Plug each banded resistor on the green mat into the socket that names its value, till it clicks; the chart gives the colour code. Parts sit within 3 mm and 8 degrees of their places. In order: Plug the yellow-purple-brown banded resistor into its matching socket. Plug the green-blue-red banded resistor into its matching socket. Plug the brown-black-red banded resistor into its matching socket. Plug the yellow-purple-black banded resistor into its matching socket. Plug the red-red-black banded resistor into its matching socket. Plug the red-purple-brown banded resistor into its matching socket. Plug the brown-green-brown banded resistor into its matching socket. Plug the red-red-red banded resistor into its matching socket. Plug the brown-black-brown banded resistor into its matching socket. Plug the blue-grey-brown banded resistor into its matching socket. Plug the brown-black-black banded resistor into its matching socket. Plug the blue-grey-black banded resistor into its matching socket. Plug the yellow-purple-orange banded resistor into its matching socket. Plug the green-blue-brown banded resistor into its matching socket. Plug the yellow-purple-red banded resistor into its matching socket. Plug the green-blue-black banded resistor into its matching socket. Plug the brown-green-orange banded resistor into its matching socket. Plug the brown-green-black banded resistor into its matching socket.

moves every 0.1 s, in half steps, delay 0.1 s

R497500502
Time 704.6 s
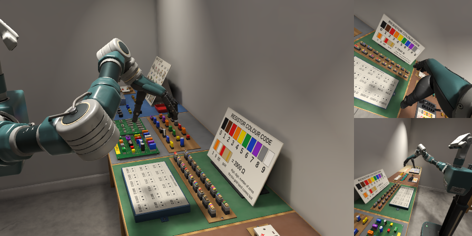C519 R479582493500600501597500524096t515488623i521606624m504606625r487607622l472604602e451559408

B499505500
B497517500
B494534500
B492548500
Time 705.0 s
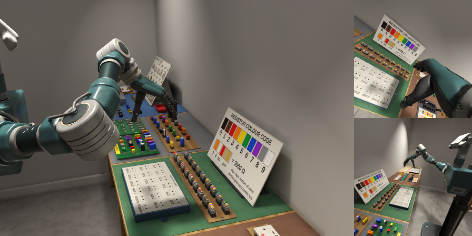C519 R477583497500600501597500524096t515488623i521606624m504606625r487607622l472604602e449559414

R493496511 B491555500
B491553499
B492544499
B495528499
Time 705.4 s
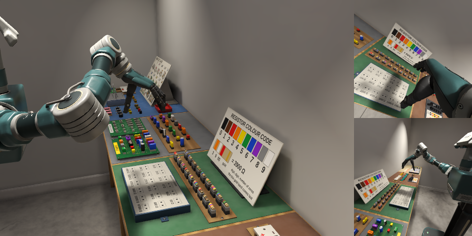C519 R468582517500600500597500524096t515488623i521606624m504606625r487607622l472604602e442559429

hold
hold
hold
hold
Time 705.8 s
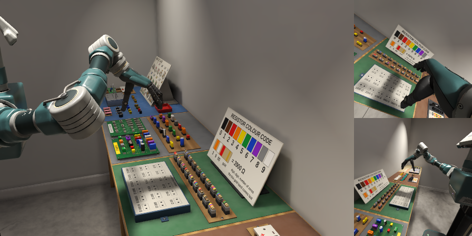C519 R467582520500600501597500524096t515488623i521606624m504606625r487607622l472604602e439559435

hold
hold
hold
hold
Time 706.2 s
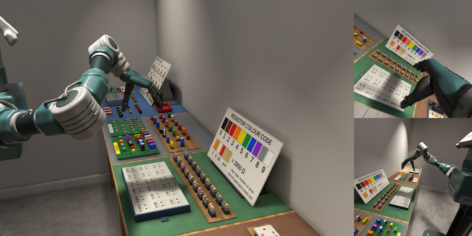C519 R466582520500600501597500524096t515488623i521606624m504606625r487607622l472604602e439559435

hold
hold
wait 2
Ri501500500r500487501l500497502
Ri502500500m501500500r500460494l502476507
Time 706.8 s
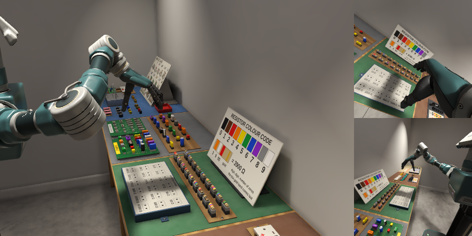C519 R467582520500600501597500524096t515488623i521606624m504606625r487606622l472604602e439559435

Rm502500500r502438468l506444494
Ri502500500m502500500r503447450l507438465
Rr502473452l505460454
Rr501495473l502489463
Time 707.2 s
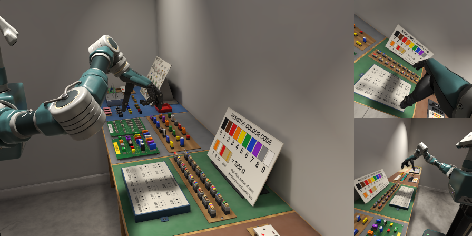C519 R467582520500600501597500524096t515488623i523605624m506606625r490541584l478541586e439559435

Rl500500487
Rt500501500i500497501m500499500r500501497l500501494
R509504506t500506501i500490501m500493500
R525510510501498497500t500511501i500485501m500488500r500500499
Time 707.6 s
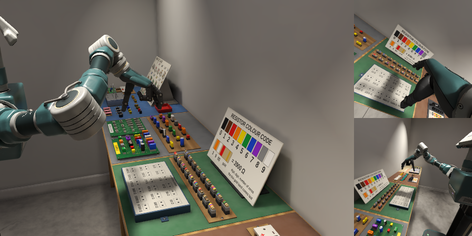C519 R467582520500600501597500524096t515489623i524602625m506605625r490540566l478539560e439559435

R547522518t500515501i500488500m500488500
R564530524500498496500t500513501i500490500m500488500
R577544530t500512500i500489500m500488500
R583554531500498496500t500512500i500488500m500488500
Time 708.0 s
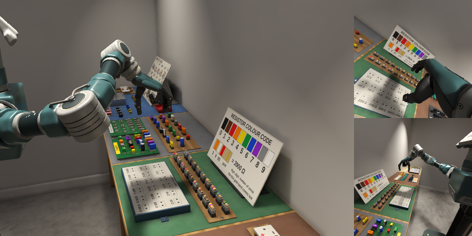C519 R477587524501600501597499525070t515504625i524588626m506591625r490540566l478539560e441562438

R582566529t500511500i500489500m500488500
R576574528501498494500t500511500i500488500m500488500
R568584526t500510500i500488500m500488500
R560590522501498494500t500509500i500494500m500488500
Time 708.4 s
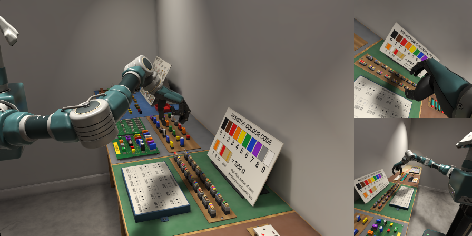C519 R494601529503600501597497526042t515517625i524573626m506576625r490540566l478539560e445569444

R549596519t500509500i500495500m500495500
R540602515502498496500t500504500m500496500
R530608514502498496500t500504500
R522610510501498494500t500504499i500497499m500496499r500500499
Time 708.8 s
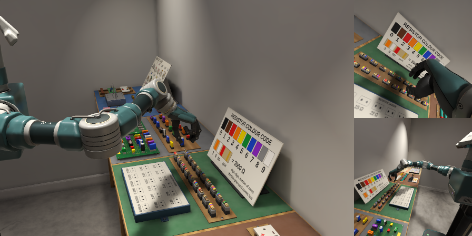C519 R505624533505600502596495527025t515526625i524566626m506567625r490540566l478539560e447581448

R513598506t500502500i500500499m500499500r501500500
R505582504r500500501
R499558503i500501500r500500501
R498538504
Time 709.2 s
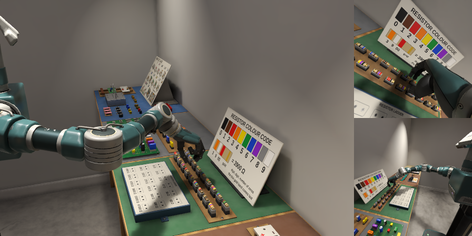C519 R508640534506600502596493527022t515528625i524566625m506566625r490540566l478539560e447588450

R497516502
R497506502
hold
hold
R498498501
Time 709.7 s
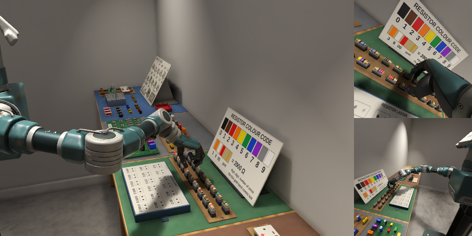C519 R508643534507600502596493527023t515528625i524566625m506566625r490540567l478539560e447590450

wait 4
R497498502
hold
R495498503
hold
hold
hold
R497510495
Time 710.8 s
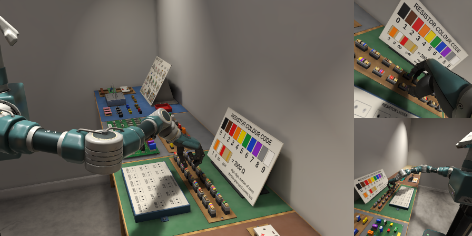C519 R507643534507600502596493527023t515528625i524566625m506566625r490540567l478539560e447590450

R497522488500502500500
R496530490
R496528498
R497528502
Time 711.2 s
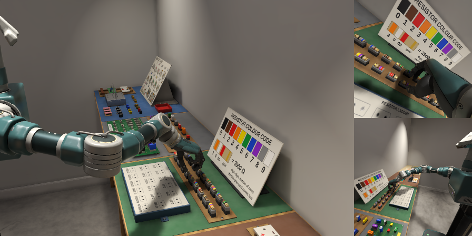C519 R507648532507600502596493526023t515528625i524566625m506566625r490540567l478539560e447592449

R498530501
R498530501
R498526501t500504500i500499501m500497500
R497518502t500506500i500496501m500495500
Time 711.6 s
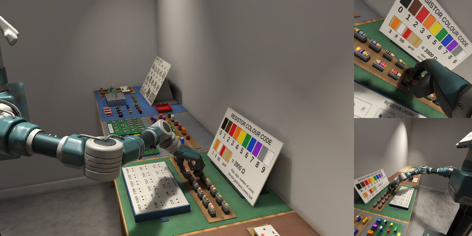C519 R507654532507600502596493526022t515529625i524566625m506565625r490540567l478539560e446596450

R497510502t500506500i500496500m500495500
Rt500506500i500493500m500495500
Rt500505500i500493500m500497500
Rt500502499i500499499m500499499
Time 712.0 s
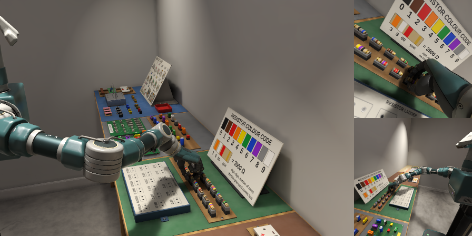C519 R507656533507600502596493526012t515534625i524561626m506561626r490540567l478539560e446596450

Rt500504499i499499499m500498499r500500498l501500499
Rr500500497l501500498
hold
Rr500501498l500501498
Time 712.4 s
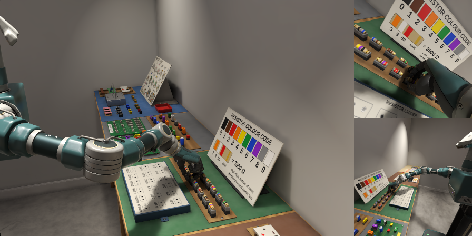C519 R507656533507600502596493526012t515534625i524561626m506561626r490540565l479539558e446596450

R498492501
R498478501
R494458499
R488442496
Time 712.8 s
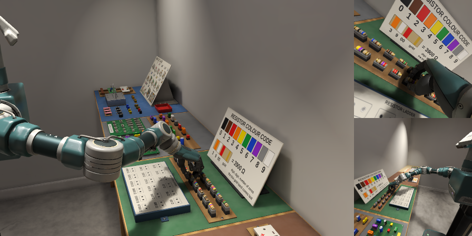C519 R507652532507600502596493527012t515534625i524561626m506561626r490541563l479540557e447594449

R469438488
R442448475
R421468464
R410484457
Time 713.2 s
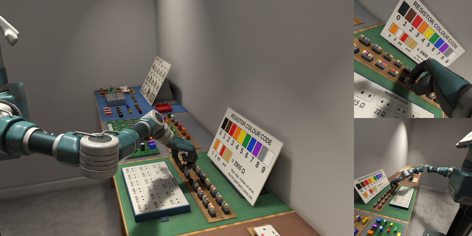C519 R498642528507600502596492526012t515534625i524561626m506561626r490541563l479540557e444590441

R408498458
R407506459499500503500
R416512463
R432518469
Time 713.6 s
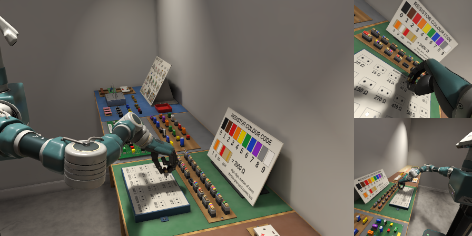C519 R482642520507600502596493526012t515534625i524561626m506561626r490541563l479540557e440590432

R452522480
R473522491
R489516497
hold
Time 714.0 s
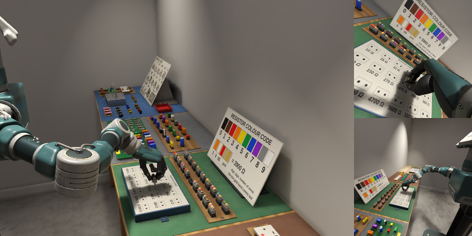C519 R474646516507600502596493526012t515534625i524561626m506561626r490541563l479540557e437592426

R498502501
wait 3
R499510503498498501500
R500518504496496505500
R500520504
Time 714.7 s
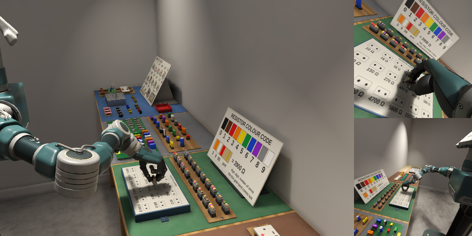C519 R474647516506600502596494527012t515534625i524561626m506561626r490541563l479540557e437592426

R499510503
hold
hold
R498500501
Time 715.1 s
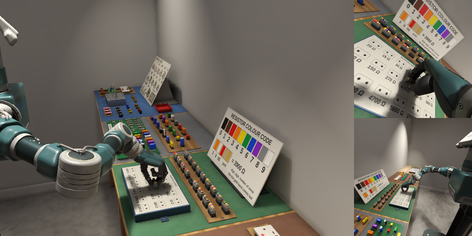C519 R474650516504600500596496528012t515534625i524561626m506561626r490541563l479540557e437593427

hold
hold
hold
Rt501508497i500496498m500496498r500500499
Rt503524490i498488496m500489495l500500499
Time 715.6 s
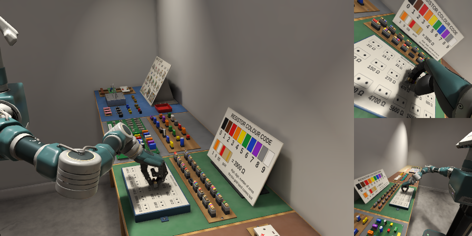C519 R474650516504600500596496528012t515534625i524561626m506561626r490541563l479540557e437593427

R497504502t506540477i497480491m499480489r500500497l500500498
R497510502t508548467i495474487m498475485
R497518502t508547468r500500497l501501498
R497528502m498474485r500500497l501501498
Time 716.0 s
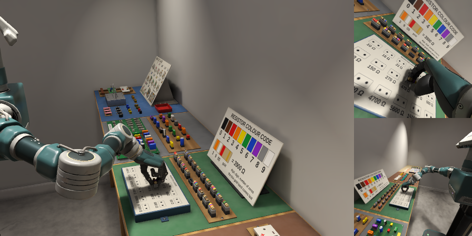C519 R474651516505600500596495528008t516537624i526560625m507560625r490541560l479540555e437594427

R497538502t507546469l500501498
R497540502r500501497l500500498
R496540500
R498528501t508548468m499476487l500501498
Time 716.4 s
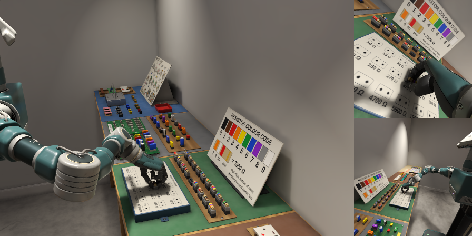C519 R474653516506600501596494528008t515536624i525559624m506559624r490541557l479541552e437595428

R498516501
R498502501i494476489r499501499
R497500502
hold
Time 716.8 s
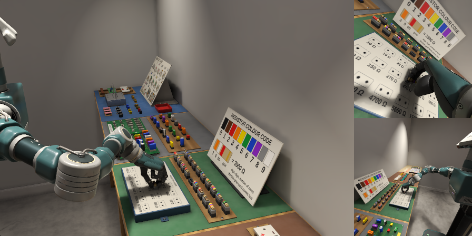C519 R474653516504600500596496528008t515536624i524559625m506559625r490542556l478542551e437595428

hold
Rt506539479i497481492m499481490
R498500504t502514495i499493498m500493497
R498498504t500499500i500501500m501500500
R497496502t500499500i500501500m501501500
R497486502t500499500i500502500m500502500e502486499
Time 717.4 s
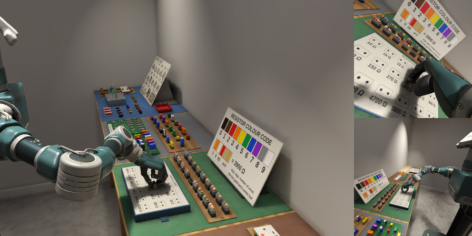C519 R474653516504600500596496528010t515534624i523560625m506560625r490543556l478542551e437595428

R501472502t500499500i500502500m499502500
R519460505t500494500i500505500m500505500r500499502l500499501
R544460506501500497500m500504500r501497503
R576470509501502497500i500502500r500498506l500499504
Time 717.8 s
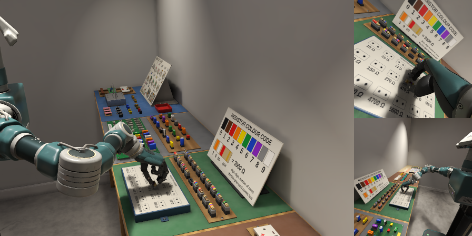C519 R476648517504600500596496528016t515532624i523563625m506563625r490542556l478542551e438592428

R600484509501502497500l501498506
R611494512r500500503
R609500513501500497500i501500500r500500502l500500503
R593506510502502496500r500500502l500500502
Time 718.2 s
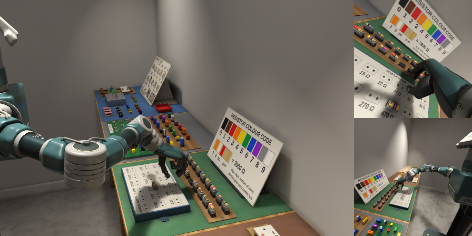C519 R497645519505600501596495527023t515527624i523565625m506565625r490540562l479539557e442590435

R572512507t500501500r500500502
R543516504r500500502
R521516504r500500502l501500501
R507510503r500500502
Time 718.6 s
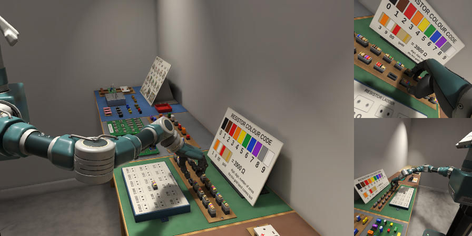C519 R510647520506600502596494527022t515528624i524565625m506565625r490540564l478540558e444591440

hold
Rl500499501
hold
hold
R497514499
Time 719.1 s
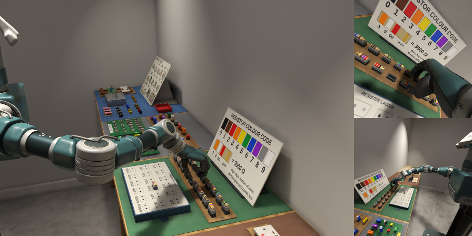C519 R511648520506600502596493527022t515528624i524565625m506565625r490540566l479539560e444592440

R497528499
R497536499
R497532502t500503500i500498500m500498500
R497522502t500505500i500495500m500496500
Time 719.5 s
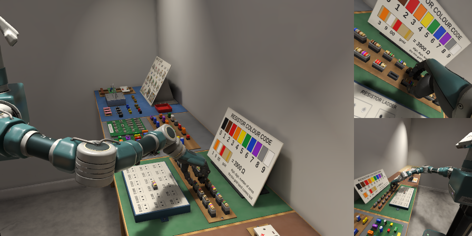C519 R511654520506600502596493526022t515528624i524565625m506565625r490540566l479539560e444594441

R497512502499500498500m500496500
Rt500504500i500495500m500495500
Rt500504500i500495500m500495500
Rt500502500i499500500m500501500
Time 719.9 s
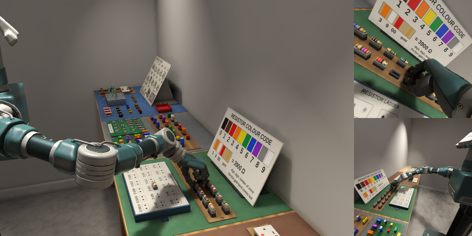C519 R511656520507600501596493526013t515533624i524561626m506561625r490540566l479539560e444595441

Rt501502499i499499499m500500499r500500499l500500499
Rr500501498l500501498
Rt500504499i500497499m500497499
Rr500501498l501501498
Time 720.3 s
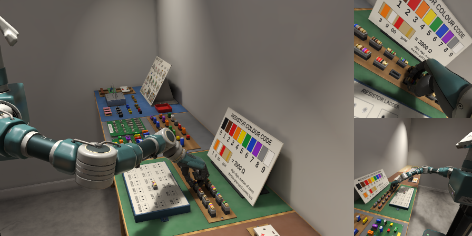C519 R511656520507600501596493526013t515533624i524561625m506561625r490540565l478539559e444595441

R498490501
R498478501
R493458500
R483440499
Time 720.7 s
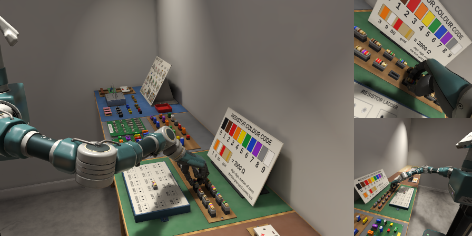C519 R511652520507600501596493526012t515533625i524560625m506561625r490541563l479540557e444594440

R462436495
R431448491
R406470488499500503500
R395486485
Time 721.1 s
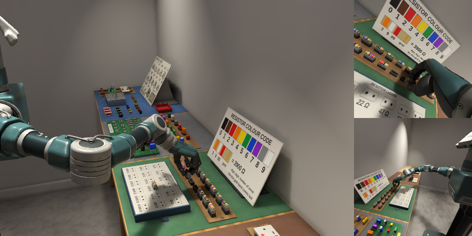C519 R499642518507600502596493526012t515533625i524560625m506561625r490541563l479540557e441589433

R393498486
R391502487
R391504487e479498466
R391506487
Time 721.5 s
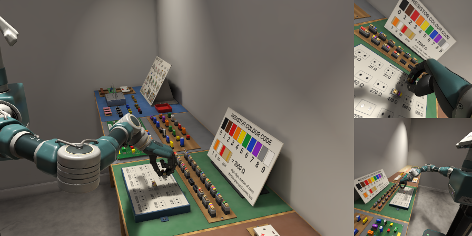C519 R480641515507600501596493526012t515533625i524560625m506561625r490541563l479540557e438589427

R404514489499498503500
R424526491
R451530493
R473528498498500501500
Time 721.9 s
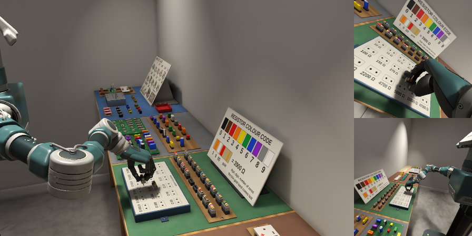C519 R463645513506600501596494527012t515533625i524560625m506561625r490541563l479540557e434591423

R489518502
R495508503
hold
hold
R498500501
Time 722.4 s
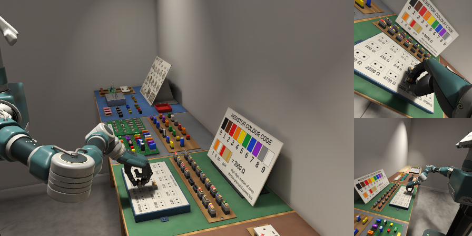C519 R461648512506600501596494527012t515533625i524560625m506561625r490541563l479540557e434593423

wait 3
R499504503499504503500
R502508503499508506500
R502510503
R499508503
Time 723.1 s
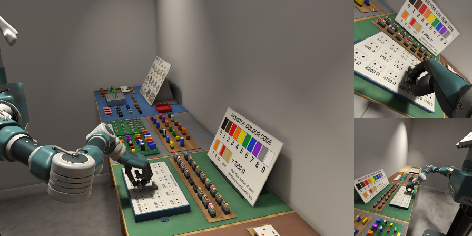C519 R461649512504600500597496525012t515533625i524560625m506561625r490541563l479540557e435593424

hold
hold
hold
R498500501
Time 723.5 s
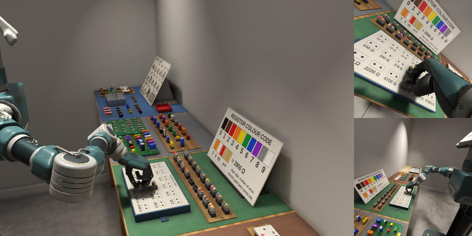C519 R462650513503600500597497524012t514533625i524560625m506561625r490541563l479540557e435594424

hold
hold
Rt502509497i499496499m500496499r500500499l500500499
Rt504525490i498488496m499489495r500500498
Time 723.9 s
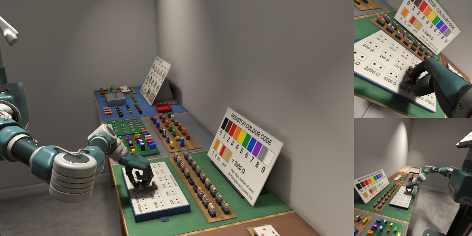C519 R462650513503600500597497524012t514533625i524560625m506560625r490541563l479540557e435594424

R498504501t506541478i496480492m499480490r500500497l500500498
R498510501t508548468i495474487m498475485l500500498
R498518501i495474487r500500497l500500498
R497528499m503476486l500501498
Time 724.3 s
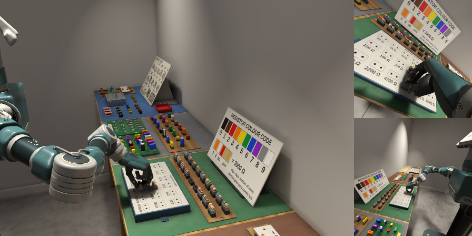C519 R462651513503600500597497524008t514536623i523559625m503559625r490541561l479540555e435594424

R497532499r500501497l500501498
R497538499i495474487l500501498
R498538501
R500528500r499501498l500501498
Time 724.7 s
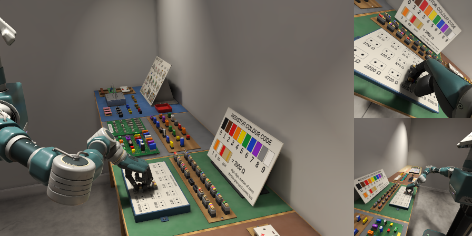C519 R461654513505600501597495524008t515536623i524558625m506559624r490542558l478541552e434596424

R498514501
R498504501
R498502501
R498502501498500501500
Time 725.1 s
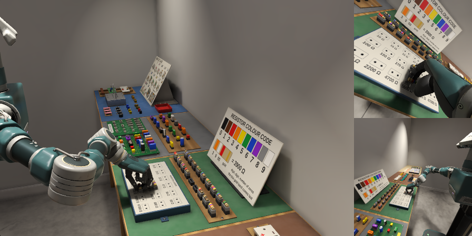C519 R462653513503600500597497524008t515535623i525558625m506559624r490542556l478542551e435595424

hold
hold
Rt505538480i495481492m499482491r500501500
R498500501t501514495i498493498m500493497r500501500
R498498501t500499500i501500500m499500500r500499500
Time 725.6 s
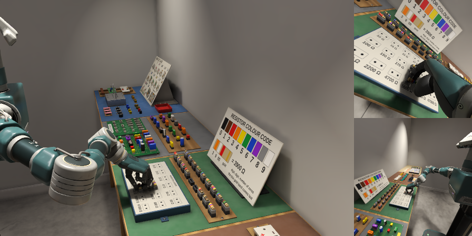C519 R462653513503600500597497524008t515535623i524558625m507559624r490542556l478542551e435595424

R498496501t500499500i502501500m498501500r500499500
R497486502t500499500i501502500m499502500
R499474503t500499499i500502499m500502499
R516462499t500494499i500505499m500505499r500500501l500499501
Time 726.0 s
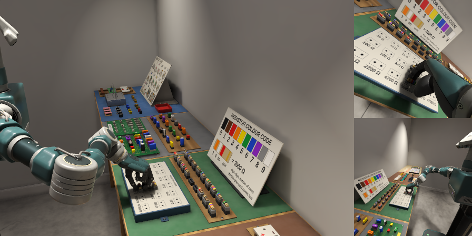C519 R462653512503600500597497524013t515532624i525561625m507561625r490542556l478542551e435595424

R536460497t500494500i500505500m500505500r500498503
R565470495501498497500t500496501m500503501r500499506l501498505
R587482493i499501501r500499504l501499503
R598494491r500500503l501499506
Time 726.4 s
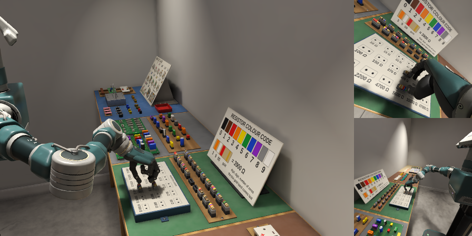C519 R469645512504600500597497524023t515527624i525565625m507566625r490540559l478541553e435591423

R601496492501500497500i499500500r500500502e508488509
R601498492502498496500r500500502l500499504
R600498490r500500502l500500502
R598500491r500500502l500500501
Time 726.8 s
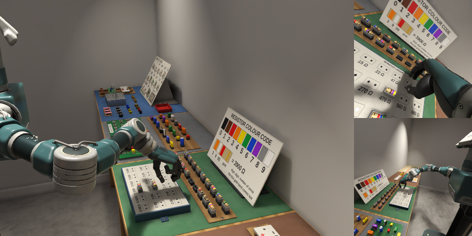C519 R489645510505600500597495525023t515527624i524565625m507565625r490540563l479539558e436589425

R596502492501498497500r500500502
R583506493501498494500r500500502
R564512493
R537516496
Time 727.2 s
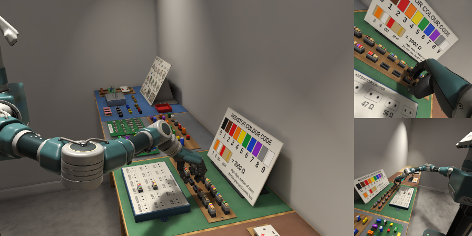C519 R509645508506600501596494527023t515527624i523566625m507565625r490540565l478539559e439589430

R518514498
R503510501
hold
R497500502
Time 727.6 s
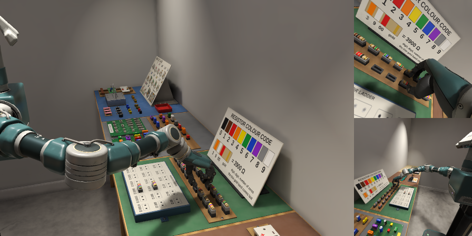C519 R515648507507600502596493527023t515527624i523566625m507565625r490540566l478539559e440591432

hold
hold
R497512502
R497526502
R497534502
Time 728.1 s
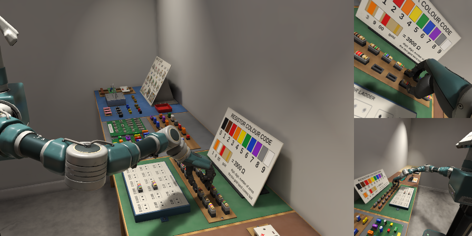C519 R514650507507600502596493526023t515527624i523566625m507565625r490540566l478539559e440591432

R497530502t500503500i500498500m500497500
R497520502t500505500i500496500m500495500
R496512500
R498502501t500504500i500496500m500495500
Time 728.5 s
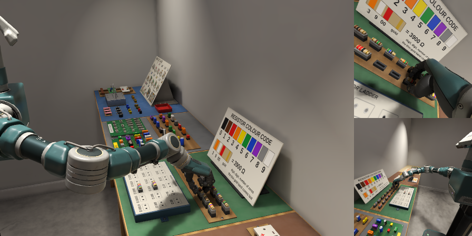C519 R514656508507600502596493526016t515531624i524562625m507562625r490540566l478539559e440594433

Rt500504500i500496500m500495500
R498498501t500504500i500496500m499500500
Rt500499500i500495500m500501500
Rt500503499i500499500m500497499r500500499
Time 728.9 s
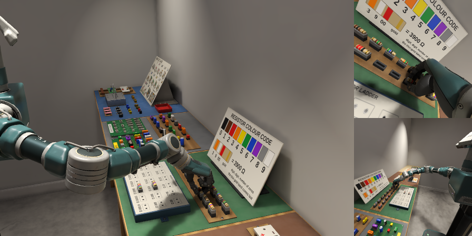C519 R514656508507600502596493526012t515533625i524560626m506560626r490540566l478539559e440594433

Rr500500498l501500499
Rm500497499l501500498
R498490501r500500498
R498476501l500500498
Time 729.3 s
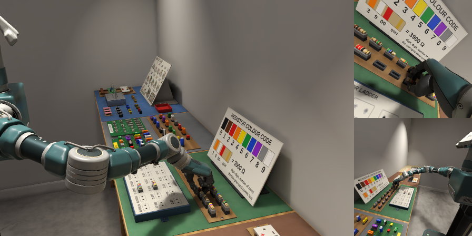C519 R514656508507600502596493526012t515532625i524560626m507560626r490540564l479540558e440594433

R491454505
R481438512
R460436527
R435452547498500501500
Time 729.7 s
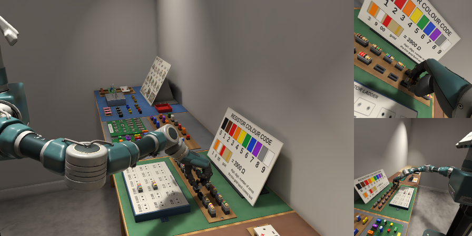C519 R513646509507600502596493526012t515532625i524560626m507559625r490540563l479540557e440591432

R413474561
R406488568
R404496566
R404500566499500503500e516500533
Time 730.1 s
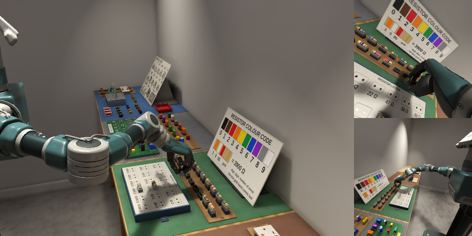C519 R496641520507600501596493526012t515532625i524560626m507559625r490540563l479540557e441589434

R404502566e518500541
R404500566
R404500566498500501500
R403500567
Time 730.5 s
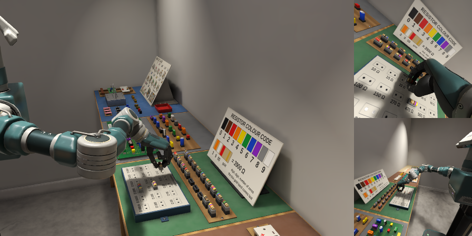C519 R477641533506600501596494526012t515532625i524560626m507559625r490540563l479540557e445589442

R403500567
R404504566
R414512558499500503500
R432524546
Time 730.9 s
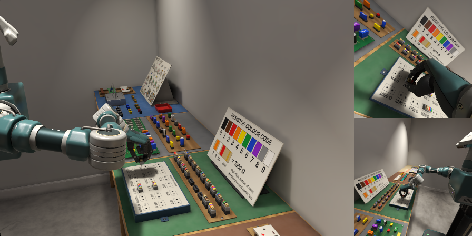C519 R456643548505600500596495526012t515532625i524560626m507559625r490540563l479540557e449592460

R455530530
R477528516
R491520505
R497508502
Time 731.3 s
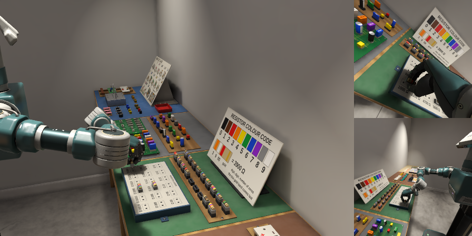C519 R450648552504600500596496526012t515532625i524560626m507559625r490540563l479540557e449595466

hold
hold
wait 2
R501504502500498504500
R503508501503496508500
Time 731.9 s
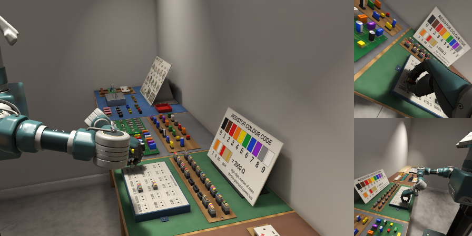C519 R450649552503600500596497527012t515532625i524560626m507559625r490540563l479540557e449596466

R503510501
R498508501
hold
Rt501503499i499498499m500499500r500501499
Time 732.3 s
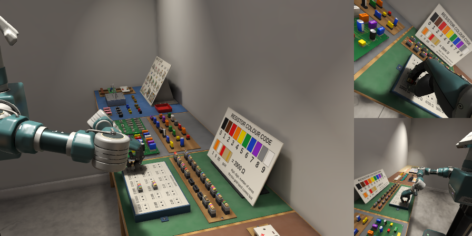C519 R451650552501600502596499528012t515532625i524560626m507559625r490540563l479540557e449597464

R498500501
hold
hold
hold
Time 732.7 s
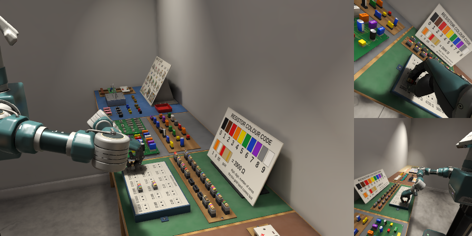C519 R451650552501600502596499528012t515532624i523560625m507560626r490541562l479540556e449597464

Rt501508498i500497499m499497499
Rt503524491i499489496m499489495
R498504501t506540479i497480491m498480489r500500498l500501498
R497510502t508548469i495474487m498475485r500500497
R497520502m497475485l501501498
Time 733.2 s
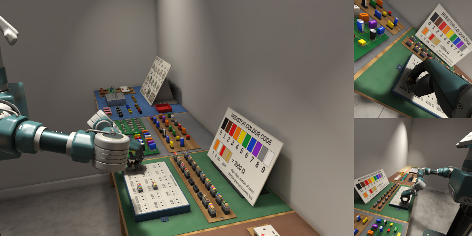C519 R451651552501600502596499528009t516535624i524559625m509559625r490541561l478540555e449597464

R497528502i494474487m495475485r500501497l501501498
R498536501l500501498
R497542499t507547469i494475487r500501497l500500498
R497542499l500500498
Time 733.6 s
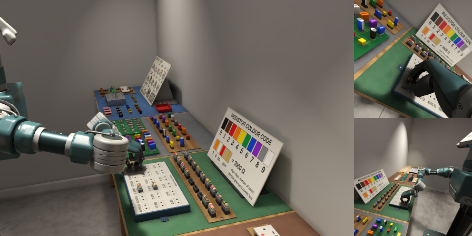C519 R451653552502600503596498528008t516536623i524559625m507559625r490542558l479541553e449598464

R498530501
R498516501i495476488r499501499l500501499
R498502501
R498500501
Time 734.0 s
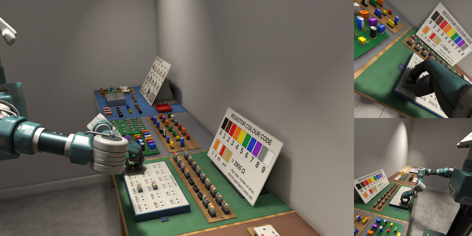C519 R450653552501600502596498528008t515535624i523558624m506558624r490543556l478542551e449599465

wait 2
R498500501500500500500t503528488i499487495m499487494
Rt500499500i500499500m500499500
R498498501i500501500m500501500
R497496502t500499500i499502500m500502500
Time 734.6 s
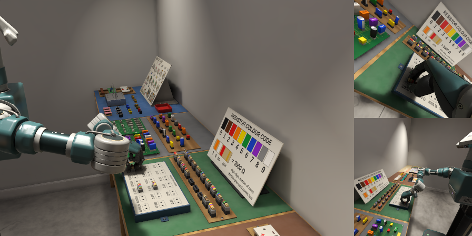C519 R451653552501600502596499528010t515534624i523558625m506558625r489543556l478542551e449598464

R497484502t500500499i499502499m500502499
R500472504t500499500i500503500m500502500
R518462510t500494500i501506501m500506500r500499502l501498502
R542460519501500497500t500495501m500505501r500498506l500499503
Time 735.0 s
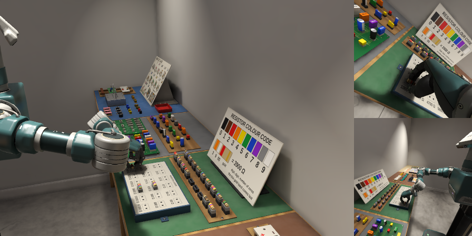C519 R451650552501600502596499528014t515532624i522561624m506561624r489543556l478542551e449597465

R573470530500500496500t500497500i501503500r500499505l501498506
R592484539500502496500i501500500r500499503l500499503
R604494544500502496500i501500500r500500502
R607496544r500500502l500500502
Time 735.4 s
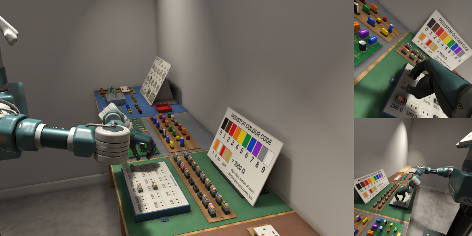C519 R464645557502600501596497528023t515527624i523566625m506565625r490541561l478540556e450592467

R607500544501500494500
R603502542501500494500r500500502
R590506536500500493500r500500502l501500502
R570512530
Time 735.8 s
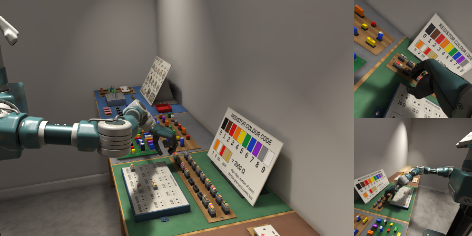C519 R486645566504600502596495527023t515528624i524566625m506565625r490541564l478540558e450591476

R542518519r500500502
R521518511501502497500r500499501l500499501
hold
R499504503
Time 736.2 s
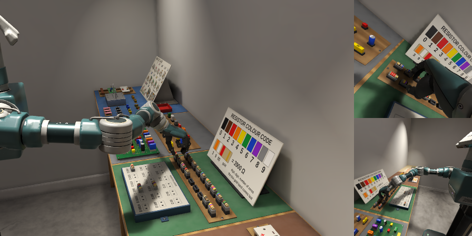C519 R496648570506600501596494527023t515528624i524566625m506565625r490541566l479539559e449592482

hold
hold
hold
R497512499
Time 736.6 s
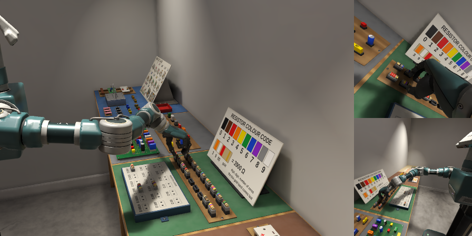C519 R497648570507600502596493526023t515528624i524566625m506565625r490540566l478539560e449592482

R497526499
R497536499e494526499
R497534499t500502500i500497500m500497500
R497524499t500504500i500495500m500495500
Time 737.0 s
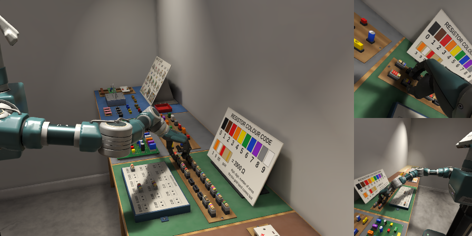C519 R497654570507600502596493526023t515528624i524566625m506565625r490540566l478539560e449595482

R498510501m500495500
Rt500503500i500495500m500495500
Rt500503500i500495500m500495500
Rt500503500i500495500m500497500
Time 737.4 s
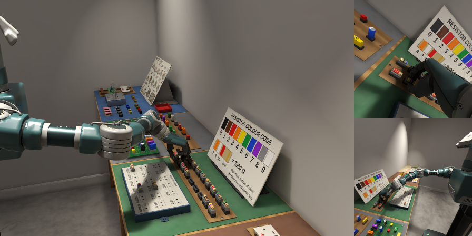C519 R497656570507600502596493526014t515531624i524560626m506560626r490540566l478539560e448597482

Rt500501500i500499500m500499499
Rt500502499i499499499m500499498r500500499l501501498
Rr500501498
Rm500498499l501501498
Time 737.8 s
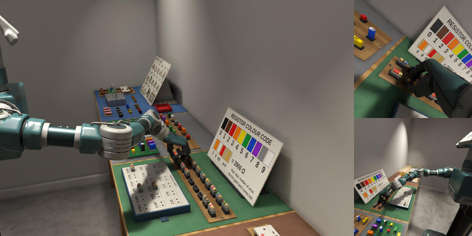C519 R497656570507600502596493526013t515531624i524559626m507559625r490540565l479539559e449597482

Rm500499500r500500498l500500498
R497498502
R497486502
R497468499
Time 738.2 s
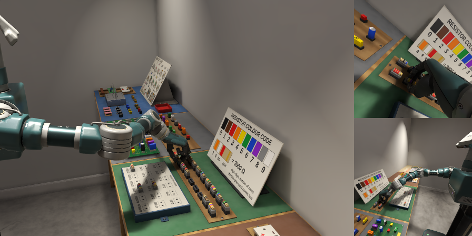C519 R497656570507600502596493526013t515531624i523559625m507559625r490540563l478539557e449597483

R496446490
R494436478
R487442449499500503500
R483460419
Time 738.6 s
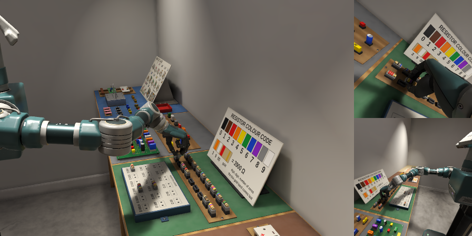C519 R496645567507600502596493526013t515531624i523559625m507559625r490540563l478539557e450592480

R480480399
R477492394499498503500
R475500395
R476502397498500504500
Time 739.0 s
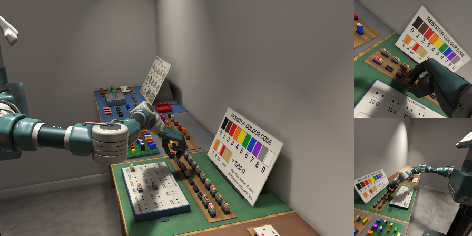C519 R492641547505600502596494527013t515531624i523559625m507559625r490540563l478539557e450589460

R477504399
R478508400
R482520417499500503500
R487528440
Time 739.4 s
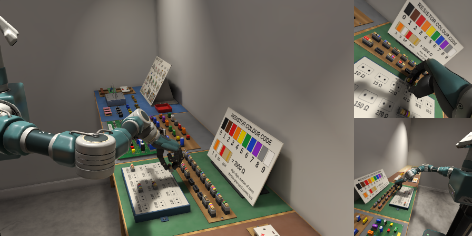C519 R488643526505600501596495527013t515531624i523559625m507559625r490540563l478539557e444588440

R493530469
R495524489
R497512499
hold
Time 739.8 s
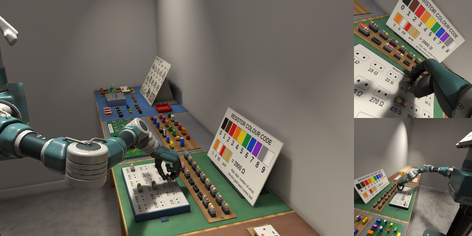C519 R487648520504600501596496527013t515531624i523559625m507559625r490540563l478539557e441591433

hold
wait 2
R502504499497500507500
R504508500494500513500
R503508501
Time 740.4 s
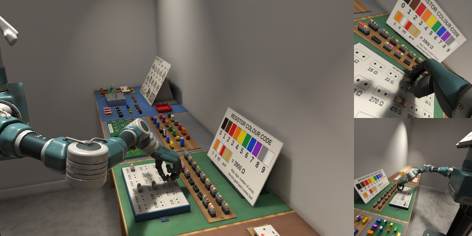C519 R488649520501600500596499527013t515531624i523559625m507559625r490540563l478539557e441591433

R499506503
hold
R497500502500500500500
hold
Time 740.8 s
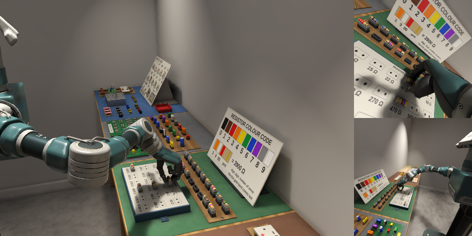C519 R488650520498600498596503527013t515531624i523559625m507559625r490540563l478539557e442590435

hold
Rt501514496i499494498m499493497r500501499
Rt504531487i498485494m499485493r500501498l501501499
R498504501t507545474i496476489m498477487r500500497l501501498
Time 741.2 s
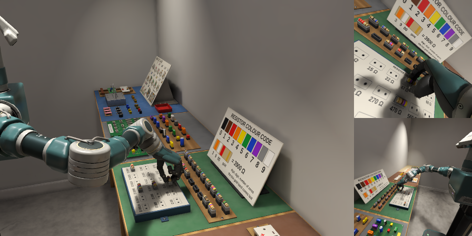C519 R488650520497600498596503527011t515533624i523559625m506559625r490541563l478539557e442590435

R497510499t507546470i495475487m498476485r500500497l501501498
R496520500i495474487m497475485l500500498
R496530500t507545471r500501497l500500498
R497540499l500500498
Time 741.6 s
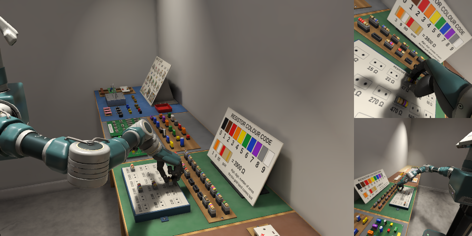C519 R488652520498600499596502527008t515535623i524558625m507558625r490541560l479540554e441591435

R497548499r500501498l500501498
R496550498
R496544498r500501498l500501499
R495526496
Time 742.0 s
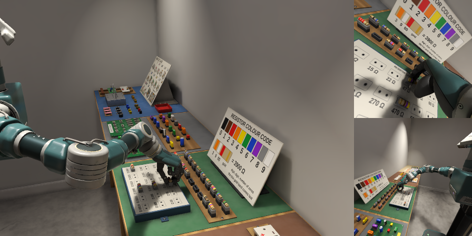C519 R488653520499600500596501527008t515534623i523557624m507557623r490542557l478541552e442592435

R495510496
R495508496
hold
hold
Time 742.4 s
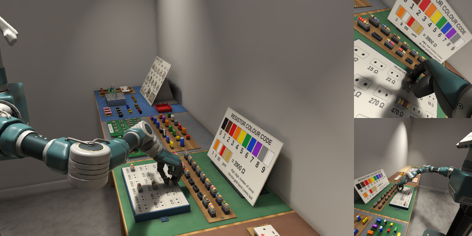C519 R488652520498600499596502527008t515534623i523557624m507557624r490542556l478542551e442592435

R497504499t503527489i498487495m499488494
R498502501t500499500i500499500m500499500
R498500501i500501500m500501500
R497496502t500499500i500502500m499502500
R490476499502500492500t500500499i500503500m500502500
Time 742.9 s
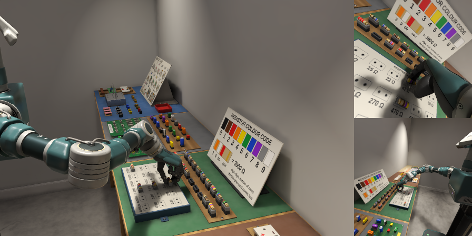C519 R488652520497600498596503527012t515530624i523558625m507558624r490542556l478542551e442592435

R487458498506500482500t500499499i500503500m500503500
R489462497505500485500t500496500i500506500m500506500r500500503l500499501
Rt500497501m500506501r500499504l501497503
Rr500497504l501498505
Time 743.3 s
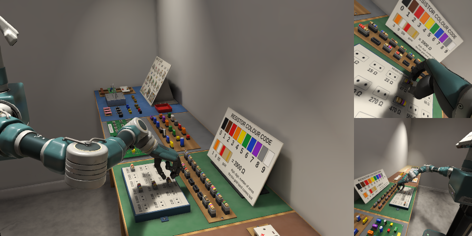C519 R487646519505600501596495527017t515529623i523561625m507561624r490542556l478541552e440590432

Rt500502501i501499501m499499501r500498508l501499507
Rt500505501i501497501m499496501
Rt500506500
Rt500506500i500494500m500495500l500500501
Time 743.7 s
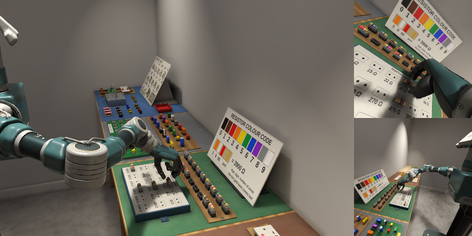C519 R487646520505600501596495527019t515529625i524563626m506563625r490540565l479539559e440590432

Rt500506500i500494500m500495500
Rt500505500i500493500m500495500
Rt500505500i500493500m500495500
Rt500505500i500493500m500495500
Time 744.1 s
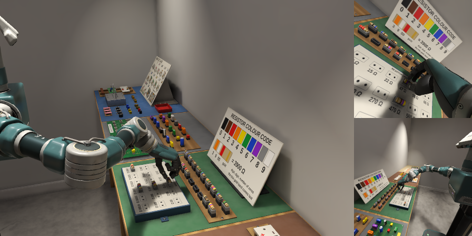C519 R487646520505600501596495527005t515537625i524556626m506557626r490540566l479539559e440590432

R497502502t500505500m500495500
R497516502t500502499i499497499m500499499
R498532501t501515495i498492497m500493497r500500499l500500499
R498540501t503527487i495485494m499487493r500500497l500500497
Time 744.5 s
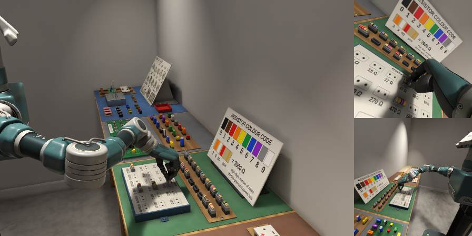C519 R487647520505600501596494527000t515541625i524551626m506552625r490540566l479539559e440591432

R494546499t503521491i497488495m499489495
R493546497t503517493i498490496m499490495r500500497
R497534495t504514495i502492497m499492496r500501498l501501498
R495508496t503508498i500497499m500495498
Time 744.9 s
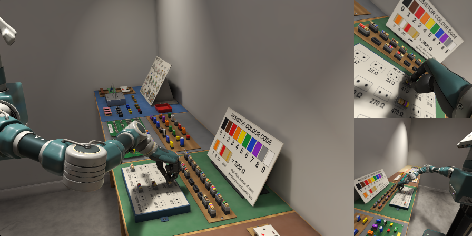C519 R487649520507600502596492527000t513542624i522547625m506553626r490540563l478539557e440592433

R495484496t503507498i500498499l501500500
R496480498
R494482499r500500501
Rt502507498i499500500l500500501
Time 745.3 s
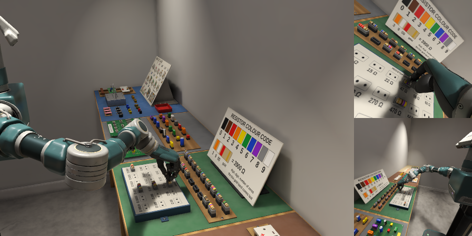C519 R488647520505600501596495527000t514542624i523547625m506551625r490541562l479540556e440591432

Rt502508498
Rt502509497i499499499m500496498
Rt502510497
hold
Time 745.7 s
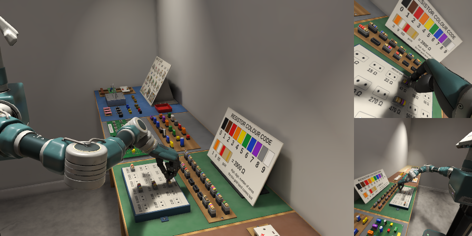C519 R487647520505600501596495527000t514542624i523548625m507551625r490541563l479540557e440591432

Rt502511496i500497498m499495497
Rt502504499i501500500m499498499r500500497l500500498
Rt501503499i501502500m499499500r499501498
Rt501502499r499500499l500500499
Rr500500501l500500501
Rr500500502
Rt501504499m500498499
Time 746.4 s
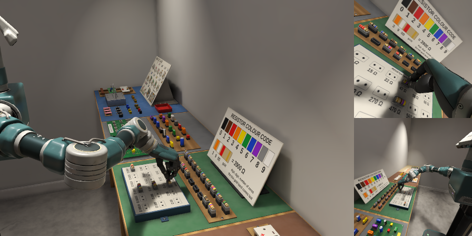C519 R487647520505600501596495527000t514541624i523548625m506551626r490541562l478540556e440591432

Rr500500501
Rr500500499
Rl501500499
hold
hold
Rl500500501
Rr500500501l500500501
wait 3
R504494510t501503499i501502500
R512488523t501499500i502508502m501503500r500500501l500500501
R525488544t501491500i502514502m501510500r500500502l500500502
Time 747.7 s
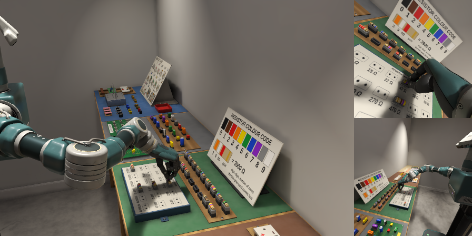C519 R488646521505600501596495527000t514541624i523548625m506551625r490541563l479540557e441590434

R537492560501500497500t501487500i501514500m500514500l500499502
R547496577i500512499m500512500r500500502l500500502
R555498586i499509499r500500502
R549504580i499505500l501500501
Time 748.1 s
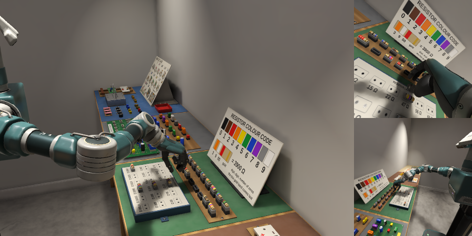C519 R495645531506600501596494527017t515530624i524561625m506563625r490541565l478539559e445590444

R539512563501500497500
R521516538
R512516519
R503510508
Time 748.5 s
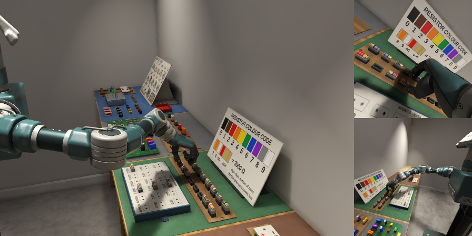C519 R503647545506600501596493527023t515528624i524566625m506566625r490541566l479539560e449592459

hold
hold
hold
hold
R498512501
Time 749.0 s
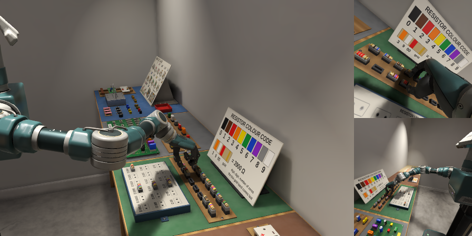C519 R504648545507600502596493527023t515528624i524566625m506566625r490541566l479539560e449593459

R498526501
R497534502500502500500
R497530502t500503500i500497500m500497500
R497520502t500505500i500495500m500495500
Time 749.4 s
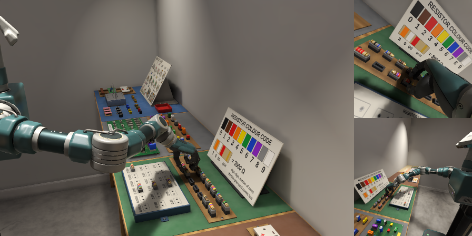C519 R504654545507600502596493526022t515528624i523565625m506565625r490541566l479539560e449596460

R498510501t500505500i500495500m500495500
Rt500505500i500495500m500495500
Rt500504500i500495500m500495500
Rt501500500i500498500m500499500
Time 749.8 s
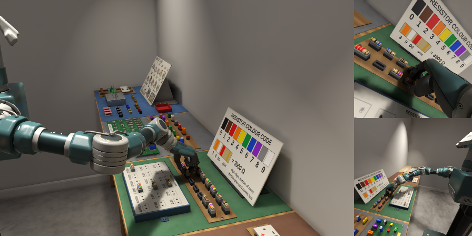C519 R504656545507600502596493526013t515532625i524560626m507560626r490541566l479539560e448596460

Rt500503499i500499499m500499499r500500499l500500499
Rr500500498l500500498
Rr500500497
Rl500500498
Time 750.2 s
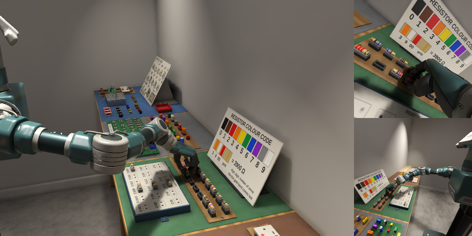C519 R504656545507600502596493526012t515533624i524560625m507560625r490541564l479539558e448596460

R497492502t500502499
R497480502
R496462500
R492444495
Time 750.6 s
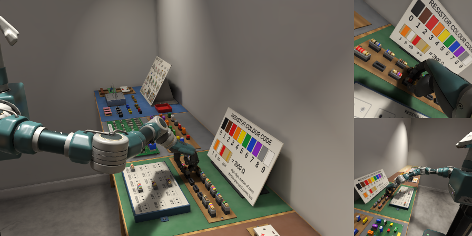C519 R504653545507600502596493526013t515532624i524560625m507560625r490541563l479539557e449596460

R475438487499500503500
R453448473498500504500
R431468460498500504500
R421488455
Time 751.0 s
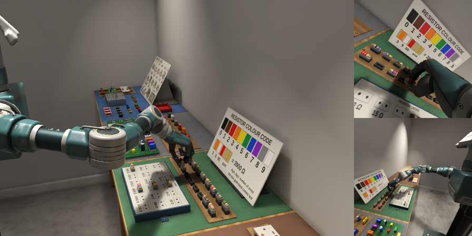C519 R496642540505600501596495526013t515532624i524560625m507560625r490541563l479539557e448589452

R427508458499500503500
R443526469498498504500
R465534482
R481530493498500504500
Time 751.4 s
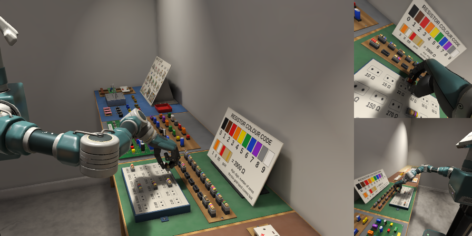C519 R485645533504600501596496527013t515532624i524560625m507560625r490541563l479539557e446590445

R493518500
R497506502
hold
hold
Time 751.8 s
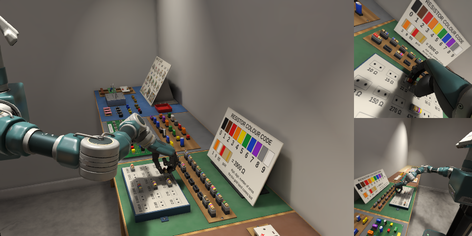C519 R484648533503600500596497527013t515532624i524560625m507560625r490541563l479539557e445592444

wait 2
R498504501501500497500
R498508501500502496500
R497510502500502496500
R498506504
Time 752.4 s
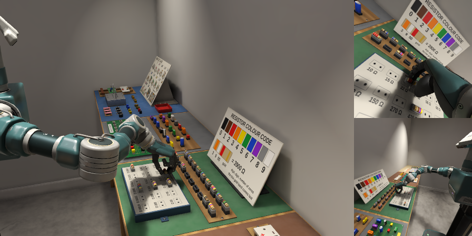C519 R484649533504600500597496526013t515532624i524560625m507560625r490541563l479539557e445592444

R497504502
hold
hold
hold
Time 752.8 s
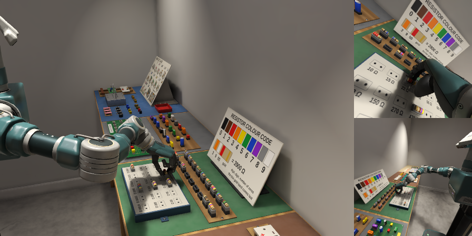C519 R484650533505600500597495526013t515533624i524560625m507560625r490541563l479539557e445593445

Rt502514496i499493498m499493497r500500499
R498500501t505531486i497484494m499485492r500501498l500501498
R498504501t507546473i495476489m498477487r500500497
R498510501t508547469i495475487m498476485l501501498
R498520501t508546470i495475487r500500497l501501498
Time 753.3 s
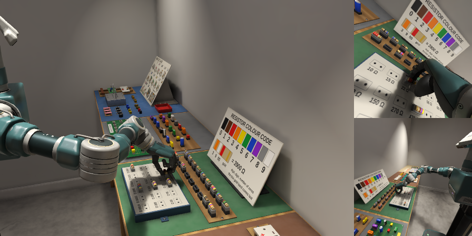C519 R484650533505600500597495526008t515535623i525558625m507559624r490541561l478540555e445593445

R497532502m497476486l500501498
R498542501r500501497l500500498
R497546499t508546470l500500498
R497546499
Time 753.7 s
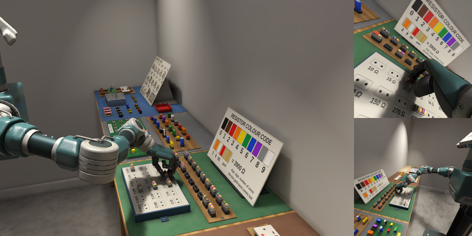C519 R484652533506600501596494526008t515536623i522559625m507559624r490541558l479541553e445595445

R499538498r499501498l500501499
R499518498
R499502498
R497500499
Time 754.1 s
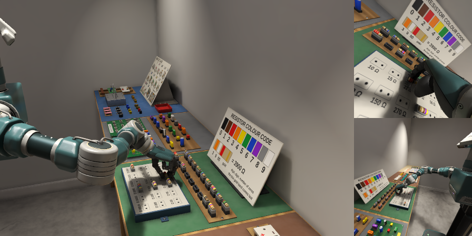C519 R484653533506600501596494526008t515535623i522558624m507558624r490542556l478541551e445595445

hold
hold
R498500501t505537481i498481492m498482491r500501500
Rt501514496i499493498m499493498r500501500
R497498502t500499500i499500500m501500500r500499500
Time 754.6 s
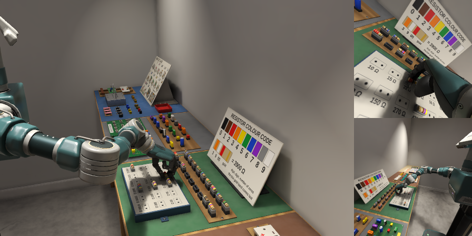C519 R484653533505600500597495526008t515535623i524558625m506558624r490543556l478542551e445595445

R497496502t500499500i498501500m501501500r500499500
R497488502t500499499i499502499m500502499
R498476504t500499499i500502499m500502499
R506462513t500495500i500506500m500505500r500500501l500499501
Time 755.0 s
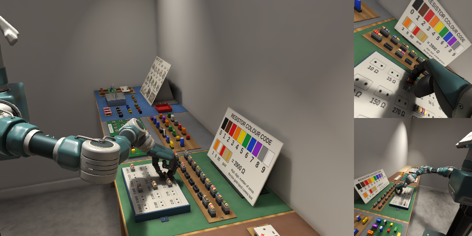C519 R484652533505600500597495526013t515532624i522560624m507560624r490542556l478542551e445594445

R515458528i501505501m500504501r500498503l501498503
R532468551501500497500t500496501i501503501m499503501r500499506l500499502
R545482569m499502501r500499504l501499505
R551494579501498497500i501500500r500500503
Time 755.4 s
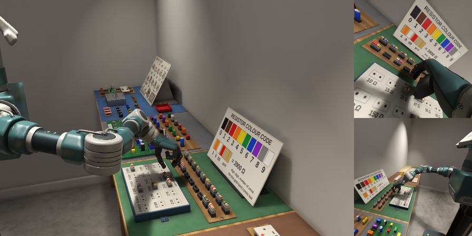C519 R488645540506600500597494526023t515527624i523565625m507565625r490540560l478540554e447591450

R551500579r500500502l500500503
R542506568503500498500r500500502l500500502
R532512551503500498500r500500502l500500502
R519516531t500501500r500500502
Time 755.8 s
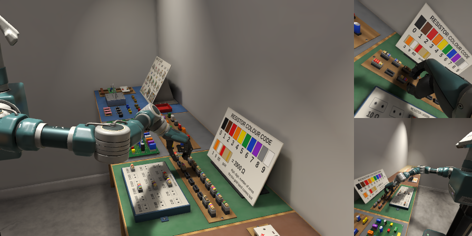C519 R499646556506600502596494526023t515527624i524565625m506566625r490540564l478540558e450592468

R509516515r500500502
Rr500500502
hold
R497500502l500499501
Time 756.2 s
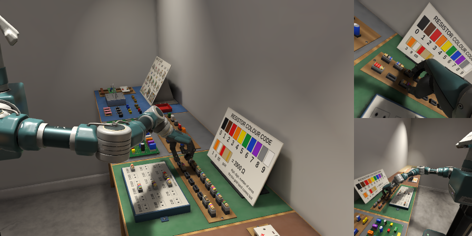C519 R500648557506600502596493526023t515528624i524565625m506566625r490540566l478540559e450593470

hold
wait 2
R497512502499500498500
R497526502
R497536502
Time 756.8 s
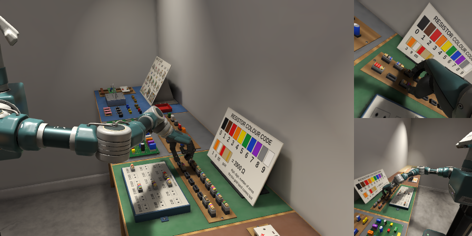C519 R500649558507600502596493526022t515528624i524565625m506566625r490540566l478539560e450593470

R498532501t500502500i500498500m500497500
R498522501t500505500i500496500m500495500
R498512501m500495500
Rt500504500i500496500m500495500
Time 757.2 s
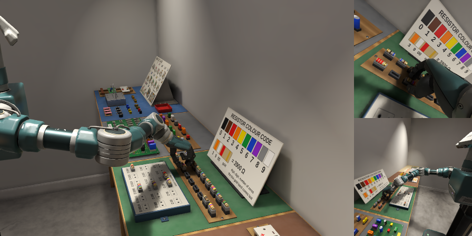C519 R500656558507600501596493526017t515531624i524563625m506563626r490540566l478539560e449597471

Rt500504500i500496500m500495500
Rt500499500i500496500m500499500
Rt500502499i499500500m500498499l501500499
R496500500t501503499r500500498l501501498
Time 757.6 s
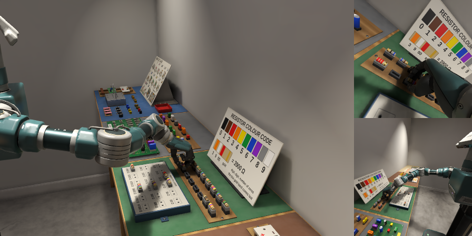C519 R501656558507600502596493526012t515532625i524560626m506560626r490540566l478539560e449597471

Ri500501500r500500497
Rl500501498
Rt500502500i500499500
R497496502l500500499
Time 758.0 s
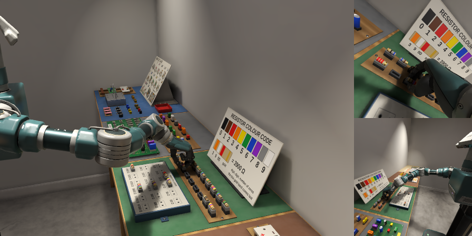C519 R500656558507600501596493526013t515533624i524561626m506560626r490540564l479540558e449597471

R497484502r500501499
R496468500
R491446494
R481434484
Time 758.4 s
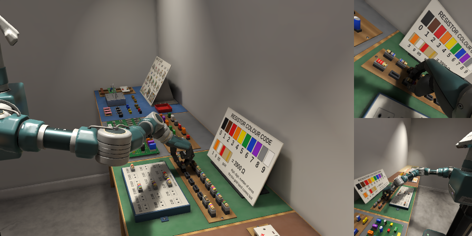C519 R500653558507600502596493526013t515533625i523561626m506560626r490541563l479540557e449595471

R459440464499500503500
R436462443
R423482428498500504500
R419494426
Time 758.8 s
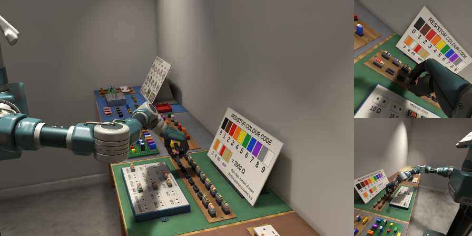C519 R493642551506600501596494526013t515533625i523561626m506560626r490541563l479540557e450590462

R419502426498500504500
R421510429
R434520439498500504500
R451530455
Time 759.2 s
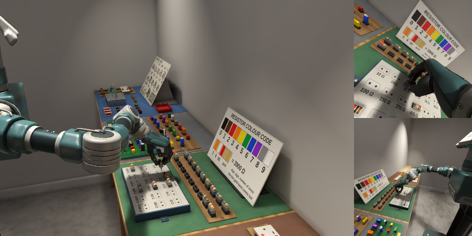C519 R477642536505600501596495526013t515533625i523561626m506560626r490541563l479540557e446589446

R471532476499500503500
R486526492
R496514500
hold
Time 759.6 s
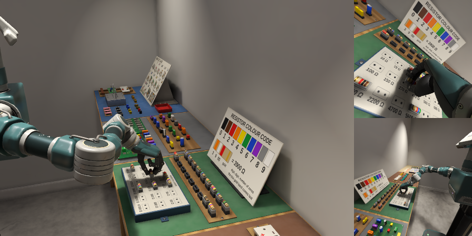C519 R471648529504600501596496526013t515533625i523561626m506560626r490541563l479540557e444592440

hold
hold
hold
R498502501501496502500
R498506501501494502500
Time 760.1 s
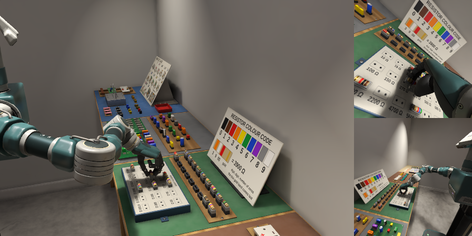C519 R471648529503600500596497527013t515533625i523561626m506560626r490541563l479540557e444592440

R498510501501494502500
R497508502
R497504502
hold
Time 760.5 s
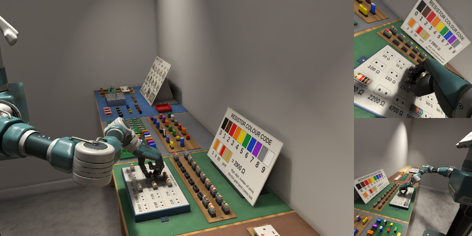C519 R471650529502600501595497530013t515533625i523561626m506560626r490541563l479540557e443593439

hold
Rt500514495i499493497m499493497
R498500501t503531486i498485494m499485493r500500499l500500499
R498504501t506546472i496476489m498477487r500500497l500500498
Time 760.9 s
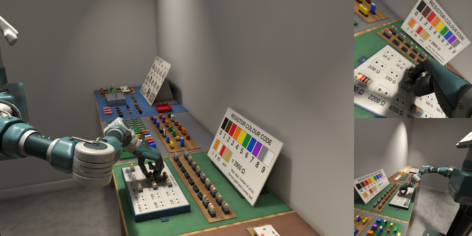C519 R471650529502600501595497530011t515534624i523560625m506559625r490541562l479540557e443593439

R498510501t508547470i496476488m499476486
R498520501t507546470i495475488m498475485r500500497l501501498
R497530502m497474485r500501497l501501498
R497536502t507546470i494474487l501501498
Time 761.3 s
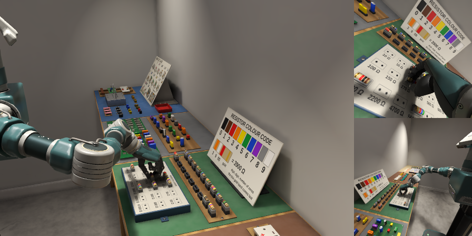C519 R471652529503600502595497530008t515536623i524559625m506559625r490541559l479541554e443594439

R497540499r500501498l500500498
R497538499
R497530499t508547469i496475488m498475485r499501498l500501498
R499516498
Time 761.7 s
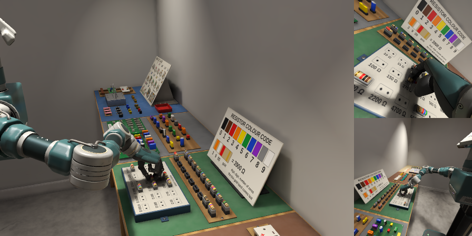C519 R471653529504600502595496530008t515536623i523559625m507558625r490542557l479541552e443595439

R499504498
R498502501
R498502501
hold
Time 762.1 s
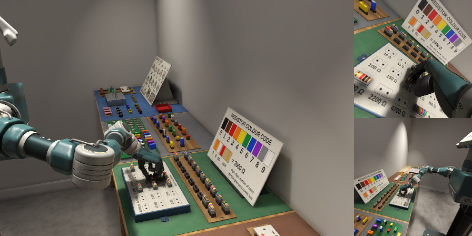C519 R471653529502600501595497530008t515535624i524559625m506558625r490543556l478542551e443595439

hold
R498500501t503527488i498487495m499487494
Rt500499500i500499500m500499500
R498498501i500501500m500501500
R498496501t500499500i500502500m501502500
R496484500t500500499i500502500
R501472502t500499500i500503500m500502500
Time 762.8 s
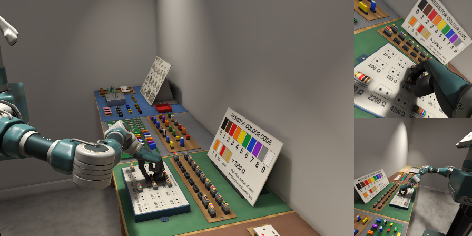C519 R471653529502600501595498530013t515532624i524561625m506560625r490543556l478542551e443594439

R518462510499502498500t500494500i500506500m500506500r500500503l500499503
R540462520501502497500t500495501i500504500m500505500r500499504
R570470534501502497500i500502500r500498507l501498506
R591484540501502497500
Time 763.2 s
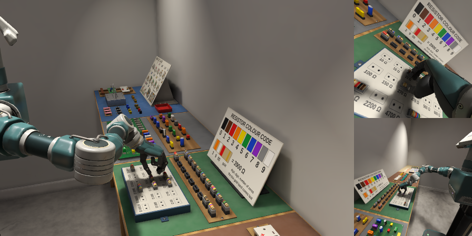C519 R475646531503600501596497529022t515528624i524566625m506565625r490542558l478541553e444591440

R601494546501502497500r500500504l500500503
R603498545500502496500r500500502l500500502
R603500545r500500502l500500502
R600500544501502494500
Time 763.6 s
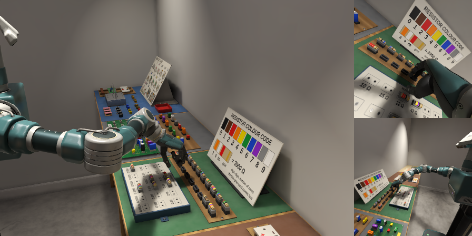C519 R497645540504600501596496528023t515527625i524566625m506566625r490541564l478540558e449590455

R585506539r500500502
R568512531501502494500l501499501
R542516519
R520518509
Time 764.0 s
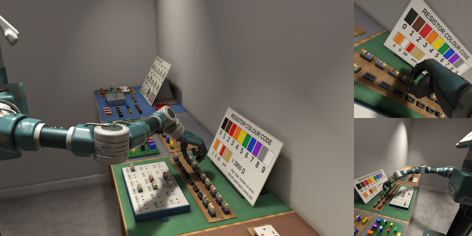C519 R512646547506600502596494527023t515527625i524566625m506566625r490541566l478539559e450591464

R505512504
hold
hold
hold
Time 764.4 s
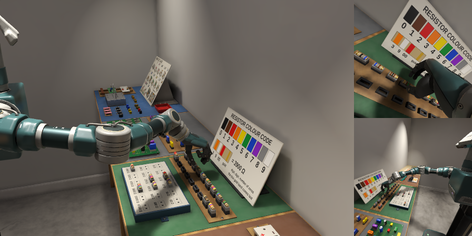C519 R516648548507600502596493526023t515527625i524566625m506566625r490541566l479539560e450592467

hold
R497512502
R497526502
R497536502
R497534502t500504500i500498500m500497500
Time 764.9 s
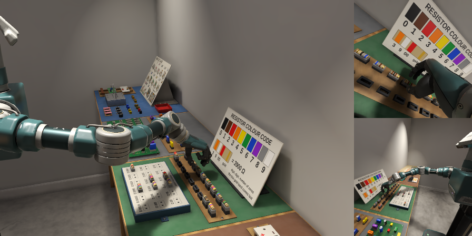C519 R515652548507600502596493526023t515527625i524566625m506566625r490541566l479539560e450593467

R497524502t500506500i500496500m500495500
R497510502i500496500m500495500
Rt500505500i500495500m500495500
Rt500505500i500495500m500495500
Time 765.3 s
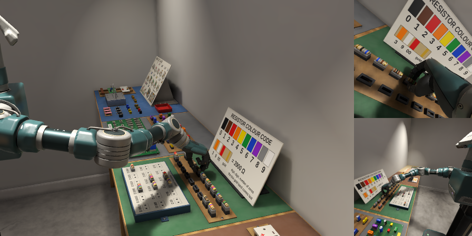C519 R515656548507600502596493526014t515533625i524562625m506561625r490541566l479539560e449596468

Rt500500499i500497500m500500499
Rt500503499i499499500m500499499r500500499l500500499
Ri499500499r500500498l500501498
Rr500500497
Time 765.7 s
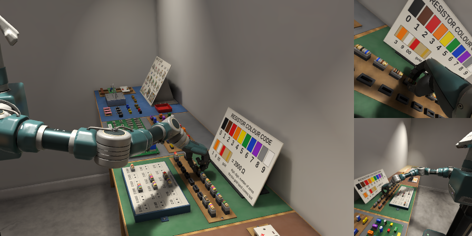C519 R515656548507600502596493526013t515533624i524561626m506561625r490541566l479539559e449596468

Rt501503499l500501498
R498492501
R498478501
R493458500
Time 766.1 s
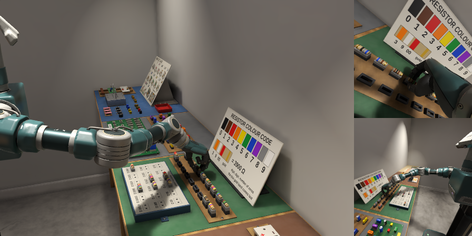C519 R515655548507600502596493526013t515534624i523561625m506561625r490541563l478540557e449596468

R486440499498500501500
R463438497
R433450494499500503500
R407470490499500503500
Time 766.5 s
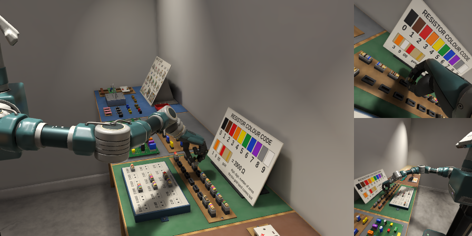C519 R511645548506600501596493526013t515534624i523562625m506561625r490541563l478540557e450591465

R398484488499500503500
R395496490
R393502491498500504500
R393504491
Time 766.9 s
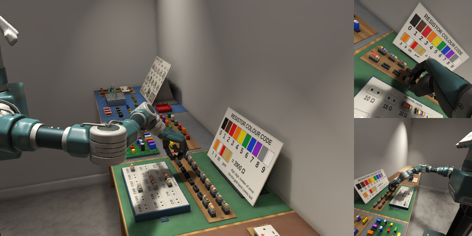C519 R491641545506600501596494526013t515533624i523562625m506561625r490541563l478540557e449588457

R394508488498500504500
R405516491t499502500r500500499l501500499
R426526491499500503500
R453530496499500503500
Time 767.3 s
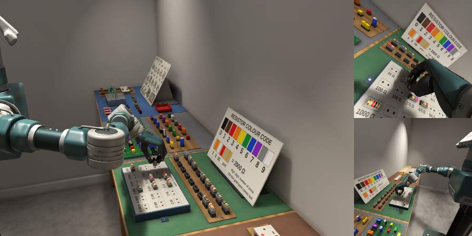C519 R471643543504600501596496526013t515533624i523561625m506561625r490541563l479540557e448589453

R476528499
R489520502
hold
R497500502
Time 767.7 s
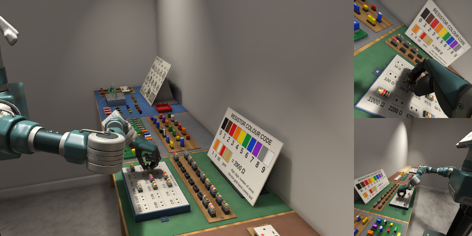C519 R467648542503600500596497526013t515533625i523561625m506561625r490541562l479540556e448592453

hold
hold
R498500501
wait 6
R497502502497498499500
R498506504496496500500
R498508504
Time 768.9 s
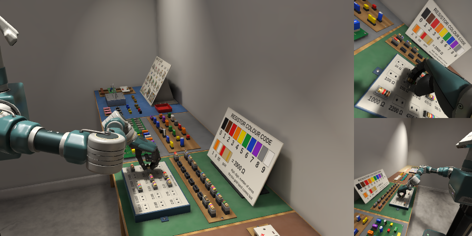C519 R467649542503600499596497528013t515533625i523561625m506561625r490541562l479540556e448592454

R498508501
hold
hold
hold
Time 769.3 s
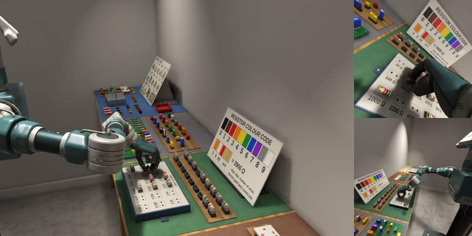C519 R467650542503600499596498528013t515533625i523561625m506561625r490541562l479540556e448593454

Rt501508498i500497500m500496499
R498502501t503524491i499489497m499488495
R498506501t506540479i497480492m499480490r500501498l500500499
R497510502t508548468i495474487m498475485r500500497l500500498
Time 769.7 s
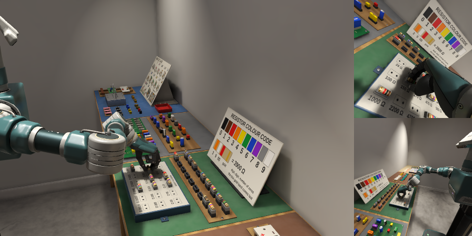C519 R467650542503600499596498528010t515535624i524560625m506560625r490541562l479540556e448593454

R497520502
R497528502i495474487m498474484r500501497l500501498
R498538501r500501497l500501498
R498544501m498474485l500501498
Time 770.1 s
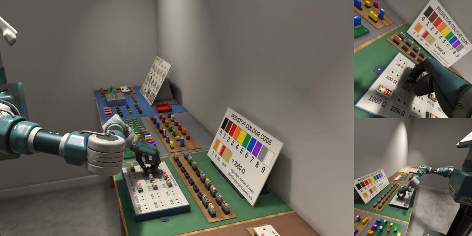C519 R467652543504600499596497528008t515537623i523560625m506559624r490542558l478541553e448594454

R497542499
R497532499t509548468m499476486r500501498l500501498
R499516498
R499502498
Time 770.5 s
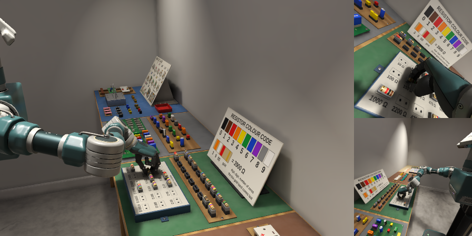C519 R467653543504600499596496528008t514536624i522559624m506558624r490542556l478542551e448595454

R497500499
hold
hold
Rt504528488i498487495m499487494
R498500501t500499500i500499500m500499500
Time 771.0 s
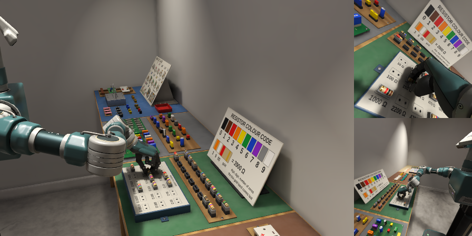C519 R467653543503600499596498528008t515536624i523559625m506559624r490542556l478542551e448595454

R497498502i500501500m500501500
R497496502t500499500i500501500m500501500
R497486502t500499499i500502499m500502499
R500472504t500498499i500502499m500502499
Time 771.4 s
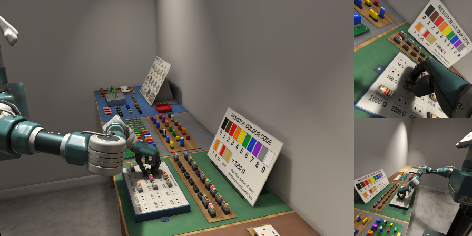C519 R467652543503600498596498528014t515533624i523561625m506561625r490542556l478542551e448594454

R510460520t500493500i500507500m500506500r500500503l500499503
R522460540501500497500t500495501i501505501m500504501r500499503
R539472567i501502501r500498507l501498506
R553484585502502496500l500499503e510502576
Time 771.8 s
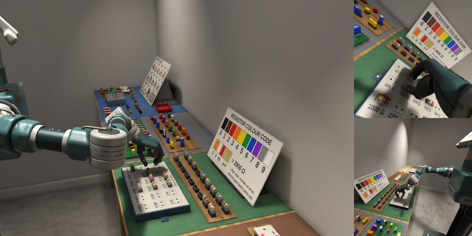C519 R470646548504600499596497528024t514527624i523567625m506565625r490542558l478541553e449591457

R559494595i500499500l500500503e506506586
R561498594502502496500r500500502l500500502e501508589
R561500594r500500502
R558502591502500496500r500500502l501499503
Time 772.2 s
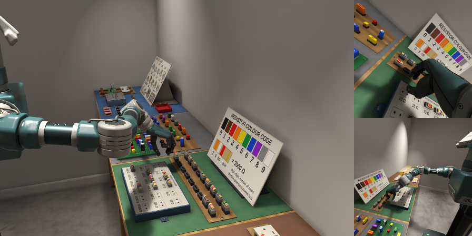C519 R482645566504600500596496527023t514527624i523565625m506565625r490540563l478540557e450591474

R549506580504500495500r500500502
R539512563l500500501
R524518539502502496500
R513518520
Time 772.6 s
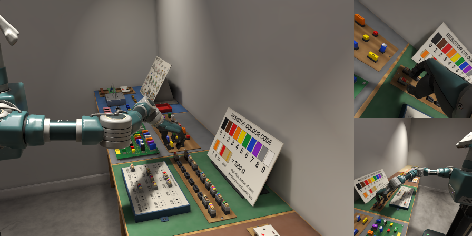C519 R492646581506600501596494527023t514527624i523565625m506565625r490540566l478539559e448592491

R504510507501500497500l501499500
hold
R497500499
hold
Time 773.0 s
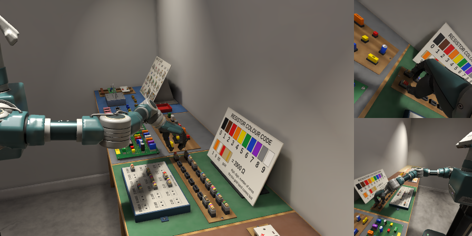C519 R493648583507600502596493526023t514527624i523565625m506565625r490540566l479539559e447593494

hold
hold
R496512500
R496526500
R496534500
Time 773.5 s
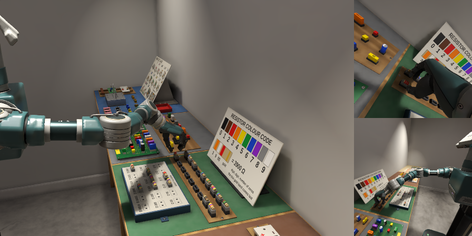C519 R493651583507600502596493526023t514527624i523565625m506565625r490540566l479539559e447595494

R497532499t501503500i500498500m500498500
R497522499t501506500i500496500m500496500
R497512499m500496500
Rt500505500i500496500m500495500
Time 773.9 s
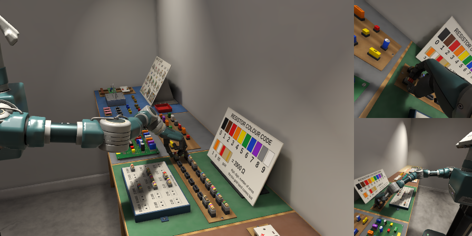C519 R493656583507600502596493526017t515531624i523563625m506563625r490540566l479539559e446597495

Rt500505500i500496500m500495500
Ri500496500m500501500
Rt500503499i500499500m500499499
Rr500500498l500501499
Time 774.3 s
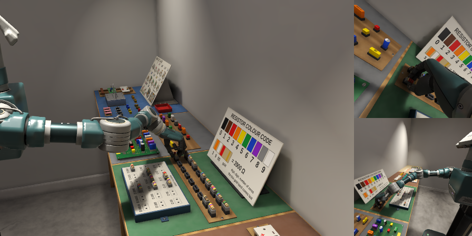C519 R493656583507600502596493526012t515534625i524561626m507561626r490540566l479539559e446597495

Rm500497499l500501498
Rt500502499r500500498
hold
R498496501
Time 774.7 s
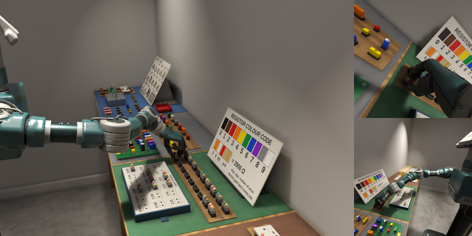C519 R493656583507600502596493526012t515533624i524561626m507561625r490540564l479540558e446597495

R498482501
R494464499i500499499m500499499r500501499l500500499
R488444488
R478434476499500503500
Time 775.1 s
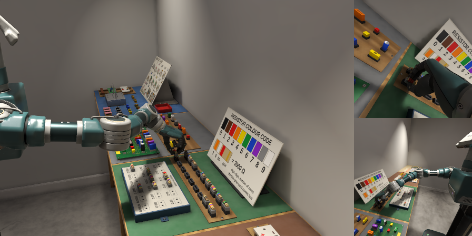C519 R493652582507600502596493526013t515533624i524561625m507561625r490541563l479540557e446595494

R455444450
R433464429499500503500e514490421
R420486413
R418496409499500503500
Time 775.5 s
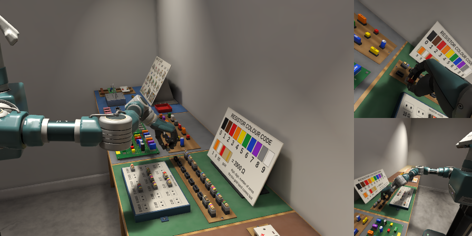C519 R483642571506600502596494527013t515533624i524561625m507561625r491541563l479540557e449590483

R418500409498500504500
R417502411
R418504412498500504500
R419510414498500504500
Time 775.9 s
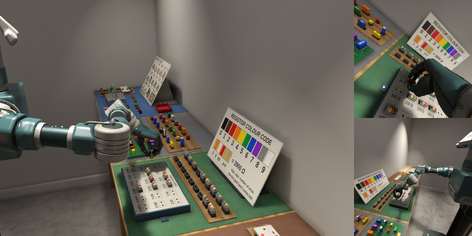C519 R467641553505600501596495527013t515533624i524561625m507561625r491541563l479540557e450590465

R433520429498500504500
R449530447498500504500
R470532471
R485526488
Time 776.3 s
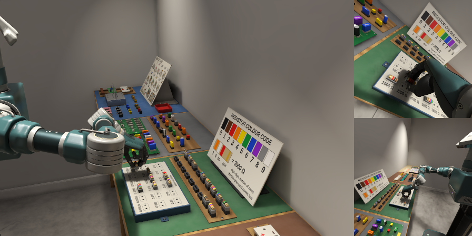C519 R455646539503600501596497527013t515533624i524561625m507561625r491541563l479540557e448592453

R494516499
hold
hold
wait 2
R498504501499502503500
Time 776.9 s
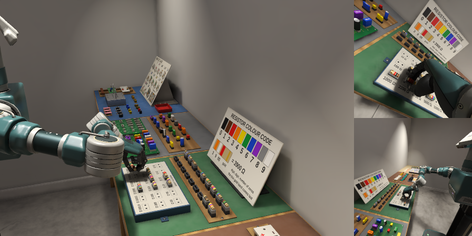C519 R454648539503600500596497527013t515533624i524561625m507561625r491541563l479540557e447594451

R498508501499502506500
R498510501
R498506501498500501500
R497504502t501503500m499499501
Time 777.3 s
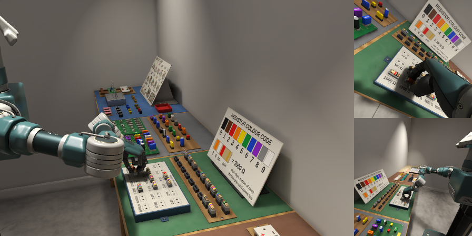C519 R454650539500600500597500526013t515533624i524561625m507561625r491541563l479540557e447594451

hold
hold
R498500501
hold
hold
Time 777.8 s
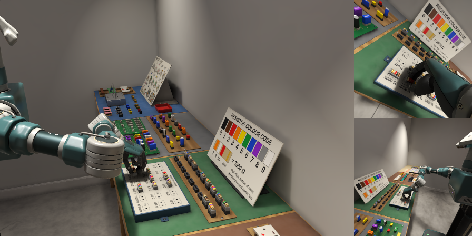C519 R454650539500600499597500526012t516534625i524561625m506561626r491541563l479540557e447594452

hold
R498502501
hold
hold
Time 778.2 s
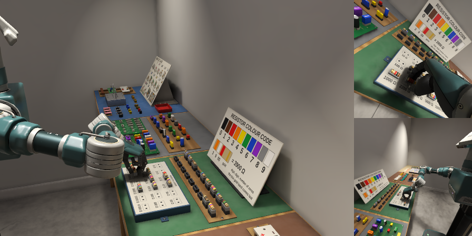C519 R454650539500600499597500526012t516534625i524561625m506561626r491541563l479540557e447594452

hold
Rt502514495i499493498m500493496
Rt504531485i497484494m499484492r499500498l500500499
R497506502t507546471i496476489m499476486r499500497l500500498
R497510502t507547469i496475488m499475486
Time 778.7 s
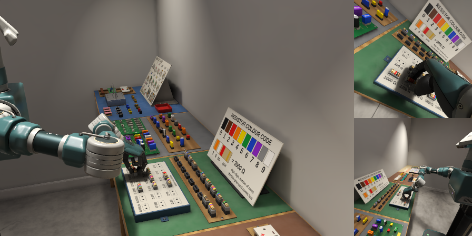C519 R454651539500600499597500526009t516536624i523560625m505560625r490541562l479540556e447595452

R497520499i496474487m499475485r500501497l501501498
R497530499i498473487r500501497l501501498
R497538499m499474485l501501498
R497542499t507545469i495475488m498475486r500501497l500501498
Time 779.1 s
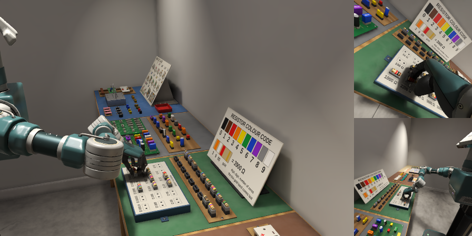C519 R454652539501600500597499526008t516537623i524560625m507560625r490542558l479541553e447596451

R497542499
R499536498
R500516500
R500502500
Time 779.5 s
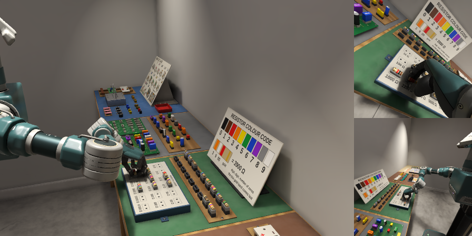C519 R454654539501600500597499526008t515536623i524559624m505559624r490542556l478542552e447597452

R500502500
R498502501
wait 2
R498502501t503527488i497488495m500487494
R498500501t501500500i500499500m500499500
Rt500499500i500501500m500501500
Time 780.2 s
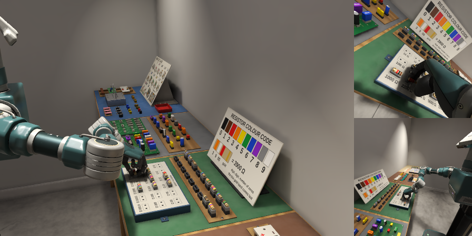C519 R454653539500600499597500526008t516536623i524559624m506559624r490542556l478542552e447596452

R497496502t500499500i501502500m499501500
R497486502t500499500i500502500m500502500
R500472504i500503500m500502500
R520460509t500494500i500506500m500506500r500499502l500499502
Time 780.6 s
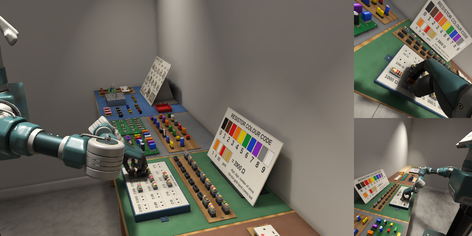C519 R454653539500600499597500526014t516533624i524561625m505561625r490542556l478542552e447596452

R542458519501500497500t499495500i500504500m500504500r500498506l500500503
R573470530l500499504
R594484538502500496500m501500500r500499503
R608494541r500500502
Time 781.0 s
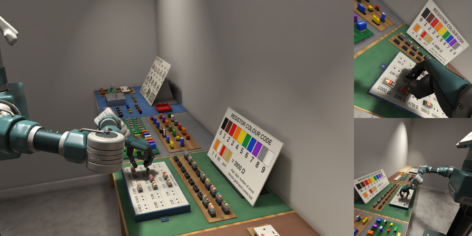C519 R465645543501600500597499526023t515528624i524566625m506566625r490540562l478541555e448591455

R609498543501500494500r500500502l501498503
R607500544
R606500543501498494500i499500501r500500502l501499503
R608500541501498494500r500500502
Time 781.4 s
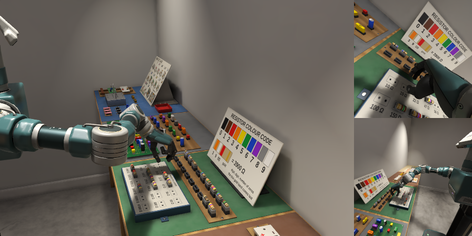C519 R487645551503600500597497526023t515528624i524566625m506566625r490540564l479539558e450590464

R605500541503500493500r500500502
R591506538503500493500
R570512530
R544516518
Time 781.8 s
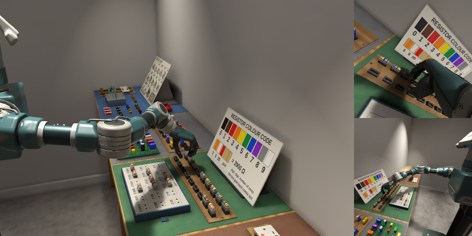C519 R505645558505600501596495526023t515528624i523566626m506566625r490540566l479539559e450590473

R522516510
R507512503501500497500
hold
hold
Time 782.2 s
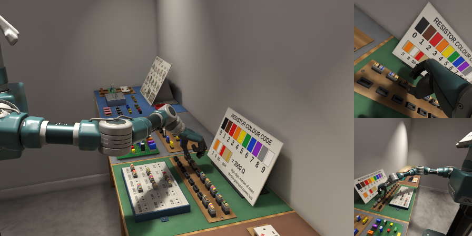C519 R512649561506600502596494527023t515528624i523566626m506566625r490540566l479539559e450592478

hold
hold
R497512502
R497526502
R496534500
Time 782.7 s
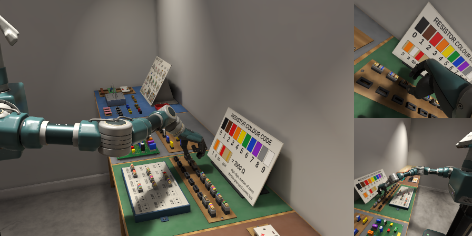C519 R512650561507600502596493527023t515528624i523566626m506566625r490540566l479539559e450593478

R497530502t500502501i500496500m500498501
R497522502t500504501i500494500m500496501
R497512502i500494500m500495500
Rt500506500i500494500m500494500
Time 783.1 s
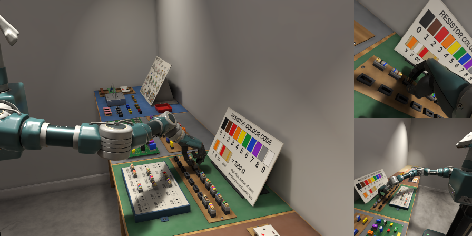C519 R512656561507600502596493527020t515529625i523563626m506564626r490540566l479539559e449595479

Rt500507500i500494500m500494500
Ri500498500m500494500
Rt500504498i500497498m500498498
Rr500500498l500500499
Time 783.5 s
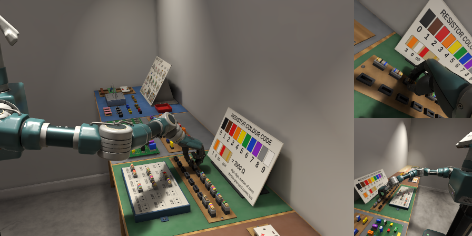C519 R512656561507600502596493527012t515533626i524559627m507559627r490540566l479539559e449596479

Rl500500498
Rr500500497
R497490502
R496476500
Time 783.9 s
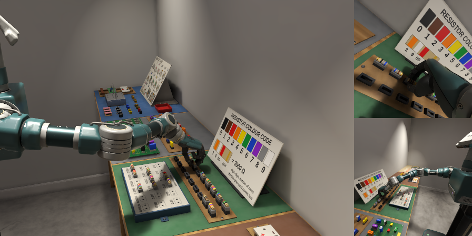C519 R512656561507600502596493526012t515532624i524559625m507560625r490540563l479539557e449596479

R493458500
R486442499498502501500e503482493
R463440497e504480483
R433450494499500503500
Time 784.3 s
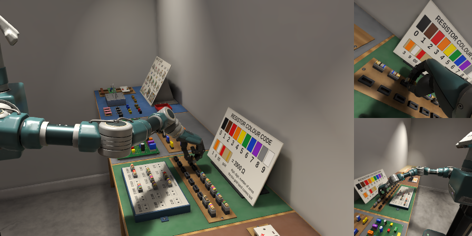C519 R511649561507600502596493526012t515532624i524559625m507560625r490540563l479539557e450593477

R409468490
R398486490499500503500
R395496490498500504500
R393500491
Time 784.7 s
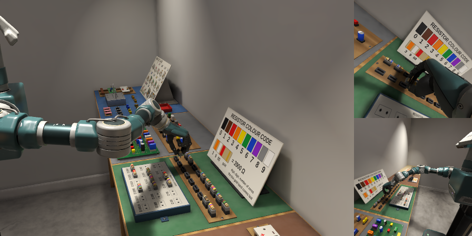C519 R495642559506600502596494526012t515532624i524559625m507560625r490540563l479539557e450589470

R395504490t501505499i499498500m500499500l500501499
R393508491499500503500
R405516491498500504500
R426526494
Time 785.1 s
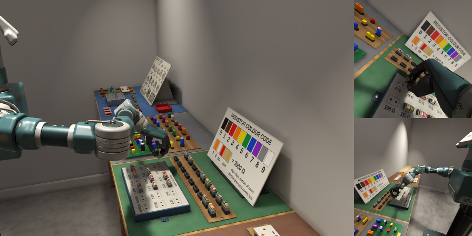C519 R474642556505600501596495526012t515533624i524559626m507560625r490540563l479540557e450590466

R451532497498498504500
R476528499
R491518501
hold
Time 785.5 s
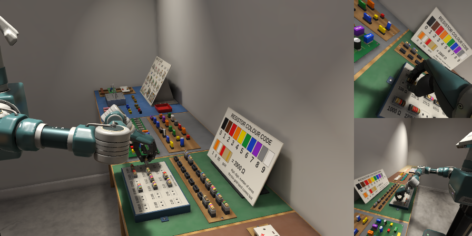C519 R463647555503600500596497527012t515533624i524559626m507560625r490540563l478540556e450593466

R497502502
hold
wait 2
R498504501501504502500
R499510503504508502500
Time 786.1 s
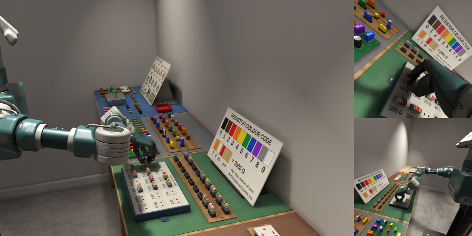C519 R463648555503600500596498527012t515533624i524559626m507560625r490540563l478540556e450593467

R499512503
R498508501501502502500
hold
hold
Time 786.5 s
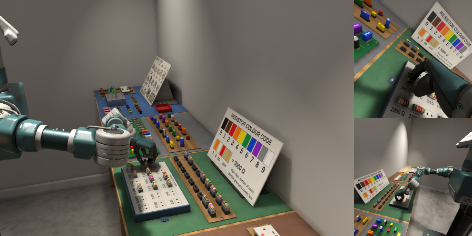C519 R463650555501600501597499523012t515533624i524559626m507560625r490540563l478540556e449595467

hold
Rt503516496i499491497m499492497
R498502501t505533486i497482493m498484492r500501499l500500499
R497506502t508547472i495474487m498476486r500501497l500501498
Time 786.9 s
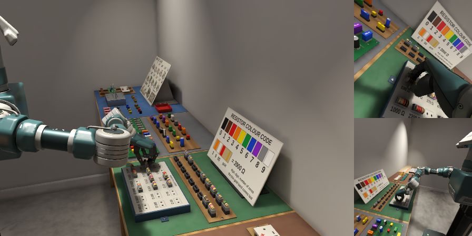C519 R463650555501600501597499524010t515534624i524559626m506560625r490540563l478540556e449595467

R497512502t508549468i495472486m498475485
R498522501m499475485r500500497l501501498
R497530499i494472485r500501497l501501498
R497538499l500501498
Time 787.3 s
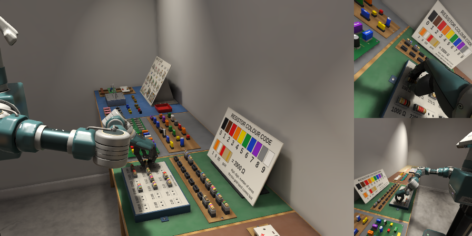C519 R463652555501600502597499524008t515536624i523558626m507559625r490541559l479541554e449595467

R497546499r500501498l500500498
R498544501t508548468i494473486r499501498l500500498
R497534499
R497520499
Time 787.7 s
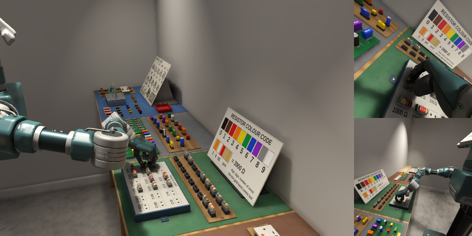C519 R463654555502600502597498523008t515535624i524557625m507558624r490542557l478542551e449597467

R497506499
R498502501
hold
hold
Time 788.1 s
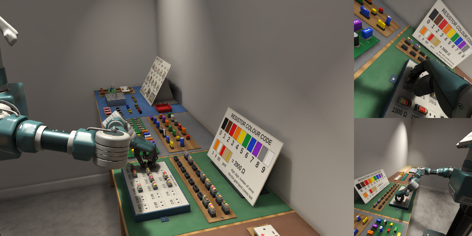C519 R464653555501600501597499523008t515535624i525557625m507558624r490543556l478542551e449596467

R497502502t505540479i495480491m498482490
R498500501t501515495i498493497m499493497
Rt500499500i500501500m500501500
R498496501t500499500i500501500
R498486501t500499500i500502500m500502500
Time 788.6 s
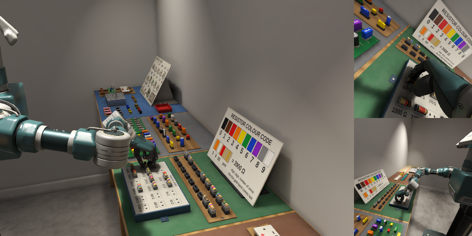C519 R464653555501600501597499523012t515532625i525559625m507559625r490543556l478542551e449596467

R502472503t500499500i500502500m500502500
R518460510501500497500t500495500i500505500m500505500r500499501l500499501
R539458518i500506500m500505500r500499504
R567470529500498496500t500496500l501498505
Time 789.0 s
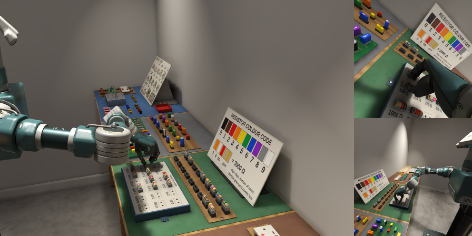C519 R466648556501600502597498523018t515529625i525562625m507563625r490542557l478541551e450593467

R590484539t500499500i499502500r500499507l501499504
R600494544500498496500
R603498545501498494500r500499505l501499503e499506548
R604498544501498494500t500501500r500500502
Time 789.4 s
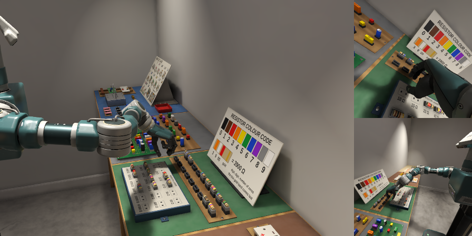C519 R484645564503600501597497525023t515527625i524566625m507566625r490541564l479540556e450590473

R601502541501498494500r500500502l500499503
R589506537501498494500
R567512529501498494500
R540516520
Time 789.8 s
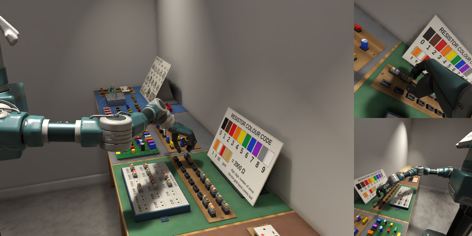C519 R504646572505600502596494526023t515528625i524566625m507566625r490541566l478539559e449591484

R520516509
R505512504
hold
hold
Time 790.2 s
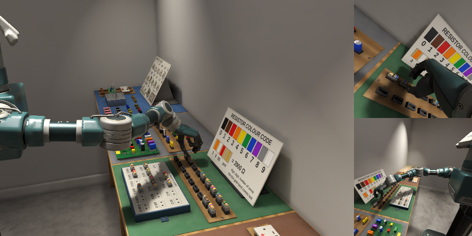C519 R508648573506600502596493526023t515528625i524566625m507566625r490541566l478539559e448593489

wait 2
R496514500
R496526500
R497536502
R498532501t500504500i500497500m499498501
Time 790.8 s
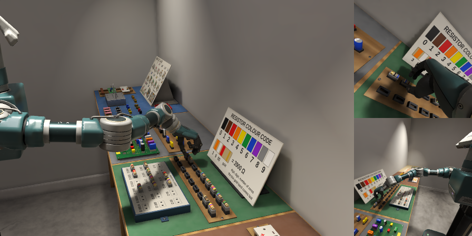C519 R508651573507600502596493526023t515528625i524566625m507566625r490541566l478539559e448594490

R498524501t500506500i500495500m499496501
R497510499i500495500m500495500
Rt500505500i500495500m500494500
Rt500505500i500495500m500494500
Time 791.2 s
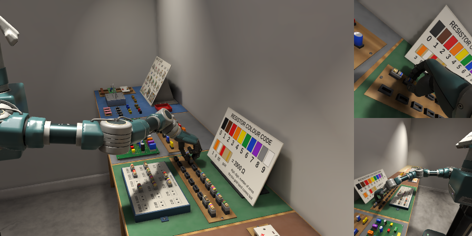C519 R508656573507600502596493526014t515533625i524562625m506562626r490541566l478539559e447596490

Rt500503499i500498499m500499499
Rr500500498l501501499
Rr500500497
Rl500501498
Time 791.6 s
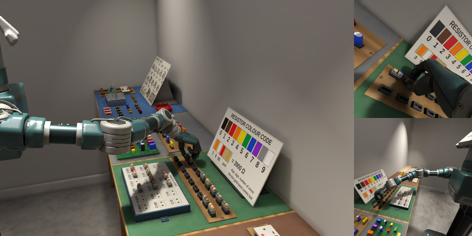C519 R508656573507600502596493526012t515533625i524560625m506561625r490541566l478539559e447596490

Rr500500498
hold
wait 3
R497482499
R496466498
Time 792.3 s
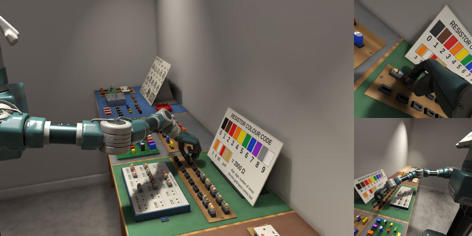C519 R508656573507600502596493526013t515533625i524561625m506561625r490541563l478540557e447596490

R494444490
R488436477498500501500
R481442446
R472462416
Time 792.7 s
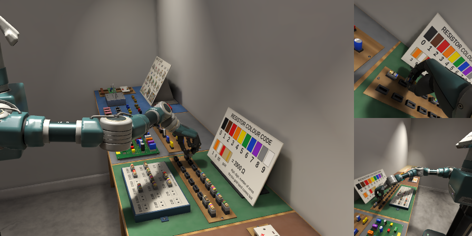C519 R507647571507600502596493526013t515533625i524561625m506561625r490541563l478540557e449591486

R466482396499500503500e505496391
R463494394
R463500394498500504500
R464502395
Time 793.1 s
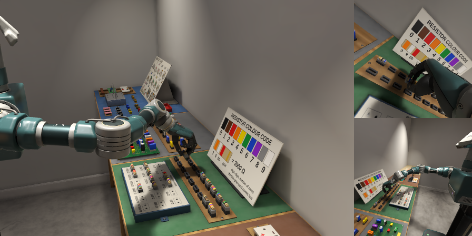C519 R502641552506600502596494526013t515533625i524561625m506561625r490541563l478540557e450589465

R464502395
R463502394499500503500
R463500394
R464500395499500503500
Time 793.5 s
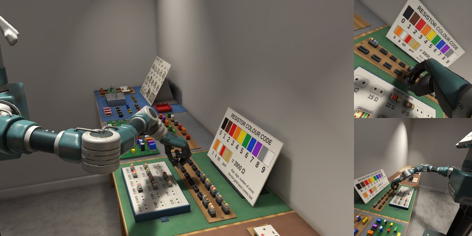C519 R495641531505600501596494526013t515533625i524561625m506561625r490541563l478540557e446588444

R464500395499500503500
R464500395
R464502395499500503500
R467508401
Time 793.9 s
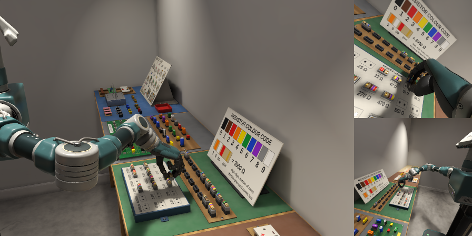C519 R488642509504600501596496526013t515533625i524561625m506561625r490541563l478540557e435587424

R473518418499500503500
R479528440
R486530466
R492524486498500501500
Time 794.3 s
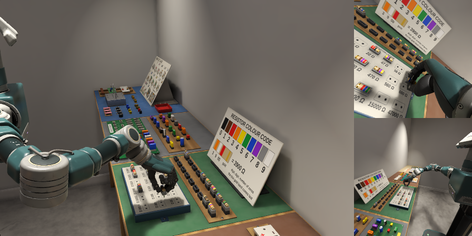C519 R482645492503600501596497526013t515533625i524561625m506561625r490541563l478540557e423587410

R496514500
hold
hold
hold
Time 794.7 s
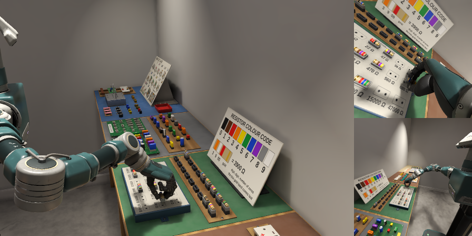C519 R482648490503600500596498527013t515533625i524561625m506561625r490541563l478540557e422588409

hold
R498498501
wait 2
R499498503
hold
Rt501503499
R498498501
hold
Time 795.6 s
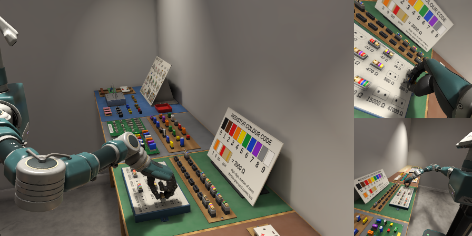C519 R482648490503600500596498526012t515533624i524561625m506561625r490541563l478540557e422588409

hold
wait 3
R494504501502502499500
R492508503502504496500
R494510501502504496500
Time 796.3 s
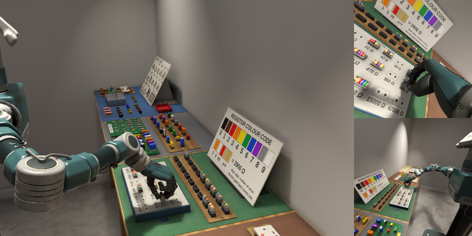C519 R482649490503600501597497526012t516534624i524561625m506561625r490541563l478540557e422588409

R497508502
hold
hold
hold
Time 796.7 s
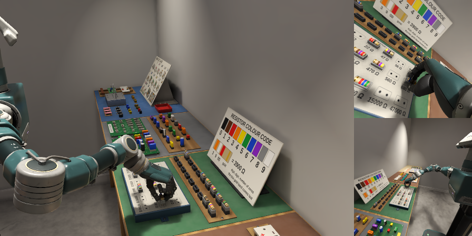C519 R482650490504600502597495524012t516534624i524561625m506561625r490541563l478540557e422589409

Rt502515495i498493498m499493498
R498500501t504532485i497484494m499485493r500501498l501500499
R498504501t507546472i496476489m498477488r500500497l501501498
R498510501t508547469i496474487m499476486
R497520502r500500497l500501498
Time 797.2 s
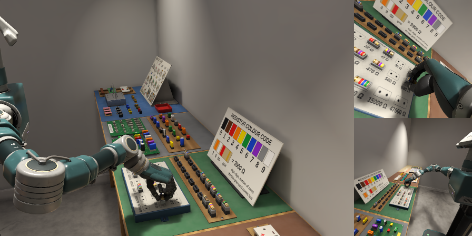C519 R482650490504600502597495524009t516536623i523560625m507560625r490541561l479540556e422589409

R496528500l500500498
R497536499t508545470r500501497l500500498
R497542499l500501498
R499540498
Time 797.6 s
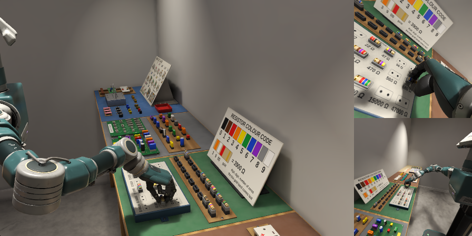C519 R481653490505600502597494525008t515537623i522560625m505560625r490541558l478541553e422591409

R499530498t508546469i497475488r500501498l500501498
R499518498
R499504498
R500502500
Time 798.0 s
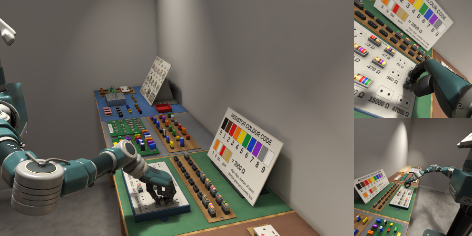C519 R481653490506600502597494525008t515537623i524559625m505560624r490542556l478542551e422591409

hold
hold
R498500501t505537480i496481492m500482491r500501500
Rt501514495i499493498m500493497
R498498501t500499500i501500500m499500500r500499500
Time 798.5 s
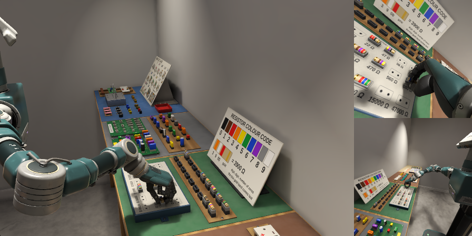C519 R481653490504600502597495524008t515536623i524559625m506560624r490542556l478542551e422591409

R497496502t500499500i501501500m498501500r500499500
R497484502t500499500i500502500m499502500
R499472503t500499499i500502499m499502499
R519460505t500494500i500505500m499505500r500500501l500499501
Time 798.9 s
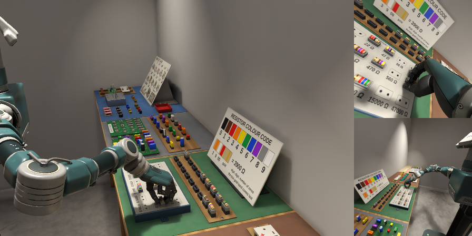C519 R482652490504600501597496524013t516533624i524561625m506562625r490542556l478542551e422590409

R544460506i500504500m500504500r500499504
R576470512499498498500m501502501l501498505e531486528
R598484515t500499501r500499507l501499504e541490540
R611494516500498496500l501499506
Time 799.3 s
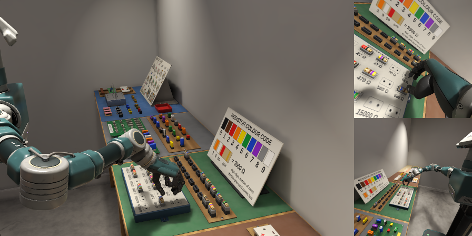C519 R490645491504600501597495525022t515528624i524565625m505566625r490541559l478541552e425588411

R607500514m501500500
R592506512r500500502l500499504
R572512510500498496500r500500502l500500502
R545516508l500500501
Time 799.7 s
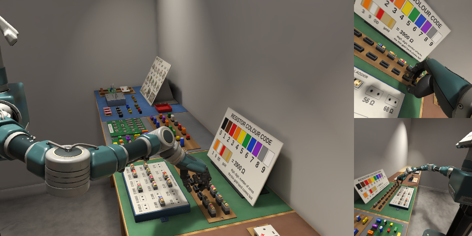C519 R511645494505600501596494526022t515528625i524565625m506565625r490540564l479539558e434588422

R521516504
R506510501
hold
hold
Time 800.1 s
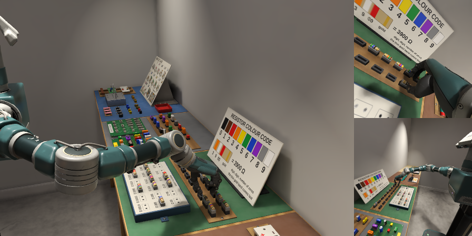C519 R518648495507600502596493527022t515528625i524565625m507565625r490540566l479539559e437590426

hold
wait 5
R494512501
R494526501
R496536500
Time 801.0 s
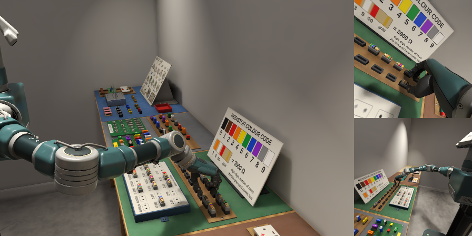C519 R518650495507600502596493527022t515528625i524565625m507565625r490540566l479539559e436591426

R498532501t500504499i500499500m500497500
R497522502t500506499i500497500m500495500
R497512502t500505500
Rt499503500i500497500m500495500
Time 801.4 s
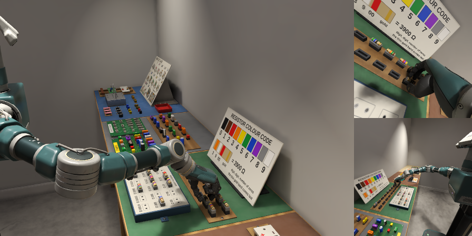C519 R518655495507600502596493527018t516531624i524564625m507563625r490540566l479539559e437593426

Rt499503500i500497500m499500500
Rt500502500i500497501
Rt500499500i500496501
Rt500502499i499500500m500497499
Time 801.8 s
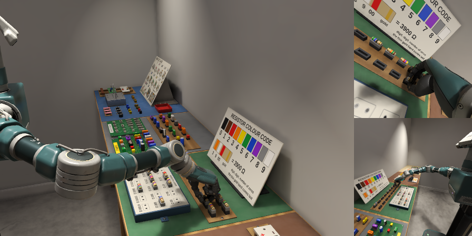C519 R518656495507600502596493527013t515534625i524561626m506562626r490540566l479539559e437593426

Rr500500498l500500498
Rt500503499
R497490502r500500498
R497476502r500500498l501500499
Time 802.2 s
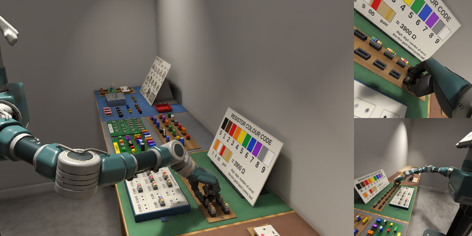C519 R518656495507600502596493527013t515533624i523562626m506561625r490540564l478539558e437593426

R494454506
R488436515501502502500
R475436536
R458450566499500503500
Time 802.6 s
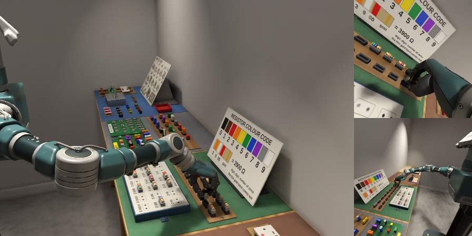C519 R517648496507600502596493526013t515533624i523562626m506561625r491540563l479539557e437590426

R444472589e521488534
R438488597e524490539
R435498597e526496545
R436500594498500501500e526506554
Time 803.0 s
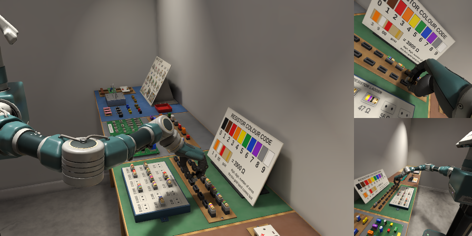C519 R507641511506600502596494526013t515533624i523562626m506561625r491540562l479539557e440587431

R437496595499500503500
R437500595
R435502597
R437500595
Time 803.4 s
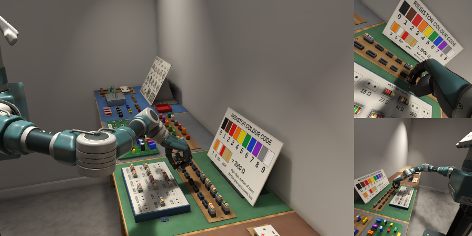C519 R493642532504600501596496526013t515533624i523562626m506561625r491540562l479539557e447588447

R437502595499500503500
R437504595
R445512586
R455524568
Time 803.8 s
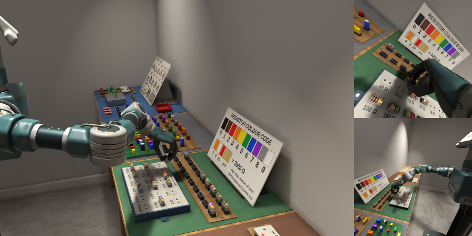C519 R482642549503600501597497526013t515533624i523562626m506561625r491540562l479539557e449589459

R471530541
R484528519
R493518507
hold
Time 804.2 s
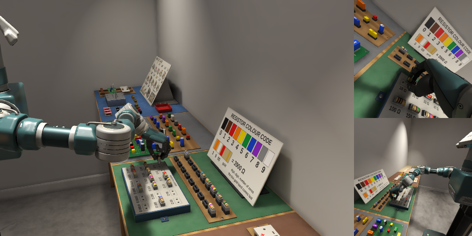C519 R476648559503600501597497526013t515533624i523562626m506561625r491540562l479539557e450593469

hold
R498500501
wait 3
R500504500497494502500
R503510501497490502500
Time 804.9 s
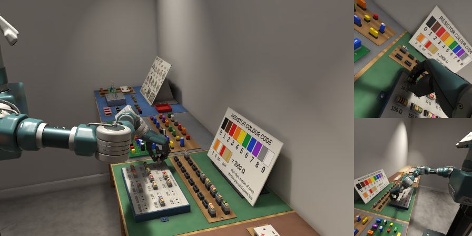C519 R476649559503600501596497526013t515533624i523562626m506561625r491540562l479539557e450593469

R503512501496492500500
R498508501
hold
R497502502
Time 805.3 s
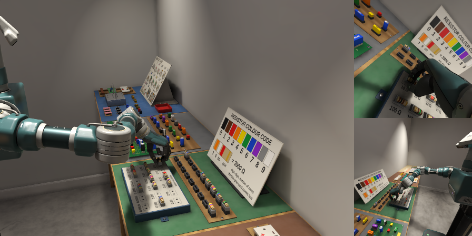C519 R476650559502600498595498531013t515534624i523562625m506561625r491540562l479539557e450593469

hold
hold
hold
Rt501514496i499494498m500493498l500500499
Rt503531486i498485494m499485493r499501499l500501498
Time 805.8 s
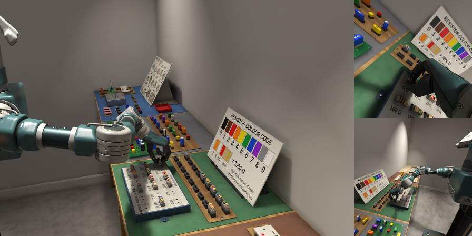C519 R476651559502600499595498531012t515534624i523562625m506560625r491540562l479539557e450593469

R498504501t507545473i497477489m499477487r499501498
R498510501t507546470i496475488m498475485r500500497l500500498
R498522501t507546470m499475485r500500497l500501498
R497534502t507547469i491478489m499476486l500501498
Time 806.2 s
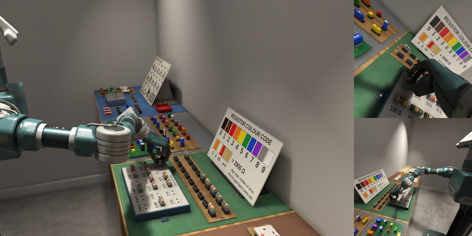C519 R477651559502600499595498530008t516536624i528559624m506559625r490541560l479540555e450593469

R498546501i493476489r500501497l500501498
R497550499i494476489l500501498
R499550498
R499538498i496476488r500501499l500501498
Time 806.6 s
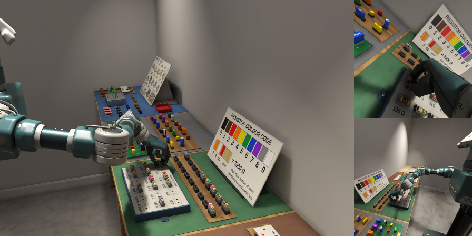C519 R476654559504600500595497530008t515536623i525560625m506559624r490542557l478542552e449595470

R499522498498500504500
R499506498
R500502500
hold
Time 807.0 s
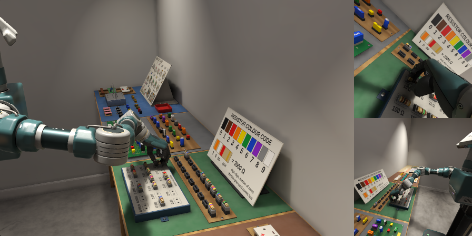C519 R476654559502600499595499530008t515536623i526559625m506559624r490542556l478542551e449595469

Ri494477489r499501499
hold
hold
R498502501t504527488i499488495m499487494
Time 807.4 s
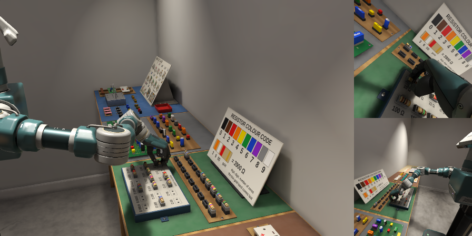C519 R476654559502600499595499531008t515536623i522560625m506559625r489543556l478542550e450595469

R498500501t501500500i501499500m500499500r501499500
R498498501t501499500i501501500m500501500
R498496501t500499500i501501500
R496488500t500499500i501502500m500502500
R499476503t500498500i501502500m500502500
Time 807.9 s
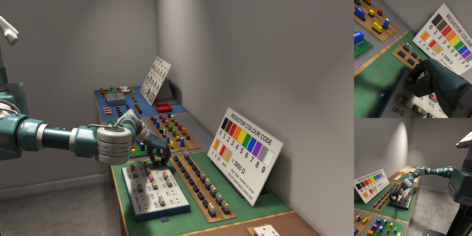C519 R476653559502600499595499530013t515533624i524562625m506561625r491542556l478542550e450594469

R507462512t500493500i501506500m500506500r500499504l500500502
R521458522501502497500t500494500i500505500m500505500l501498505
R540466541502502496500t500497500i499503500m500503500r500499507l501497506
R556482557502502496500i499499500l500499503
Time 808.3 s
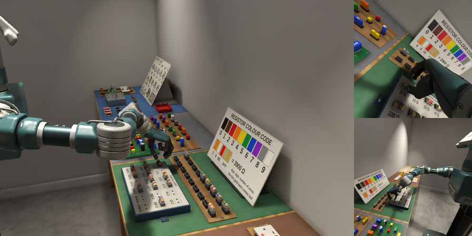C519 R481646563503600500595497530024t515527624i525567625m506566625r491541560l479540555e450590473

R566492565502502496500r499499504l500500502
R567496567501504494500l500500502
R567498567r500500502
R564502566502502496500r500500502
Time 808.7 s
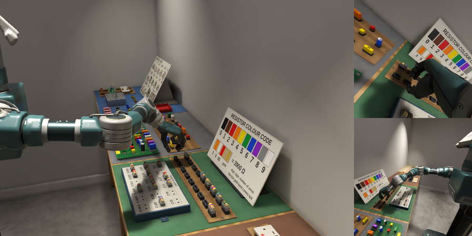C519 R493645575504600500596496528023t515528624i524565625m506566625r490540564l478540557e449590484

R556506557504502495500l500500502
R543512544
R526514526
R512516512501500497500l501499501
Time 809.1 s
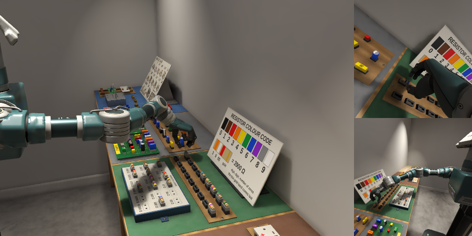C519 R504647585506600501596494527023t515528624i524565625m506566625r490540566l478540559e446591499

R502510503
hold
hold
hold
hold
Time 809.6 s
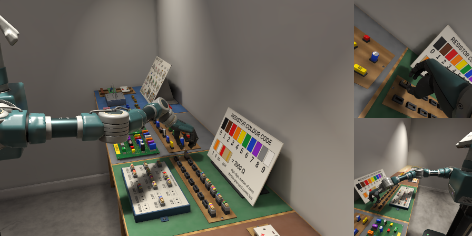C519 R505649586506600502596493527023t515528624i524565625m506566625r490540566l479539560e444592502

hold
hold
R499500498
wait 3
R497512499
R497526499500502500500
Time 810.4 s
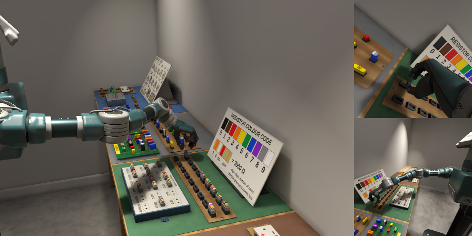C519 R505649586507600502596493527023t515528624i524565625m506566625r490540566l479539560e444592502

R496534500
R496532500t500502500i500499500m500498500
R497522499t500504500i500497500m500496500
R499512498m500496500
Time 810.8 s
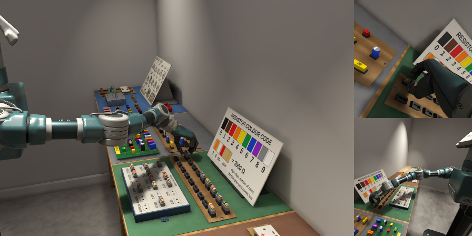C519 R504656586506600502596494526021t515529624i524565625m506565625r490540566l479539560e444595503

Rt500504500i500497500m500496500
Rt500503500i500496500m500496500
R497498499t500503500m500496500
Rt500503500i500496500m500501500
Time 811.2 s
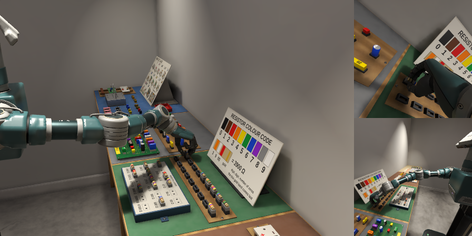C519 R505656586506600502596493526013t515533624i524561625m506561625r490540566l479539560e443596503

Rt500502499i499500500m500499499l500500499
Rr500500498l500500498
hold
R497490499t500502500i500499500m500498500r500500497l500501498
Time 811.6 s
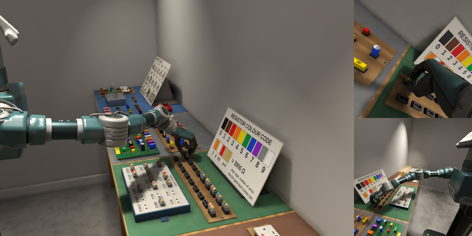C519 R505656586506600502596493526013t515533624i523561625m506561625r490540565l479539559e443596503

R497476499r500501498
R496454493
R493436481
R492436453t500503499i500498499m500498499l500500499e523474441
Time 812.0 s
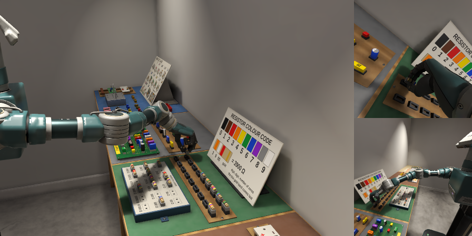C519 R504650585507600502596493526013t515533624i524561626m506560625r490541563l479540557e444594502

R490454419e527486410
R488476392499500503500
R485490385
R484498383499500503500
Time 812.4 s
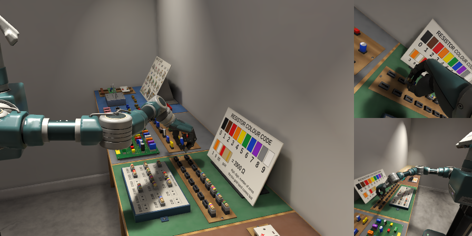C519 R503642568507600502596493526012t515533624i524560625m506560625r490541563l478540556e449590485

R482502384498500504500
R485500385
R483500386499500503500
R485500385499500503500
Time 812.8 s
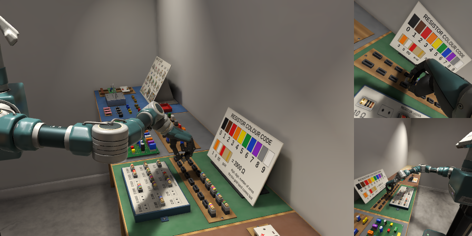C519 R500642545506600501596494526012t515533624i524560625m506560625r490541563l478540556e450588461

R483500386
R485500385499500503500
R483500386499500503500
R485502385499500503500
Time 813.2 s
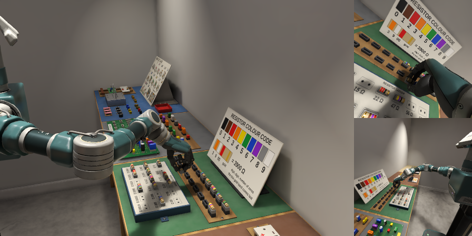C519 R498642521504600501596495526012t515533624i524560625m506560625r490541563l478540556e444588439

R483504386499500503500
R486512398
R488522420499500503500
R492530449
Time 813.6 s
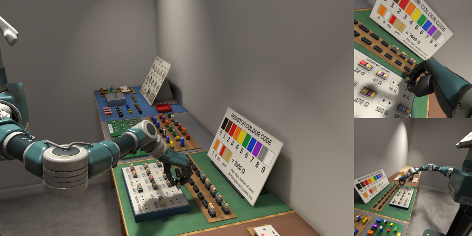C519 R495644497503600501596497526012t515533624i524560625m506560625r490541563l478540556e431587417

R494530475
R499520494
R498508501
hold
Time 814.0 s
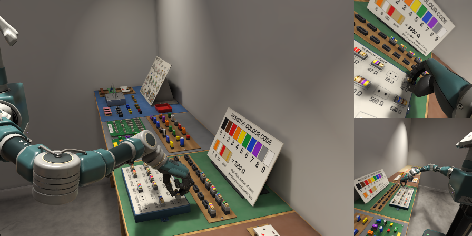C519 R495649494502600501597498526012t515533624i524560625m506560625r490541563l478540556e429589415

hold
hold
R498498501
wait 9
R499502503496498498500
R500504504
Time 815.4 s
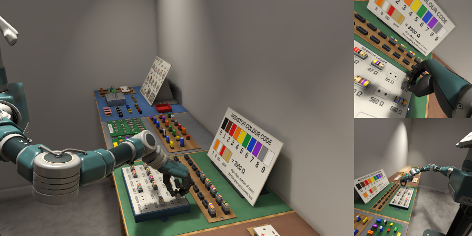C519 R495649494502600501597497526012t515533624i524560625m506560625r490541563l478540556e429589415

R498506504496498498500
R497506502
hold
hold
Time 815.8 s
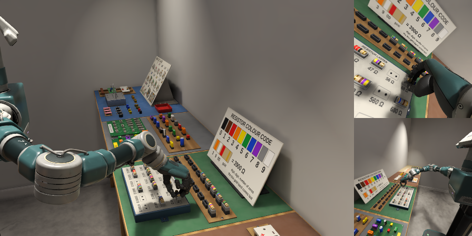C519 R495650494504600499596497527012t515533624i524560625m506560625r490541563l478540556e429589416

R498500501
hold
hold
Rt502516495i499494498m500493497
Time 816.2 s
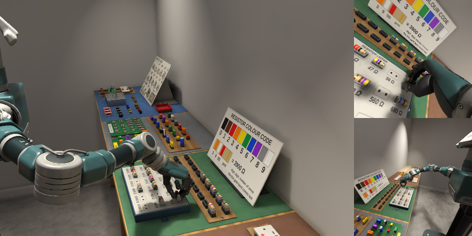C519 R495650494504600499596497527012t515533624i524560625m506560625r490541563l478540556e429589416

Rt504533486i497485495m499484493r500500498l501500499
R498504501t507547472i496477490m498476487r500500497l501501498
R498510501t508547469i496475488m498475485
R498520501t508547468i496474487m498474484r500500497l500501498
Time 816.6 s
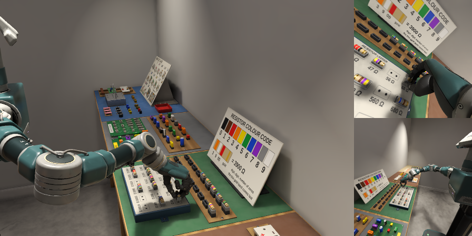C519 R495650494504600499596497527009t515536624i522559625m506559625r490541561l479540555e429589416

R498530501l500500498
R498538501t508546469r500501497l500500498
R497548502m498475485l500501498
R498546501
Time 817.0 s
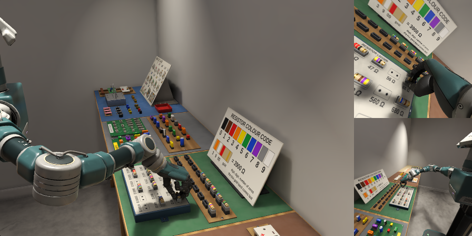C519 R495653494505600499596495527008t515536623i525559625m506559625r490541558l479541553e429591417

R498534501
R498518501i494477489m498477487r499501499l500500499
R498502501
R497500502
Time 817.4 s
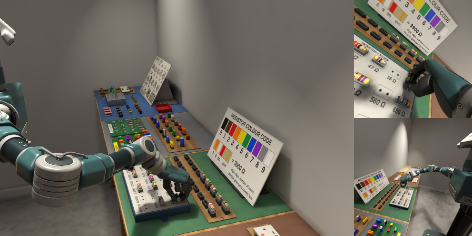C519 R495653494505600499596495527008t515535624i525558624m506558624r490542557l478542551e429591417

hold
hold
R498500504t505539480i495482492m498482491
Rt501515495i498494498m499493497
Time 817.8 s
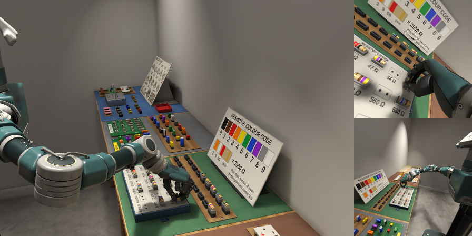C519 R495653494504600499596497527008t516534624i525557625m507558624r489542556l478542551e429591416

R499498503t500499500i500501500m499500500
R498496504t499499500m498501500
R497488502t500499500i500502500m499502500
R498476501t500499499i500502500m500503500
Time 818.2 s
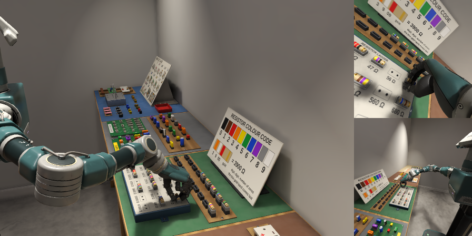C519 R495653494504600498596497527013t516531624i525559625m507559625r489542556l478542551e430591416

R511462495t500495499i500506500m499506500r500499501l500499501
R526458489502500499500t500495500i500506500r500499504
R552468477t500497500i499504500l501498505
R570482469502502496500r500499507l501499503
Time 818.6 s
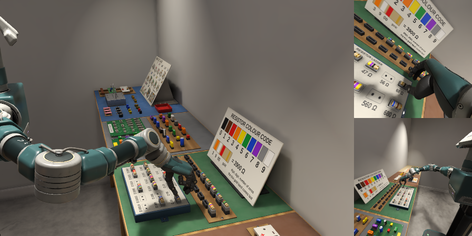C519 R499646492504600499596496527022t516527624i525565625m506564625r490541558l478541552e429588416

R584492465l501499506
R582500466502500496500t499501501i499501501r500499505
R569506471502500496500r500500502l501499504
R551512476m500501500r500500502l500500502
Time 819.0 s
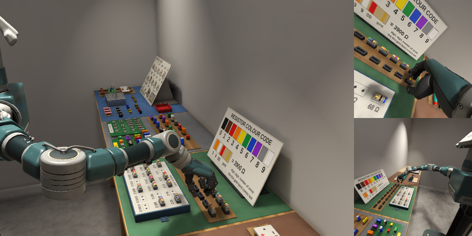C519 R517645484506600501596494527023t515527625i524566626m506565625r490540565l479539558e432588419

R529514487
R515514493
R503510498
R498504501
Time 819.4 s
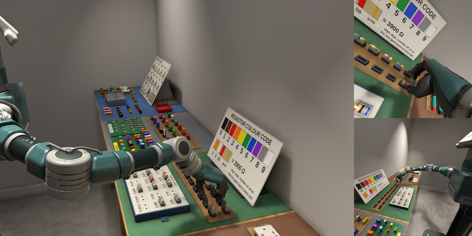C519 R522648482506600501596494527023t515528625i524566626m506566625r490540566l478539559e433589421

hold
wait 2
R497512502502500499500e501502502
R497526502e502504503
R497534502
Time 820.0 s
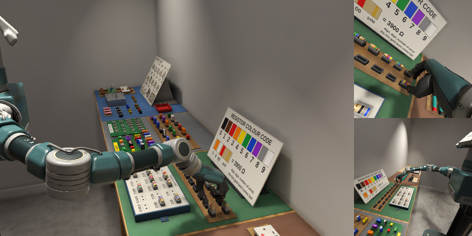C519 R522649482507600502596493526023t515528625i524566626m506566625r490540566l478539559e433590421

R497532502t500504500i500496500m500498501
R497520502t500507500i500494500m500496501
R497510502i500493499m500496500
Rt500506500i500493500m500494500
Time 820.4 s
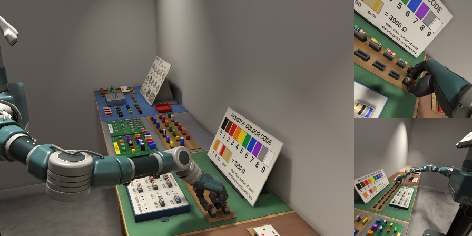C519 R522655483507600502596493526016t515532625i524562626m506564626r490540566l478539559e434591422

Rt500502500i500498500m500494500
Rt501503499m500499499
Rt501505498i499498498r500500499l501500499
Rr500500498l501500498
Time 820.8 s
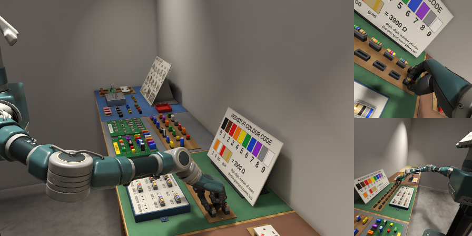C519 R522656483507600502596493526012t515533625i524560626m506561626r490540566l478539559e434591422

Rr500500497
Rt500504499m500498500l500500498
R498490501
R497476499
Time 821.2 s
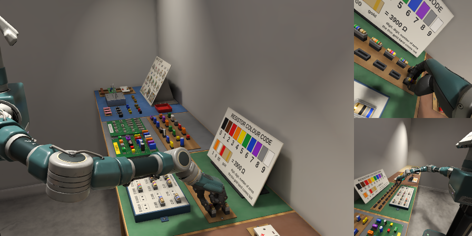C519 R521656483507600502596493526012t515534624i524561625m506562625r490540564l479539557e434592422

R491454501
R480436503
R457434506498500501500
R424452507
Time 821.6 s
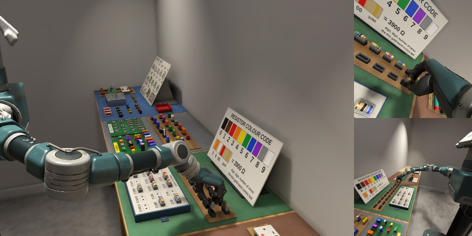C519 R520648483507600502596493526012t515534625i523560625m506562626r490540563l478539557e432589420

R400472510499500503500
R391488511499500503500
R390496512500500504500
R387500511
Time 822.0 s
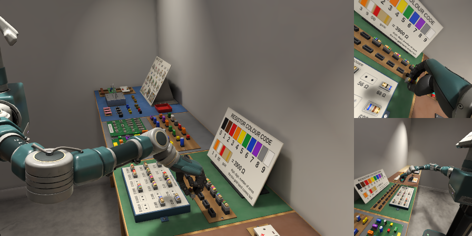C519 R503641484506600501596494526012t515534625i523560625m506562626r490540563l478539557e425586411

R387502511499500503500
R387506511498500504500
R399514511
R421526509499500506500
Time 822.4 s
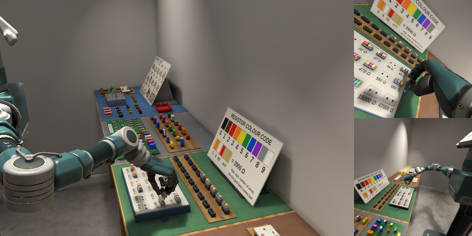C519 R480642485505600501596495526012t515534625i523560625m506562626r490540563l478539557e418586405

R448532507
R474528504
R489518502e499496498
R497508502e500496500
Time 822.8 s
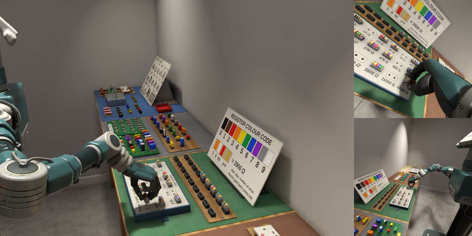C519 R469647486503600500597497526012t515534625i523560625m506562626r490540563l478539557e415588403

hold
hold
hold
hold
R497504502497506495500
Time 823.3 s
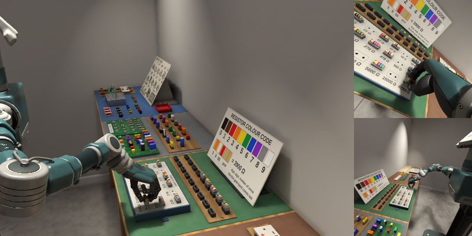C519 R469648487502600500597498526012t515534625i523560625m506562626r490540563l478539557e415587403

R494508501496510490500
R492512503496508493500
R497508502498504497500
hold
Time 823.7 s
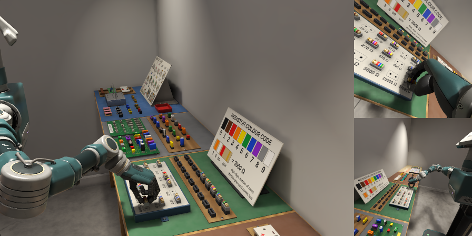C519 R468650486506600498598494521012t515534625i523560625m506562626r490540563l478539557e417589404

hold
hold
Rt501516495i499492498m500492496r500501499
R498502501t504533485i498484494m499484492r500501498l500501499
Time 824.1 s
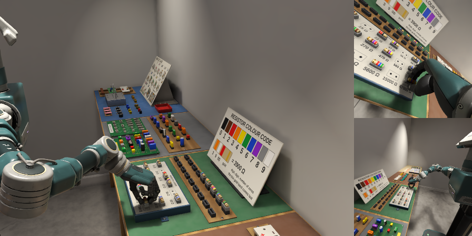C519 R469650486507600498598494521012t515534625i523560625m506562626r490540563l478539557e417589404

R497506502t507547471i496475489m498477486r500500497l501501498
R497510502t508549467i495474487m498476485r500500497l501501498
R498518501t508548468l501501498
R497526499m497476486r500501497l500501498
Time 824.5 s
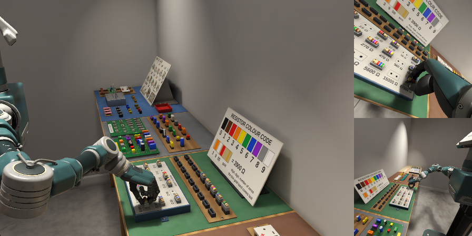C519 R468651487507600498598494521008t514537624i524559625m507560624r490541560l479540555e417589404

R497532499l500500498
R497536499r500501497l500500498
R498530501
hold
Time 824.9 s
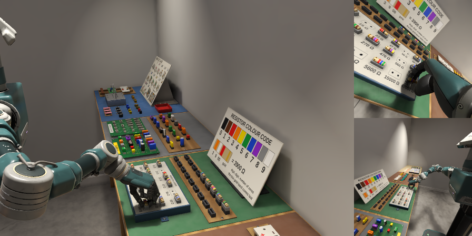C519 R468653487508600498598493521008t514537624i524559625m507560624r490542558l478541552e417590405

R500516500m498477487r500501499l500501499
R500504500
R500504500
hold
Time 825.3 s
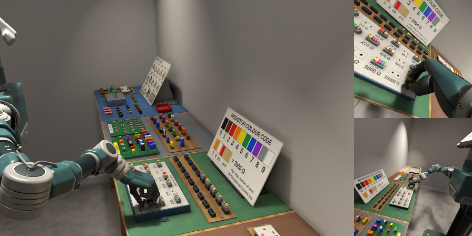C519 R468653487507600498598493521008t514537624i524559625m506560624r490543556l478542551e417590405

R498504501
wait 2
R498502501t504528488i497487495m500488495
R498500501t501500500i500499500m500499500
Rt500499500i500501500m500501500
R497496502t500499500i501502500m500502500
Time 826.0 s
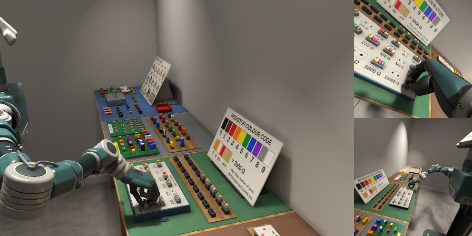C519 R468653487507600498598494521010t514535624i523559625m506561625r490543556l478542551e417590405

R497486502t500499499
R501472502i500503500m500502500
R520460506t500493500i500506500m500506500r500499502l501498502
R547458511502498499500t501494500i500504500m500505500r500498506l501498503
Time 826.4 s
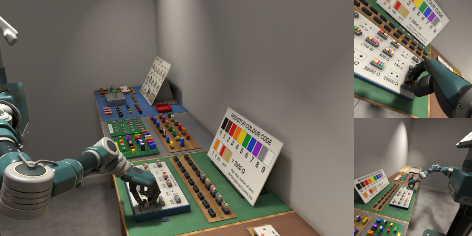C519 R469650487507600498598494521015t514533624i524562625m506563625r490543556l478542551e417589405

R579470517m500502500r500499505l501498506
R601484520502496499500t501499500m500499500r500499503l500499505e541494536
R612496522i499500500r500500502l500499503e548496543
R614498521502496499500r500500502l500500502e547498546
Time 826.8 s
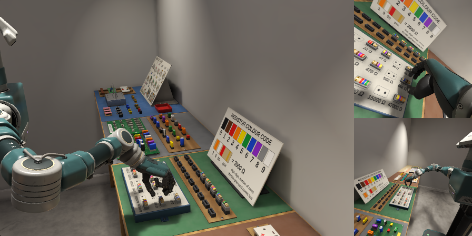C519 R483645489506600499597494522024t515527624i524566625m506567625r490541562l479539556e422588409

R612500522r500500502l500500502e549502552
R612498522502498499500r500500502e550500558
R615498523501498497500r500500502
R611500521501498497500
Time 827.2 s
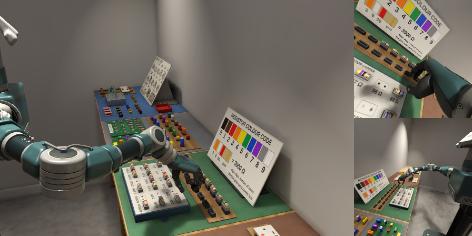C519 R506645494506600500597494524023t515528624i523566625m506566625r490541564l478539559e433587420

R596504518502498496500r500500502
R573512516r500499501
R546518509501498497500
R522516505
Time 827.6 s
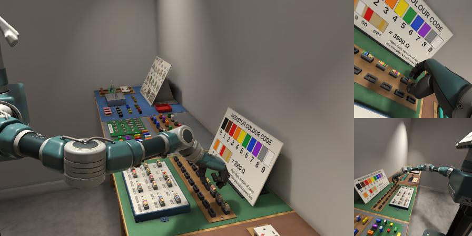C519 R526646498506600502596493526023t515528624i523566625m506566625r490541566l478539559e441589432

R506510501
R498504501
hold
hold
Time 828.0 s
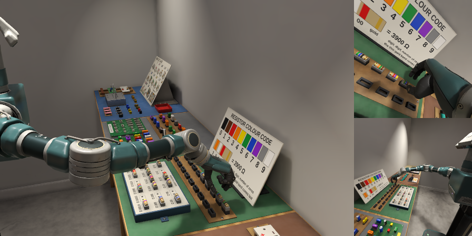C519 R529648498507600502596493526023t515528624i523566625m506566625r490540566l478539559e442590435

hold
R497512502
R497526502
R497536502
R498532501t500502500i500498500m501498500
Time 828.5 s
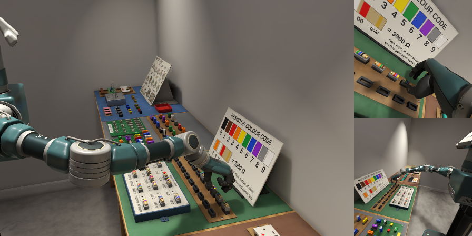C519 R529651498507600502596493526023t515528624i523566625m506566625r490540566l478539559e442591435

R497522499500500500500t500504500i500496500m501496500
R497510499i500496500
Rt500504500i500496500m500496500
Rt500503500i500496500m500496500
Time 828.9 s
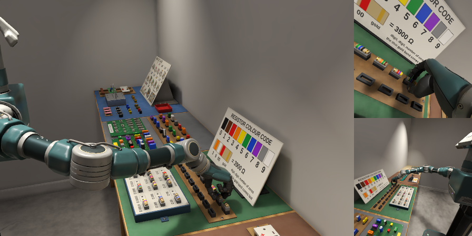C519 R529656498507600502596493527017t515531624i523563625m507563625r490540566l478539559e442593436

Rt500503500i500495500m500496500
R497498502t500501500i500499500m499500500
Rt500502499m499500499r500500499
Rr500501498l501500499
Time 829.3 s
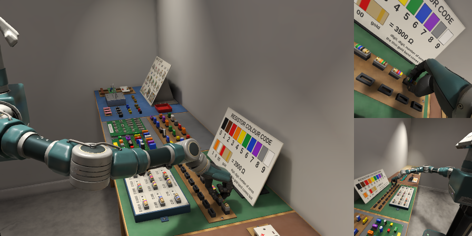C519 R529656498507600502596493526013t515532624i524560626m506561625r490540566l478539559e442593436

Rt500503499i500498499m500498499l501500498
Rm500498500r500501498
R498496501t500502500
R497484502r500500499
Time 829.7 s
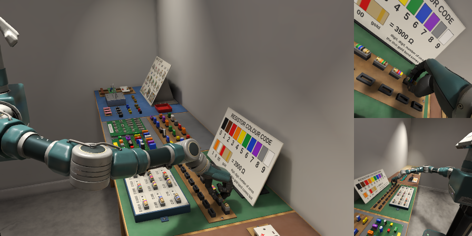C519 R529656498507600502596493526013t515533624i524560625m506561625r490541564l479539557e442593436

R496466500
R488444503r500500499l500501499
R473434502499500503500
R441442508
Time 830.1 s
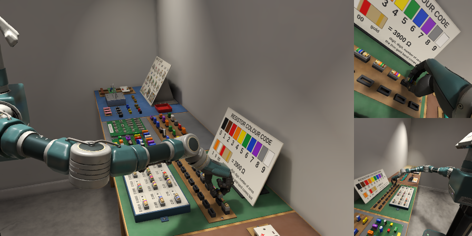C519 R529650498507600502596493526013t515532624i524560625m506560625r490541563l479539557e442591435

R412462510499500503500
R394482511
R390494512499500503500
R389500514
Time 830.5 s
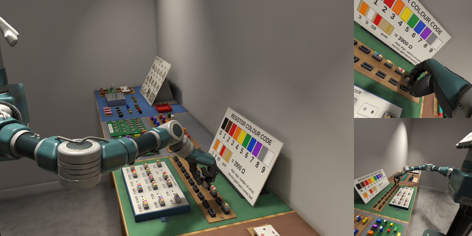C519 R514641499506600502596494526013t515532624i524560625m506560625r490541562l479540556e437587426

R389502514498500504500
R389504514
R392510512499500506500
R410522511e486506485
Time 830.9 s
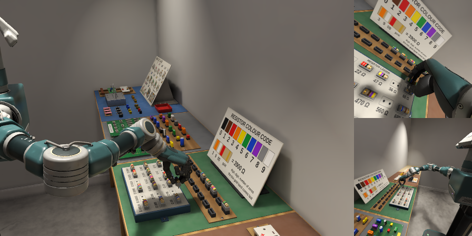C519 R489642502505600501596495526013t515532624i524560625m506560625r490541562l479540556e431587418

R434530508e491504489
R464532506e496508498
R483526503
hold
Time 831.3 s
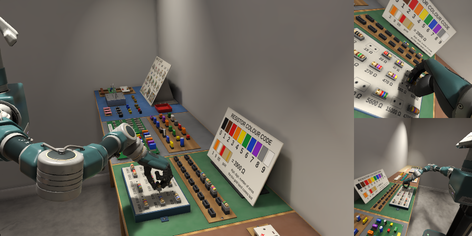C519 R478647503503600500596497526013t515532624i524560625m506560625r490541562l479540556e430588417

R497504502
hold
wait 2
R498502501497502502500
R499506503492502503500
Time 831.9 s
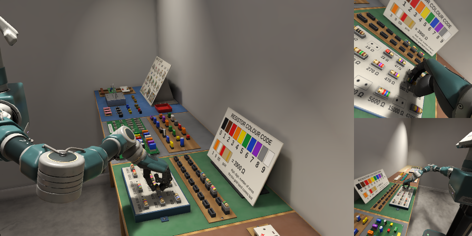C519 R478649503503600500596497526013t515532624i524560625m506560625r490541562l479540556e430589417

R499508503
R499508503497500502500
hold
R497502502500500500500
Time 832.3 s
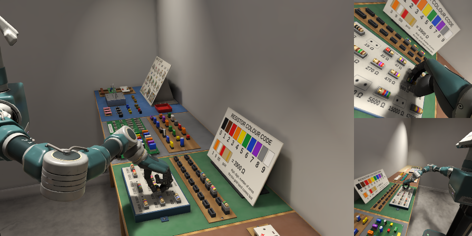C519 R478650503501600497597500525013t515532624i524560625m506560625r490541562l479540556e432589419

hold
hold
hold
hold
hold
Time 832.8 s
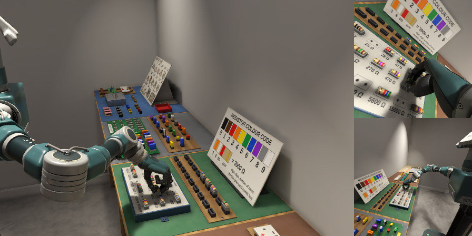C519 R478650503501600497597500525013t515532624i524560625m506560625r490541562l479540556e432590419

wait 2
Rt502516495i499493498m500493497
R498502501t504533485i497484494m499485493r500500499l500500499
R497506502t507546472i496476489m499477487r500500497l500500498
R497510502t508547469i495474487m499476485
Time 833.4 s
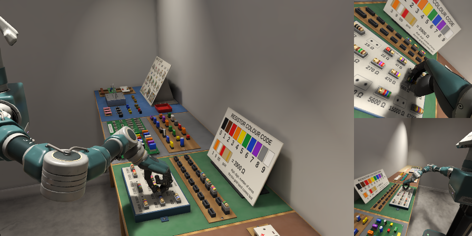C519 R478651503501600497597500525009t515535624i523559625m506559625r490541562l479540556e432590419

R496520500m499475485r500500497l500501498
R497530499r500501497l500501498
R497536499l500501498
R497544499m498476486r499501498l500501498
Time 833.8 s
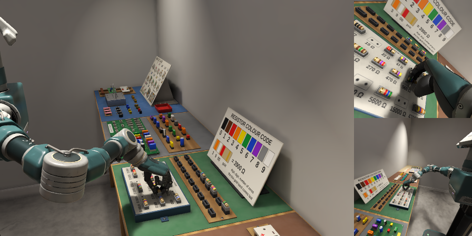C519 R478652503502600497597498525008t515536623i524559625m507559624r490542558l478541553e432591419

R497542499
R497530499
R497518499i495476488r500501499l500500499
R497504499
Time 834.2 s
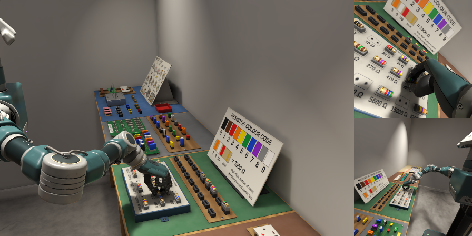C519 R478654503503600498597498525008t515535623i524558624m507558624r490542557l478542552e432592419

R498502501
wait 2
R497502502t505538480i496482492m498483491
Rt501514496i499494498m499494498
R498500501t500499500i500501500m501500500
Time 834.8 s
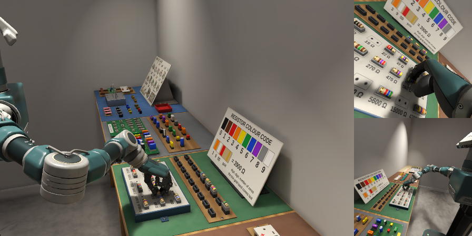C519 R478653503501600497597499525008t515535623i524558624m506558624r490543556l478542551e432591419

R498498501t500499500m501501500
R496486500t500499500i500502500m501502500
R499474503t500499500i500502500m500502500
R519460505501500497500t500494500i500505500m500505500r500499501l500499501
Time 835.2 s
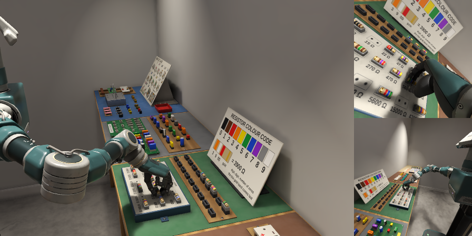C519 R478652503501600497597500525014t515532624i524560625m507561625r490543556l478542551e432590419

R543456509t500495500i500505500r500498504
R574468513502500496500t500497500r500499504l501498505
R597484516r500499507l501499503
R609494517502498496500i500501501m499501501l501499506
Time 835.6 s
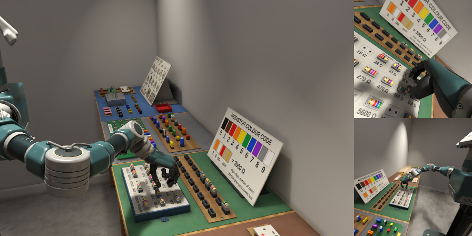C519 R486645505502600498597498525023t515527624i524565625m507565625r490541559l478540553e434588421

R612496518504498495500r500499505
R609500517r500500502l500499504
R607502516504500495500r500500502l500500502e530502557
R592506516503500493500r500500501
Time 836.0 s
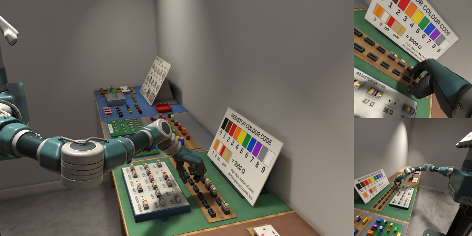C519 R509645508504600500596496526023t515528624i524566626m506566626r490540565l479539558e440589431

R571510512
R543516509
R521516504501500497500
R506512501
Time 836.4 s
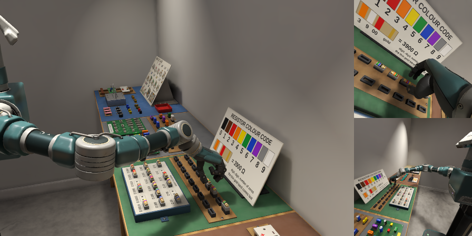C519 R525647511506600501596494526023t515528624i524566626m506566626r490540566l478539559e444589441

hold
hold
hold
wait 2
R498512504
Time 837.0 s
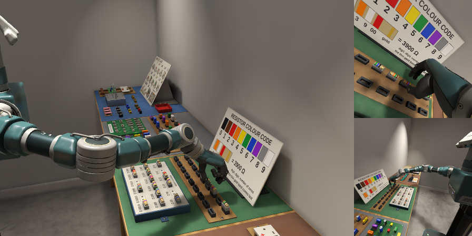C519 R526649510507600502596493526023t515528624i524566626m506566626r490540566l478539559e444590441

R498524504
R498534504
R498530501t500502501i499496500m500497500
R497522502t500504501i499494500m500494500
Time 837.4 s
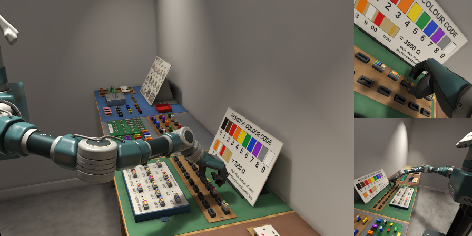C519 R526653511507600502596493526023t515528624i524566626m506566626r490540566l478539559e444592442

R497508502t500504500i500494500
R497502502t500506500i500494500m500494500
Rt500506500i500494500m500494500
Rt500501499i500498499m500499499
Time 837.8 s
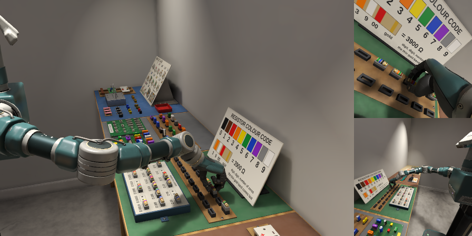C519 R526656511507600502596493526013t515532625i524560626m506560626r490540566l478539559e444594443

Rt500503499i499497499m500498499r500500499l501500499
Rm500499498r500500498l501500498
Rr500500497
Ri500498499l500500498
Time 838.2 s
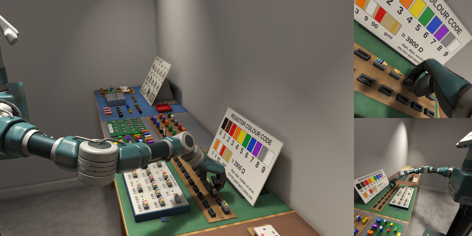C519 R526656511507600502596493526012t515532625i524559626m506559625r490540565l479539558e444594443

R497490499
R497476499
R490454504
R476434508
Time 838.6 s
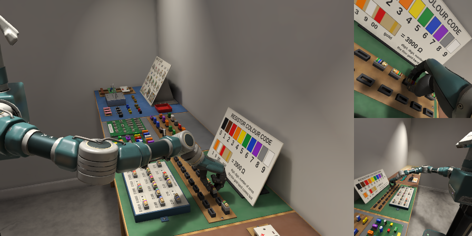C519 R526654511507600502596493526012t515532625i524559626m506560625r490540563l479539557e444593442

R451434512
R417452518498500501500
R393476524
R383490528499500503500
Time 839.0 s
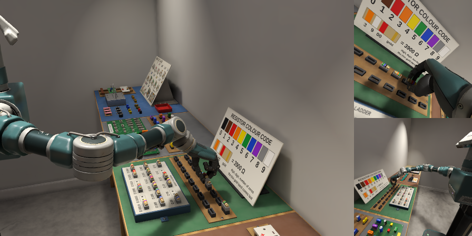C519 R517643513507600501596493526012t515532625i524559626m506560625r490540563l479539557e443588437

R381498529499502503500
R381500529498502504500
R381500529498500504500
R381502529
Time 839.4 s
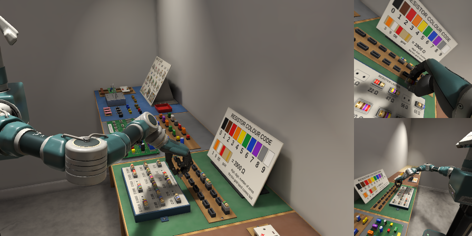C519 R494641518506600501597494526012t515532625i524559626m506560625r490540563l479539557e441588432

R380504527499500503500e503502505
R380506527e508504516
R394512526498500504500e511508526
R415524522
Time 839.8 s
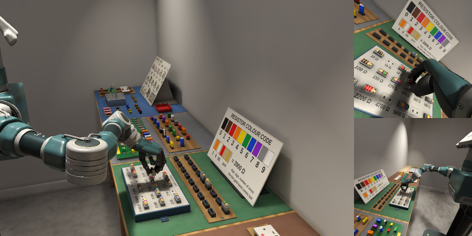C519 R470642523505600500597495526012t515532625i524559626m506560625r490540563l479539557e441588433

R446532515
R471530506
R488520503
hold
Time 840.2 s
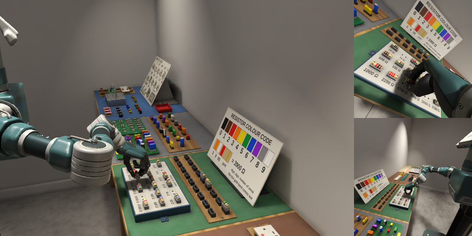C519 R458647526504600499597497526012t515532625i524559626m506560625r490540563l479539557e443592437

hold
hold
hold
hold
R501502502501504509500
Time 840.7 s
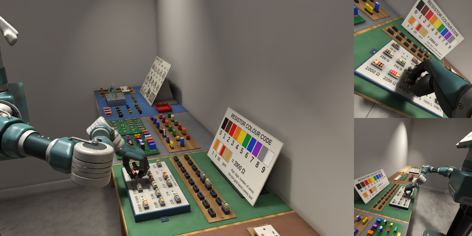C519 R458648526503600499597497526012t515532625i524559626m506560625r490540563l479539557e443593438

R505506504502506515500
R504508502500504512500
R499506503
R497504502
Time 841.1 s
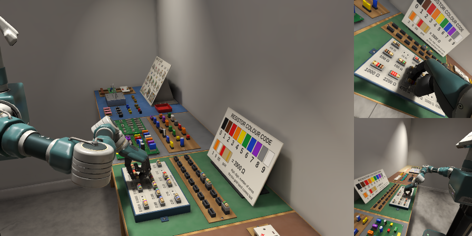C519 R458650526496600500597504523012t515532625i524559626m506560625r490540563l479539557e443593438

hold
hold
hold
Rt502516495i498493498m500494498r500501499
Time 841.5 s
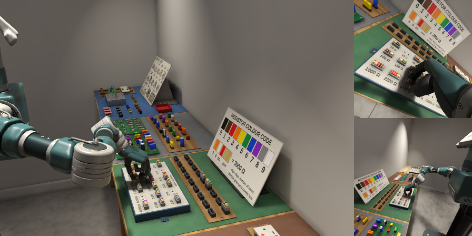C519 R458650526496600500597504523012t515532625i524559626m506560625r490540563l479539557e443593438

Rt505533485i497484494m499486494r500501498l500501499
R498504501t508547471i495475488m499477488r500500497l500501498
R498510501t508548468i495473486m498476485r500500497l501501498
R497518502i494472486m499474485r500500497l501501498
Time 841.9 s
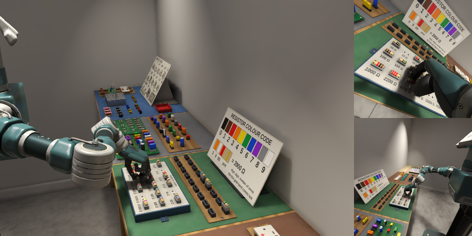C519 R458650526496600500597504523008t515536624i524558626m505559625r490541561l478540555e443593438

R496526500i494472485r500501497l500501498
R496534500t508546469l500500498
R497540499i494473486r500501498l500500498
R497540499
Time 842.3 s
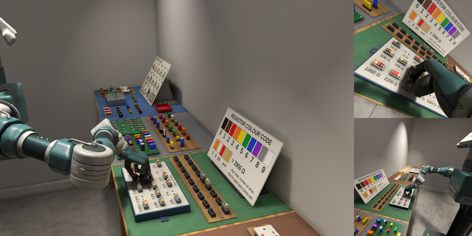C519 R458652526498600501597502523008t515535623i524558625m506558625r490542558l479541553e443594438

R494536499
R494524499m499476486r499501499l500501499
R494512499
R494510499
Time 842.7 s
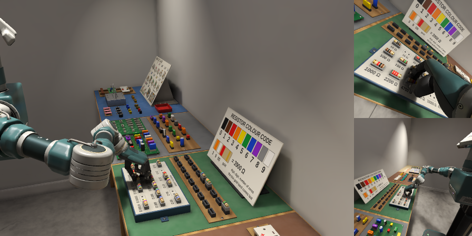C519 R458652526497600501597502523008t515534623i524557625m506558624r490542557l478542551e443594438

hold
hold
R496506500t504528488i497486494m500487494
R498502501t500499500i500499500m500499500
Ri500501500m500501500
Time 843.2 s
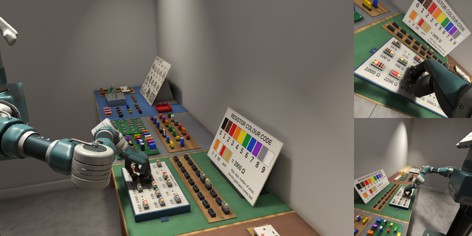C519 R458652526497600500597503523008t515534624i524557625m506558624r490543556l478542551e443594438

R497498502500500500500t500499500i500502500m499502500
R490478499501496490500t500500499i500503500m500503500
R487456494503494482500t500499499i500503500m500503500
R488462496502494485500t500495500i500507500m500506500r500499502l501498502
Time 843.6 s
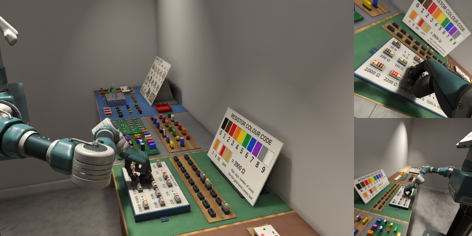C519 R458651526498600500597502524014t515531624i524559625m505560624r490543556l478542551e443594438

Rt500496501i500506500m500505501r501497504l500499502
Rm501503501r500498506l501498506
Rt501503501i500497501m501498501r500499508l500498507
Rt501506500i500496500m501495500
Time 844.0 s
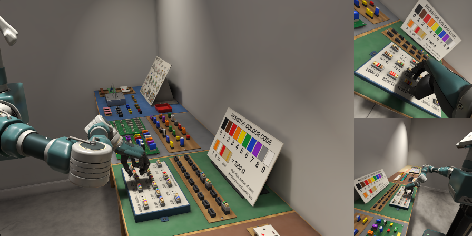C519 R457646526505600501596495527024t514527624i524566625m506565625r490540560l478540554e442592436

Rt500506500i499495500m500495500
Rt500506500i499493500m500494500
Rt500504500m500495500
R498498501t500504500i500494500m500495500
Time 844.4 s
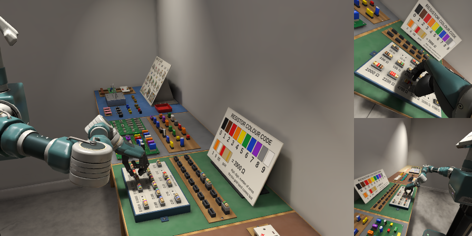C519 R457646526505600501596495527010t515534625i523559626m506559626r490540566l478539560e442592436

Rt500505500i500493500m500494500
Rt500505500m500495500
R497502502t500505500i500495499m500495500
R497518502t500504500m500499500
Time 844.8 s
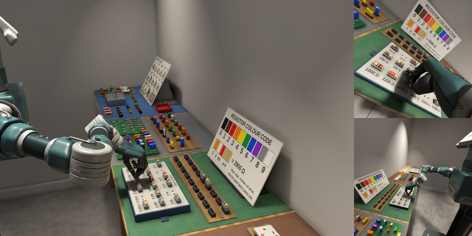C519 R457646526505600501596495527000t515538625i524553626m506553626r490540566l478539560e442592436

R497532502t501513495i498493497m499493497r500500499l501501499
R498538501t504530485i496485493m498486492r500500497l501501498
R496542500t503526487i496485494m499490495l501501497
R494540499t503520492i498489496m499494498r500500497
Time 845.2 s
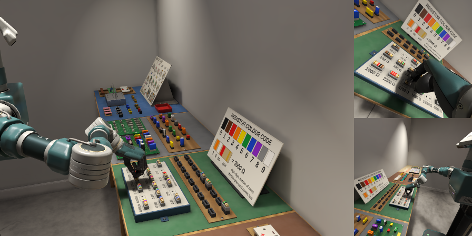C519 R458648526506600502596493527000t515541624i522549625m506547622r490540565l479539559e442593437

R496526498i501490496r500500497l500500498
R495504496t502517493i502492496m500497499r500501498l500500498
R494482499t502518493i500492496m500497499r500501498
R496478500t502519492i499491496m500496498
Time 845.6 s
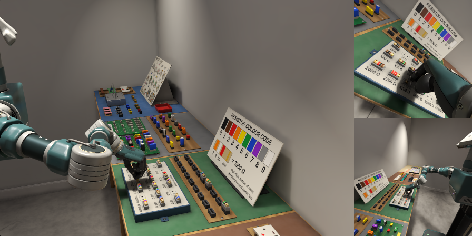C519 R458649526506600502596494526000t515542624i522549625m505546622r490540562l479540556e442594437

Rt502520491i498492496m499494497
Rt502520492i498493497
hold
Rt503522490i497492496m500494497
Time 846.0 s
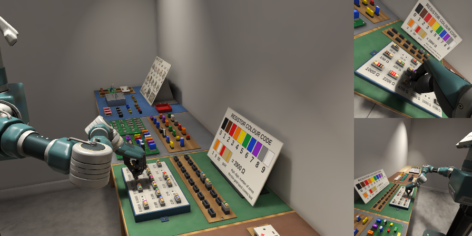C519 R457647526505600501596495527000t515542624i523547624m505546623r490541561l479540555e442592436

Rt503520492i497493497m501495498
Rt503521491i497493496m501495497
Rt504526487i497490494m501492495l500501500
R504496502t503522489i499493496m499495496
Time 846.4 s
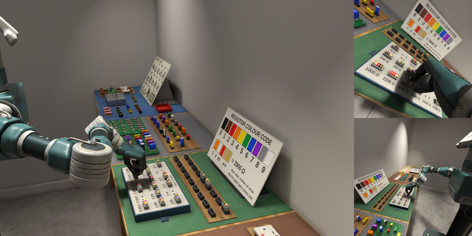C519 R457647526505600501596495527000t515542624i522547625m505546623r490541561l479540555e442592436

R512490504t501507495i502504500m500506500r500500502l500500502
R530488507t499489500i503514501m500517503r500501503l501499504
R551490511t499480502i501516501m500520504r500500504l500499504
R575494515i501514500m500516503r500500502
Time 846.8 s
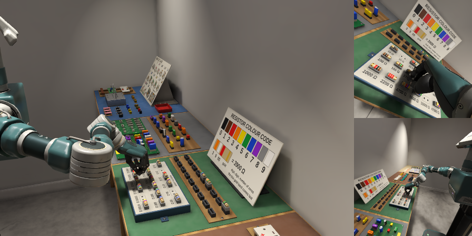C519 R460645526505600501596495527000t516545621i525554625m505551623r490541562l479540557e442591437

R593496518t499489501i499507500m501508501r500500502
R603498519501500497500t500497500m501502500r500499501
R606498519i499500500m501500500l501500501
R606498519r500499501
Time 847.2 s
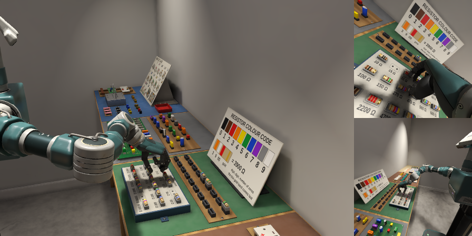C519 R478645529505600501596495527025t514527624i525567626m505567626r490541565l478539559e444590439

R606498519501500497500
R606500519t501501501i499499500m501499500
R606500519
R595504517501500497500
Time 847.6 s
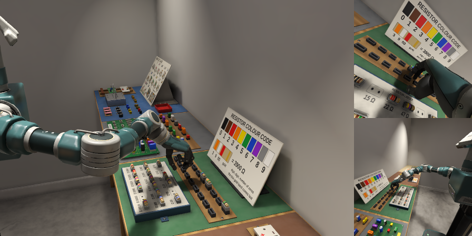C519 R500645533505600501596495527025t514527624i524567626m506566626r490540566l479539560e447590447

R579510514
R556514510
R530516507501502497500
R511514503
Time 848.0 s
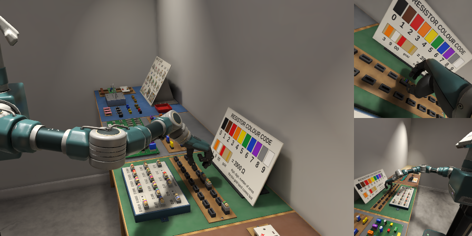C519 R517647536506600502596494527023t515528625i523566626m507566626r490540566l479539560e449590456

hold
hold
hold
hold
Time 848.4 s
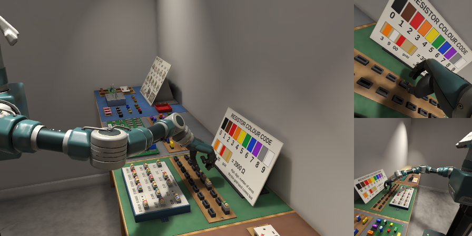C519 R519648536507600502596493526023t515528625i523566626m507566626r490540566l479539560e449592458

hold
R497512502
R496526500499498498500
R496534500
R497530502t500504500i500496500m500496500
R497522502t500506500i500494500m500494500
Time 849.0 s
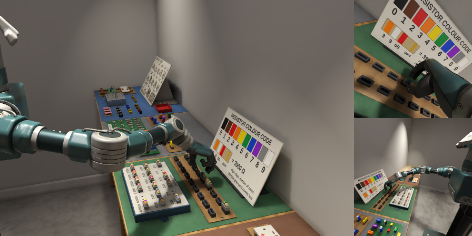C519 R519653536507600501596493527023t515528625i523566626m507566626r490540566l479539560e449594458

R497510502i500494500m500494500
Rt500506500i500494500m500494500
Rt500501499i500494499m500499499
R498500501t500504499i500498499m500498499r500500499l500500499
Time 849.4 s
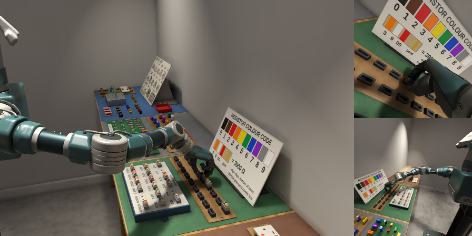C519 R519656536507600501596493527013t515532625i524560626m507560626r490540566l479539560e448595458

Rr500500498l500500498
Rr500500497l500500497
hold
hold
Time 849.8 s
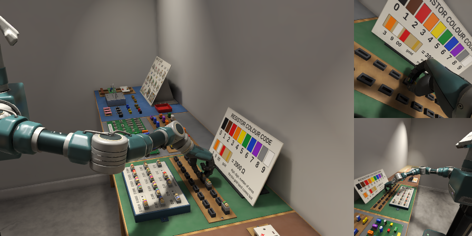C519 R519656536507600502596493527012t515533625i524560626m507560626r490540564l479539558e448595458

R497484499
R496468500
R491444494
R482436485499502503500
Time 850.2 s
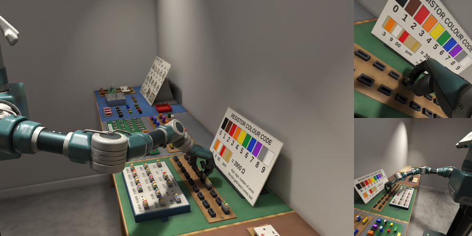C519 R519653536507600502596493527012t515533625i524560626m507560626r490540563l479539557e449594458

R460442461
R438460442498500504500
R426480426
R423492425498500504500
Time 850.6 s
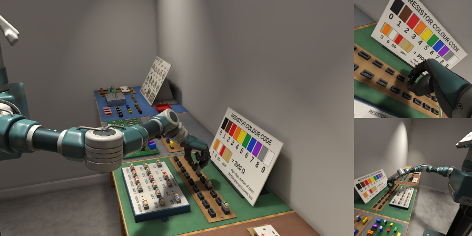C519 R512642529506600501596494526012t515533625i524560626m507560626r490540563l479539557e447588448

R423504425
R425510429498502504500
R437522440
R452530457
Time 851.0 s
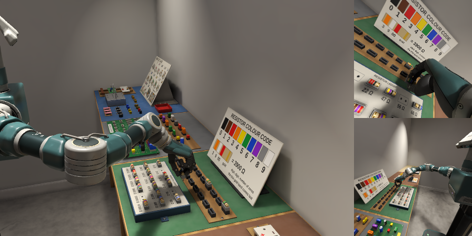C519 R497642513505600500597495526012t515533625i524560626m507560626r490540563l479539557e440587430

R472532477499500503500
R488524491
R497512499
R498504501
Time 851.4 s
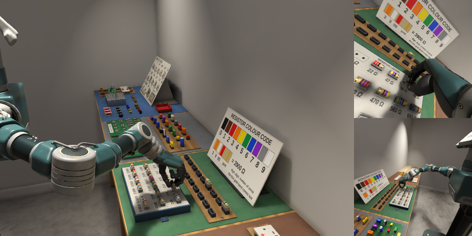C519 R491648507503600499597497525012t515533625i524560626m507560626r490540563l479539557e435590424

hold
hold
hold
R499502503496500505500
R502506503494498509500
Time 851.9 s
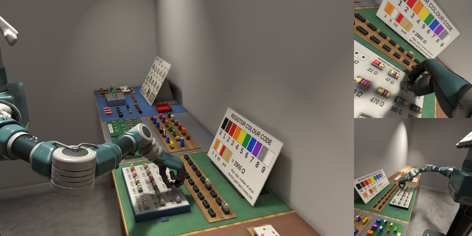C519 R491648507503600499597497525012t515533625i524560626m507560626r490540563l479539557e435590424

R500508504
R499508503
Rt501504499r500501499
hold
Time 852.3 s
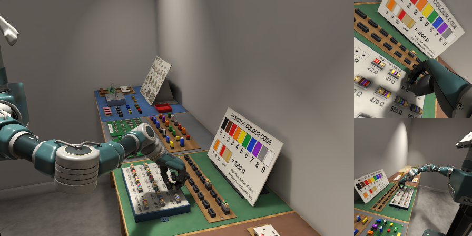C519 R491650507499600497596502526012t515533625i524560626m507560626r490540563l479539557e437590426

hold
Rt502508498i499496499m499495498
Rt503524490i498488496m499488494l500500499
R497506502t506540478i496479491m498480489r500500498l500501498
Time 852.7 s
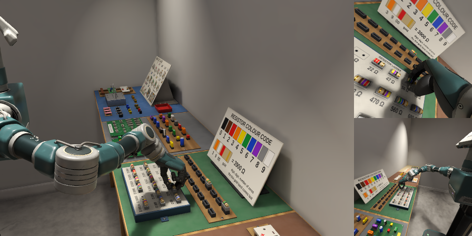C519 R491650507499600497596501526012t516533625i524560626m507560626r490541562l479539557e437590426

R497512502t508549467i495474487m498475484r500500497
R496520500t508547468l501501498
R496530500498500501500i496473486m495474484r500500497l501501498e501504502
R497540499l500501498
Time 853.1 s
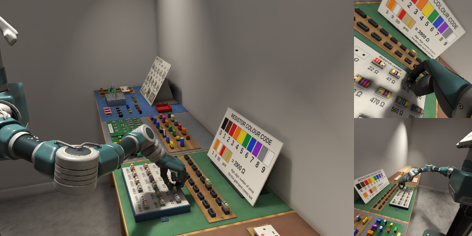C519 R491651507500600497596501526008t516536624i524559625m507559625r490541560l479540555e437590426

R497548499t507547469i494474487m498475485r500501498l500500498
R497548499
R496542498r499501498l500501498
R496518498
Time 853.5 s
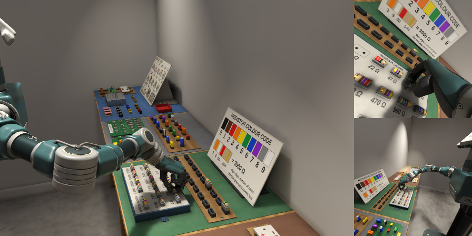C519 R491654507501600497596500526008t515534624i524557624m506557623r490542557l479541552e437591427

R496502498
R497500499
hold
hold
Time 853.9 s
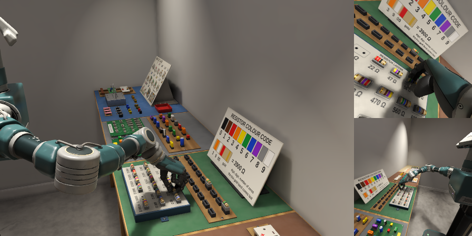C519 R491653507499600496596502526008t515534624i524557625m505557624r490542556l478542551e437590427

R497500502t505539480i496482492m499482491r500501500
R498498504t501515495i498493497m500493497
R498498504t500499500i499500500m499500500r500499500
R496496505t499499500i499502500m498501500r500499500
R497484502t500499500i500502500m499502500
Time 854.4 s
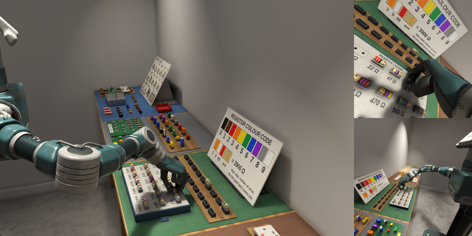C519 R491653507499600496596502526010t516532624i525558625m507558624r490543556l478542551e437590427

R499472503t500499499i500502499m499502499
R515460509502500496500t500495499i500506500m499506500r500500501l500499501
R534460521504500495500t500495500r500499504
R563468534504500495500t500497501i500505501m501504501l501498505
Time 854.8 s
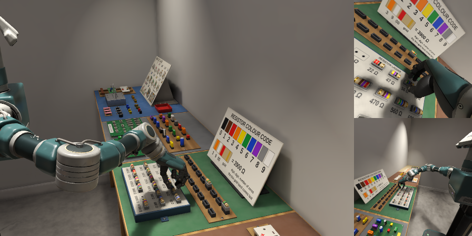C519 R492649508500600497596501526016t515530624i524561624m505561624r490542556l478542551e437588427

R584482545503500493500i499502501r500499507l501499503
R594494550503500493500l501499506
R592500549503500493500t500501500m500501500r500500504l500499504
R577508542503500493500r500500502l500499504
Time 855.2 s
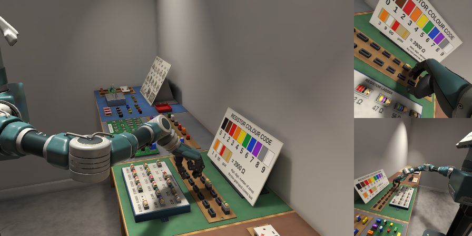C519 R508645516503600499596497526023t515527625i524566626m506565625r490540563l479540555e443588437

R560512533503500493500r500500502
R538516519503500493500
R518516510
R504512502
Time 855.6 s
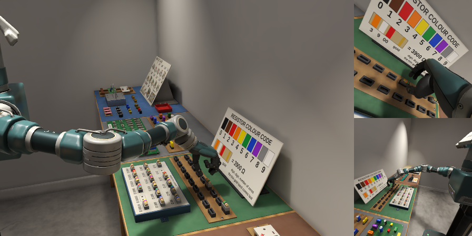C519 R521647523506600501596494526023t515527624i524566626m506566625r490540566l478539559e447590448

hold
hold
hold
hold
R497512502
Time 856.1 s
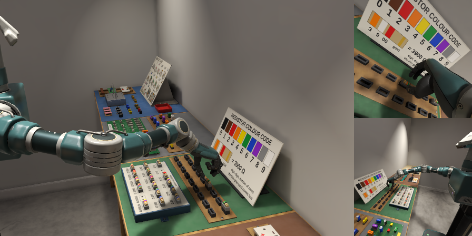C519 R522648523507600502596493526023t515527624i524566626m506566625r490540566l478539559e447591449

R498526501
R498534501
R498530501t500503500i500496500m500498501
R497522502t500505500i500494500m500496501
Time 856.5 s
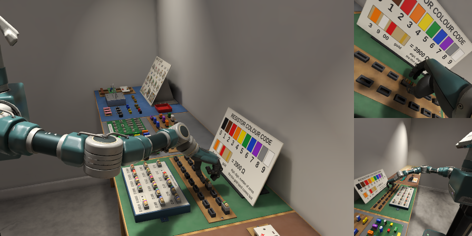C519 R523654523507600502596493526023t515528624i524566626m506566625r490540566l478539559e447593449

R497510502t500505500i500494500
Rt500505500i500494500m500494500
R497500502t500505500i500493500m500494500
Rt500500499i500498500m500494500
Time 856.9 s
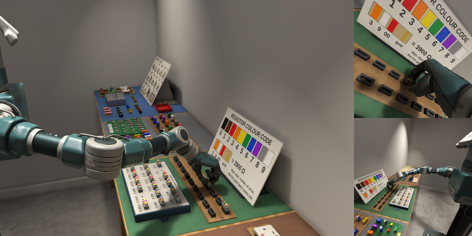C519 R522656523507600502596493526013t515532625i524560626m506561626r490540566l478539559e447594450

Rt500503499i499496499m500498499
Ri499497498r500500498l501500499
Rm500500498l501500498
Rr500500497
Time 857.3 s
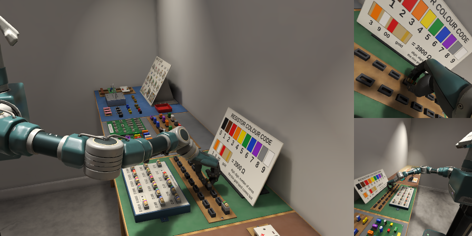C519 R522656523507600502596493526012t515532625i524559626m506560626r490540564l479539559e447594450

R497492499
R498476501
R493456500498500501500
R483436496
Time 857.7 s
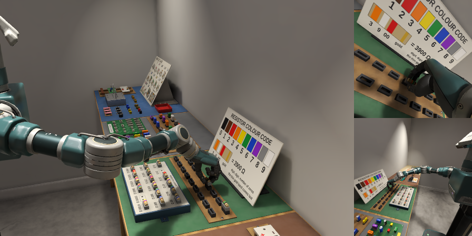C519 R522653523507600502596493526012t515532625i524559626m506560625r490540563l479539557e447594449

R461436486499500503500
R435450474t501504499m500499500l500501499
R411472466499500503500
R400488460
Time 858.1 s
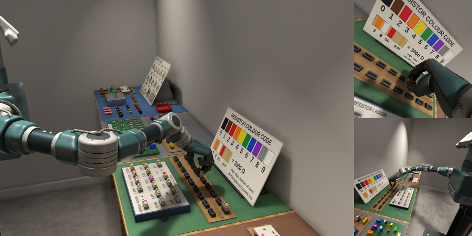C519 R513642520506600501596494526012t515532625i524559626m506560625r490540563l479539557e445588443

R396498461498500504500
R397502463
R397500463498500504500
R397502463498500504500e463494443
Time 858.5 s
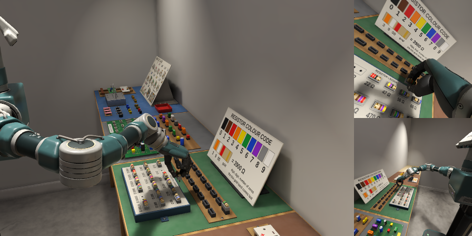C519 R493641511505600500596495526012t515532625i524559626m506560625r490540563l479540556e439587429

R398504460e460492447
R399506462498500504500
R408514465
R428526474
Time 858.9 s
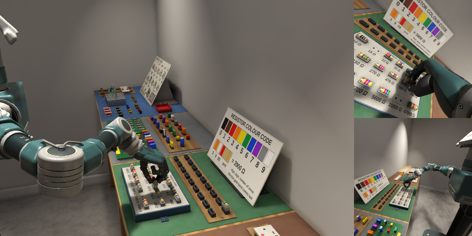C519 R473642503504600499596497526012t515532625i524559626m506560625r490540563l479540556e431586417

R455532483499500503500
R475528494
R490518499
R496508500498500501500
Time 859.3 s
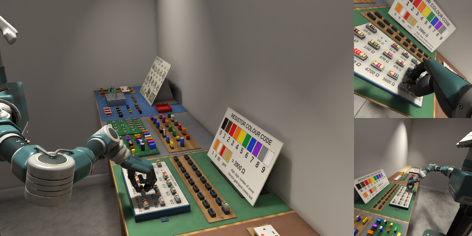C519 R465648500502600499597498526012t515532625i524559626m506560625r490540563l479540556e426588413

hold
hold
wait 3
R499502503501506502500
R501506502501510502500
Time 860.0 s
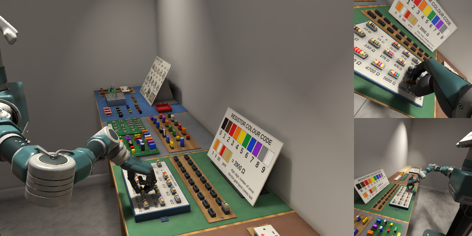C519 R465648500502600498597499526012t515532625i524559626m506560625r490540563l479540556e426588413

R499508503501510502500
R498508501
hold
hold
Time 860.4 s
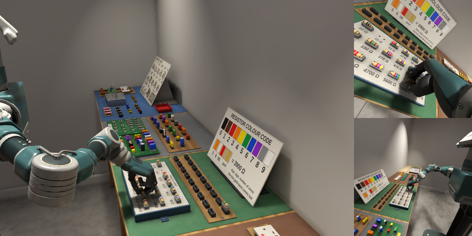C519 R465650500501600499598500520012t515532625i524559626m506560625r490540563l479540556e427589414

hold
Rt503516494i499492497m500493497
R498500501t505533485i497483494m499485493r500501499l500500499
R498504501t508547471i495475488m498477487r500501497l500500498
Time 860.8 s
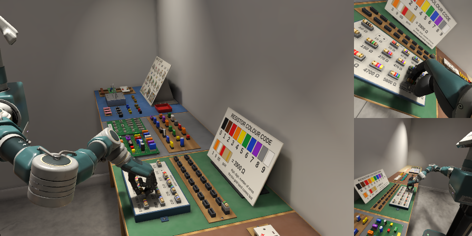C519 R465650500500600499598500520011t515533624i524559626m506560625r490540563l479540556e427590414

R497510502t508548468i494473486m498475485
R497518502i494473486r500500497l501501498
R497526502t508547469i494472485r500501497l501501498
R497534499l500501498
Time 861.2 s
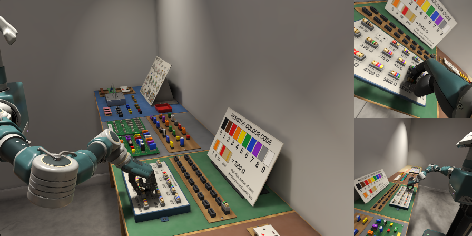C519 R465651500501600499598499521008t515536623i524558626m506560625r490541560l479540554e427590414

R497538499r500501498l500500498
R497540499
R497536499i494473486r500501498l500501498
R497522499
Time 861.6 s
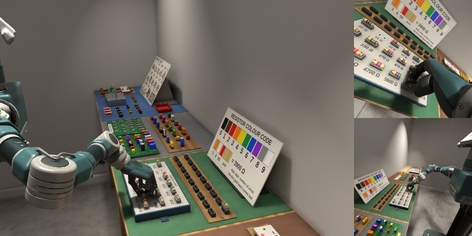C519 R465652500502600500598498520008t514535623i524557625m506559624r490542557l478541552e427591414

R497510499
R497508499
hold
hold
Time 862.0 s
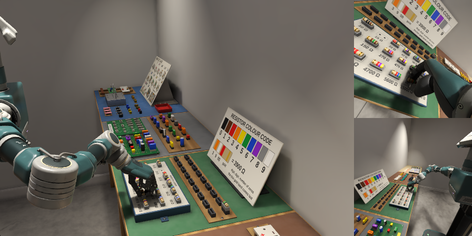C519 R465652500501600499598499521008t514535624i524557625m506559624r490543556l478542551e427591414

R497504502t506538480i496480491m499482491
R498500504t502514495i499493497m500493497
R498498504t500499500i500501500m501500500
R497494502502498499500i499502500m502501500
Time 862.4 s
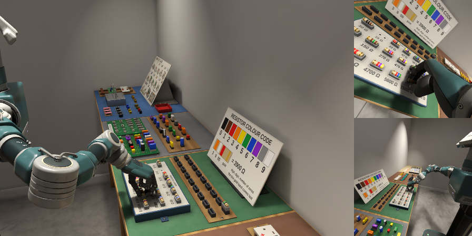C519 R466652500501600499598500520010t514533624i524557625m506559624r490543556l478542551e428591414

R493476500503492493500t500499499i499502500m500502500
R491460496504488488500t500499499i500502500m500503500
R492466498504490491500t500495500i500506500m500506500r500499502l500499501
R496486500t501495501r500497503
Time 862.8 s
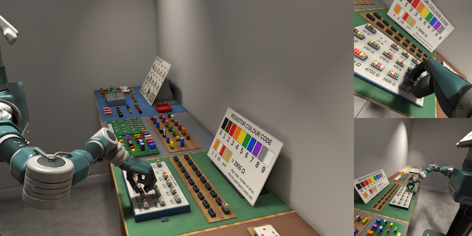C519 R465647499506600501596494526014t514532623i524560625m506561624r490543556l478542551e425589412

Rm500503501r500498506l501498505
Rt501502501i500496500m500498501r500499509l501498508
Rt500506500m500496501
Rt500506500i500495500m500495500
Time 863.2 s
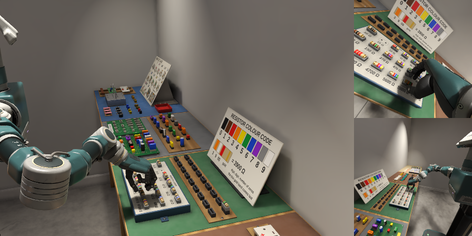C519 R465646500506600502596494527020t515528624i524563626m506565625r490540564l479539557e424589411

Rt500505500i500495500m500495500
Rt500504500i500495500m500495500
Rt500504500i500495500m500495500
Rt500504500i500494500m500495500
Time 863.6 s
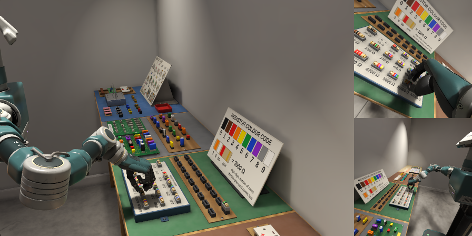C519 R465646500506600502596494527008t515535624i524557626m506558626r490541566l479539559e424589411

Rt500504500i500494500m500495500
Rt500504500m500495500
Rt500505500m500496500
R498502501m500499500
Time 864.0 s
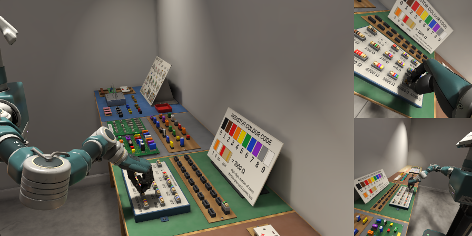C519 R465646500506600502596494527000t515539624i524551626m506552626r490541566l479539559e424589411

R498514501t501513495i498493497m500493496r500500499l500500499
R498530501t503528486i496486493m499486492r500500497l500500498
R496536500t505534481i494480491m498483490l501500497
R493544500t504528486i494486494m498485492r500500497
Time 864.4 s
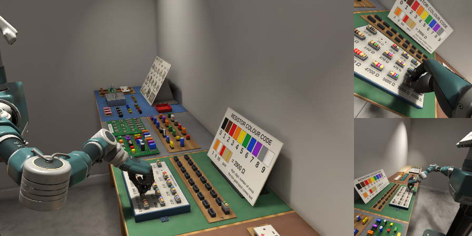C519 R465648500507600502596492527000t514542624i525547624m506552625r490541564l479539558e424590411

R496540498t504520490i495491496m500487493r500500497l501500498
R496532498t503514494i497495498m499489495l500501498
R496510498t503508497i498498499m500491496r499501498
R498486497t504502499i500501500m504494497l500501500
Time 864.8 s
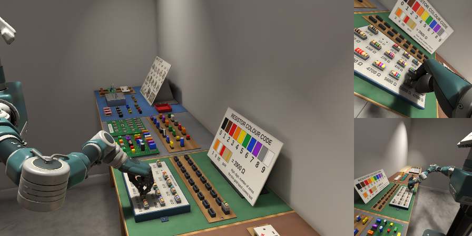C519 R465649500507600502596493527000t512546622i522544624m505553626r490541561l479540555e424590411

R496482498t503502500r500500501l500500501
R496482500i500502501l500499502
Rt503505499m499494497
hold
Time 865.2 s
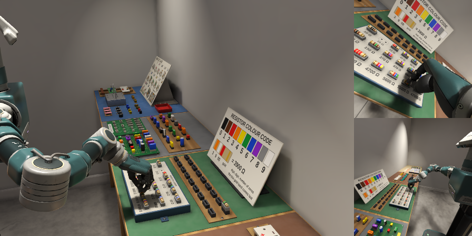C519 R465647499506600502596494527000t513545623i523545624m506552626r490541562l479540556e424589411

Ri499500499
Rt503506498i499498499m500493497
R497500502t503508497m500491496
R498498501t503509497i499497499e500494500
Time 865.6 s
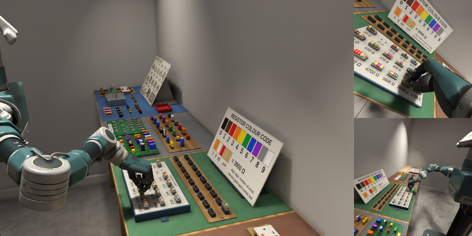C519 R465647499506600502596494527000t513546623i523547624m506553626r490541562l479539557e424589411

R507494500t503502498i500503500m499497497r500500501e501488497
R520488497t502490501i502512502m499507499r500500502l500500502
R538488493t502481501i503518502m499513499
R559490489t502481502i503517502m500513500r500500502
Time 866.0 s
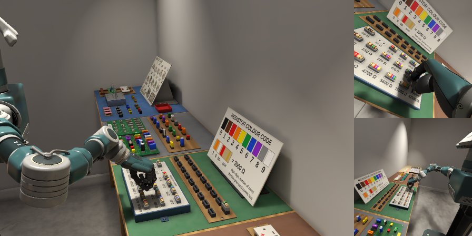C519 R468645499506600502596494527000t514543622i524553625m506556625r490541563l479539558e425588411

R580496486499500498500i500510500r500500502l500500502
R593498483m500503500
R598498480
R600496478
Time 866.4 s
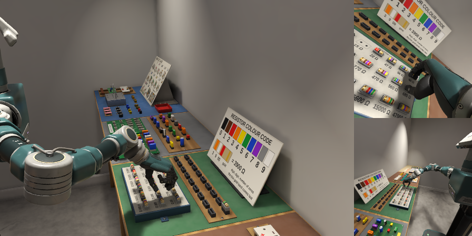C519 R484645496506600501596494527024t515527624i525566626m506567626r490541566l478539560e426587412

R601498480t500501501i499500500m500499500
R599498481
R599500481
R598498480e529496536
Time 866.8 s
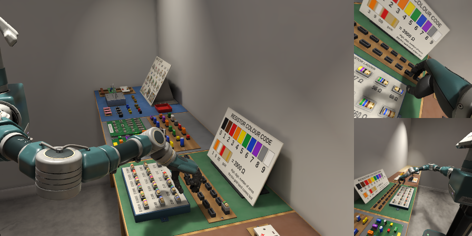C519 R505644491506600501596494527023t515528625i524566626m506566626r490541566l478539560e430587416

R599500481
R596500481500502496500
R582508485
R564512486
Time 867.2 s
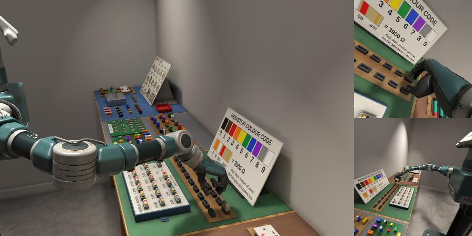C519 R525645487506600502596494526023t515528625i524566626m506566626r490541566l478539560e436586425

R538516493
R517514497
R503508501
hold
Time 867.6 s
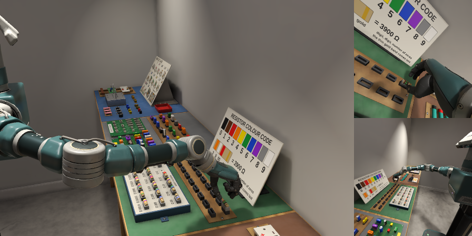C519 R533648486507600502596493526023t515528625i524566626m506566626r490541566l478539560e439588430

hold
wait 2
R497512502500498500500
R497526502
R497534502
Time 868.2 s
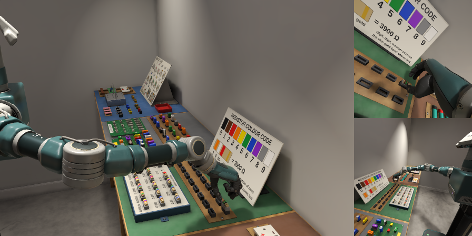C519 R533650486507600502596493527023t515528625i524566626m506566626r490541566l478539560e440590431

R498532501t500503500i500496500m500497500
R497522499t500506500i500493500m500495500
R496512500m500494500
Rt500506500i500493500m500494500
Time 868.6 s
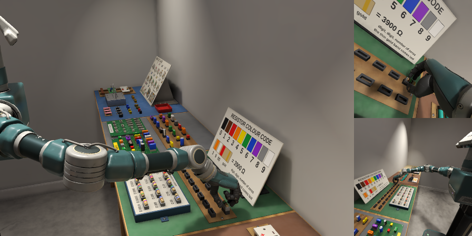C519 R533656486507600502596493527018t515530625i524563626m506564626r490541566l478539560e440592432

Rt500503500i500497500m500494500
R497498502t500503499i500497499m500498499l501500499
Rr500500498l501500498
Rm500500498
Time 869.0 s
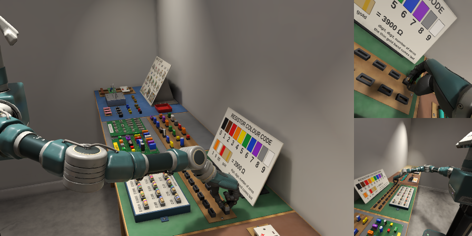C519 R533656486507600502596493527012t515533625i524560626m506560626r490541566l479539560e440592432

Rr500500498l500500498
hold
hold
hold
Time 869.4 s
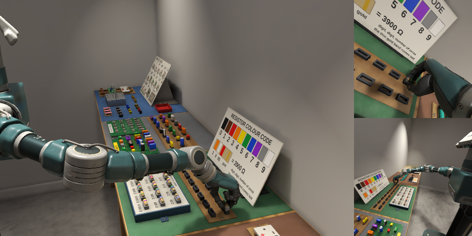C519 R533656486507600502596493527012t515533625i524560626m506561625r490541564l479539558e440592432

hold
hold
R497482502
R495462503
R488440512498500501500
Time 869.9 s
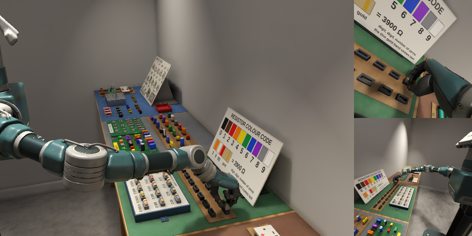C519 R533654486507600502596493527012t515533625i524560626m506561625r490540563l479539557e440591431

R477432524
R456442551498500501500
R436462572499500503500
R424484587
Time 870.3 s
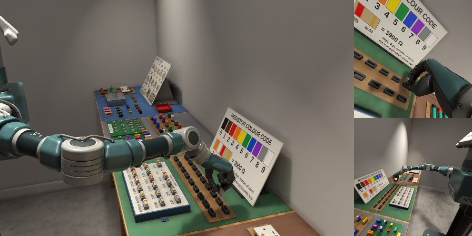C519 R527643492506600501596494527012t515533625i524560626m506561625r490540563l479539557e439586430

R422494591499502503500
R420500592e513494525
R422498591498500504500e518492533
R421498589t501504499m500499500r500500499l500501499
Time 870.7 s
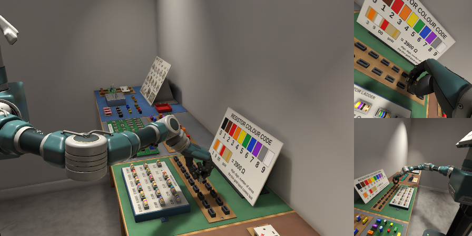C519 R512641510505600501597495526012t515533625i524560626m506561625r490540563l479539557e441585433

R421502589498500504500
R422496591
R420500592
R421504589499500503500
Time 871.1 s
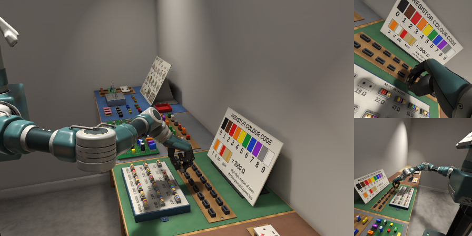C519 R496641528503600499597497526012t515533625i524560626m506561625r491540563l479540556e445584441

R423508585498500504500
R436518572
R454528554498500501500
R473532528
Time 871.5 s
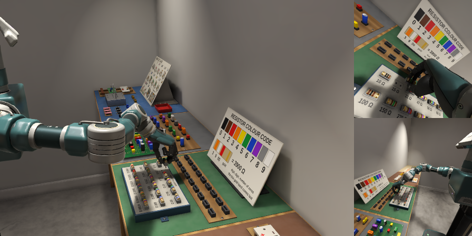C519 R482644544501600498597499526012t515533625i524560626m506561625r491540563l479540556e449586454

R487524513
R495514503
hold
hold
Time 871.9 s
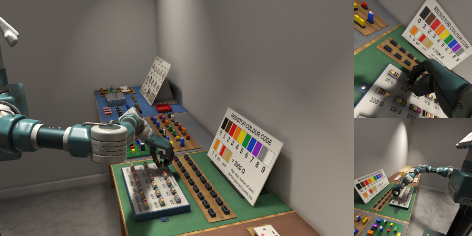C519 R480648546501600498597500526012t515533625i524560626m506561625r491540563l479540556e449589458

hold
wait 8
R498504501503506498500
R497508499507510496500
R497510499
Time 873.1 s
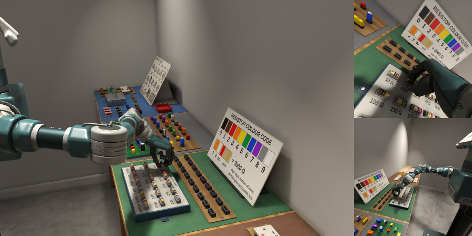C519 R480649546502600500597498523012t515533625i524560626m506561625r491540563l479540556e449589458

R497508499
R497506502
R497502502
hold
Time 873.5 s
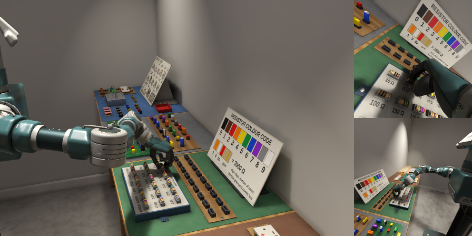C519 R480650546503600501598497521012t515533625i524560626m506561625r491540563l479540556e449590458

hold
Rt503515495i498491497m500493497
Rt505532485i496483493m499485493r499501499l500500499
R498504501t508547471i495474487m498477487r499500497l500500498
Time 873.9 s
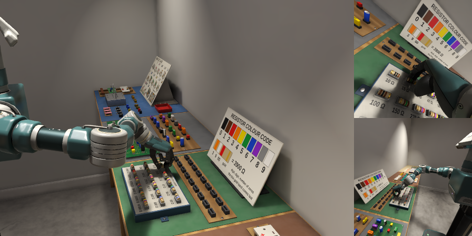C519 R480650546503600501598497521010t515534624i524559626m506560625r490540563l479540556e449590458

R498512501t508548468i495473486m498476486
R498522501i496472485r500501497l501501498
R498534501r500501497l501501498
R497546499t508546469
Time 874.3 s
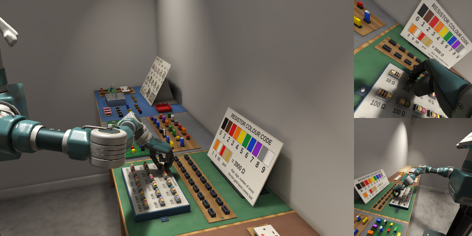C519 R480652546503600502598497522008t515536623i523559625m507560625r490541559l479541554e449591458

R497556499i495473486m498476486r500501498l500500498
R499556498
R499542498
R499522498i495475487r500501498l500501499
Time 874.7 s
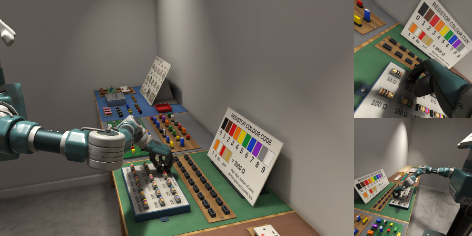C519 R480654546504600503598495521008t515535623i524558625m506559624r490542557l478541552e449593458

R499504498
R500500500
hold
R497500499
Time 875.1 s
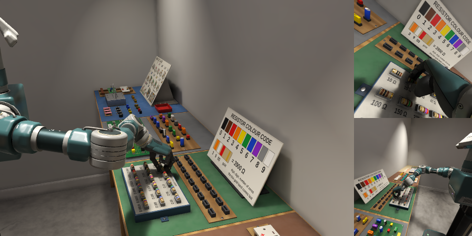C519 R480653546502600501598497522008t515535623i523557625m506558624r490543556l478542551e449592458

hold
hold
R498500501t504527488i498486494m499488494
R499498503t499500500i500499500m500499500
Rt500499500i500501500m500501500
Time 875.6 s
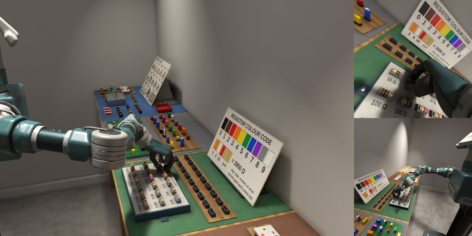C519 R480653546503600501598497522010t514534624i523558625m506559624r490543556l478542551e449592458

R497496502t500499500i500502500m500502500
R496486500t500500499i500502500m500502500
R497474499t500499500i500503500m500503500
R499454498t501494500i500506500m500506500r500499504l501498502
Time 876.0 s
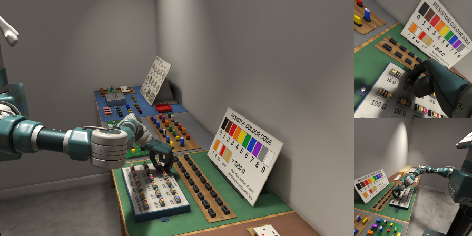C519 R480652546503600501598497521014t514532624i523560625m506561625r490543556l478542551e449592458

R499438494t501495500i500505500m500505500r500499503l500499503
R498420482t501491500i500509500m500509500r500498507l501498506
R499412468t500489500i500512500m500512500r500499504l500499504
R501412452t500488500i500513500m500513500
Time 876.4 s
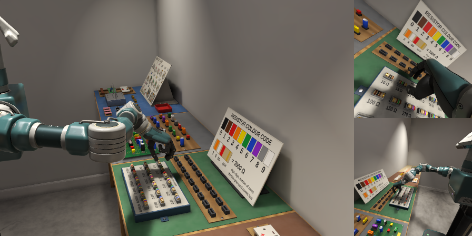C519 R480639543503600501598497521029t515525624i523568625m506569625r490541561l478540555e449586455

R501422441m500508500r500500502l500500502
R501438433r500500502
R500454432
R502468442r500500502l500500501
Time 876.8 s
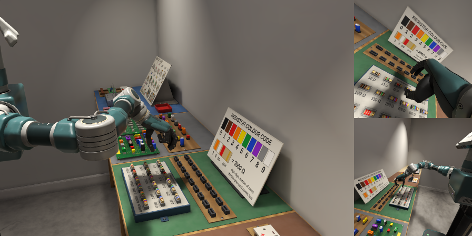C519 R481623529503600502598497522049t515515624i523579625m506579625r490541564l478540558e445577441

R500480458
R500490477t500500501m500500501l501500501
Rr500499501
hold
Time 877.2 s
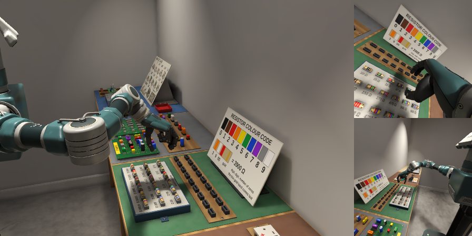C519 R481621523503600501598497522050t515514624i523579625m506580625r490541565l479540559e442576435

Rl500499501
hold
R497500502
hold
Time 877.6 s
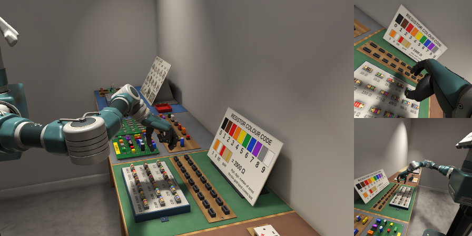C519 R481621523503600501598497522050t515515625i523579625m506579626r490540566l479539560e442576435

hold
R497500502
hold
R497500502
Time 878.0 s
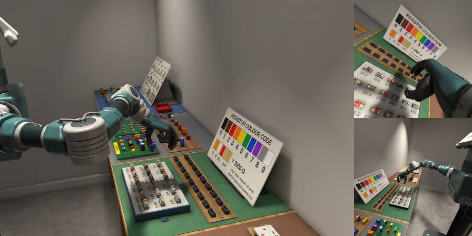C519 R481621523503600501598497522050t515515625i523579625m506579626r490540566l479539560e442576435

hold
hold
hold
hold
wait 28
done
